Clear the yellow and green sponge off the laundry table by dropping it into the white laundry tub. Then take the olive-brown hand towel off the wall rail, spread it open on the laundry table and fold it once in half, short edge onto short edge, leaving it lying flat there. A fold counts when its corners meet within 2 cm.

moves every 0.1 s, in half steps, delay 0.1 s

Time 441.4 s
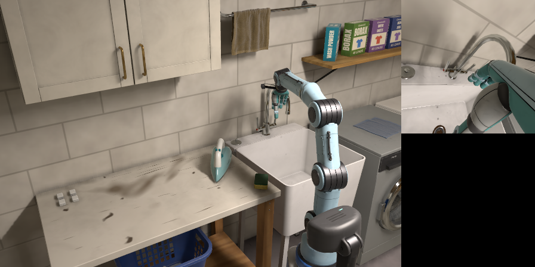C525 R598689719500600500513500599114t518487647i525624648m505625649r485625645l467623622e617638581

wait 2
Ri501500500r500488501l500497501
Ri502500500m502500500r500451492l502474508
Ri503500500r502431465l507437495
Rm502500500r503444438l509430461
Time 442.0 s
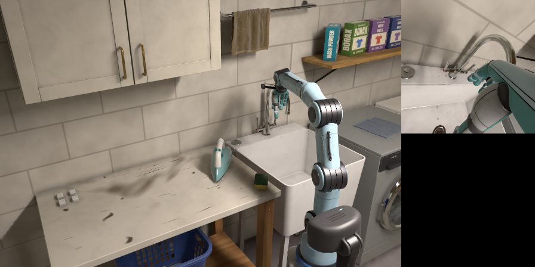C525 R598689719500600500513500599114t518487647i527624649m506625649r485587641l468603629e617638581

Rr503476447l506458446
Rl501490460
Rl500501486
Ri500499500r500500498l500501494
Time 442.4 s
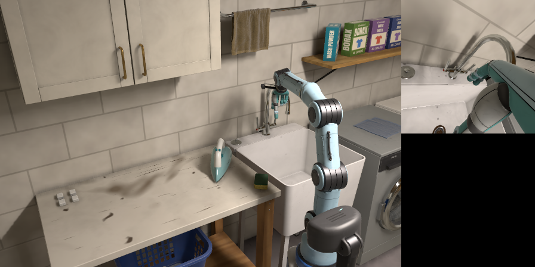C525 R598689719500600500513500599114t518487647i528624648m507625649r488547580l474545575e617638581

R494502483500492500500t500503501i500494501m500496500
R483506457500482500500t500507501i500491501m500493500
R472510426500470500500t500510501i500490500m500490500
R464514405500460500500t500510500i500495500m500490500
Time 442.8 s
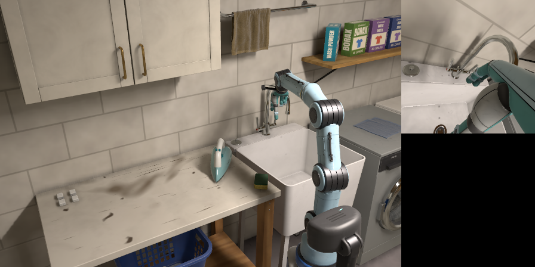C525 R596689715500600500506500600107t518493648i528615650m507619649r488547579l474546572e617637579

R460516396500456500500t500504500i500497500m500495500
R457516393500454500500t500504500i500497500m500495500
R457516393498452502500t500504500i500498500m500498500l501500499
R459518392498452502500t500515501i500494501m500493500r500501497l501501497
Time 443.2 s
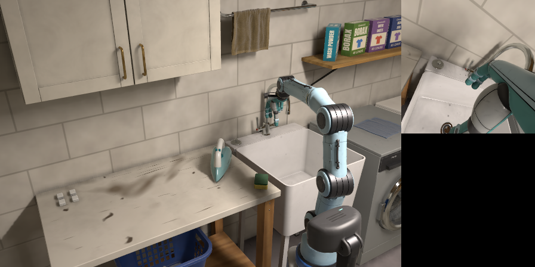C525 R589692697501600501480500598092t518501648i528610649m507610649r488547579l474546571e620636563

R459518394498452502500t500501500i500499500m500499500r500501500l500501500
R459518394498452500500t500505500i500497500m500496500r500501500l500501500
R459522394498452500500t500494499i500502499m500502500r500500502l500500501
R460528396498452500500
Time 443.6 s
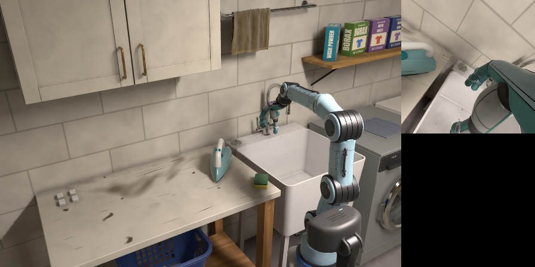C525 R582696679501600501453500588081t518508649i528607650m507606649r488548578l475547570e623637549

R460536398498454502500
R461542404498454502500
R462548406498452502500
R465554409498452500500
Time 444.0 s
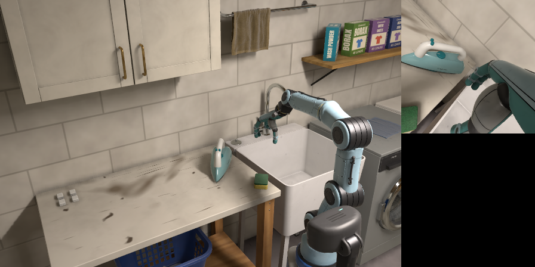C525 R575702661500600501430500572088t518503648i528609649m507608649r488548579l474547571e626639538

R465564413498452500500
R468570417498452500500
R469576419498452500500
R469580421496452501500
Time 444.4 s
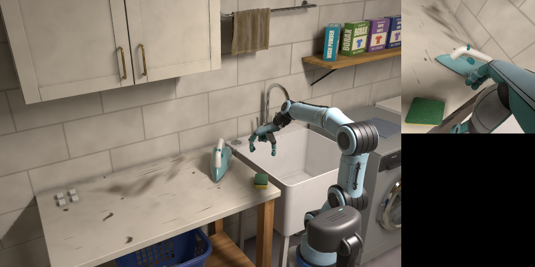C525 R569713646501600501412500548088t518503648i528609649m507609649r488548579l474547571e629641532

R471578429498456500500
R475568440498462502500
R485548458498474502500
R491526477
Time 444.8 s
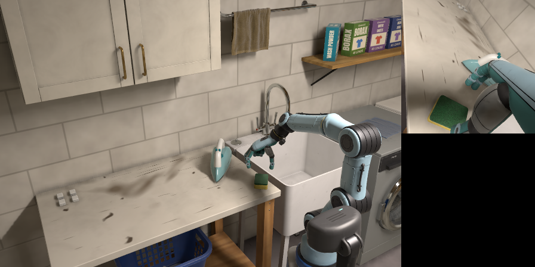C525 R565725635500600501404500527088t518503648i528609649m507609649r488548579l474547571e631643531

hold
R500502498
hold
Rt500501500i500499500
R505514503500496500500t500505500i500495500m500496500
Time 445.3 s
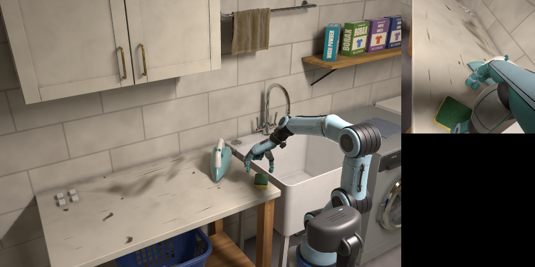C525 R564728632500600500402500521088t518503648i528609649m507609649r488548579l474547571e631643532

R512538508500492498500i500497500m500498500r500500499
R516560509500490498500t500516500i500492500m500492499r500500497l500500498
R514570509500492500500t500502500i500497500m500498500r500499500l500499500
R511568506t500502500i500495500m500496500r500500501
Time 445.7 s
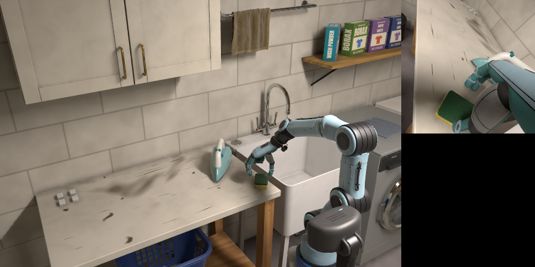C525 R566735633500600500401500517070t518514648i528602649m507603649r488548577l474547570e630643534

R507562505500498500500t500504500i500497500m500497500l501500501
R502546502t501520498i500491500m500491499r500501498l501501498
Rt500499500i500499500m500499500r499500500l501500500
R500508498i500502500m500501500r500500501l500500501
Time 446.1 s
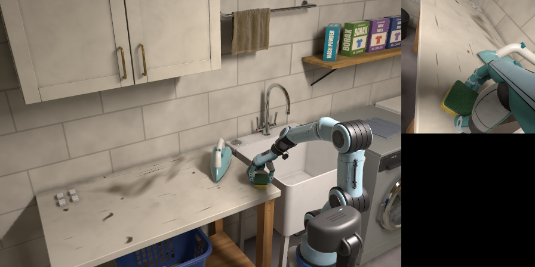C525 R567745634500600500401500516057t518522648i528596649m507597648r488548577l475547570e627643539

Rt499490500m501502501
hold
Rt500501500
Rt500506500i500496500m500496500
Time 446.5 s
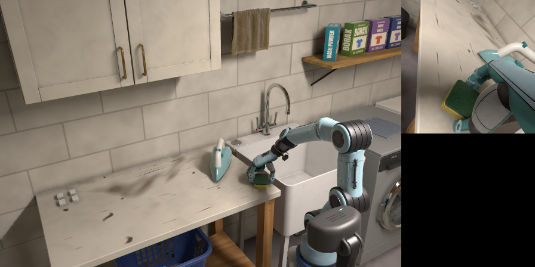C525 R567746634500600500401500516070t518511648i528599649m508599649r488548579l475547571e627643539

Rt500509500i500492500m500493500
Rt500511500i500490500m500490500
Rt500511500i500489500m500489500
Rt500511500i500488500m500488500
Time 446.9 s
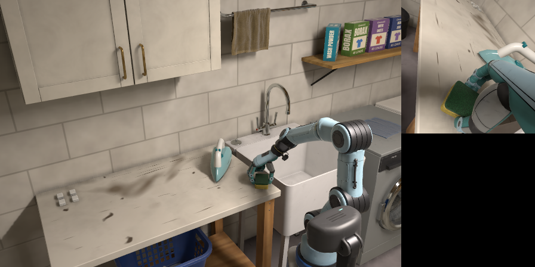C525 R567746634500600500401500516055t517519648i528592649m508592650r488548579l475547571e627643539

Rt501502500i500498500m499498499
Rt501508499i499496499m499496498r500500497l500500498
Rt501511498i499495499m499494498r500500496l501500497
hold
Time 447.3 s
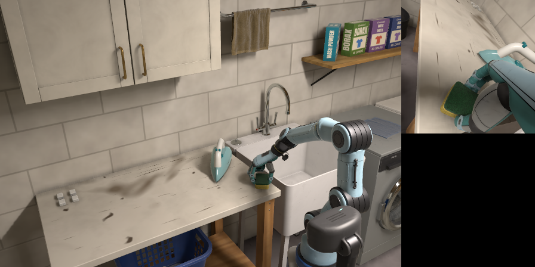C525 R567745634500600500401500516050t518520648i528588649m507588649r488548578l475547570e627643539

Rm500495499r500500497l501501497
Rr500500497l501501497
Rr500500497l501501497
Ri500496499r500500497l500500497
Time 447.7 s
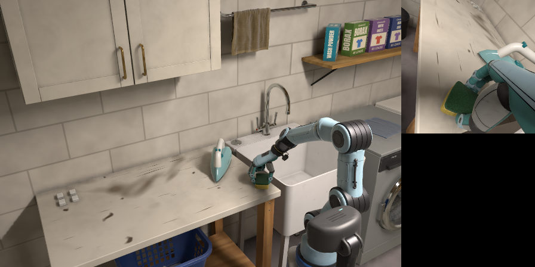C525 R567746634500600500401500516044t518524648i528586649m507585649r489548573l475547566e627643539

Rr500501497l500500497
R502482502m500496499r499501497
R507456505r499501497l500501498
R516426517500508500500
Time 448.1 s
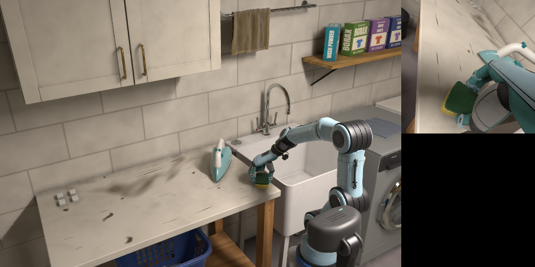C525 R567744634500600500401500516043t518524648i528585649m507585649r488549569l475548562e627643539

R527408533500518500500r500501498l500501499
R539412549500532500500r500502499l500501499
R543434560500540500500r500502499
R546460564500544500500
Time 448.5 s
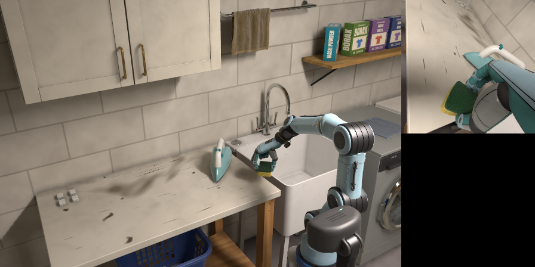C525 R572729640500600500404500528043t518524648i528585649m507585649r488550567l474549561e627643535

R544480564500546498500
R542492565500546498500
R540498563502546498500
R540500563502546500500
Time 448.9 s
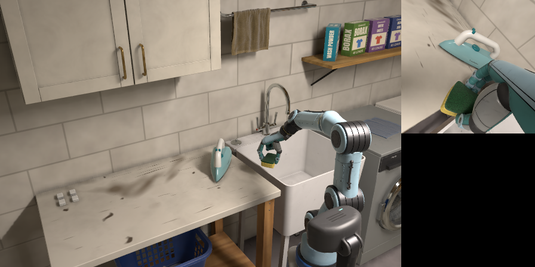C525 R580726651500600499415500553043t518524648i528585649m507585649r488551567l474550561e625642535

R539500561502548500500
R541502561502548500500
R541502561502548498500
R540502563502546498500
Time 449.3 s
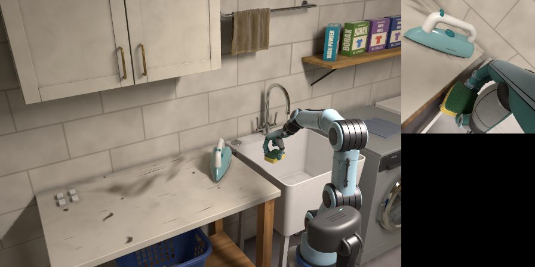C525 R587725662499600499434500575043t518524648i528585649m507585649r488551567l474550561e623641538

R540502563502546498500
R540506563502546500500
R540512563502548500500
R542524565502548500500
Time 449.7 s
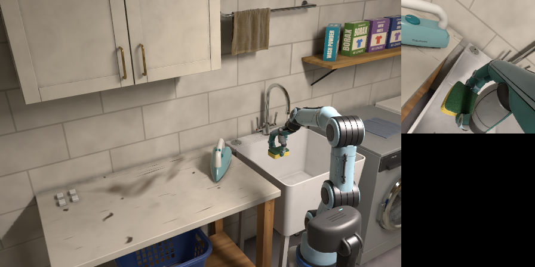C525 R594726673499600499457500590043t518524648i528585649m507585649r488551567l474550561e623640543

R545542566502546498500
R543568560502542498500
R537598551502534498500
R530620537502524498500
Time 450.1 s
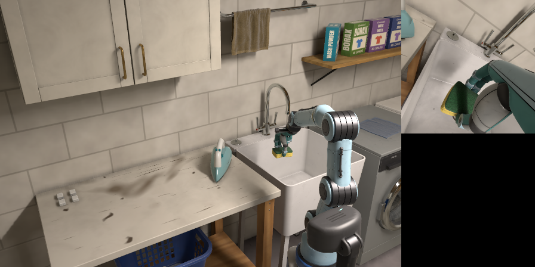C525 R602734684499600499483500599043t518524648i528585649m507585649r488551567l474550561e621639552

R521634522502514500500
R514626509
R509606504
R506572501500502498500
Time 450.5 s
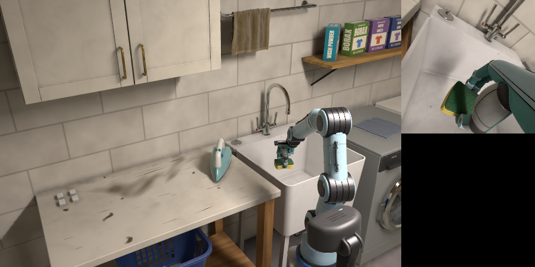C525 R605753688499600500491500600043t518524648i528585649m507585649r488551567l474550561e620640565

hold
R502512500
hold
hold
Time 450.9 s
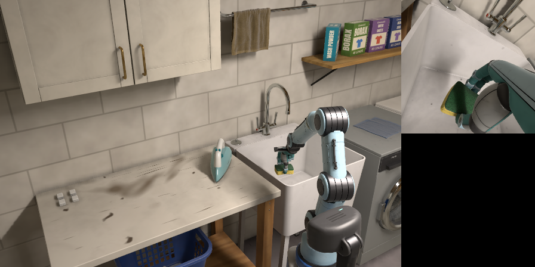C525 R606762688500600500492500600043t518524648i528585649m507585649r488551567l474550561e620641570

hold
Rt500506500i500498500m500498500r500500501l500500501
Rt500499500i500504500m500505500r500497503l500500503
Rt500492500i500510500m500511500r500499506l501498508
Rt500491500i500510500m500511500r500498509l501497508
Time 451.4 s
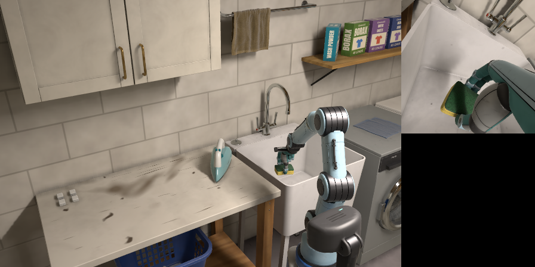C525 R606762688500600500492500600050t517521648i528590649m508589649r488549569l474549563e620641570

Rt501493500i500507500m500508500
Rm500503500r500499505l500499503
Rt500499500i500501500
Rm500499500
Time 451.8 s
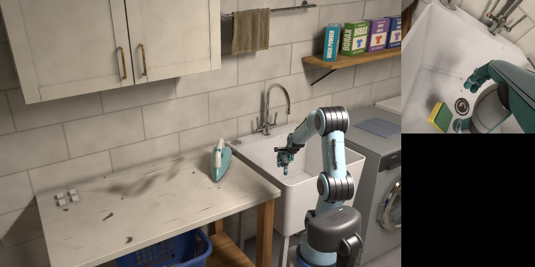C525 R606762688500600500492500600067t518513648i528598649m508599649r488548577l474546570e620641570

Ri500499500
Rl501500500
hold
hold
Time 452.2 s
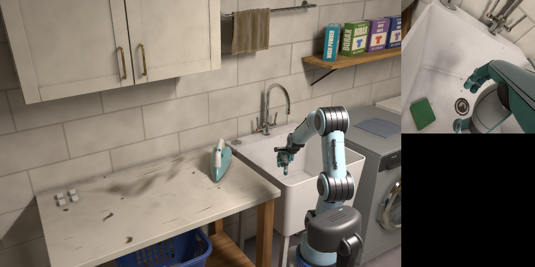C525 R606762688500600500492500600067t518513648i528598649m508598649r488548579l475546571e620641570

hold
R495474505506498501500t500502500i500498500m500498500
R488444511511498502500t500506500i500494500m500494500
R481408516517496503500t500509500i500491500m500491500
R475388519519496502500t500504500i500495500m500494500
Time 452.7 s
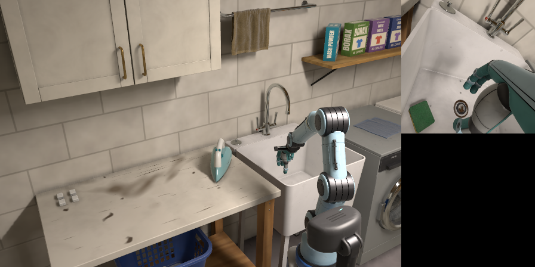C525 R605758689500600502491498600062t518515648i528595649m508595649r488548579l475546571e620641568

R474376522521496502500t500504500i500495500m500495500
R474374522521496504500t500503500
R476374521523494503500t500504500
R474374522526494505500i500498500m500498500r500500499
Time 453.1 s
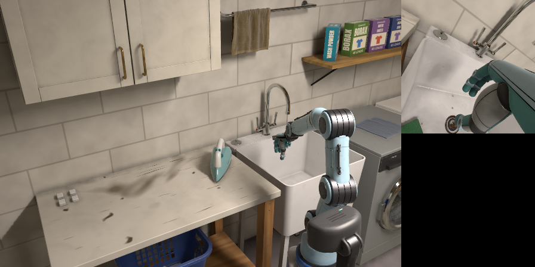C525 R602741693499599513489487599049t518521648i528588649m508588649r488548579l475546571e621640558

R474374522531496504500t500506499i499496499m500496499r500500497l500500497
R476376521536496507500t500501500i500501500m500501500r499500500l500501500
R479380519540496508500i500502500m500502500r500500501l500500501
R481384518542496507500
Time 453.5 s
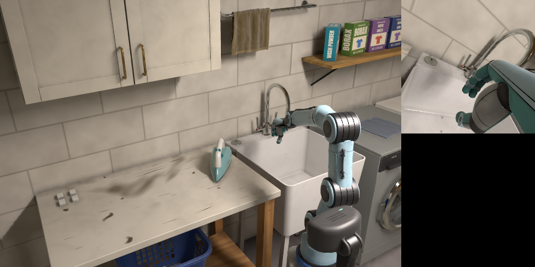C525 R597716698496595531487468594040t518527648i528585649m508585649r488548577l475547569e622639549

R481392518544498507500
R481394518544498507500e506498472
R481400516545498509500e506496478
R481400516545498509500
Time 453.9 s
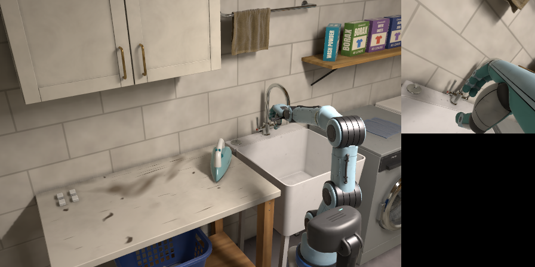C525 R593695703491583555487445582044t518525648i528587649m508587649r488548578l475546571e624640542

R483402516545496509500
R483402518545498509500
R483404518545498509500
R482404520545498509500
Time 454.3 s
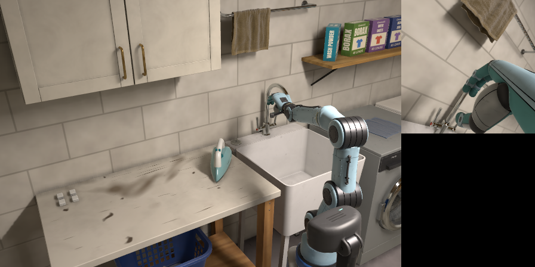C525 R590677706486565574489424565044t518525648i528587649m508587649r488548578l475546571e624640540

R482404520545496509500
R482404522545496509500
R487406523547498509500
R491412524547498509500
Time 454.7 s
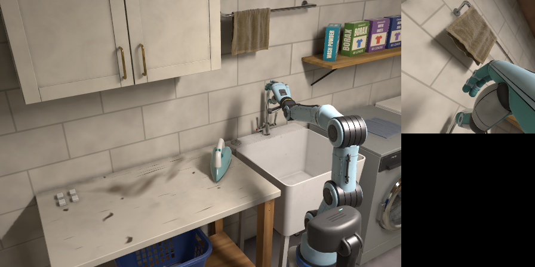C525 R587661710483546587492411545044t518525648i528587649m508587649r488548578l475546571e624640543

R494420528545498509500
R498424531545498509500
R501430535545498509500
R505434534545498509500
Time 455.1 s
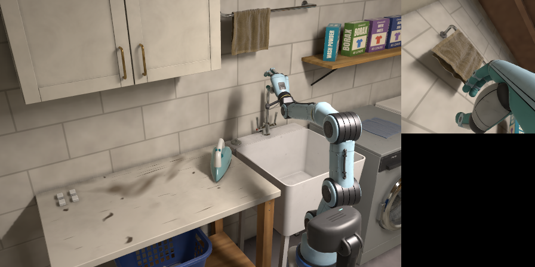C525 R586644714480520596496402520044t518525648i528587649m508587649r488548578l475546571e622639552

R507440535545498509500
R510442537547498511500
R513446540547500511500
R515450542545500511500
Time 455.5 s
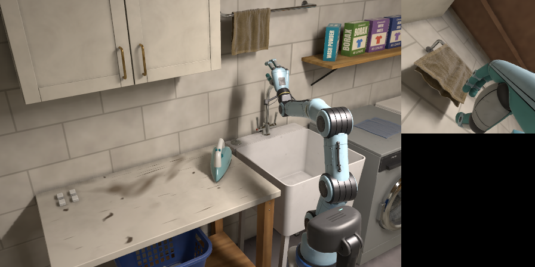C525 R587629721479490597502401490044t518525648i528587649m508587649r488548578l475546571e620640565

R517452543545500509500
R517454543545498509500
R517460543543498509500
R516466539539498508500
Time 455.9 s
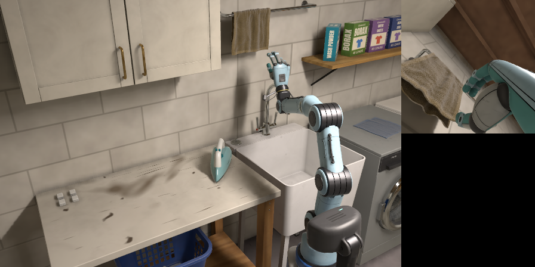C525 R589619728480463591507407464044t518525648i528587649m508587649r488548578l475546571e617642583

R512478526526500507500
R507490513
hold
hold
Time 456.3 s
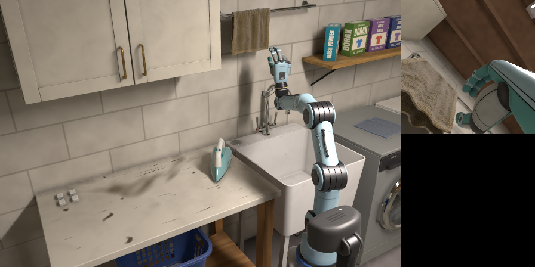C525 R592613732481447583511415448044t518525648i528587649m508587649r488548578l475546571e616646596

hold
R494498522500502500500t500502500i500499500m500498500
R488498541500504500500m500499500
R483498563500506500500t500508499i500497500m500497499r500500499l500500499
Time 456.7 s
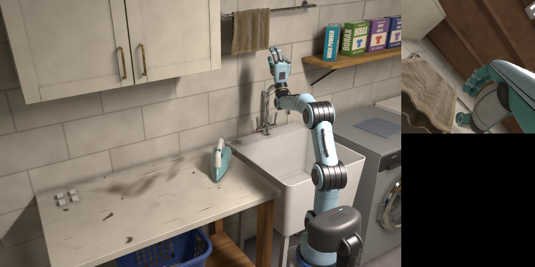C525 R592613732482447583511415448044t518525648i528587649m508587649r488548578l475546571e616646597

R482496569500508500500t500501500i500498500m500499500r500500501l501500500
R481496574500508500500t500498500r500500501
R480494572500508500500
R483490563500508500500
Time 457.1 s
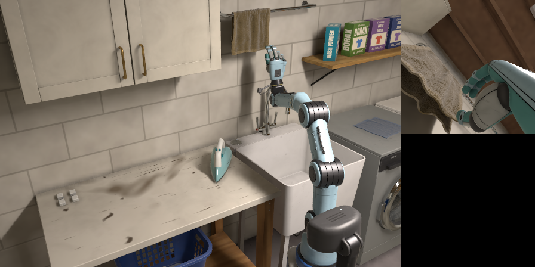C525 R589612745485447583509415448038t518529648i528584649m508585649r488548579l475546571e614649608

R486482552t500501500i500499500m500498500
R491474537500504500500t500504500i500496500m500495500
R494468522
R498476509i500499500m500499500r500500499
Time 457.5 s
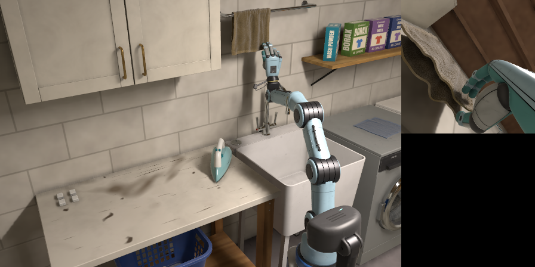C525 R586610755488447584507415447036t518528648i528583649m508582649r488548579l475546571e612653617

Rt501510498i500496499m500495498r500501497l500501498
Rt500501500i500499500m500499500r499500500l499500500
Rt500504499i500498500m500497499r499500500l500500499
R500500500t501512497i499494499m500494498r500500497l500500498
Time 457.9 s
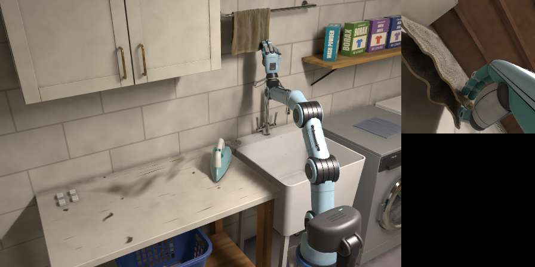C525 R586607756488447584507415447025t519535647i528579648m508578648r488548577l475547570e612653618

Rt502522493i499489497m499489496l501501497
Rt502520494i499489497m499490497r500500496l501501497
Rt501512496i499492498m500493498r500500497l501501497
Ri499494499m500495499r500500497l500501497
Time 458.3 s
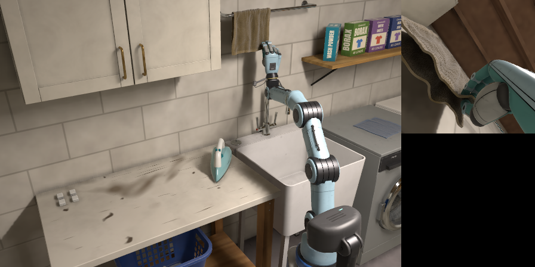C525 R586607756488447584507415447001t520551643i527571647m507570645r488548575l475547568e612653618

Rt500509497i499493499m500494499r500501497l500500497
Rt500510497i499492498m500493498r500501497l500501497
Rt501511496i499491498m500492498r500501497
Rt501512495i499490497m499492497r500501497l500501498
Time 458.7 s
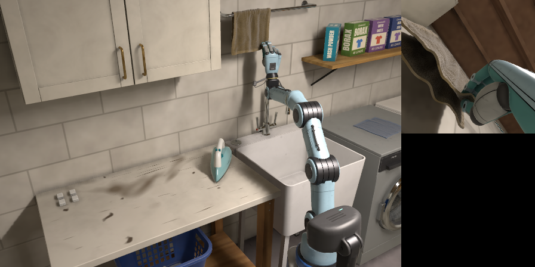C525 R586607756488447584507415447000t520552643i527569648m507567646r488548571l475548564e612653618

Rt501513495m499491497l500501498
Rt501514495i499490497r499501498
Rr499502499
Rt501515494i498489496m500491496
Rt501516494i498488496m500490496
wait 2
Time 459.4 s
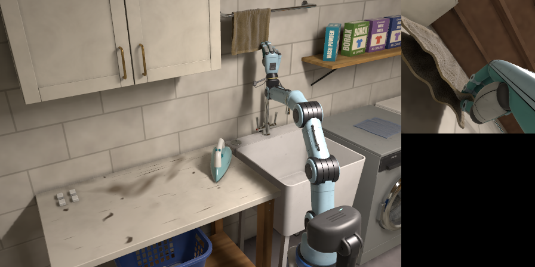C525 R586607756488447584507415447000t520552645i529568649m508566648r488551567l474550561e612653618

Rt500517493m499489495
Ri497488496
hold
Ri497487495
R501498496498500500500t501518492m499489494
R506490478487500499500
R513482454473500498500
R514472432462498496500
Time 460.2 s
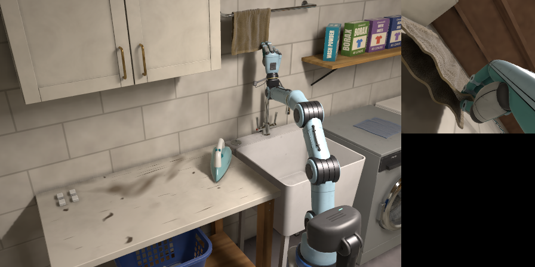C525 R586606755488450586507413451000t520551645i528567649m507565648r488551567l474550561e612652616

R512474422456498493500
R505476419453496491500
R499478416451496492500
R490480414452496494500m499489495
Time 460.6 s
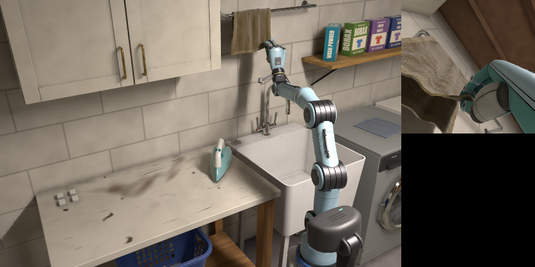C525 R588603744486470594504405471000t520551645i528567649m507565648r488551567l474550561e616643592

R483484412453494491500
R479488410453494491500
R478488406453492489500
R477492403453492489500
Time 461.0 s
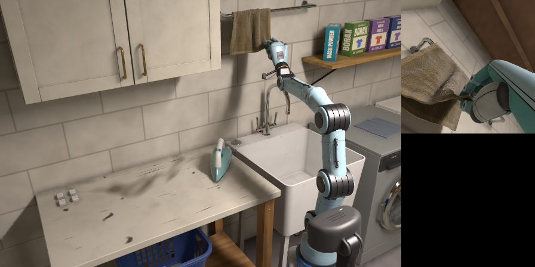C525 R585602727482501598500400501000t520551645i528567649m506564648r488551567l474550561e619638567

R481494398453492489500
R482496395455492489500
R483496399457492489500
R487498419465494491500
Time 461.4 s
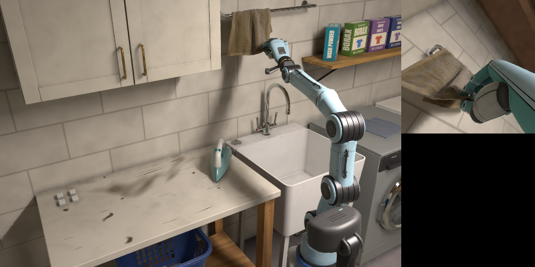C525 R582602712478526594494403525000t520551646i528567649m506564648r488551567l474550561e624637547

R493498446474496493500e513494456
R493498465483498495500e511488473
R490500471487496497500e508490480
R490500471489496496500t501519492e506496482
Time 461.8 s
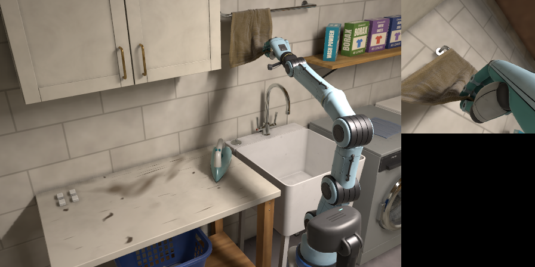C525 R580602699477543587489410542000t520551646i528567649m506564648r488551567l474550561e627637537

R490502471489496496500
R492500471487496495500m500490495
R486500454480492492500
R477498427471490490500
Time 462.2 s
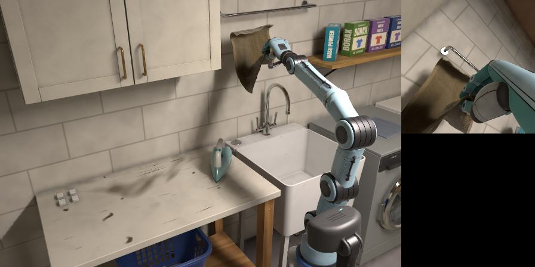C525 R578603695477549584486413547000t520551646i528567649m507564648r488551567l474550561e628637534

R466500407465486487500
R459500400460484484500
R455500401459480482500
R449502402459478482500
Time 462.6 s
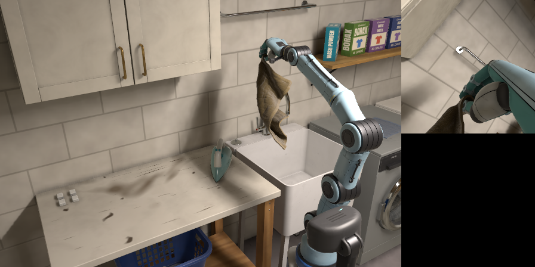C525 R572604678476568569475426563000t520550646i528566649m507563648r488551567l474550561e631638530

R449502402461478482500
R447504405461478482500
R443506404461478482500
R438506399464476483500
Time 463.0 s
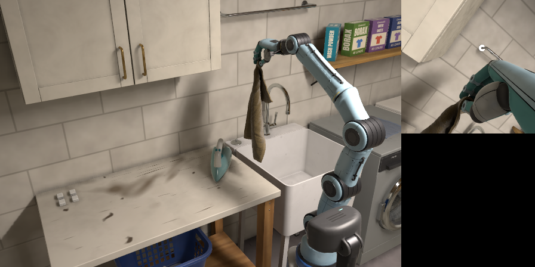C525 R565605662476582552461443572000t520550646i528566649m507563648r488551567l474550561e635638533

R433506394468478484500
R426510393473478487500
R420512392480482490500
R416514393486484493500
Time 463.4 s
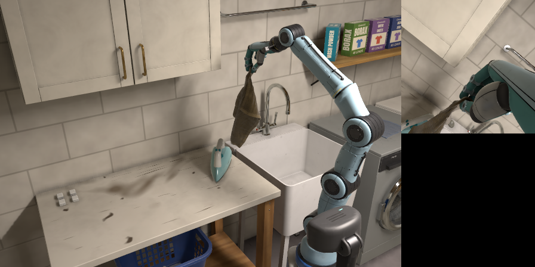C525 R554607643480592532447462576000t520550646i528566649m507563647r488551567l474550561e637637540

R413514396491484494500
R411514396491484496500
R411514396493484497500
R410516394493486497500
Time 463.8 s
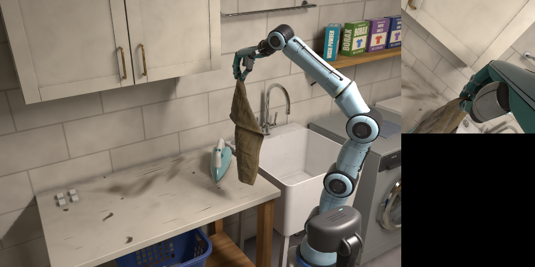C525 R538610622482595524438470572000t520550646i528566649m507563647r488551567l474550561e642636548

R410516394493486497500
R408516395493486497500
R408516395493486497500
R410518394493486497500
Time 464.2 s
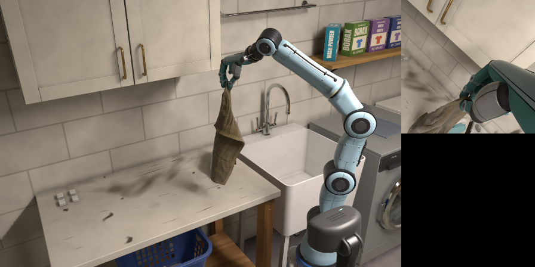C525 R523613603482596520432473568000t520550646i528566649m507563647r488551567l474550561e639635556

R412520392495488497500
R414522391495490497500
R417522389
R421526388496498499500
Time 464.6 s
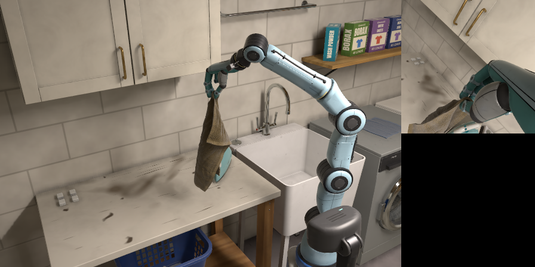C525 R508616585483597517427476564000t521550646i528566649m507562647r488551567l474550561e630634561

R425528385498502500500
R429530384498504500500
R433532383498508500500
R434534383498510500500
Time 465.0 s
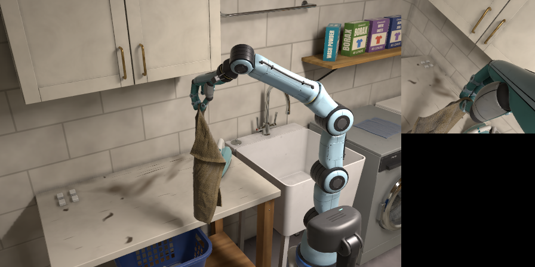C525 R496620567483597516428477565000t521550646i528566649m507562647r488551567l474550561e618634560

R436536383500512502500
R440536382502514502500
R442538381502516502500
R442538381502518502500
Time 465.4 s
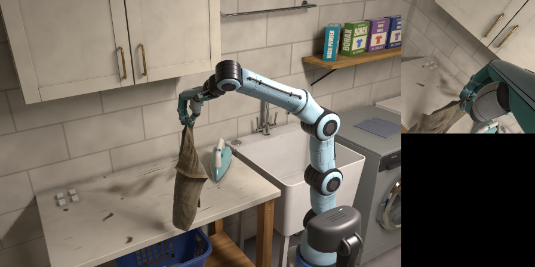C525 R484627544484597518434475571000t520550646i528566649m507563647r488551567l474550561e604635554

R447534395500516502500
R458528415500512502500
R474518446
R488508474
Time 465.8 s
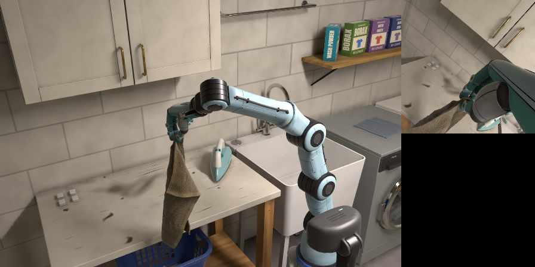C525 R475632527484597521441474576000t520550646i528566649m507563647r488551567l474550561e588640542

hold
hold
hold
hold
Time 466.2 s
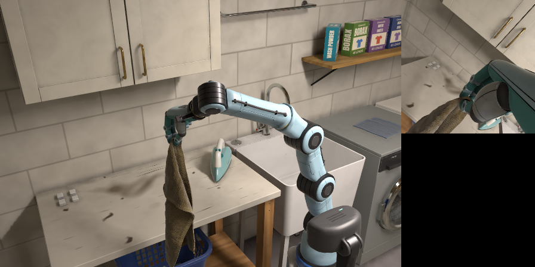C525 R474633525484597521441474576000t520550646i528566649m507563647r488551567l474550561e586641540

hold
hold
hold
hold
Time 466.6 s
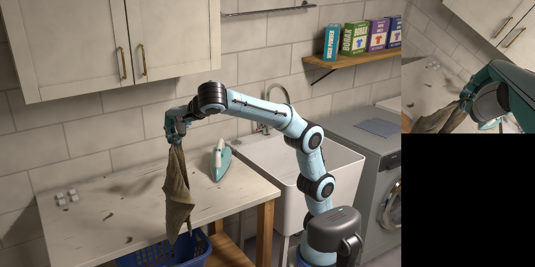C525 R474633525484597521441474576000t520550646i528566649m507563647r488551567l474550561e586641540

hold
hold
hold
hold
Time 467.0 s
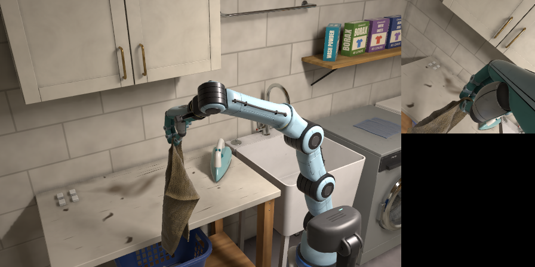C525 R474633525484597521441474576000t520550646i528566649m507563647r488551567l474550561e586641540

R500500500500502500500
hold
hold
hold
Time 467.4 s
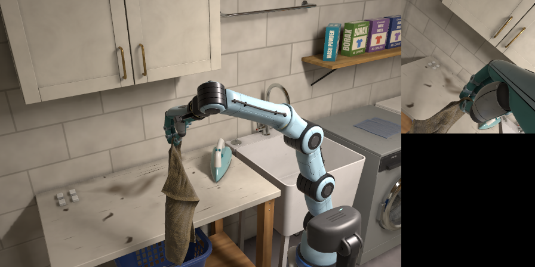C525 R474633525484597521441474577000t520550646i528566649m507563647r488551567l474550561e585641540

hold
hold
hold
hold
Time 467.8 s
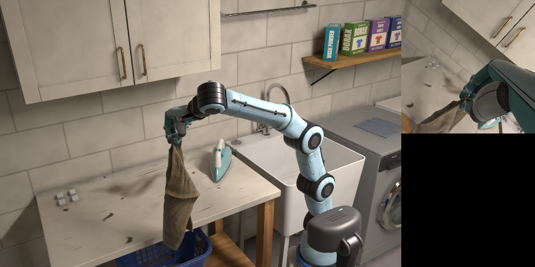C525 R474633525484597521441474577000t520550646i528566649m507563647r488551567l474550561e585641540

hold
hold
hold
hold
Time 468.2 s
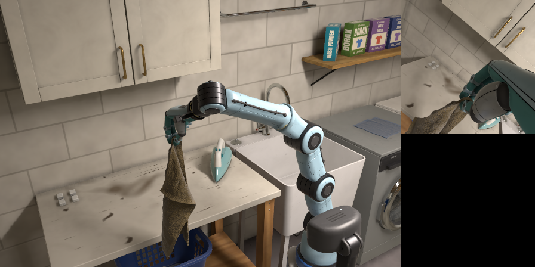C525 R474633525484597521441474577000t520550646i528566649m507563647r488551567l474550561e585641540

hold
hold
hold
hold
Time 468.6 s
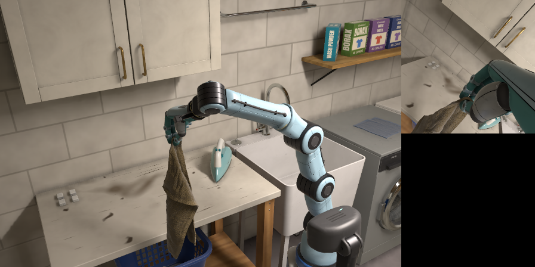C525 R474633525484597521441474577000t520550646i528566649m507563647r488551567l474550561e585641540

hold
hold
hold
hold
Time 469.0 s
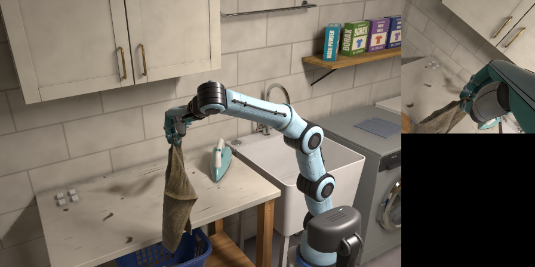C525 R474633525484597521441474577000t520550646i528566649m507563647r488551567l474550561e585641540

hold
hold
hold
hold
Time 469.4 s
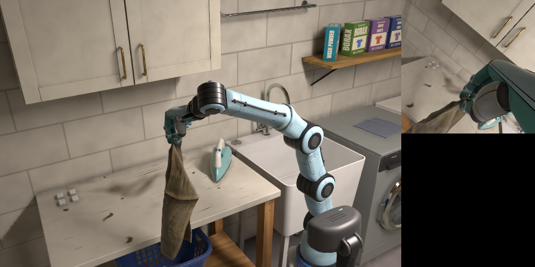C525 R474633525484597521441474577000t520550646i528566649m507563647r488551567l474550561e585641540

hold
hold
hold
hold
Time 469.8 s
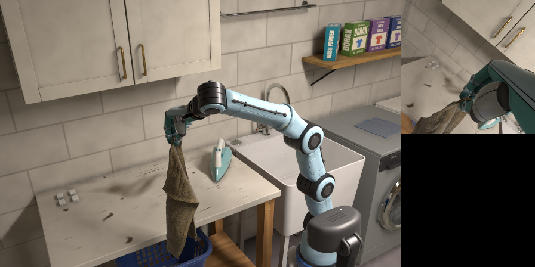C525 R474633525484597521441474577000t520550646i528566649m507563647r488551567l474550561e585641540

R500528500503498504500
R498560500505498505500
R496600503510496508500
R495622503512496510500
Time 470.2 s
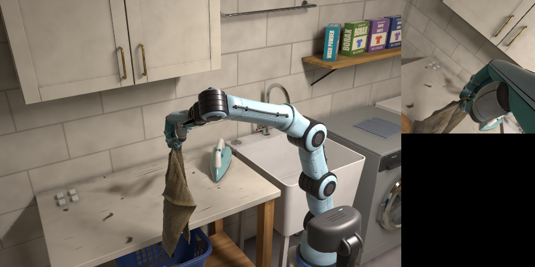C525 R474639525482596523441471576000t520550646i528566649m507563647r488551567l474550561e589640542

R496636503513496512500
R496638503513496512500
R496638503513496512500
R495638503512496510500
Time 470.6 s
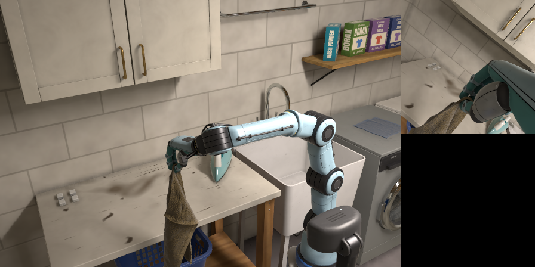C525 R473663526475592530442461572000t520550646i528566649m507563647r488551567l474550561e598637547

R495638503512496510500
R495638503512496510500e500500498
R493638504510496510500
R493638504510496508500
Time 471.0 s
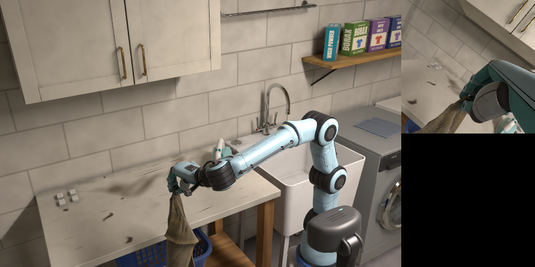C525 R471687527469588536443452567000t520550646i528566649m507563647r488551567l474550561e601638548

R491638504508496507500
R491638504508498507500
R488634511508498507500
R483628518508498507500
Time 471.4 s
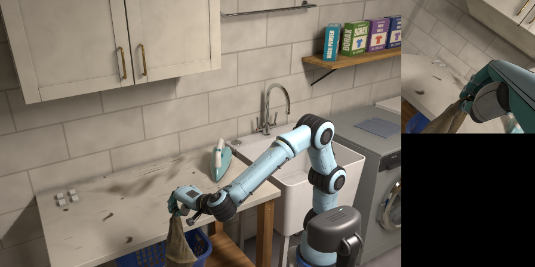C525 R469711528464584540444446563000t520550646i528566649m507563647r488551567l474550561e596639545

R480612531
R478594539503498504500
R475580548
R471570555
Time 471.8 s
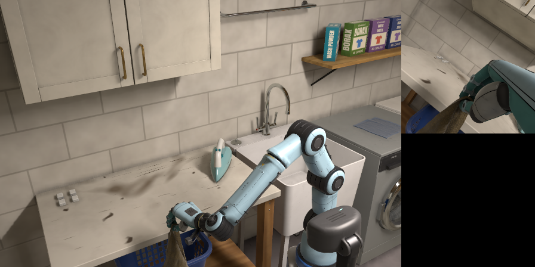C525 R466728532462582542445443561000t520550646i528566649m507563647r488551567l474550561e588643541

R468564562
R467554566500502500500
R469540568498502498500
R470524570497504496500
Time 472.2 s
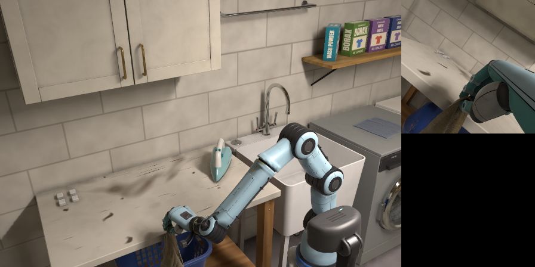C525 R460741544462582542445443561000t520550646i528566649m507563647r488551567l474550561e582646542

R470510572495504497500
R471506574495506497500
R473502575495506497500
R473502575495506497500
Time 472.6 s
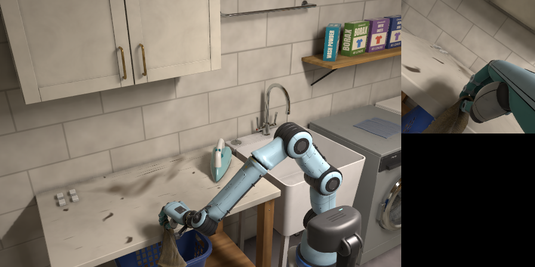C525 R455744557465584541445446564000t520550646i528566649m507563647r488551567l474550561e578647545

R475500575497506496500
R477500576495506497500
R478500580495506497500
R480500588495508497500
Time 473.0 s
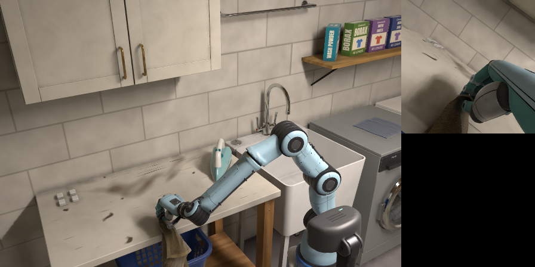C525 R451744570468586539446449568000t520550646i528566649m507563647r488551567l474550561e575648549

R483500604495508495500
R486500617493508495500
R490498627493508495500e489494545
R490498629491506496500
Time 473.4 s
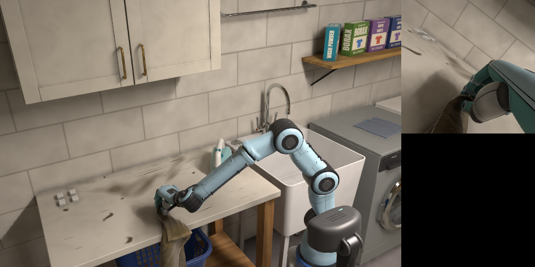C525 R448744586472588538448453571000t520550646i528566649m507563647r488551567l474550561e573648555

R493498630493506495500
R495498632491508496500
R495498632492508493500
R493496630493508495500
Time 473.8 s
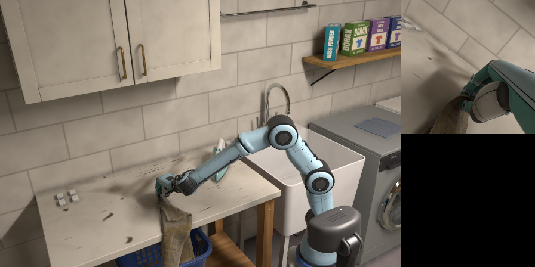C525 R447744611477592533450460577000t520550646i528566649m507563647r488551567l474550561e572647563

R493498630493508495500
R493498630493508495500t501520491
R495498630491508494500
R495498630492506493500
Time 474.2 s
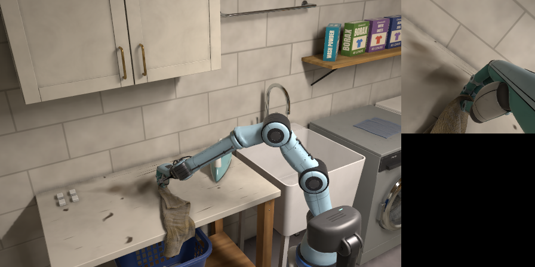C525 R446744634482594529452466581000t520550646i528566649m507563647r488551567l474550561e568649572

R493498630493508495500
R494500628493506495500
R495498611493506497500
R496498589495504497500
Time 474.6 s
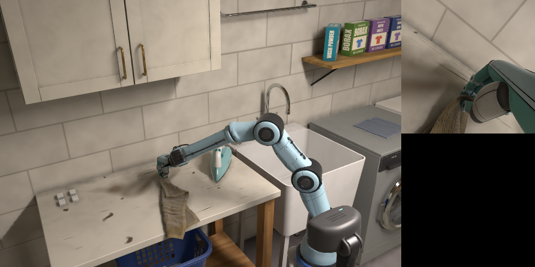C525 R445745656487596524454472584000t520550646i528566649m507563647r488551567l474550561e563652582

R497498554498504498500
hold
hold
hold
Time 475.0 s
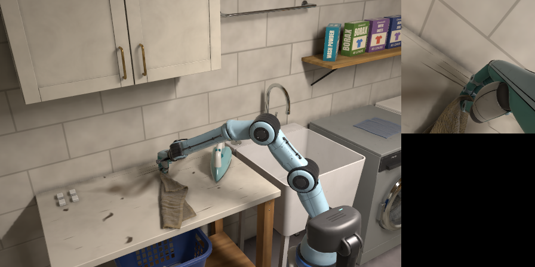C525 R444744666488597522455475586000t520550646i528566649m507563647r488551567l474550561e560655588

hold
Rt501520492
Rt500510496i499495498m500498498r500499502l501499502
Rt498492500i500508500m501511501r500498507l501499504
Rt498479502i500516501m501520502r500498506l501496507
Rt497476502i500517501m500520502r500498508l501498507
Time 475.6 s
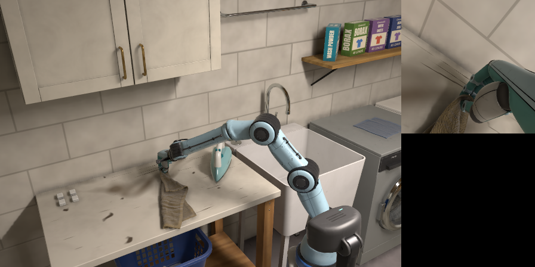C525 R444744666488597523456474586000t520550646i528568648m507565647r488550570l474549563e560655587

Rt499485502i500510501m500511501r500499506l500499505
Rt500495500i500503500m500503500r500500502l500500502
Rr500500501l500500502
Rm500499500r500500501
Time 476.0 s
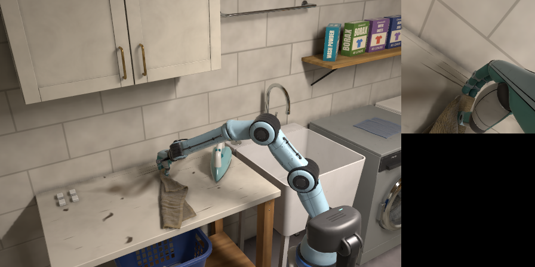C525 R444744666488597523456474586039t518528648i528584649m508584649r488548577l474547570e560655587

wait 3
R500494498
R500472492495498497500
R502448481489496494500
R504430458483488489500
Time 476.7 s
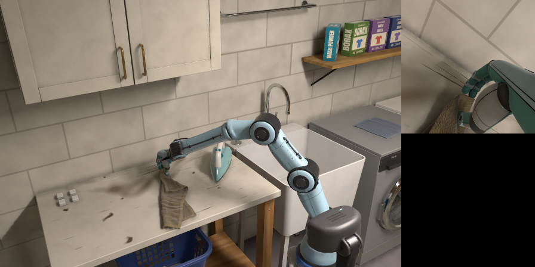C525 R444742665489597522455476586038t518528648i528584649m508584649r488548579l474547571e561655587

R505432436481476486500
R505444415482466483500
R505458409484462483500
R505470405484460483500
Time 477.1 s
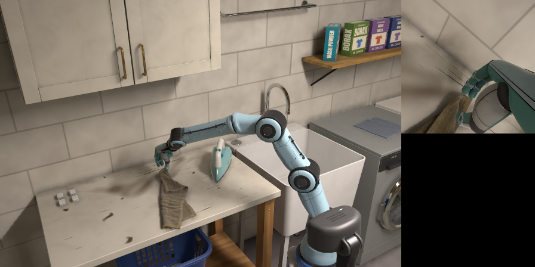C525 R445731653495599510442489580038t518528648i528584649m508583649r488548579l474547571e566650584

R505472405484458483500
R505474405484458483500
R505472405485458485500
R505474405485460485500
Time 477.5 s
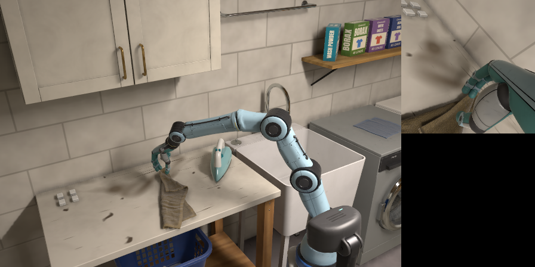C525 R446726636504600502423502564038t518528648i528584649m508583649r488548579l474547571e570647581

R505474407485460485500
R502478414485464485500
R503482426487468488500
R503488454490480492500
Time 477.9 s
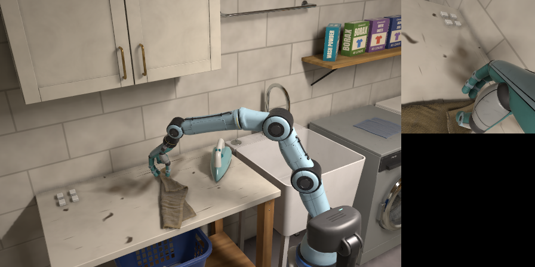C525 R447721620513599496411513544038t518528648i528584649m508583649r488548579l474547571e571646578

R502496479
hold
hold
hold
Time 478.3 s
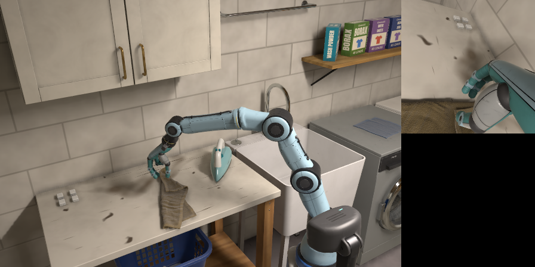C525 R448721616515599493409517537038t518528648i528584649m508583649r488548579l474547571e571646577

R511516512501494504500t500501501i500498500m500498500
R519532525504486509500t500500501i500499500m500499500
R531550540505476515500t500507499i500496499m500496499r500500499l501500499
R535560550506472517500t500502500i500498500m500498500r501500500l501500500
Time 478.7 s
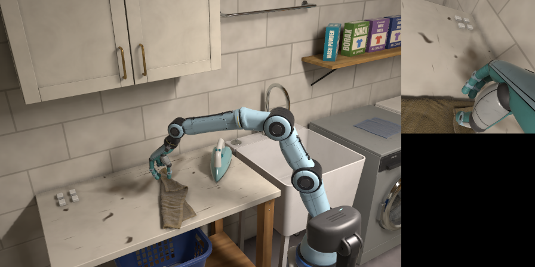C525 R450724618513599495407514533036t518528648i528582649m508582649r488548579l474547571e572645578

R537566551504472518500t500505499i500498500m500498500r500500499l500500499
R535568548504474518500t500499500i500500501m500501500r500500501l500499500
R526562535503482514500l500500501
R517556523504488507500l501500500
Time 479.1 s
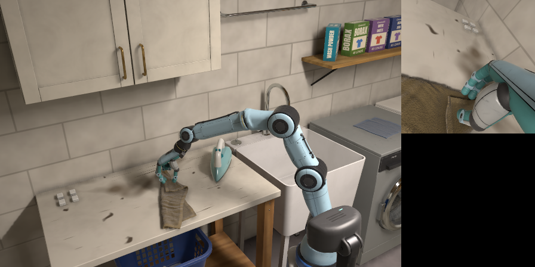C525 R455735627503600499401503517031t518532648i528580650m508580649r488548578l475546571e577644581

R508548511503494504500i500500499
R505544503
R502530500
hold
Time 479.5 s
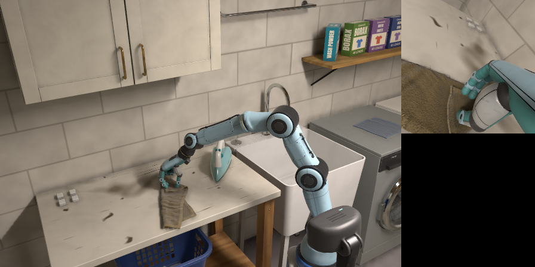C525 R457743629500600500401500513032t518531648i528580649m508581649r488548579l475546571e577645583

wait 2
Rt500503500i500498500m500497500
Rt500504500i500497500m500496500
Rt500504500i500496500m500496500
R500500500t500504500i500496500m500496500
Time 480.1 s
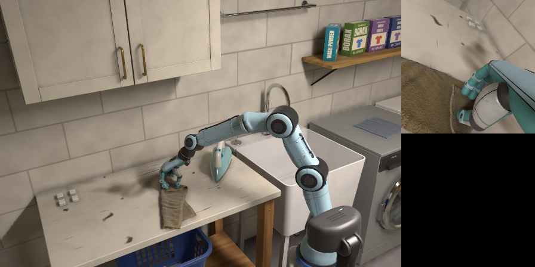C525 R457745629500600500401500513030t518532648i528579649m508580649r488548579l475546571e577646583

Rt500504500i500496500m500496500
Rt500504500i500496500m500496500
R500502500t500504500i500496500m500496500
Rt500504500i500496500m500495500
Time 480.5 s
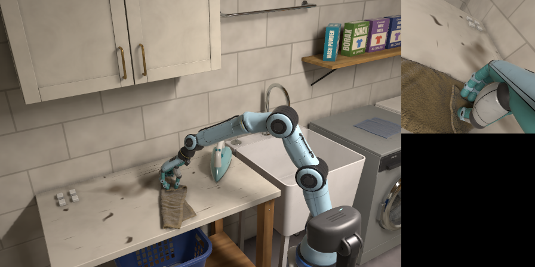C525 R457745629500600500401500513019t518537648i528574649m508574649r488548579l475546571e577646583

Rt500505500i500496500m500495500
Rt500505500i500495500m500495500
Rt500506500i500495500m500495500
R502500500t500506500i500495500m500494500
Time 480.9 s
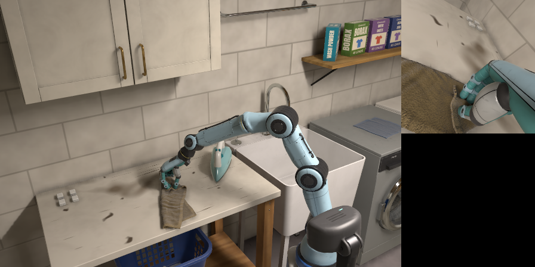C525 R457745629500600500401500513011t518540649i528570649m508569649r488548579l475546571e576646583

Rt500507499i500494499m500494499
Rt500509499i499493499m500493499
Rt500504499i499493500m500493499
R500500500i499493499m499496499
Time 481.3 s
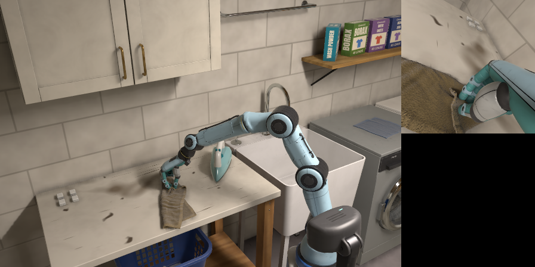C525 R457745629500600500401500513005t518542649i529565650m508565650r488548579l475546571e577646583

Rt500507498
Rt500514496m499495497r500500499l500500499
Rt501520494i498494497m499492496r500500496l500500497
Rt502524492i497491496m499490495
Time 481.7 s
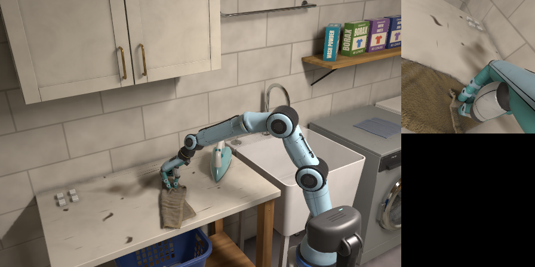C525 R457744629500600500401500513002t518542649i529562650m507563650r488548578l475546570e577646583

Rr500500496l501500497
Rr500500497l501501497
Rr500500497l501501497
Rr500500497l500501497
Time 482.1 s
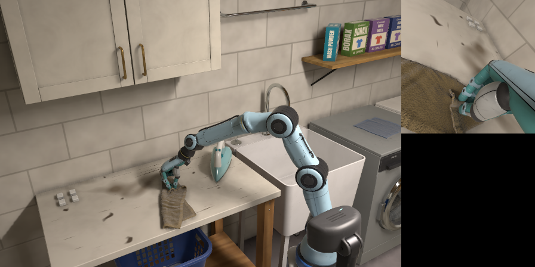C525 R457745629500600500401500513001t517544649i529562650m507563650r489548573l475547566e577646583

Rr500501497l500500497
Rr500501497l500500497
R494490499r500501497l500501498
R481472496
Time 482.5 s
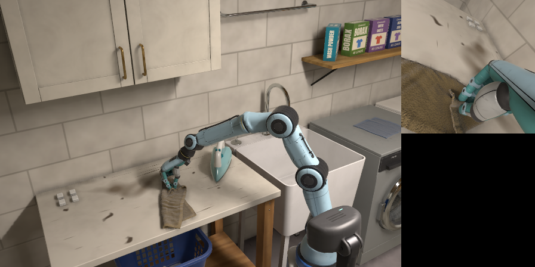C525 R457744629500600500401500513001t517544649i529562650m507563650r489548569l475548562e577646583

R458460493498506502500r499501498l500501499
R433460492498514502500r499502499l500501499
R415474493498520500500r499502499l500501499
R403486496500526500500r500502499
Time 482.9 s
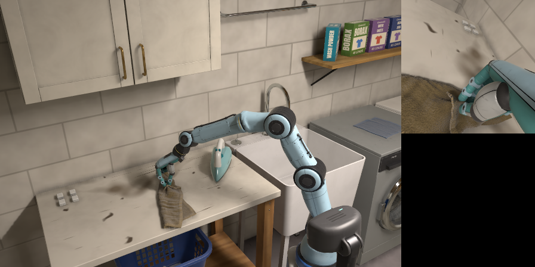C525 R449739628500600500402500518001t517544649i529562650m507563650r488550567l474549561e574646583

R398494503500532500500
R396498512500536502500
R398502521502538502500
R400504529502540502500
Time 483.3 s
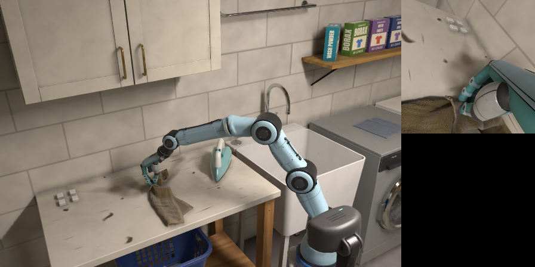C525 R431738629500600499407501536001t517544649i529562650m507563650r488551567l474550560e561653584

R406506538502542502500
R411508545500542502500
R419506554500540502500
R426510558500540502500
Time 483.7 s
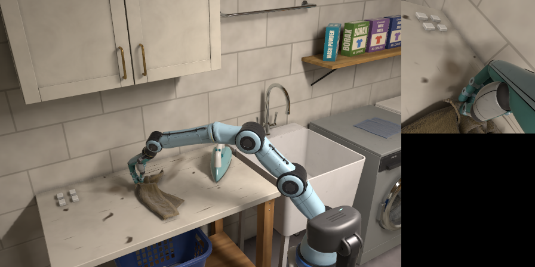C525 R415738636500600499419500558000t516544649i528562649m507563650r488551567l474550560e546663586

R433508559502538502500
R442508555502534500500
R458506542502524500500
R476504523502514500500
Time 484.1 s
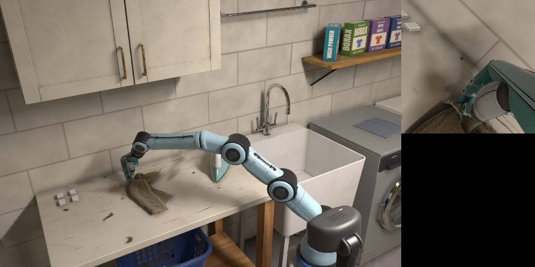C525 R403740646500600499433500574000t516544649i528561649m507563650r488551567l474550560e531678591

hold
hold
hold
hold
R500504500i498492497
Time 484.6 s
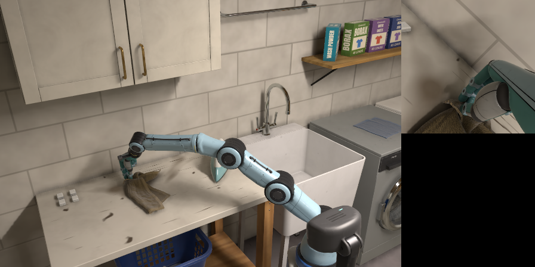C525 R401740648500600500436500577000t516544649i528561649m507563650r488551567l474550560e527684592

R500510500t503513496i499499499m500497497r500499502l501499502
R500514500t502498498i500511500m501509499r500497508l501498507
R502512500t502487499i500517501m500517499r500498506l501498506
Rt502483500i500518500m500516500r500498508l500499503
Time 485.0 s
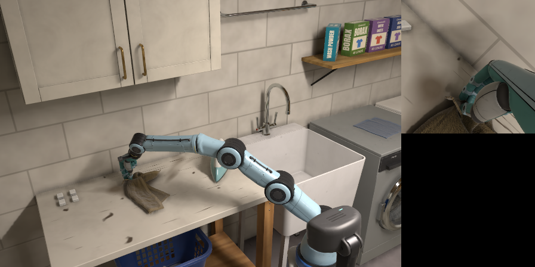C525 R401742648500600500436500577007t517544648i528568649m508569649r488549572l475548565e527684592

Ri500511499l500498503
R500498500t500494500i500504499m500503500l501499503
R500492498r500500502l500500502
R501468496l500500502
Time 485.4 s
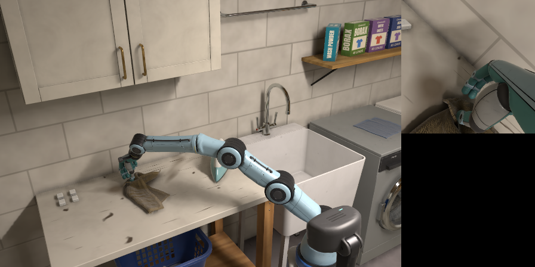C525 R401742648500600500436500577035t518529648i528582649m507582649r488547578l475546569e527684592

R505442487t500501500l500500502
R519422465498502500500
R532418438498506498500
R547432412496510499500
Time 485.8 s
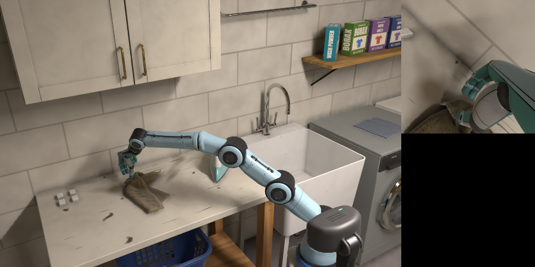C525 R403733644500600500437500577035t518530648i528582649m507582649r488548579l474546571e528681591

R556452396495512497500
R562466389495512497500
R562468387495512495500
R562470385495514495500
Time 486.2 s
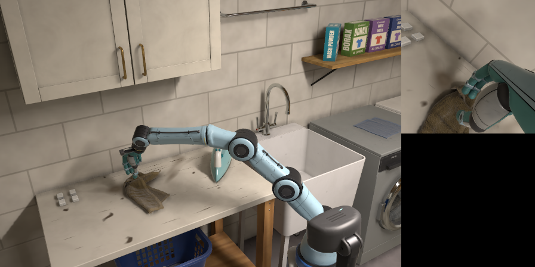C525 R412724626500600497442503582034t518530648i528582649m507582649r488548579l474546571e538669581

R562468385495514495500
R562468385495514497500
R560470389495512495500
R551476403495510495500
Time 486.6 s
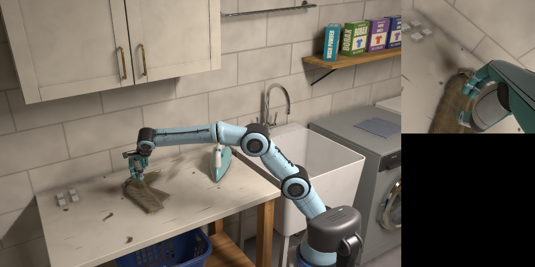C525 R423719606502600495450505586034t518530648i528582649m507582649r488548579l474546571e548658571

R539482424495508497500
R523488456
hold
R501498496500500498500
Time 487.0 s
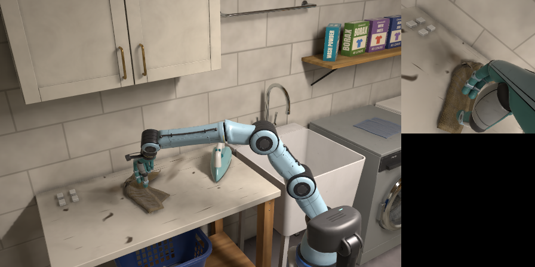C525 R430716594502600493454508588034t518530648i528582649m507582649r488548579l474546571e555653565

R500500498
hold
R500504500
R505520503498500498500
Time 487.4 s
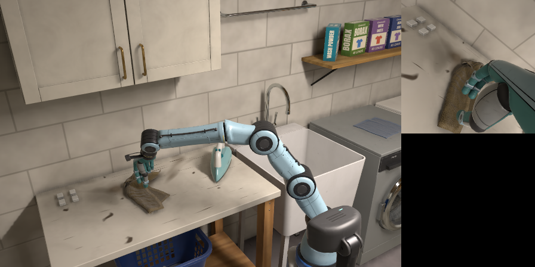C525 R430716593503600493454508588034t518530648i528582649m507582649r488548579l474546571e555653565

R509544506497500496500
R514572509495500495500
R517590511493500495500
R516590509
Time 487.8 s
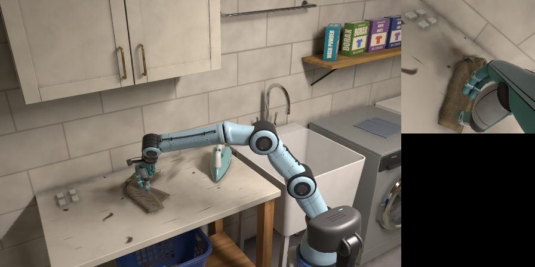C525 R432724594505599491454511588034t518530648i528582649m507582649r488548579l474546571e555654566

R514578507495500497500
R509564504
R505556503
R502550500
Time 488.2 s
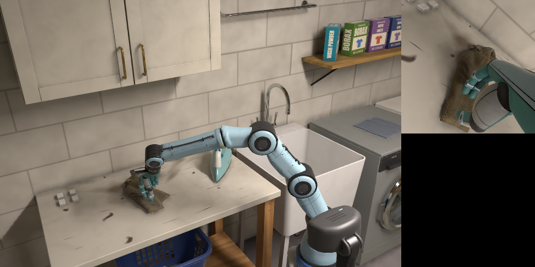C525 R434738595507599488454514588034t518530648i528582649m507582649r488548579l474546571e554655567

R500542500
R500528500
hold
hold
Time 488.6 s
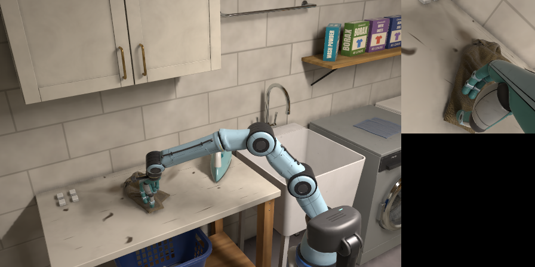C525 R434744596507599488454514588034t518530648i528582649m507582649r488548579l474546571e552656567

hold
R501500496
R512502477500502500500
R523502454500504500500
R535502433500506500500
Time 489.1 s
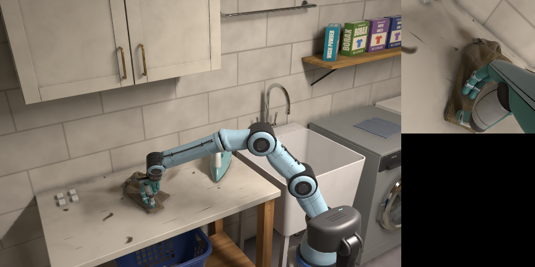C525 R435745594507599488454514588034t518530648i528582649m507582649r488548579l474546571e553656567

R541502424500508500500
R544502419500508500500
R544502417498508500500
R544502417498506500500
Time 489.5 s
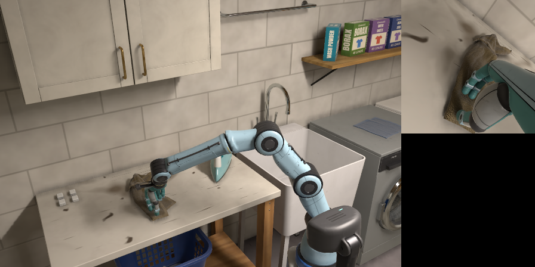C525 R442745580506599488458513590034t518530648i528582649m507582649r488548579l474546571e558652562

R544502417498506498500
R544502419500506498500
R544502419500508498500i500499500
R544504417500508498500i500499501
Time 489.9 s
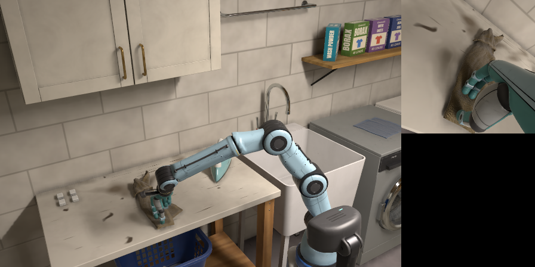C525 R449745566505599487462514592034t518530648i528582649m507582649r488548579l474546571e564649556

R542502418498506498500m500499500
R539504424498506498500
R534504438
R522504461
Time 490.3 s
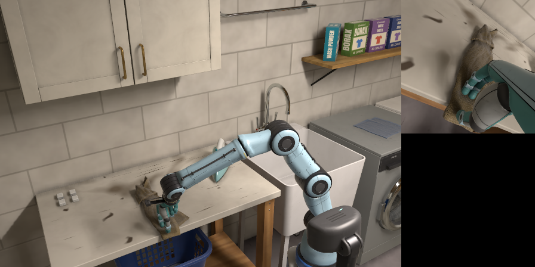C525 R457745552504599487466514593034t518530648i528581650m507581649r488548579l474546571e569648552

R510504480
hold
Ri499500499
hold
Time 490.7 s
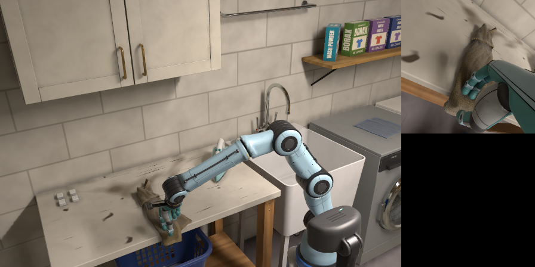C525 R459745549504599487467514593034t518530648i528581650m507581649r488548579l474546571e570647550

Rm500500501
R500502502500502500500m500501501
hold
R500492500i501500500
R500470500
R500442510498496500500
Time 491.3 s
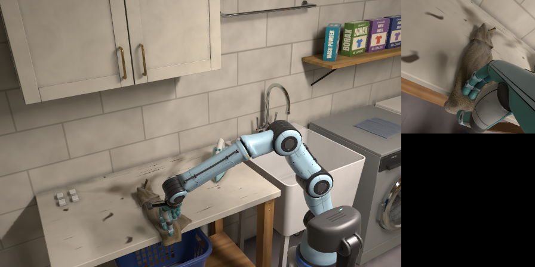C525 R459745548504599487467514594034t518530648i528581649m507581649r488548579l474546571e570647550

R502422530498488500500
R504420556500476500500m500500499
R507436580500468500500
R509454592500462500500
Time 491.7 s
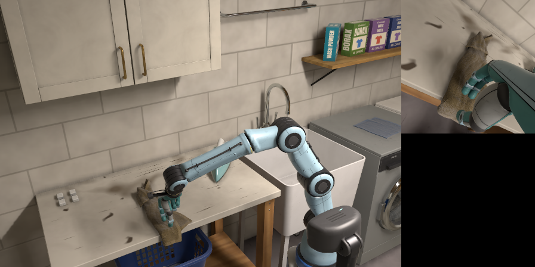C525 R459734553505599487462514591034t518530648i528581649m507582649r488548579l474546571e575644553

R510464598500460500500
R511468600502458500500
R511468600502458500500
R511468600502458500500
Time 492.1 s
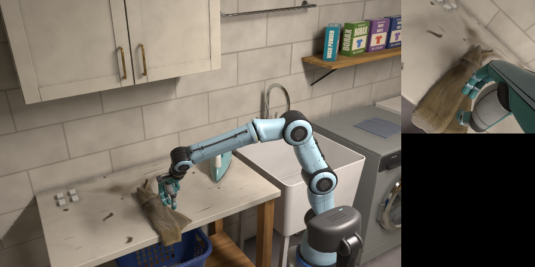C525 R461726569509599488441515579034t518530648i528581649m507582649r488548579l474546571e583641559

R510468598500458502500
R509470592500462502500
R509474580500468502500
R506480558502476500500
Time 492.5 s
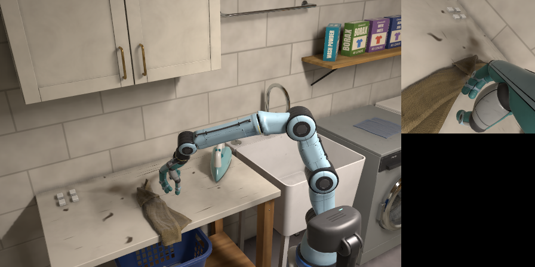C525 R462722585511599490425515564034t518530648i528581649m507582649r488548579l474546571e588639564

hold
hold
hold
hold
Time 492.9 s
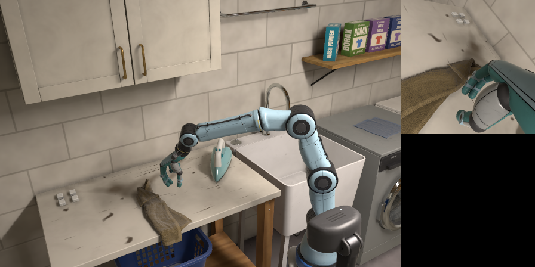C525 R463719594512599493417514553034t518530648i528581649m507582649r488548579l474546571e589639566

R481510506501494506500
R460522515502486510500
R436538524505476515500
R420546529508470519500
R410552531508466521500
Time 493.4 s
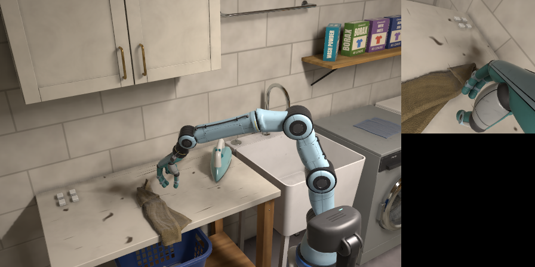C525 R458722596508600495413510548034t518530648i528581649m507582649r488548579l474546571e586640568

R409554532508466521500
R418554529506470519500
R433554522506476517500
R457554517503484514500
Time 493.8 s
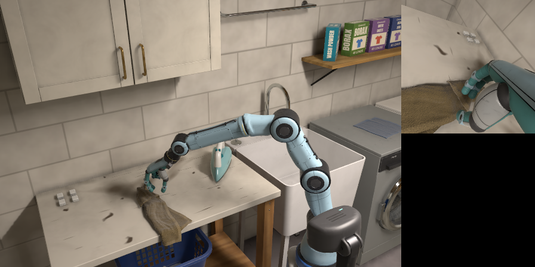C525 R444730601499600500405499531034t518530648i528581649m507582649r488548579l474546571e575645572

R475556509
R489552504501496506500
R496546501
R500532500
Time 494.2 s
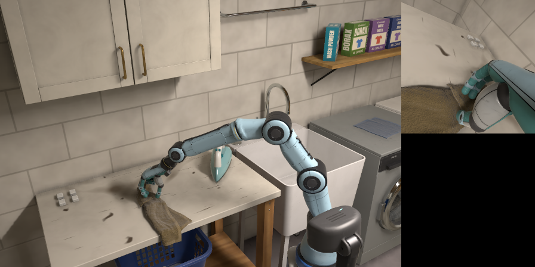C525 R436739604493600501403493522034t518530648i528581649m507582649r488548579l474546571e569648574

hold
hold
hold
R500504498i500501501m500500501
R500508498500500498500
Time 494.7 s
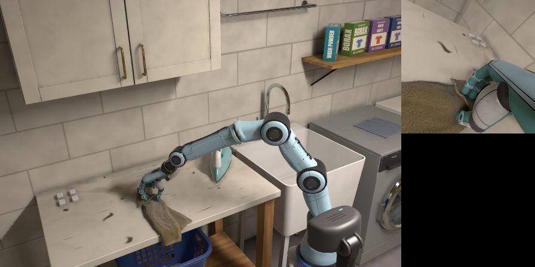C525 R435744604491600502403491521034t518530648i528581649m507582649r488548579l474546571e568649575

R500510498
R500506498
R498502498t500496500i499504499m500504500
R496502499500500498500t500491500i499509499m500509500
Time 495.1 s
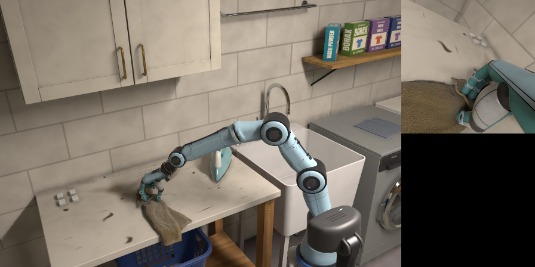C525 R435745604492600502403492522034t518530648i528582650m507581649r488548579l474546571e568649575

R494504499t500487500i500513499m500514500
R492502502499500496500t500484500i500516500m500518501
R492502502t500483499i500514500m500519500
R492500502t500482499m500519499
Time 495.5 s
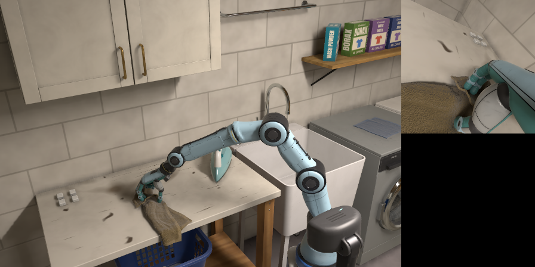C525 R434745604493600501403493522066t518514648i528598649m507597649r488548579l474546571e567650575

R492502502500500498500t500483499i501506501m500517499
R492502502t500485499i501505501m500515499
R492502502500500498500
R492502502t501499501i500499500m500504501
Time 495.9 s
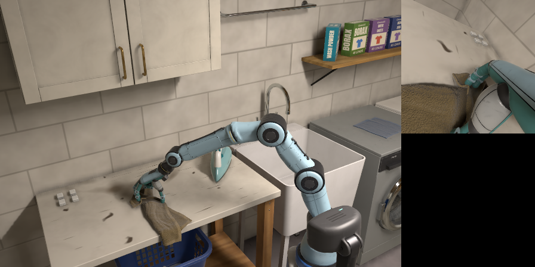C525 R433745604494600501403494522099t518495647i529608650m508616648r488548579l474546571e565650575

R492502502t501512502i499496500m500494501r500501498l500501498
R492502502t500521502i499493500m500487501r500500496l501500497
R492502502500500498500t500522501i499493500m500487500l501501497
R492504502t500515500i500494500m500491500r500500496l501501497
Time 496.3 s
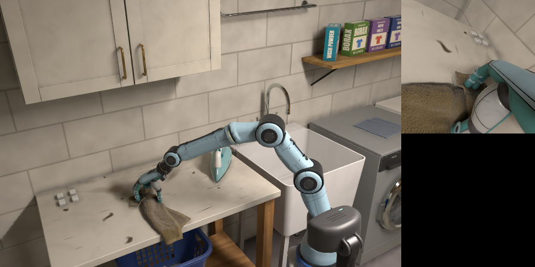C525 R431746605495600501403495522079t518509649i528602650m507609649r489548576l475546569e564651576

R492504502t500507499i500495500m500494500r500500496l501501497
R492502502t500503499i500494499m500494500l500501497
R492502502m500495500r500500497l500500497
R492502502i500496500m500495500r499501497l500501497
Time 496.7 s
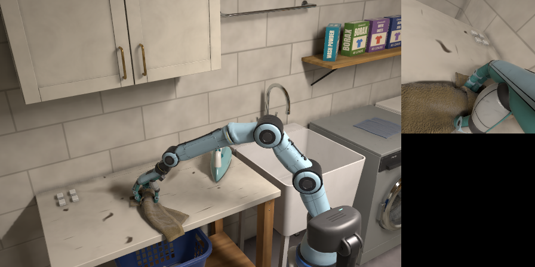C525 R430746605496600501402496522061t518519648i527595649m507600649r489548572l475548565e562652576

R492502502r499502499l500501499
R494502501i501498500l500500501
R494502501500500498500i501498500m500498500r500500502l500499503
Rr500500503l501499503
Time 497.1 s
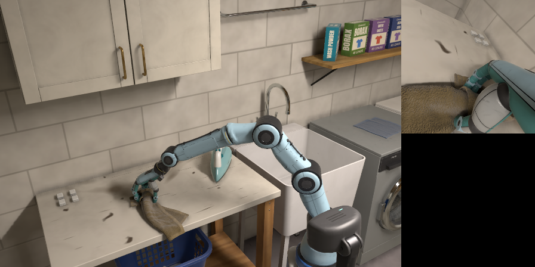C525 R429746605496600501402496522057t518519648i528591649m507596649r488549571l474548564e561653576

Rr500500503l501499503
Rr500500503
R500502500l500499502
Rr500499502
Ri500499500
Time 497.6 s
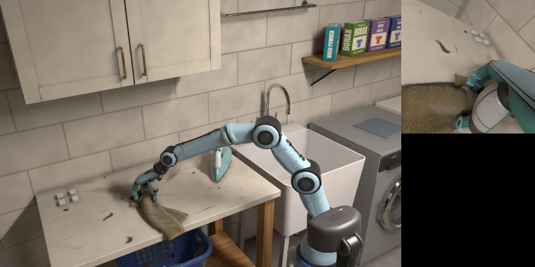C525 R428746605497600501402497522056t518519648i528590649m507595649r488549575l475547568e560653577

R496500499499500494500m500499500r500500501l501500501
R492500500496500482500t499500500i500501500r500500501l501500502
R481498496495500475500i500503500m500498500r500500502
R470498492495500475500t500499500m500499501r500500502l500500502
R458502484495500478500i500502500
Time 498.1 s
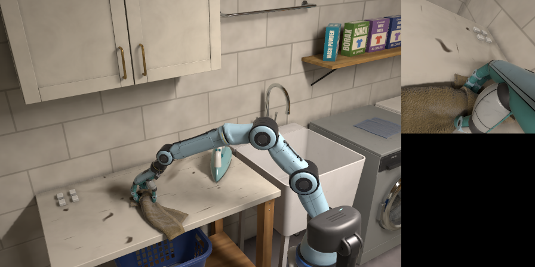C525 R428746605502600499402502522055t518519648i528590649m507594648r488548577l475546570e556655577

R451502482497500484500i500502500
R449504480498500488500
R450504478498500490500m501503501
R459504482496500493500m501504501
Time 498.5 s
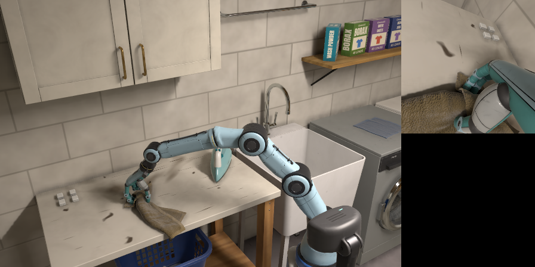C525 R420745602515599497404515522055t518518648i528592649m507591648r488548578l475546571e546662578

Ri500503500
R491506496m500505501
hold
Ri500502501m500505502
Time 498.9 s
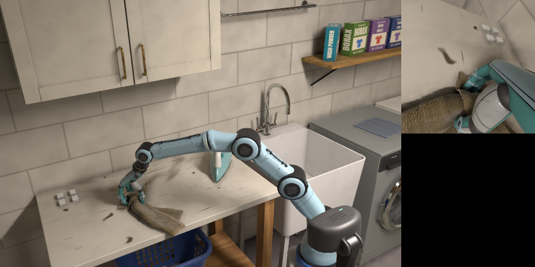C525 R415745600518598496404518521056t518518648i528593649m508591649r488548578l475546571e540666578

hold
R500498500t500498500i500505500m501508501
R500480502i501505500m501509501
R498460500
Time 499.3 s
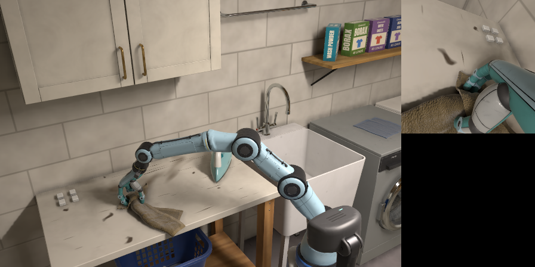C525 R415745600518598496404518521061t518517648i528596649m508596649r488548578l475546571e540666578

R496442501500502500500
R483438497500508502500t500504500i500496500m499495499
R464444495503518504500t500506500i499492500m499490499
R450454494503524505500i499490500m499488499
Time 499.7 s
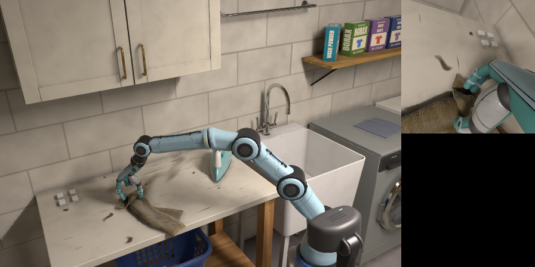C525 R413736600517598495405518524060t518518648i529596649m508597649r488548578l475546571e540666577

R447466493503524505500t500504500i500495500m500495500
R462476494501518506500t500503500i500496500m500496500
R479488496t500499500i500499500m500499500
R494496499500504502500t500505499i500495499m500496499r500500499l500500499
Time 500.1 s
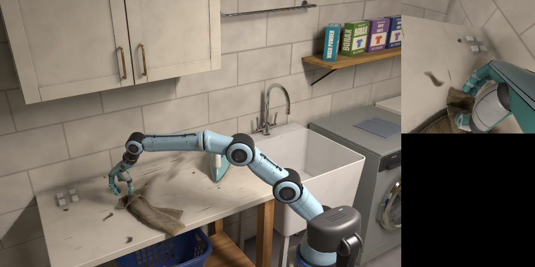C525 R406730599514599495408515536048t518523648i528588649m507589649r488548578l475546571e534671576

Rt500501500i500499500m500499500r500499500l501500500
Rt500502500i500499500m500499500r500499500
R500498500t500499500i500502500r500500501
R494506501503500504500t500502500i500497500m500497500
R484522503504502509500t500504500i500495500m500496500
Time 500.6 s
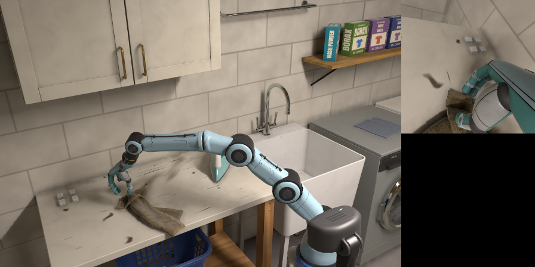C525 R405730599513599495408514537043t518525648i528586649m507587649r488547579l475546571e534671576

R477538505507504515500m500496500
R473550506508506519500t500503500i500496500m500496500
R476554503508504517500t500503500i500496500m500496500
R484552501505504513500t500503500m500496500
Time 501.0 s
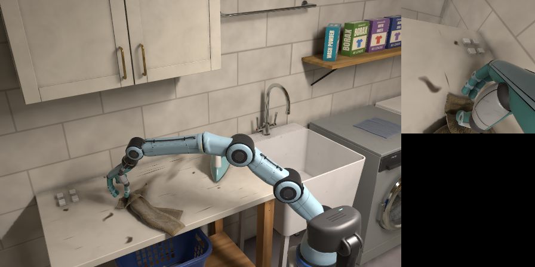C525 R401735600506600498408506540034t518529648i528581649m507582649r488548579l475546571e534671575

R492544500t500503500
R498540500t500501500i500499500m500499500r500500499
R500532500t500506499i500496499m500497499r500500498l500500498
Rt500501500i500501500m501500500r499500500l499500500
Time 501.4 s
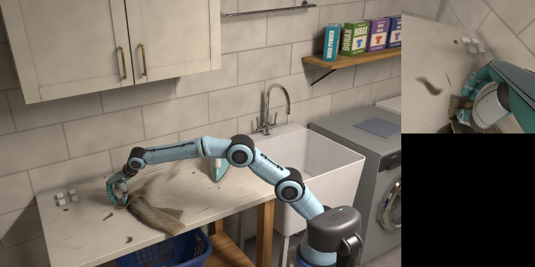C525 R398742600500600500409501541028t518532648i528578649m507578649r488548579l475546571e534672574

R500506500t500503500i500499500m500499500r500501500l500500499
Rt500499501i500502501m500501501r500500501l500500501
Ri500501500
hold
Rt500503500i500496500m500497500
Rt500506500m500495500
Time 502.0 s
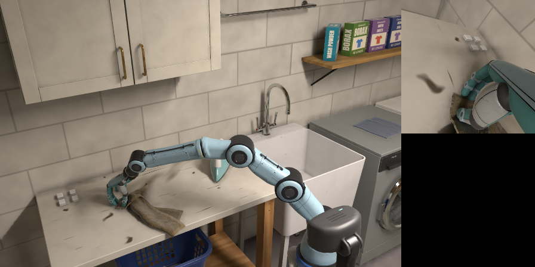C525 R398746600500600500409500541026t518534648i528577649m507577649r488548579l474546571e534672574

Ri500495500m500495500
Rt500505500i500495500m500495500
Rt500505500i500495500m500495500
Rt500505500i500495500m500494500
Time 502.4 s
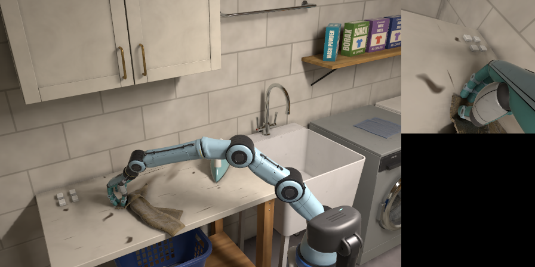C525 R398746600500600500409500541015t518539648i528572649m507572649r488548579l474546571e534672574

R500500500t499505500i500494500m500494500
R500502500t499505500i500494500m500494500
R500504500t500505500i500494500m500494500
R500506500t500505500i500494500m500494500
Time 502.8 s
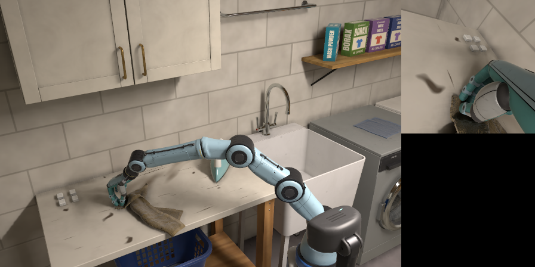C525 R398746600500600500409500541000t518546648i528564650m507564650r488548579l474546571e534672574

R502506500t500505500i500494499m500495500
R502506500i499497499m500498499
Rt501510496i498495498m499495497r500500499l501500499
Rt501517494i498492497m499492496r500500496l501500497
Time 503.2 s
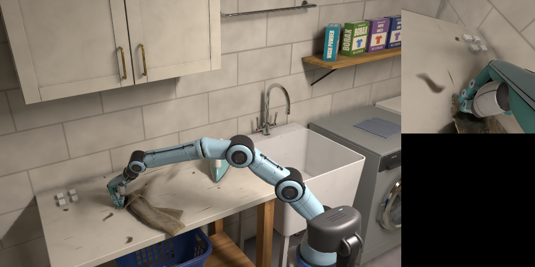C525 R398746600500600500409500541000t518549649i529559649m508559650r488548579l474546571e534672574

R500504500t502520493i498492497m499491496
Rr500500496l501501497
Rr500500497l501501497
Rr500500497l501501497
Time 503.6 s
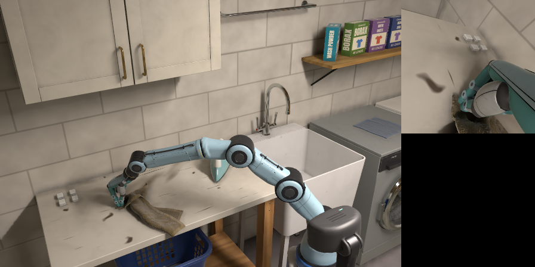C525 R398747600500600500409500541000t517550649i528556648m507558649r488547575l475546568e534672574

Rr500501497l500500497
Rr500501497l500500497
Rr500501497
Rr500501497l500501498
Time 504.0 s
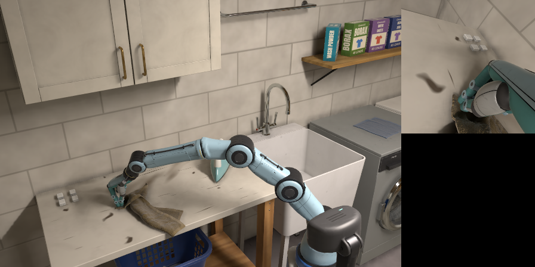C525 R398747600500600500409500541000t517550649i528557649m507558649r489548571l475547564e534672574

R501490504500500502500
R504468507503500504500r499501498l500501499
R507442515504500507500r499502499l500501499
R508418519504500509500m499491495r499502499l500501499
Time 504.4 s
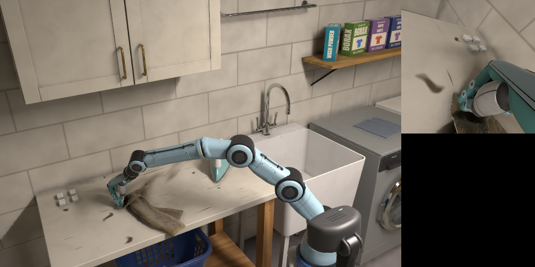C525 R398745601500600500409500541000t517551649i528557649m507558650r488549568l474549562e534672575

R510408527504500511500r500502499
R511406532504500511500r500501499
R515412542506502511500t501500499i500503500m501503499r500499502l501499502
R519416551506502509500r500498506l501498505
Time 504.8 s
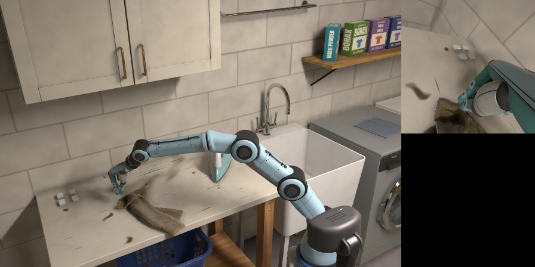C525 R400730605493600503409493541000t517551649i528557649m506558649r488551567l474550561e540667575

R521426561504504509500i500503500m501502500r500498508l501498507
R520428567504504509500t501503499i500502500m500499500r500498507l501499506
R521432571504504509500m500499500r500499504
R521436571506504509500l500500502
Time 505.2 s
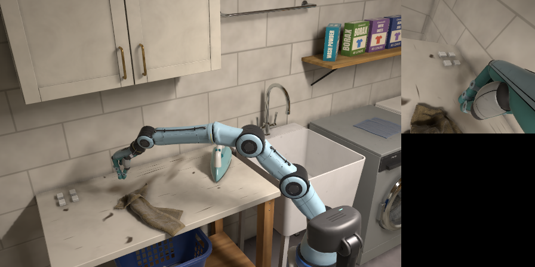C525 R403717615488599506411486543000t517548648i528557649m507561649r488548575l475547568e545662578

R522440567506504509500t501503499i501503500r500500501
R518450557504504507500i501504500r500500501
R513466542503504505500
R507484523
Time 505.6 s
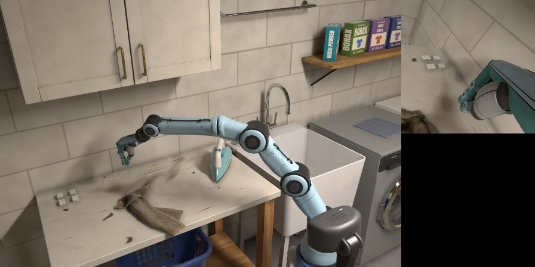C525 R406706627482598509412480544000t517548648i528557649m507560649r488548577l474547570e549660582

hold
hold
hold
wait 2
Rt500503499
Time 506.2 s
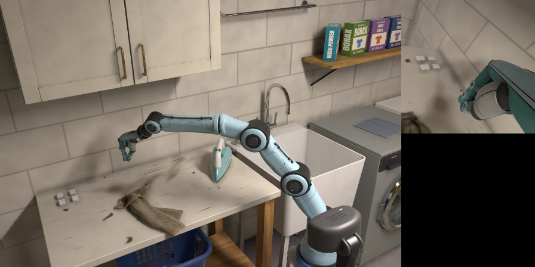C525 R407704630481598510413479545000t516548648i528557649m507560649r488548577l474547570e550659582

hold
Ri502504501
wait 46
R501502496500490500500t500501499i501505501m500501500
R500508492500480498500t500487502i505521504m501516503
R500512490499472496500t500462502i504543504m501533503r500500501l501499501
R500514490501468496500t501450500i501552501m500543501
R502514489501468496500t501462498i498540497m499538498l500500501
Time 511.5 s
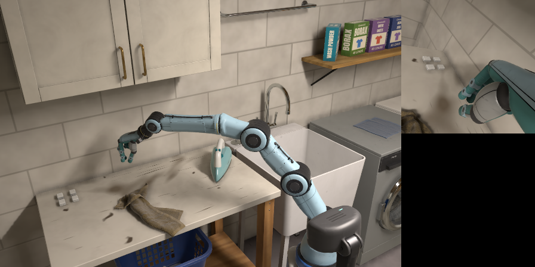C525 R407705628482598508409480537027t516532650i531576653m508578652r488548578l475547570e550659583

R501514487501468496500i497522496m499523497
R499514488499468496500i499511497
R500514490499468496500i500508497
R500514490499468496500t501500500i500507497
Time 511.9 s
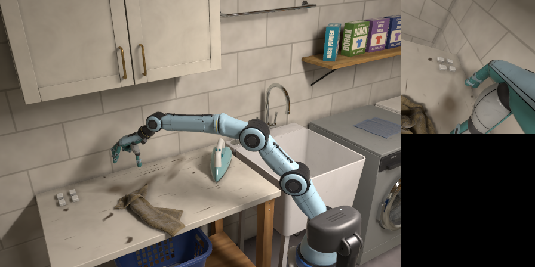C525 R407708626483598506403482518100t517495648i528611652m507616649r488548578l474547571e550660586

R500512490499468496500i500506497
R499514488499468494500t500501500
R502514489501468494500
R501514487501468496500i500500499
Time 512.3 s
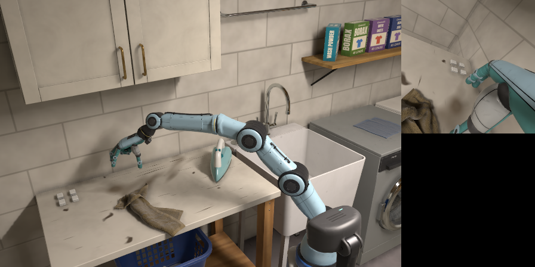C525 R407710624485599503401485499103t518495648i528616650m507616649r488548578l474547571e547663589

R502512489499468496500
R499514488499468496500
R500514490499468494500
R499512488501468494500
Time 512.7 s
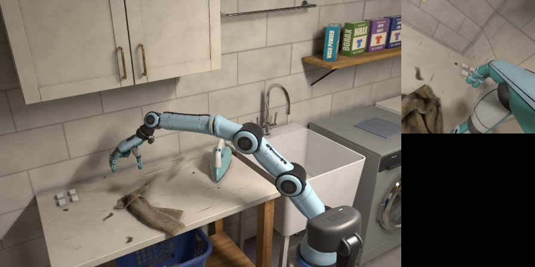C525 R407713622487599501403488479103t518495648i528616649m507616649r488548578l474547571e544667592

R499514488499468494500
R499514488499468496500
R499516488499468496500
R500516490501468496500
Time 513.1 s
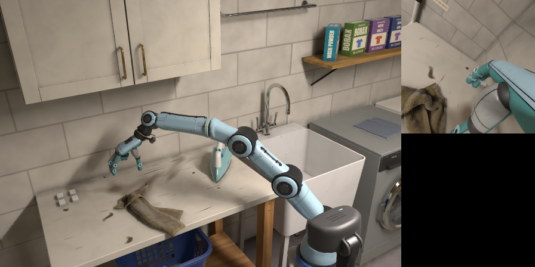C525 R407715620490600499409491461103t518495648i528616649m507616649r488548578l474547571e538673595

R499514488501468494500
R499514488501468494500
R499516488499468494500
R499520488499468494500
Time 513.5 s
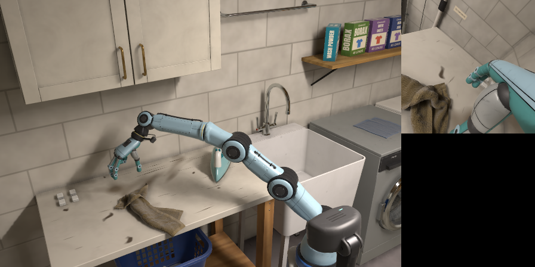C525 R407717618494600498418494443103t518495648i528616649m507616649r488548578l474547571e532680598

R499522488499468496500
R501534487501468496500
R501542487501468496500
R499552488501470496500
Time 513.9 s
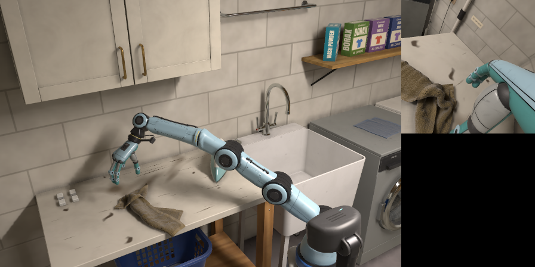C525 R407721616496600498429496430103t518495648i528616649m507616649r488548578l474547571e525692601

R499558488501474496500
R500558490502478498500
R500556492502482498500
R501552494500486498500
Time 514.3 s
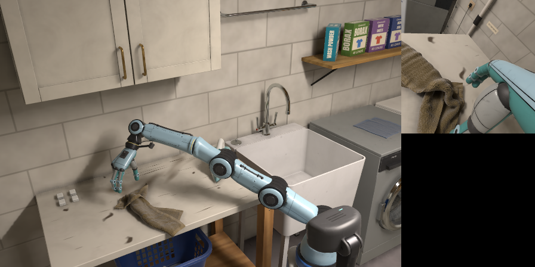C525 R407731614499600499443498418103t518495648i528616649m507616649r488548578l474547571e519702602

R499546496
R502538498500496500500
R500536498
R500536498
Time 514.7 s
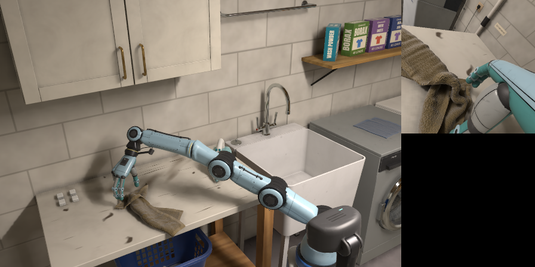C525 R407738613499600498449498414103t518495648i528616649m507616649r488548578l474547571e518704602

R500534500
R502526500
hold
hold
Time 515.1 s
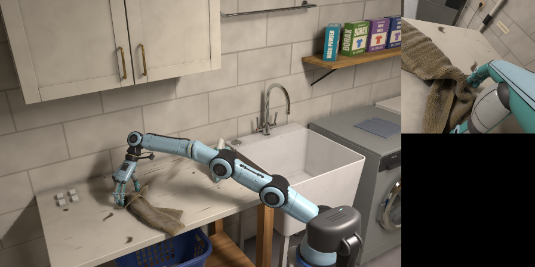C525 R407746613499600499449498414103t518495648i528616649m507616649r488548578l474547571e519701602

hold
hold
R500502500
R500504500
R500506500
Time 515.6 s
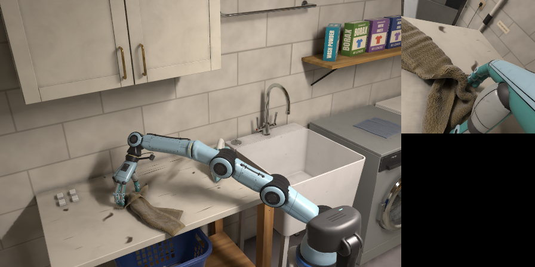C525 R407746613499600499449498414103t518495648i528616649m507616649r488548578l474547571e520701602

R500506500
R500508500
hold
hold
R500506500
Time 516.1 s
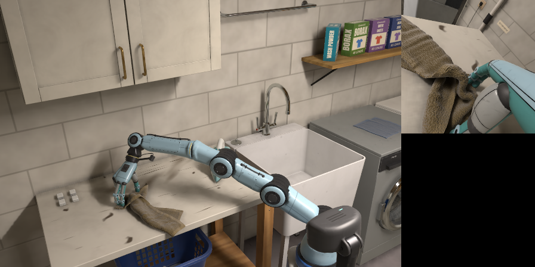C525 R407747613499600499449499414103t518495648i528616649m507616649r488548578l474547571e520701601

hold
Rt500500499
hold
R504506497
R517506482498506500500
R533506464500514500500m500499500
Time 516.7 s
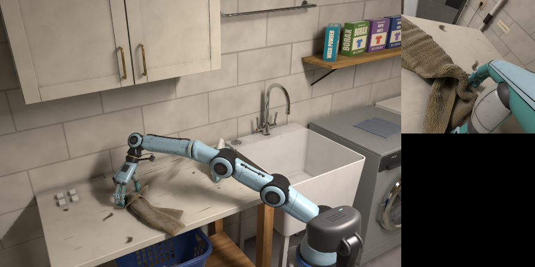C525 R407747613499600499449499414104t517494647i528616649m507616649r488548578l474547571e520700601

R550506447500522500500t502501501i500501500
R558506437500526498500
R564506433500528498500t503502501
R566506433500528500500
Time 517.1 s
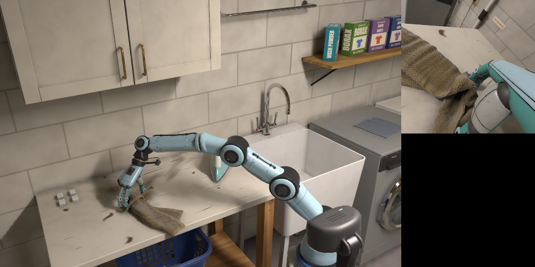C525 R415747604499600499438499421105t516494647i528617649m507616649r488548578l474547571e530682595

R565506431500528500500t503503501m501500500
R564506433498528500500t503503501
R559506439498526500500i500499501m501501501
R550506448498522500500t504502501
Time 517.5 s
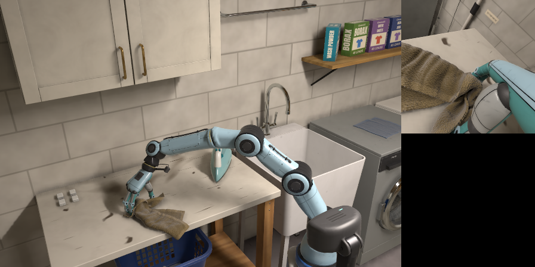C525 R426747593499600499426498433103t517495648i528617649m508616649r488548578l474547571e545666586

R534508466
hold
R507508492t502503501m500499500
Rt501508501i500498500m499497500r500500498l501500498
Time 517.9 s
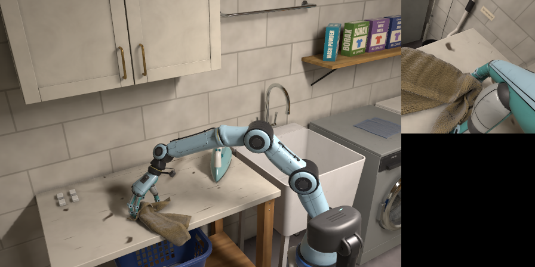C525 R431747587498600499421498439103t517496648i528616650m508617650r488548578l474547571e553660581

Rt501513502i500496501m499494500r500500496l501500497
Rt502514502i500495501m500494500
Rt501511501r500500497l501501497
Rt501505500i500499500m500499500r500500497l501501497
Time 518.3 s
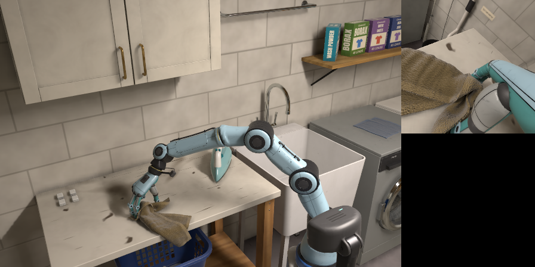C525 R431747587499600499421499439091t517503650i528612651m507611649r488548575l475547568e553660580

Rt501501499i500501499m500501499r500500497l501501497
Rt501499500m500501500r500501497l500500497
Rt501500500l500501498
Rr499501499
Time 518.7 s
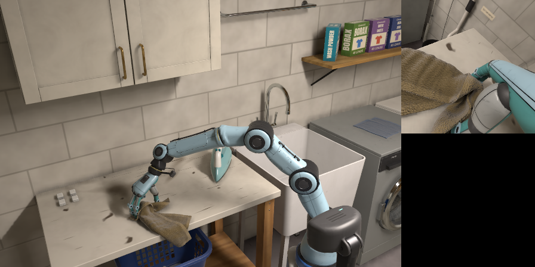C525 R431747587499600499421499439091t517503649i528612650m507612649r489548571l475548564e553660580

Rt501499500r499501501l500500501
R512508489498504500500r500500503l500499503
R527508474498506500500t501498500r500500503
R542506456498510500500r500499503l501499503
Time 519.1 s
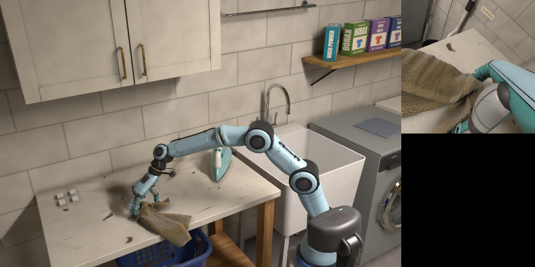C525 R432747586499600499420499439092t515502649i528612650m507612649r488549573l474548566e554659580

R552506448498512500500i500501500
R556506443500514500500m500501500r500500502
R557508443500512500500t503500500l500500501
R557508443500512500500r500500501l500500501
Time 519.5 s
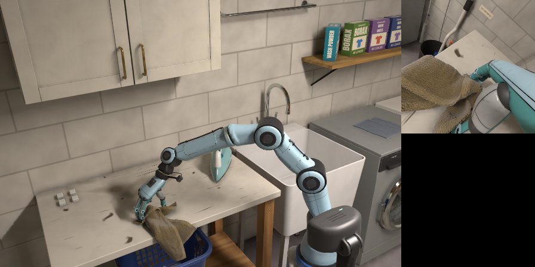C525 R440747578499600499416499445094t515501649i528613650m507613649r488548575l475547568e562654575

R556506443498512498500r500500501
R556506443498514498500
R556506443498514500500
R554506446498512500500
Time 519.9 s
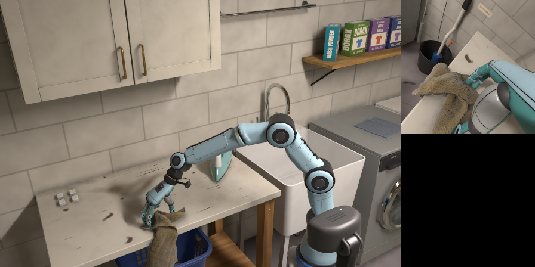C525 R449747568499600499412499452095t516500648i528613650m507613649r488548576l474547569e572649570

R549506451498510500500l500500501
R535506464500508498500r500500501
hold
Rt502500500l501500500
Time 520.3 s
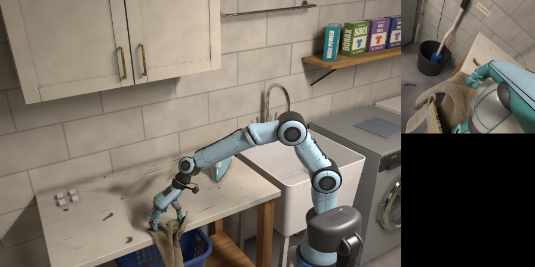C525 R457747561499600499410499457095t516500648i528613650m507613649r488548577l474547570e581645566

R504506497498500500500
hold
R502506500
hold
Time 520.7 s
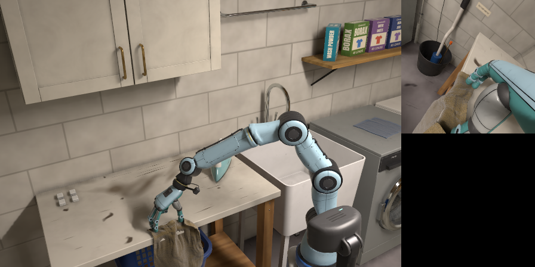C525 R457747560499600499410498457095t516500648i528613650m507613649r488548577l475547570e582645565

hold
hold
hold
hold
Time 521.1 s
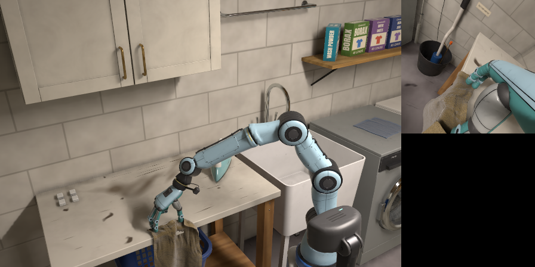C525 R457747560499600499410499457095t516500648i528613650m507613649r488548577l475547570e582645566

hold
hold
hold
hold
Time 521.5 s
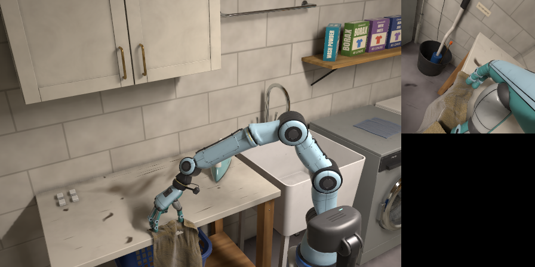C525 R457747560499600499410499457095t516500648i528613650m507613649r488548577l475547570e582645566

hold
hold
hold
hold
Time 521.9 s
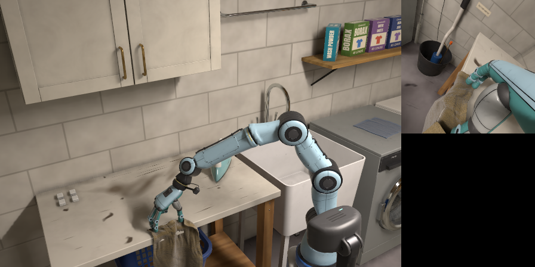C525 R457747560499600499410499457095t516500648i528613650m507613649r488548577l475547570e582645566

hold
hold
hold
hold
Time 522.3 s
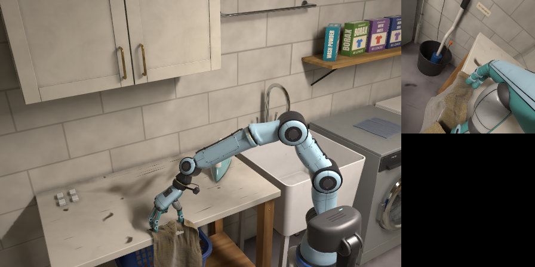C525 R457747560499600499410499457095t516500648i528613650m507613649r488548577l475547570e582645566

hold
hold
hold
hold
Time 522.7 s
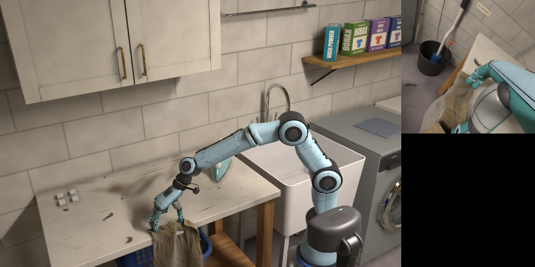C525 R457747560499600499410499457095t516500648i528613650m507613649r488548577l475547570e582645566

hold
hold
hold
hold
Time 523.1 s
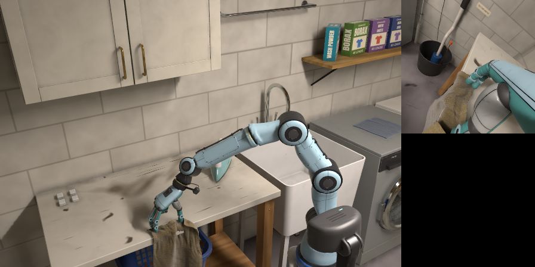C525 R457747560499600499410499457095t516500648i528613650m507613649r488548577l475547570e582645566

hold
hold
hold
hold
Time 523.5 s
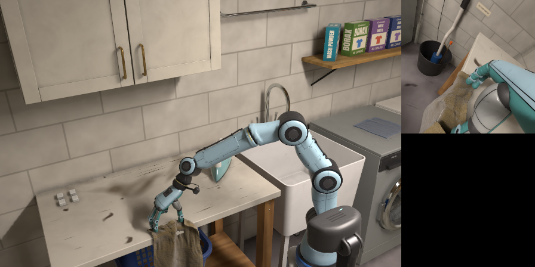C525 R457747560499600499410499457095t516500648i528613650m507613649r488548577l475547570e582645566

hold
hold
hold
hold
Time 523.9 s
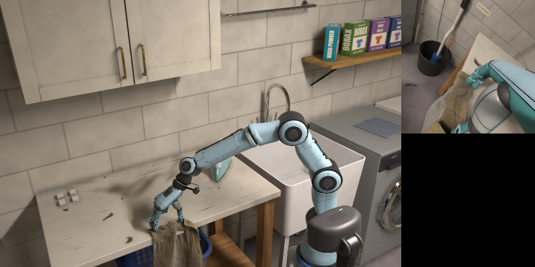C525 R457747560499600499410499457095t516500648i528613650m507613649r488548577l475547570e582645566

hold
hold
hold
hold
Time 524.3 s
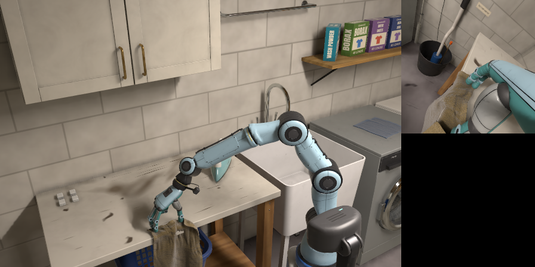C525 R457747560499600499410499457095t516500648i528613650m507613649r488548577l475547570e582645566

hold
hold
R502506518t502499500i500501500m500501500
R501506543t502495501i500504500m500504500r500500501l500500501
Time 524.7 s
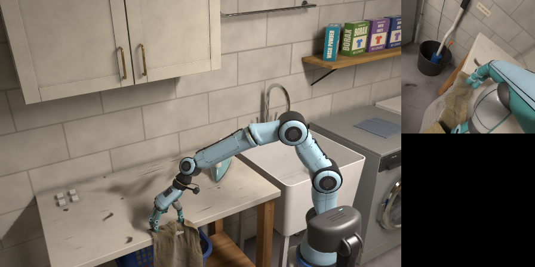C525 R457747560499600499410499457095t516500648i528614650m507613649r488548577l475547570e582645566

R500506567500498500500t501491500i500506500m500507500
R497508582t499492499i500505500m500506500
R492508590t497494499m500504500
R485506595500498500500m500502500
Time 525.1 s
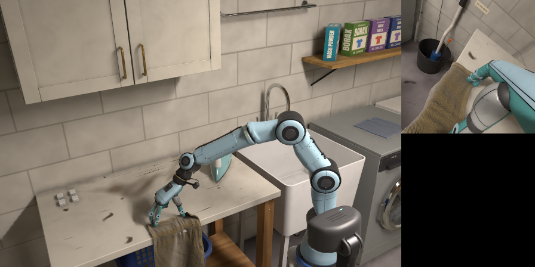C525 R457747569499600499410499456110t520492649i528621649m508620649r488548578l475547571e581646568

R474506600t496498499i500499500
R465506604
R453508606t497499500i500499499m499501500
R449506607t497500500
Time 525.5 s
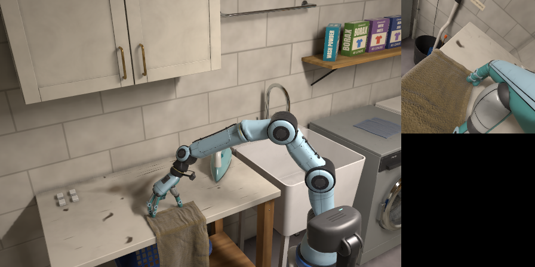C525 R452747588499600499410499455114t518489647i528621649m508621649r488548578l475547571e575648575

R445506608
R445506608500498502500t498501500
R445508608t498501500m499500500
R445508608t498502500
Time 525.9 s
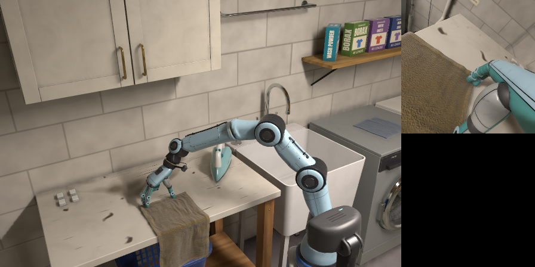C525 R443747606499600499411498455114t518489647i528620649m508621649r488548578l475547571e565654583

R445508608
R445508606
R445508608t498502500
R445508608500498500500t498503501i500501501
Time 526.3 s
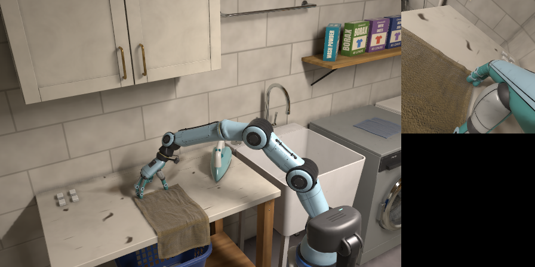C525 R433747624499600499411498455113t518490647i528620649m507621649r488548578l475547571e554663594

R445508608t498504501
R445508606
R451508596t499505501i500498500
R458510582m499499501
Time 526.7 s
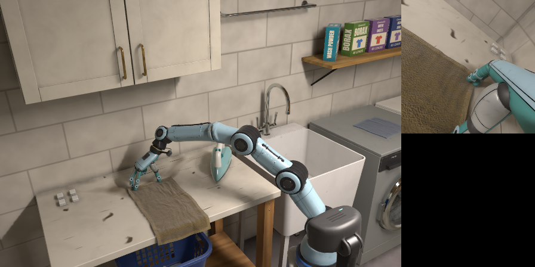C525 R424747642499600499411499454112t518492648i528621649m507621649r488548578l475547571e543675605

R473510557
R486510530
Rm500499500
R499510506
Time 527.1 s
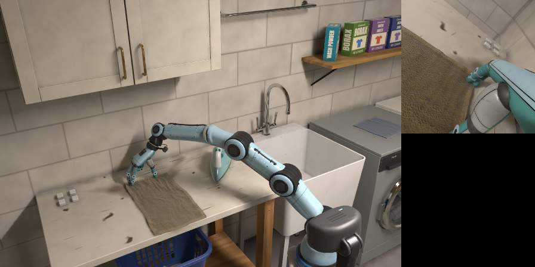C525 R419747651499600499411499454109t519493648i528620649m507621649r488548578l475547571e537685612

Rt497502500
hold
R500492502t497501500i500502500m499500500
R500468502t498502501i500499500m500499500
R506444491500506500500t499505501i500495500m500496500
R515430472500516500500t501507500i500491500m500493500
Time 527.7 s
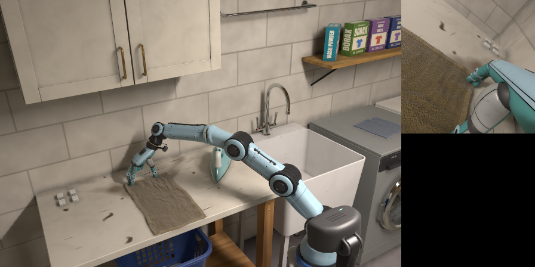C525 R419746651499600499411499454109t517494648i528621649m507621649r488548578l475547571e537686613

R526440450500526500500t501508499i500491500m500491500
R535460435500536498500t501507499i500490500m500490500
R540474426500542498500t500508499i500490500m500489500
R542480426499544496500t500509500i500490500m500489500
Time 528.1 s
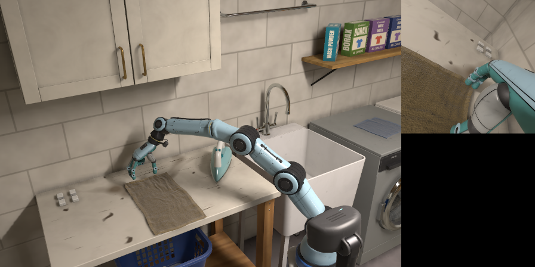C525 R423735644500600498406499466087t518504648i528608649m507610649r488548578l475547571e544674605

R540480426500544498500t500510500i500490500m500490500
R538480429500544498500t500510500i500490500m500490500
R538482429502544498500t500510500i500490500m500490500
R536482429501544496500t500509500i500489500m500489500
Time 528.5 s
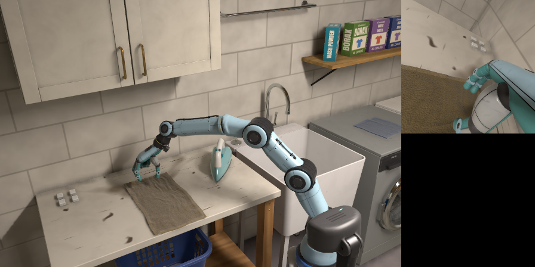C525 R429733633501600498401500490065t518514648i528597649m507598649r488548578l475547571e556660592

R536482429499544496500t500509500i500494500m500489500
R535482431499544496500t500508500i500495500m500495500
R537480431499544496500t500503500i500496500m500496500
R537482431499544496500t500499500i500499500m500499500
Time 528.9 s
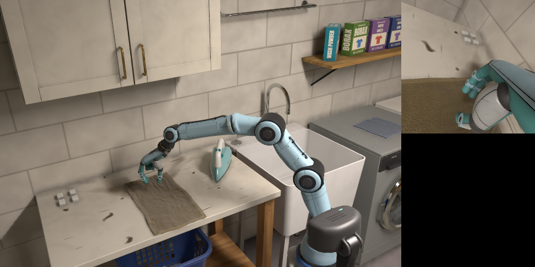C525 R436729619502600497402502520039t518527648i528585649m507583649r488548578l475547571e566652581

R537482431499544496500t500506499i500496499m500495499r500500499l500500499
R535484431499544496500t500502500i500499500m500499500r500499501l500499500
R535484431499544496500m500501500
R537482431499544496500r500500501
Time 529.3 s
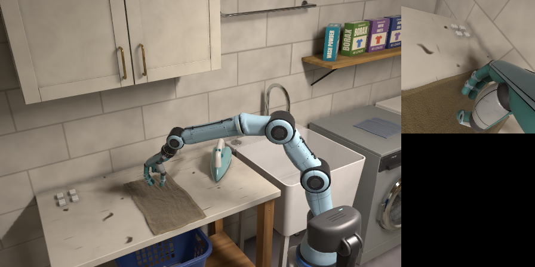C525 R442726607503600496411505545031t518531648i528581649m507580649r488548578l474547570e573647573

R537482431499544496500
R537482431499544496500
R536484429499544496500
R538482429499546496500
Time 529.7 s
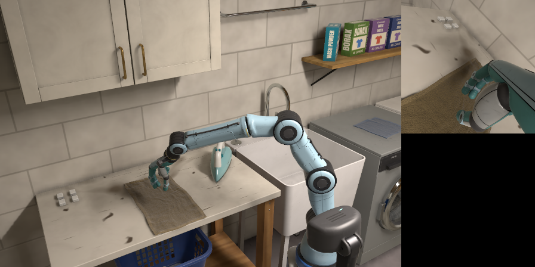C525 R449723595503600495426506567034t518530648i528582649m507582649r488548579l474546571e578644566

R540482426499546496500
R539482424499544496500
R538484429499540496500
R533486436499536496500
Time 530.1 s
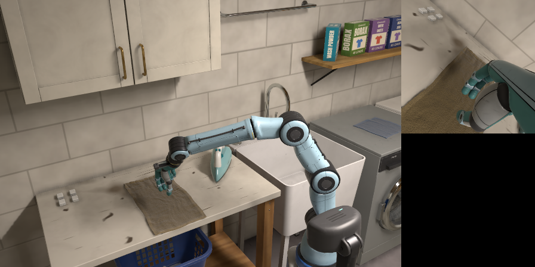C525 R456720582503600494447507585034t518530648i528582649m507582649r488548579l474546571e581643561

R525490454497526496500
R513494475
hold
hold
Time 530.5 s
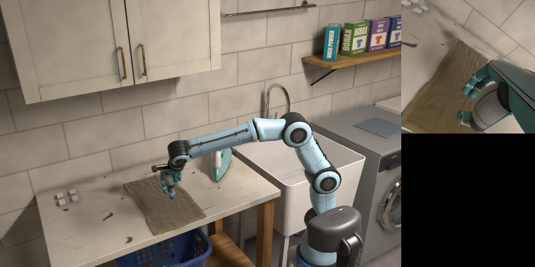C525 R460718574502600493463508593034t518530648i528582649m507582649r488548579l474546571e582643558

R500500500500500498500
hold
hold
R508518488500498500500
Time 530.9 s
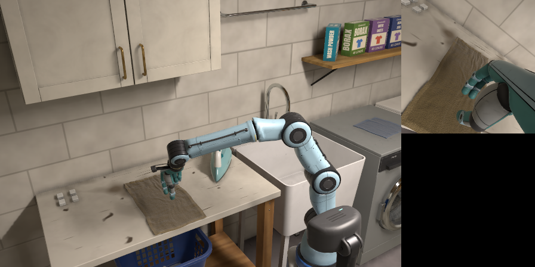C525 R461718573503600492463508593034t518530648i528582649m507582649r488548579l474546571e581643558

R519540475500494500500
R533566460500490500500
R539578453500486500500
R537582453498488500500
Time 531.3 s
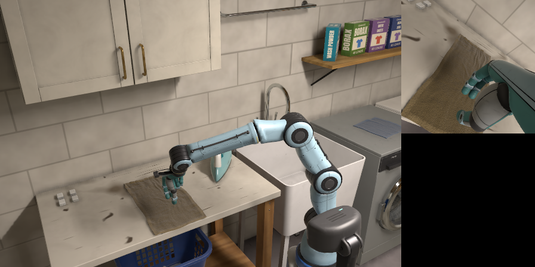C525 R463724570504600493461508592034t518530648i528582649m507582649r488548579l474546571e583643557

R531578461498490500500
R521568475
R513558485500496500500
R507550494
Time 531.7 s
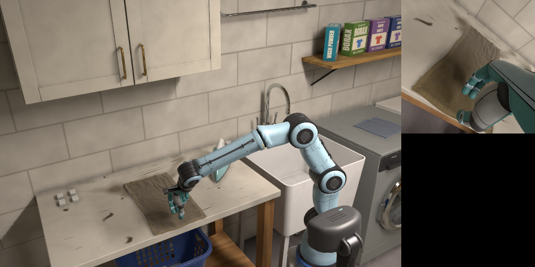C525 R469738563504600492455509589034t518530648i528582649m507582649r488548579l474546571e586643556

R504546497
R500530500
R500516500
R500502500
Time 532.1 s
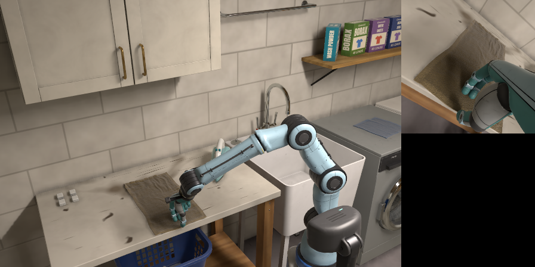C525 R470745562504600492454509588034t518530648i528582649m507582649r488548579l474546571e585645556

hold
Rm501500500
R502502498
R506506489507498503500
R512510479516498507500
R513512477525498513500
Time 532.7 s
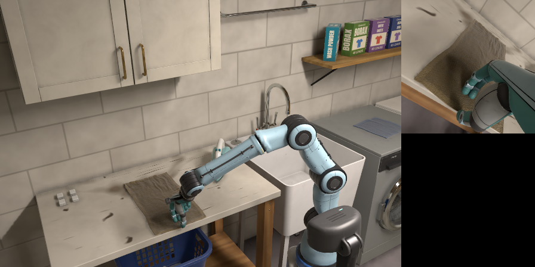C525 R470746562504600493454508588034t518530648i528582649m508582649r488548579l474546571e585645555

R512512479532500518500
R510510481537500519500m499499500
R510510481539500520500i500499499
R508510482539500520500
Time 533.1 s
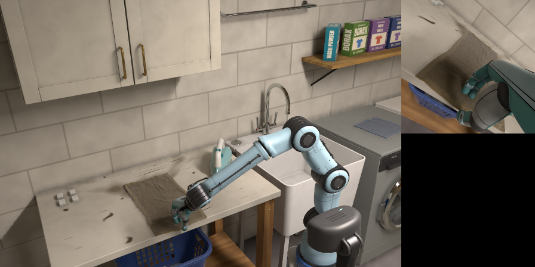C525 R471747559496600508453491588035t518530648i528582650m508582649r488548579l474546571e587645552

R509510484539500520500
R507510484539500520500
R507508484539500520500i500500501
R507510484539500522500
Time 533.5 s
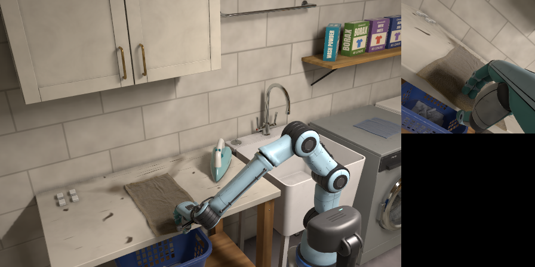C525 R472749557483593534457462582034t518530648i528581649m507582649r488548579l474546571e585648547

R507510486539500522500
R507512486539500522500
R507510486539500520500
R505508487539500520500
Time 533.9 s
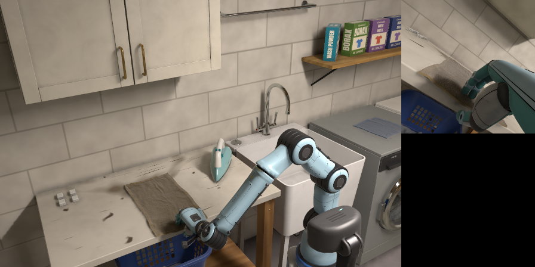C525 R473750556472579554463439570034t518530648i528582650m507581649r488548579l474546571e580653541

R504508489534500517500
R502506491523500513500
hold
hold
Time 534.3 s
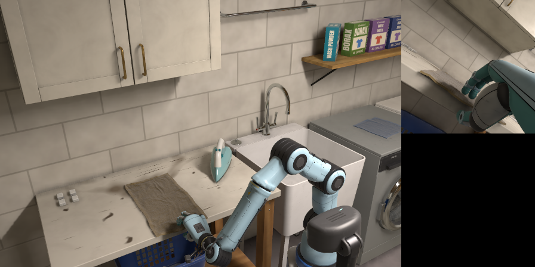C525 R474750555464563569470423556034t518530648i528582650m507581649r488548579l474546571e573659535

hold
R500506502t500502500i500497500m500499500
R500510502502502500500t500505500i500494500m500495500
Rt500505500i500494500
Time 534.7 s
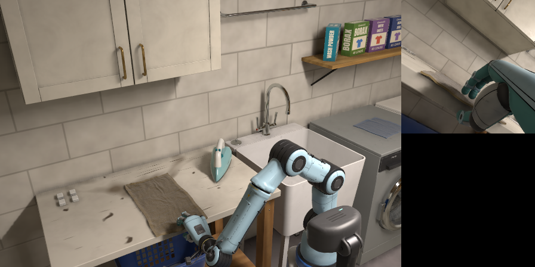C525 R474750554463562569471421555033t518530648i528581650m507581649r488548579l474546571e573660535

R500500502t500505500i500494500m500495500
R500496502t500504500i500493499m500495500
R500494502t500504500i500492499m500495500
R500494500t500504500i500492499m500495500
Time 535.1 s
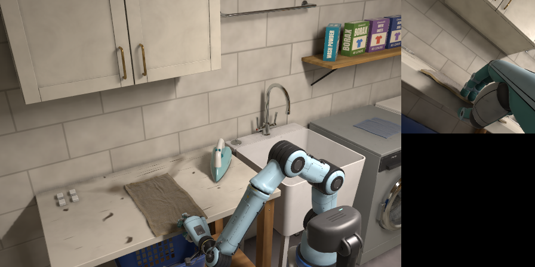C525 R474751555464561570472421554020t518537648i529574650m507575649r488548579l474546571e572660535

R500494502t500505500m500494500
R500494502t500505500i499493500m500494500
R500494502t500505500i499494500m500494500
R498492500t500505500i499493499m500494499
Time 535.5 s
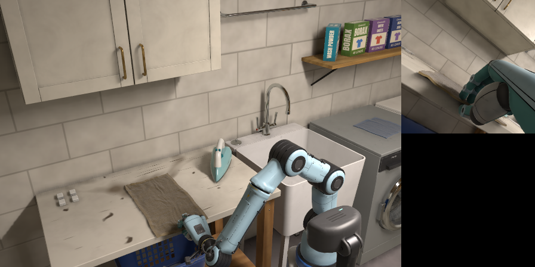C525 R474750555464561570472421554010t518541648i529568650m507570650r488548579l474546571e572660535

R498492500t500505500i500492499m500493499
R498492502t500505500i500493499m500494499
R500494502t500507499m500494499
R500496502t500505499m500498499
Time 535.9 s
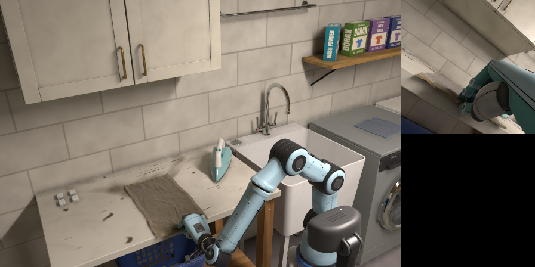C525 R473749555464561570471421554000t518545649i530562650m507563650r488548579l474546571e573659535

Rt500512496i497492497m500495497r500500498l501501499
R500498500t501518494i496490496m499492496r500500496l501501497
Rt502522492i496488495m499490495
Rr500500496l501500497
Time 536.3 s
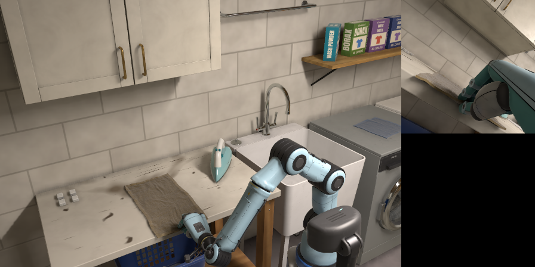C525 R473748556464561570471421554000t518545649i529562650m508562650r488548577l475547569e573659536

Rr500500497l501501497
Rr500500497
Rr500500497l500500497
Rr500501497l500500497
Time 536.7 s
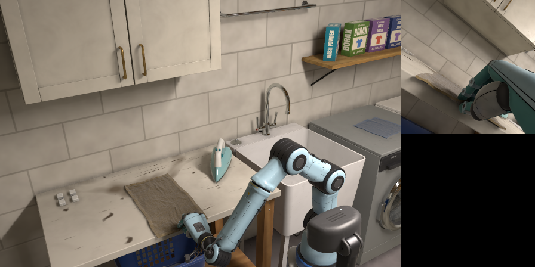C525 R473748555464561570471421554000t518546649i530562650m508561650r489548573l475548565e573659536

R500498500498500498500r500501497
R497494505487500495500r499501497l500501498
R496490509475500487500
R494486511466500483500r499501498l500501499
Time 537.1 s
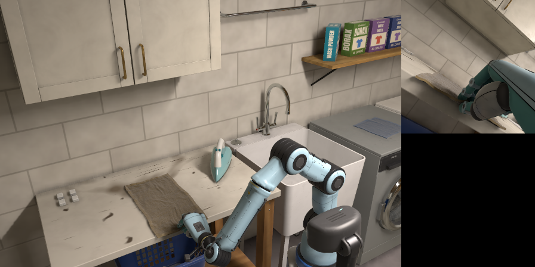C525 R473748556465563569471422556000t518546649i530562650m508561650r489549569l475548562e574658536

R494484511461498480500r500502499l500501499
R492484512459498480500r500502499
R493484514459500478500r500502499
R492484512459500478500
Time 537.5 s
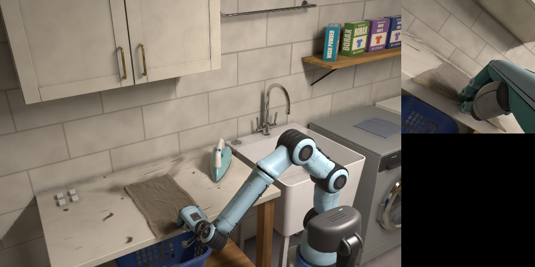C525 R473747557471578556464437569000t518546649i530561650m508561649r488550567l474549561e581652543

R493484514459500480500
R493484514459500480500
R491486516459500480500i496488496
R490488519459500478500
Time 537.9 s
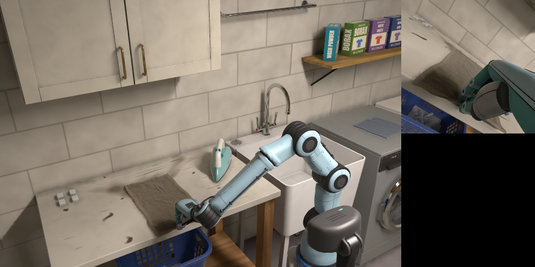C525 R472745558484594531457465583000t518546649i530561650m508561649r488551567l474550561e587647549

R488488521459500480500
R488490523459500480500
R487492525461500480500
R485494528461500480500
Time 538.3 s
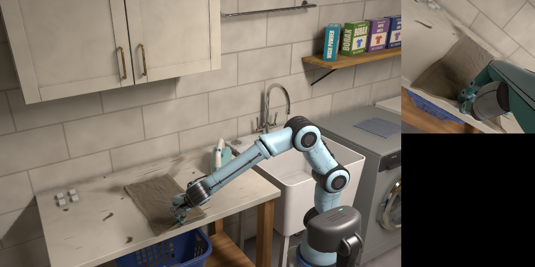C525 R470743561496600507454492589000t518545649i529560650m508560649r488551567l474550561e588645553

R485496528459498478500
R487494527459500480500
R485496528459500480500
R484498530461500480500
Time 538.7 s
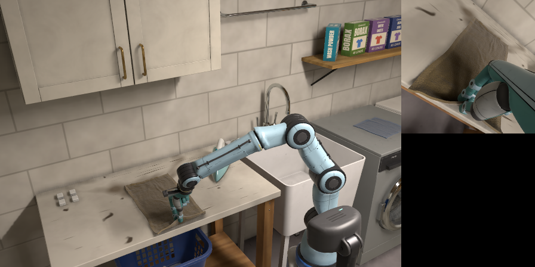C525 R469743564507599486454516588000t518545649i529560650m508560649r488551567l474550561e584644558

R479500537461500480500
R472504553463498479500
R465506567466500483500
R461508578475500487500
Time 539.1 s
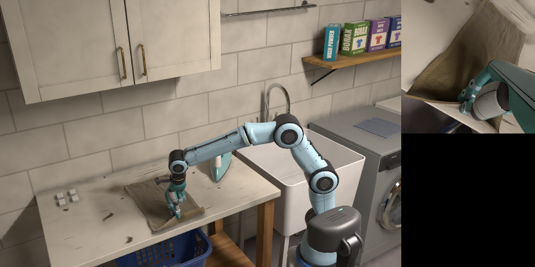C525 R466742569520590460459545579000t518545649i529560650m507560649r488551567l474550561e575647563

R460508580482500492500
R459506578
R459508578
R461506578
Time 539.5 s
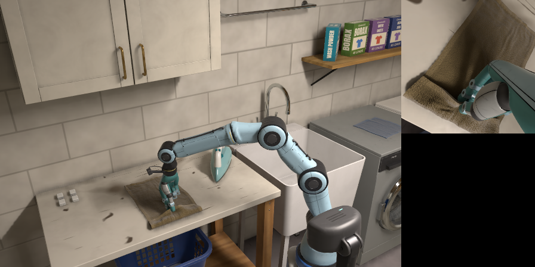C525 R459743583526582449462557573000t518545649i529560650m507560649r488551567l474550561e563652572

R460504580504500501500
R460502580507500503500
R458498580509500504500
R460498580509500506500
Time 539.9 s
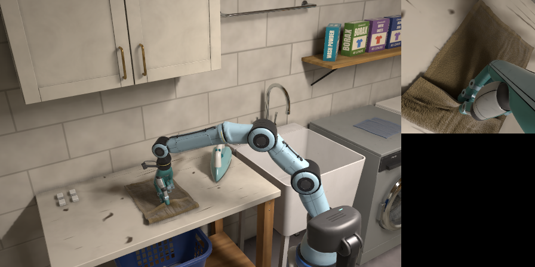C525 R453744595526582450462557573000t518545649i529560650m507560649r488551567l474550561e555657578

R460498580509500506500
R460498580509500506500
R458500580509502506500
R458498582511502506500
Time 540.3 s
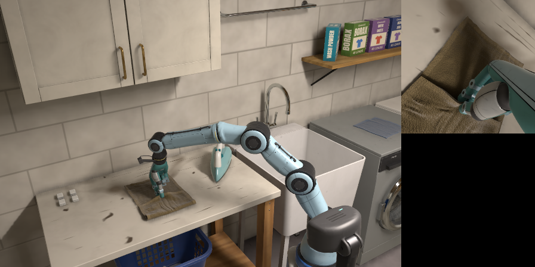C525 R444743611524586455460551576000t518545649i529560650m507560649r488551567l474550561e549662583

R458498580511500506500
R460498580509500506500
R460500582509500504500
R460498580509500504500
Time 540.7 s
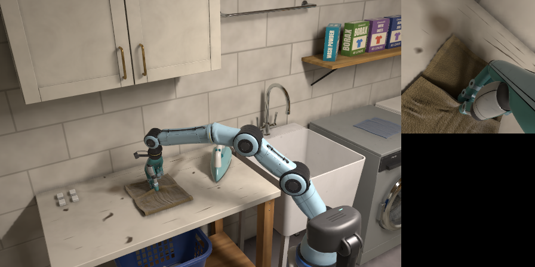C525 R438743624521589459459546579000t518545649i529560650m507560649r488551567l474550561e543668589

R459498578509500504500
R462500573509500506500
R468498562
R480500539505500503500
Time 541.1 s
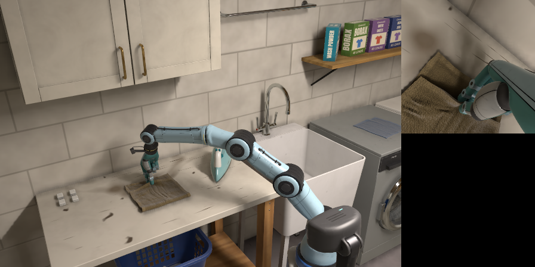C525 R429743640519592464457540581000t518545649i529560650m507560649r488551567l474550561e536677596

hold
R499498504
hold
hold
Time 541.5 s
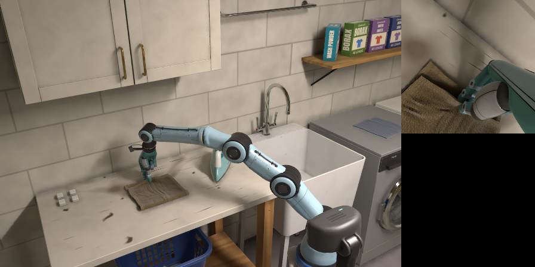C525 R427743645517592466457538582000t518545649i529560650m507560649r488551567l474550561e534680598

hold
R491502514
R481504528
R476508540
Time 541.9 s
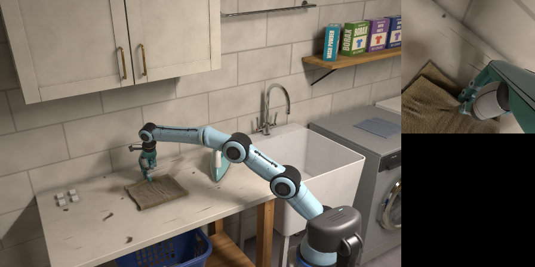C525 R427743645517593466457538582000t518545649i529560650m507560649r488551567l474550561e534680598

R475506538
R483502526
hold
hold
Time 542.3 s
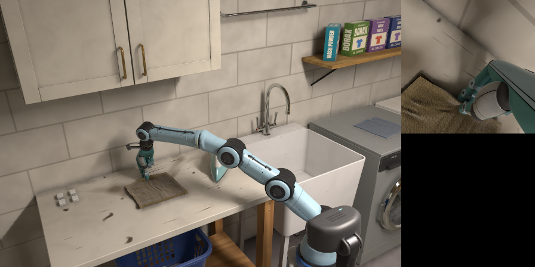C525 R422744652518592466457538582000t518545649i529560650m507560649r488551567l474550561e528689603

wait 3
Rt502521493
Rt501513495i498496498m500499498r500499502l501499502
Rt500498498i500509500m500511500r500497504l501498507
Rt500488499i499517500m500518500r500497509l501498506
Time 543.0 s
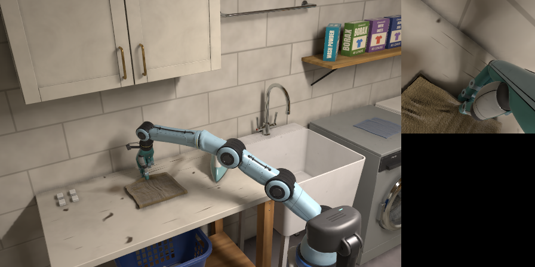C525 R422744652517593466457538582000t518545649i529560650m508561649r488551567l474549561e528690603

Rt500485500i500518500m500518501r500499505l500499503
Ri499512499m500510500r500500503l501498503
Rt500496500m500503500r500500502l501499503
Ri499501500l500500502
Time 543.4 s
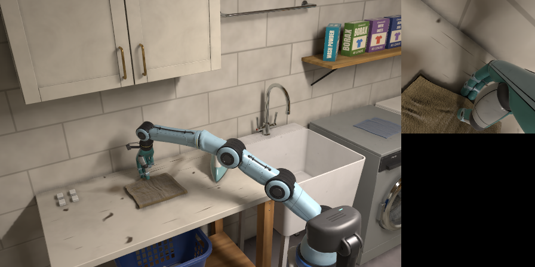C525 R422744652517593466457538582027t518534648i529578650m508579649r488548574l474547567e528690603

Rr500500502l500500502
Rr500500502l500500502
Rr500500502
hold
R500496500
R497480507
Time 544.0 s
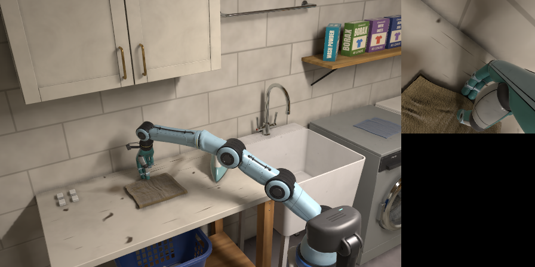C525 R422744652517593466457538582031t518532648i528580649m508580649r488548578l475546571e528690603

R494460511502500502500
R504438497504500501500
R517424474507500503500
R534414448509500504500
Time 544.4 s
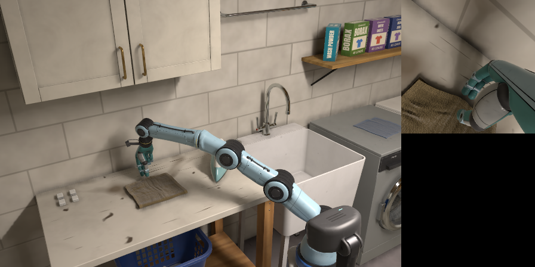C525 R422739654517593467457537582031t518532648i528580649m508580649r488548578l475546571e527691604

R546412435511500506500
R548414427511500506500
R548414429511500506500
R540428438509500504500
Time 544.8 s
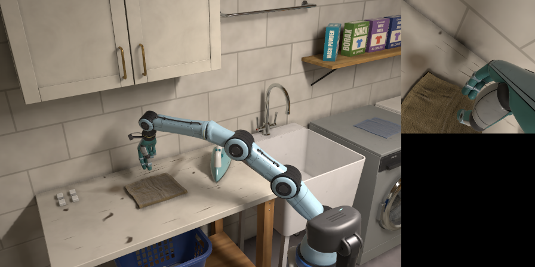C525 R428724644514595473456530584031t518532648i528580649m508580649r488548578l475546571e538674595

R531444453507500503500
R519468474
hold
hold
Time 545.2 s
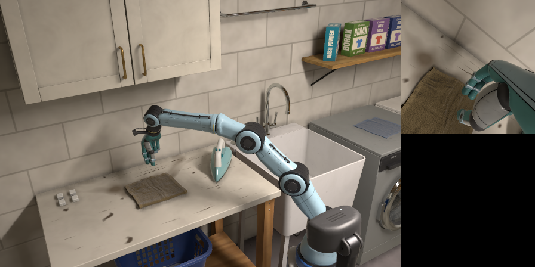C525 R434713635511597478455525586031t518532648i528580649m508580649r488548578l475546571e547664587

hold
hold
hold
hold
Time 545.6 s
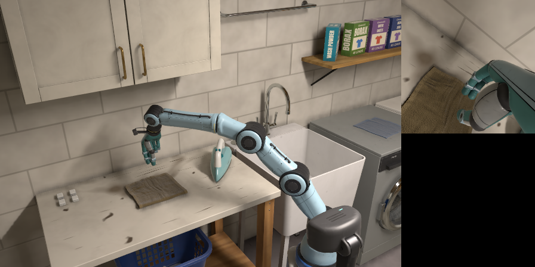C525 R434713635512597477455525586031t518532648i528580649m508580649r488548578l475546571e547663587

hold
hold
hold
hold
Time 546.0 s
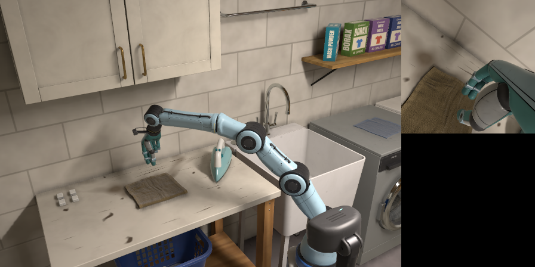C525 R434713635512597477455526586031t518532648i528580649m508580649r488548578l475546571e547663587

done
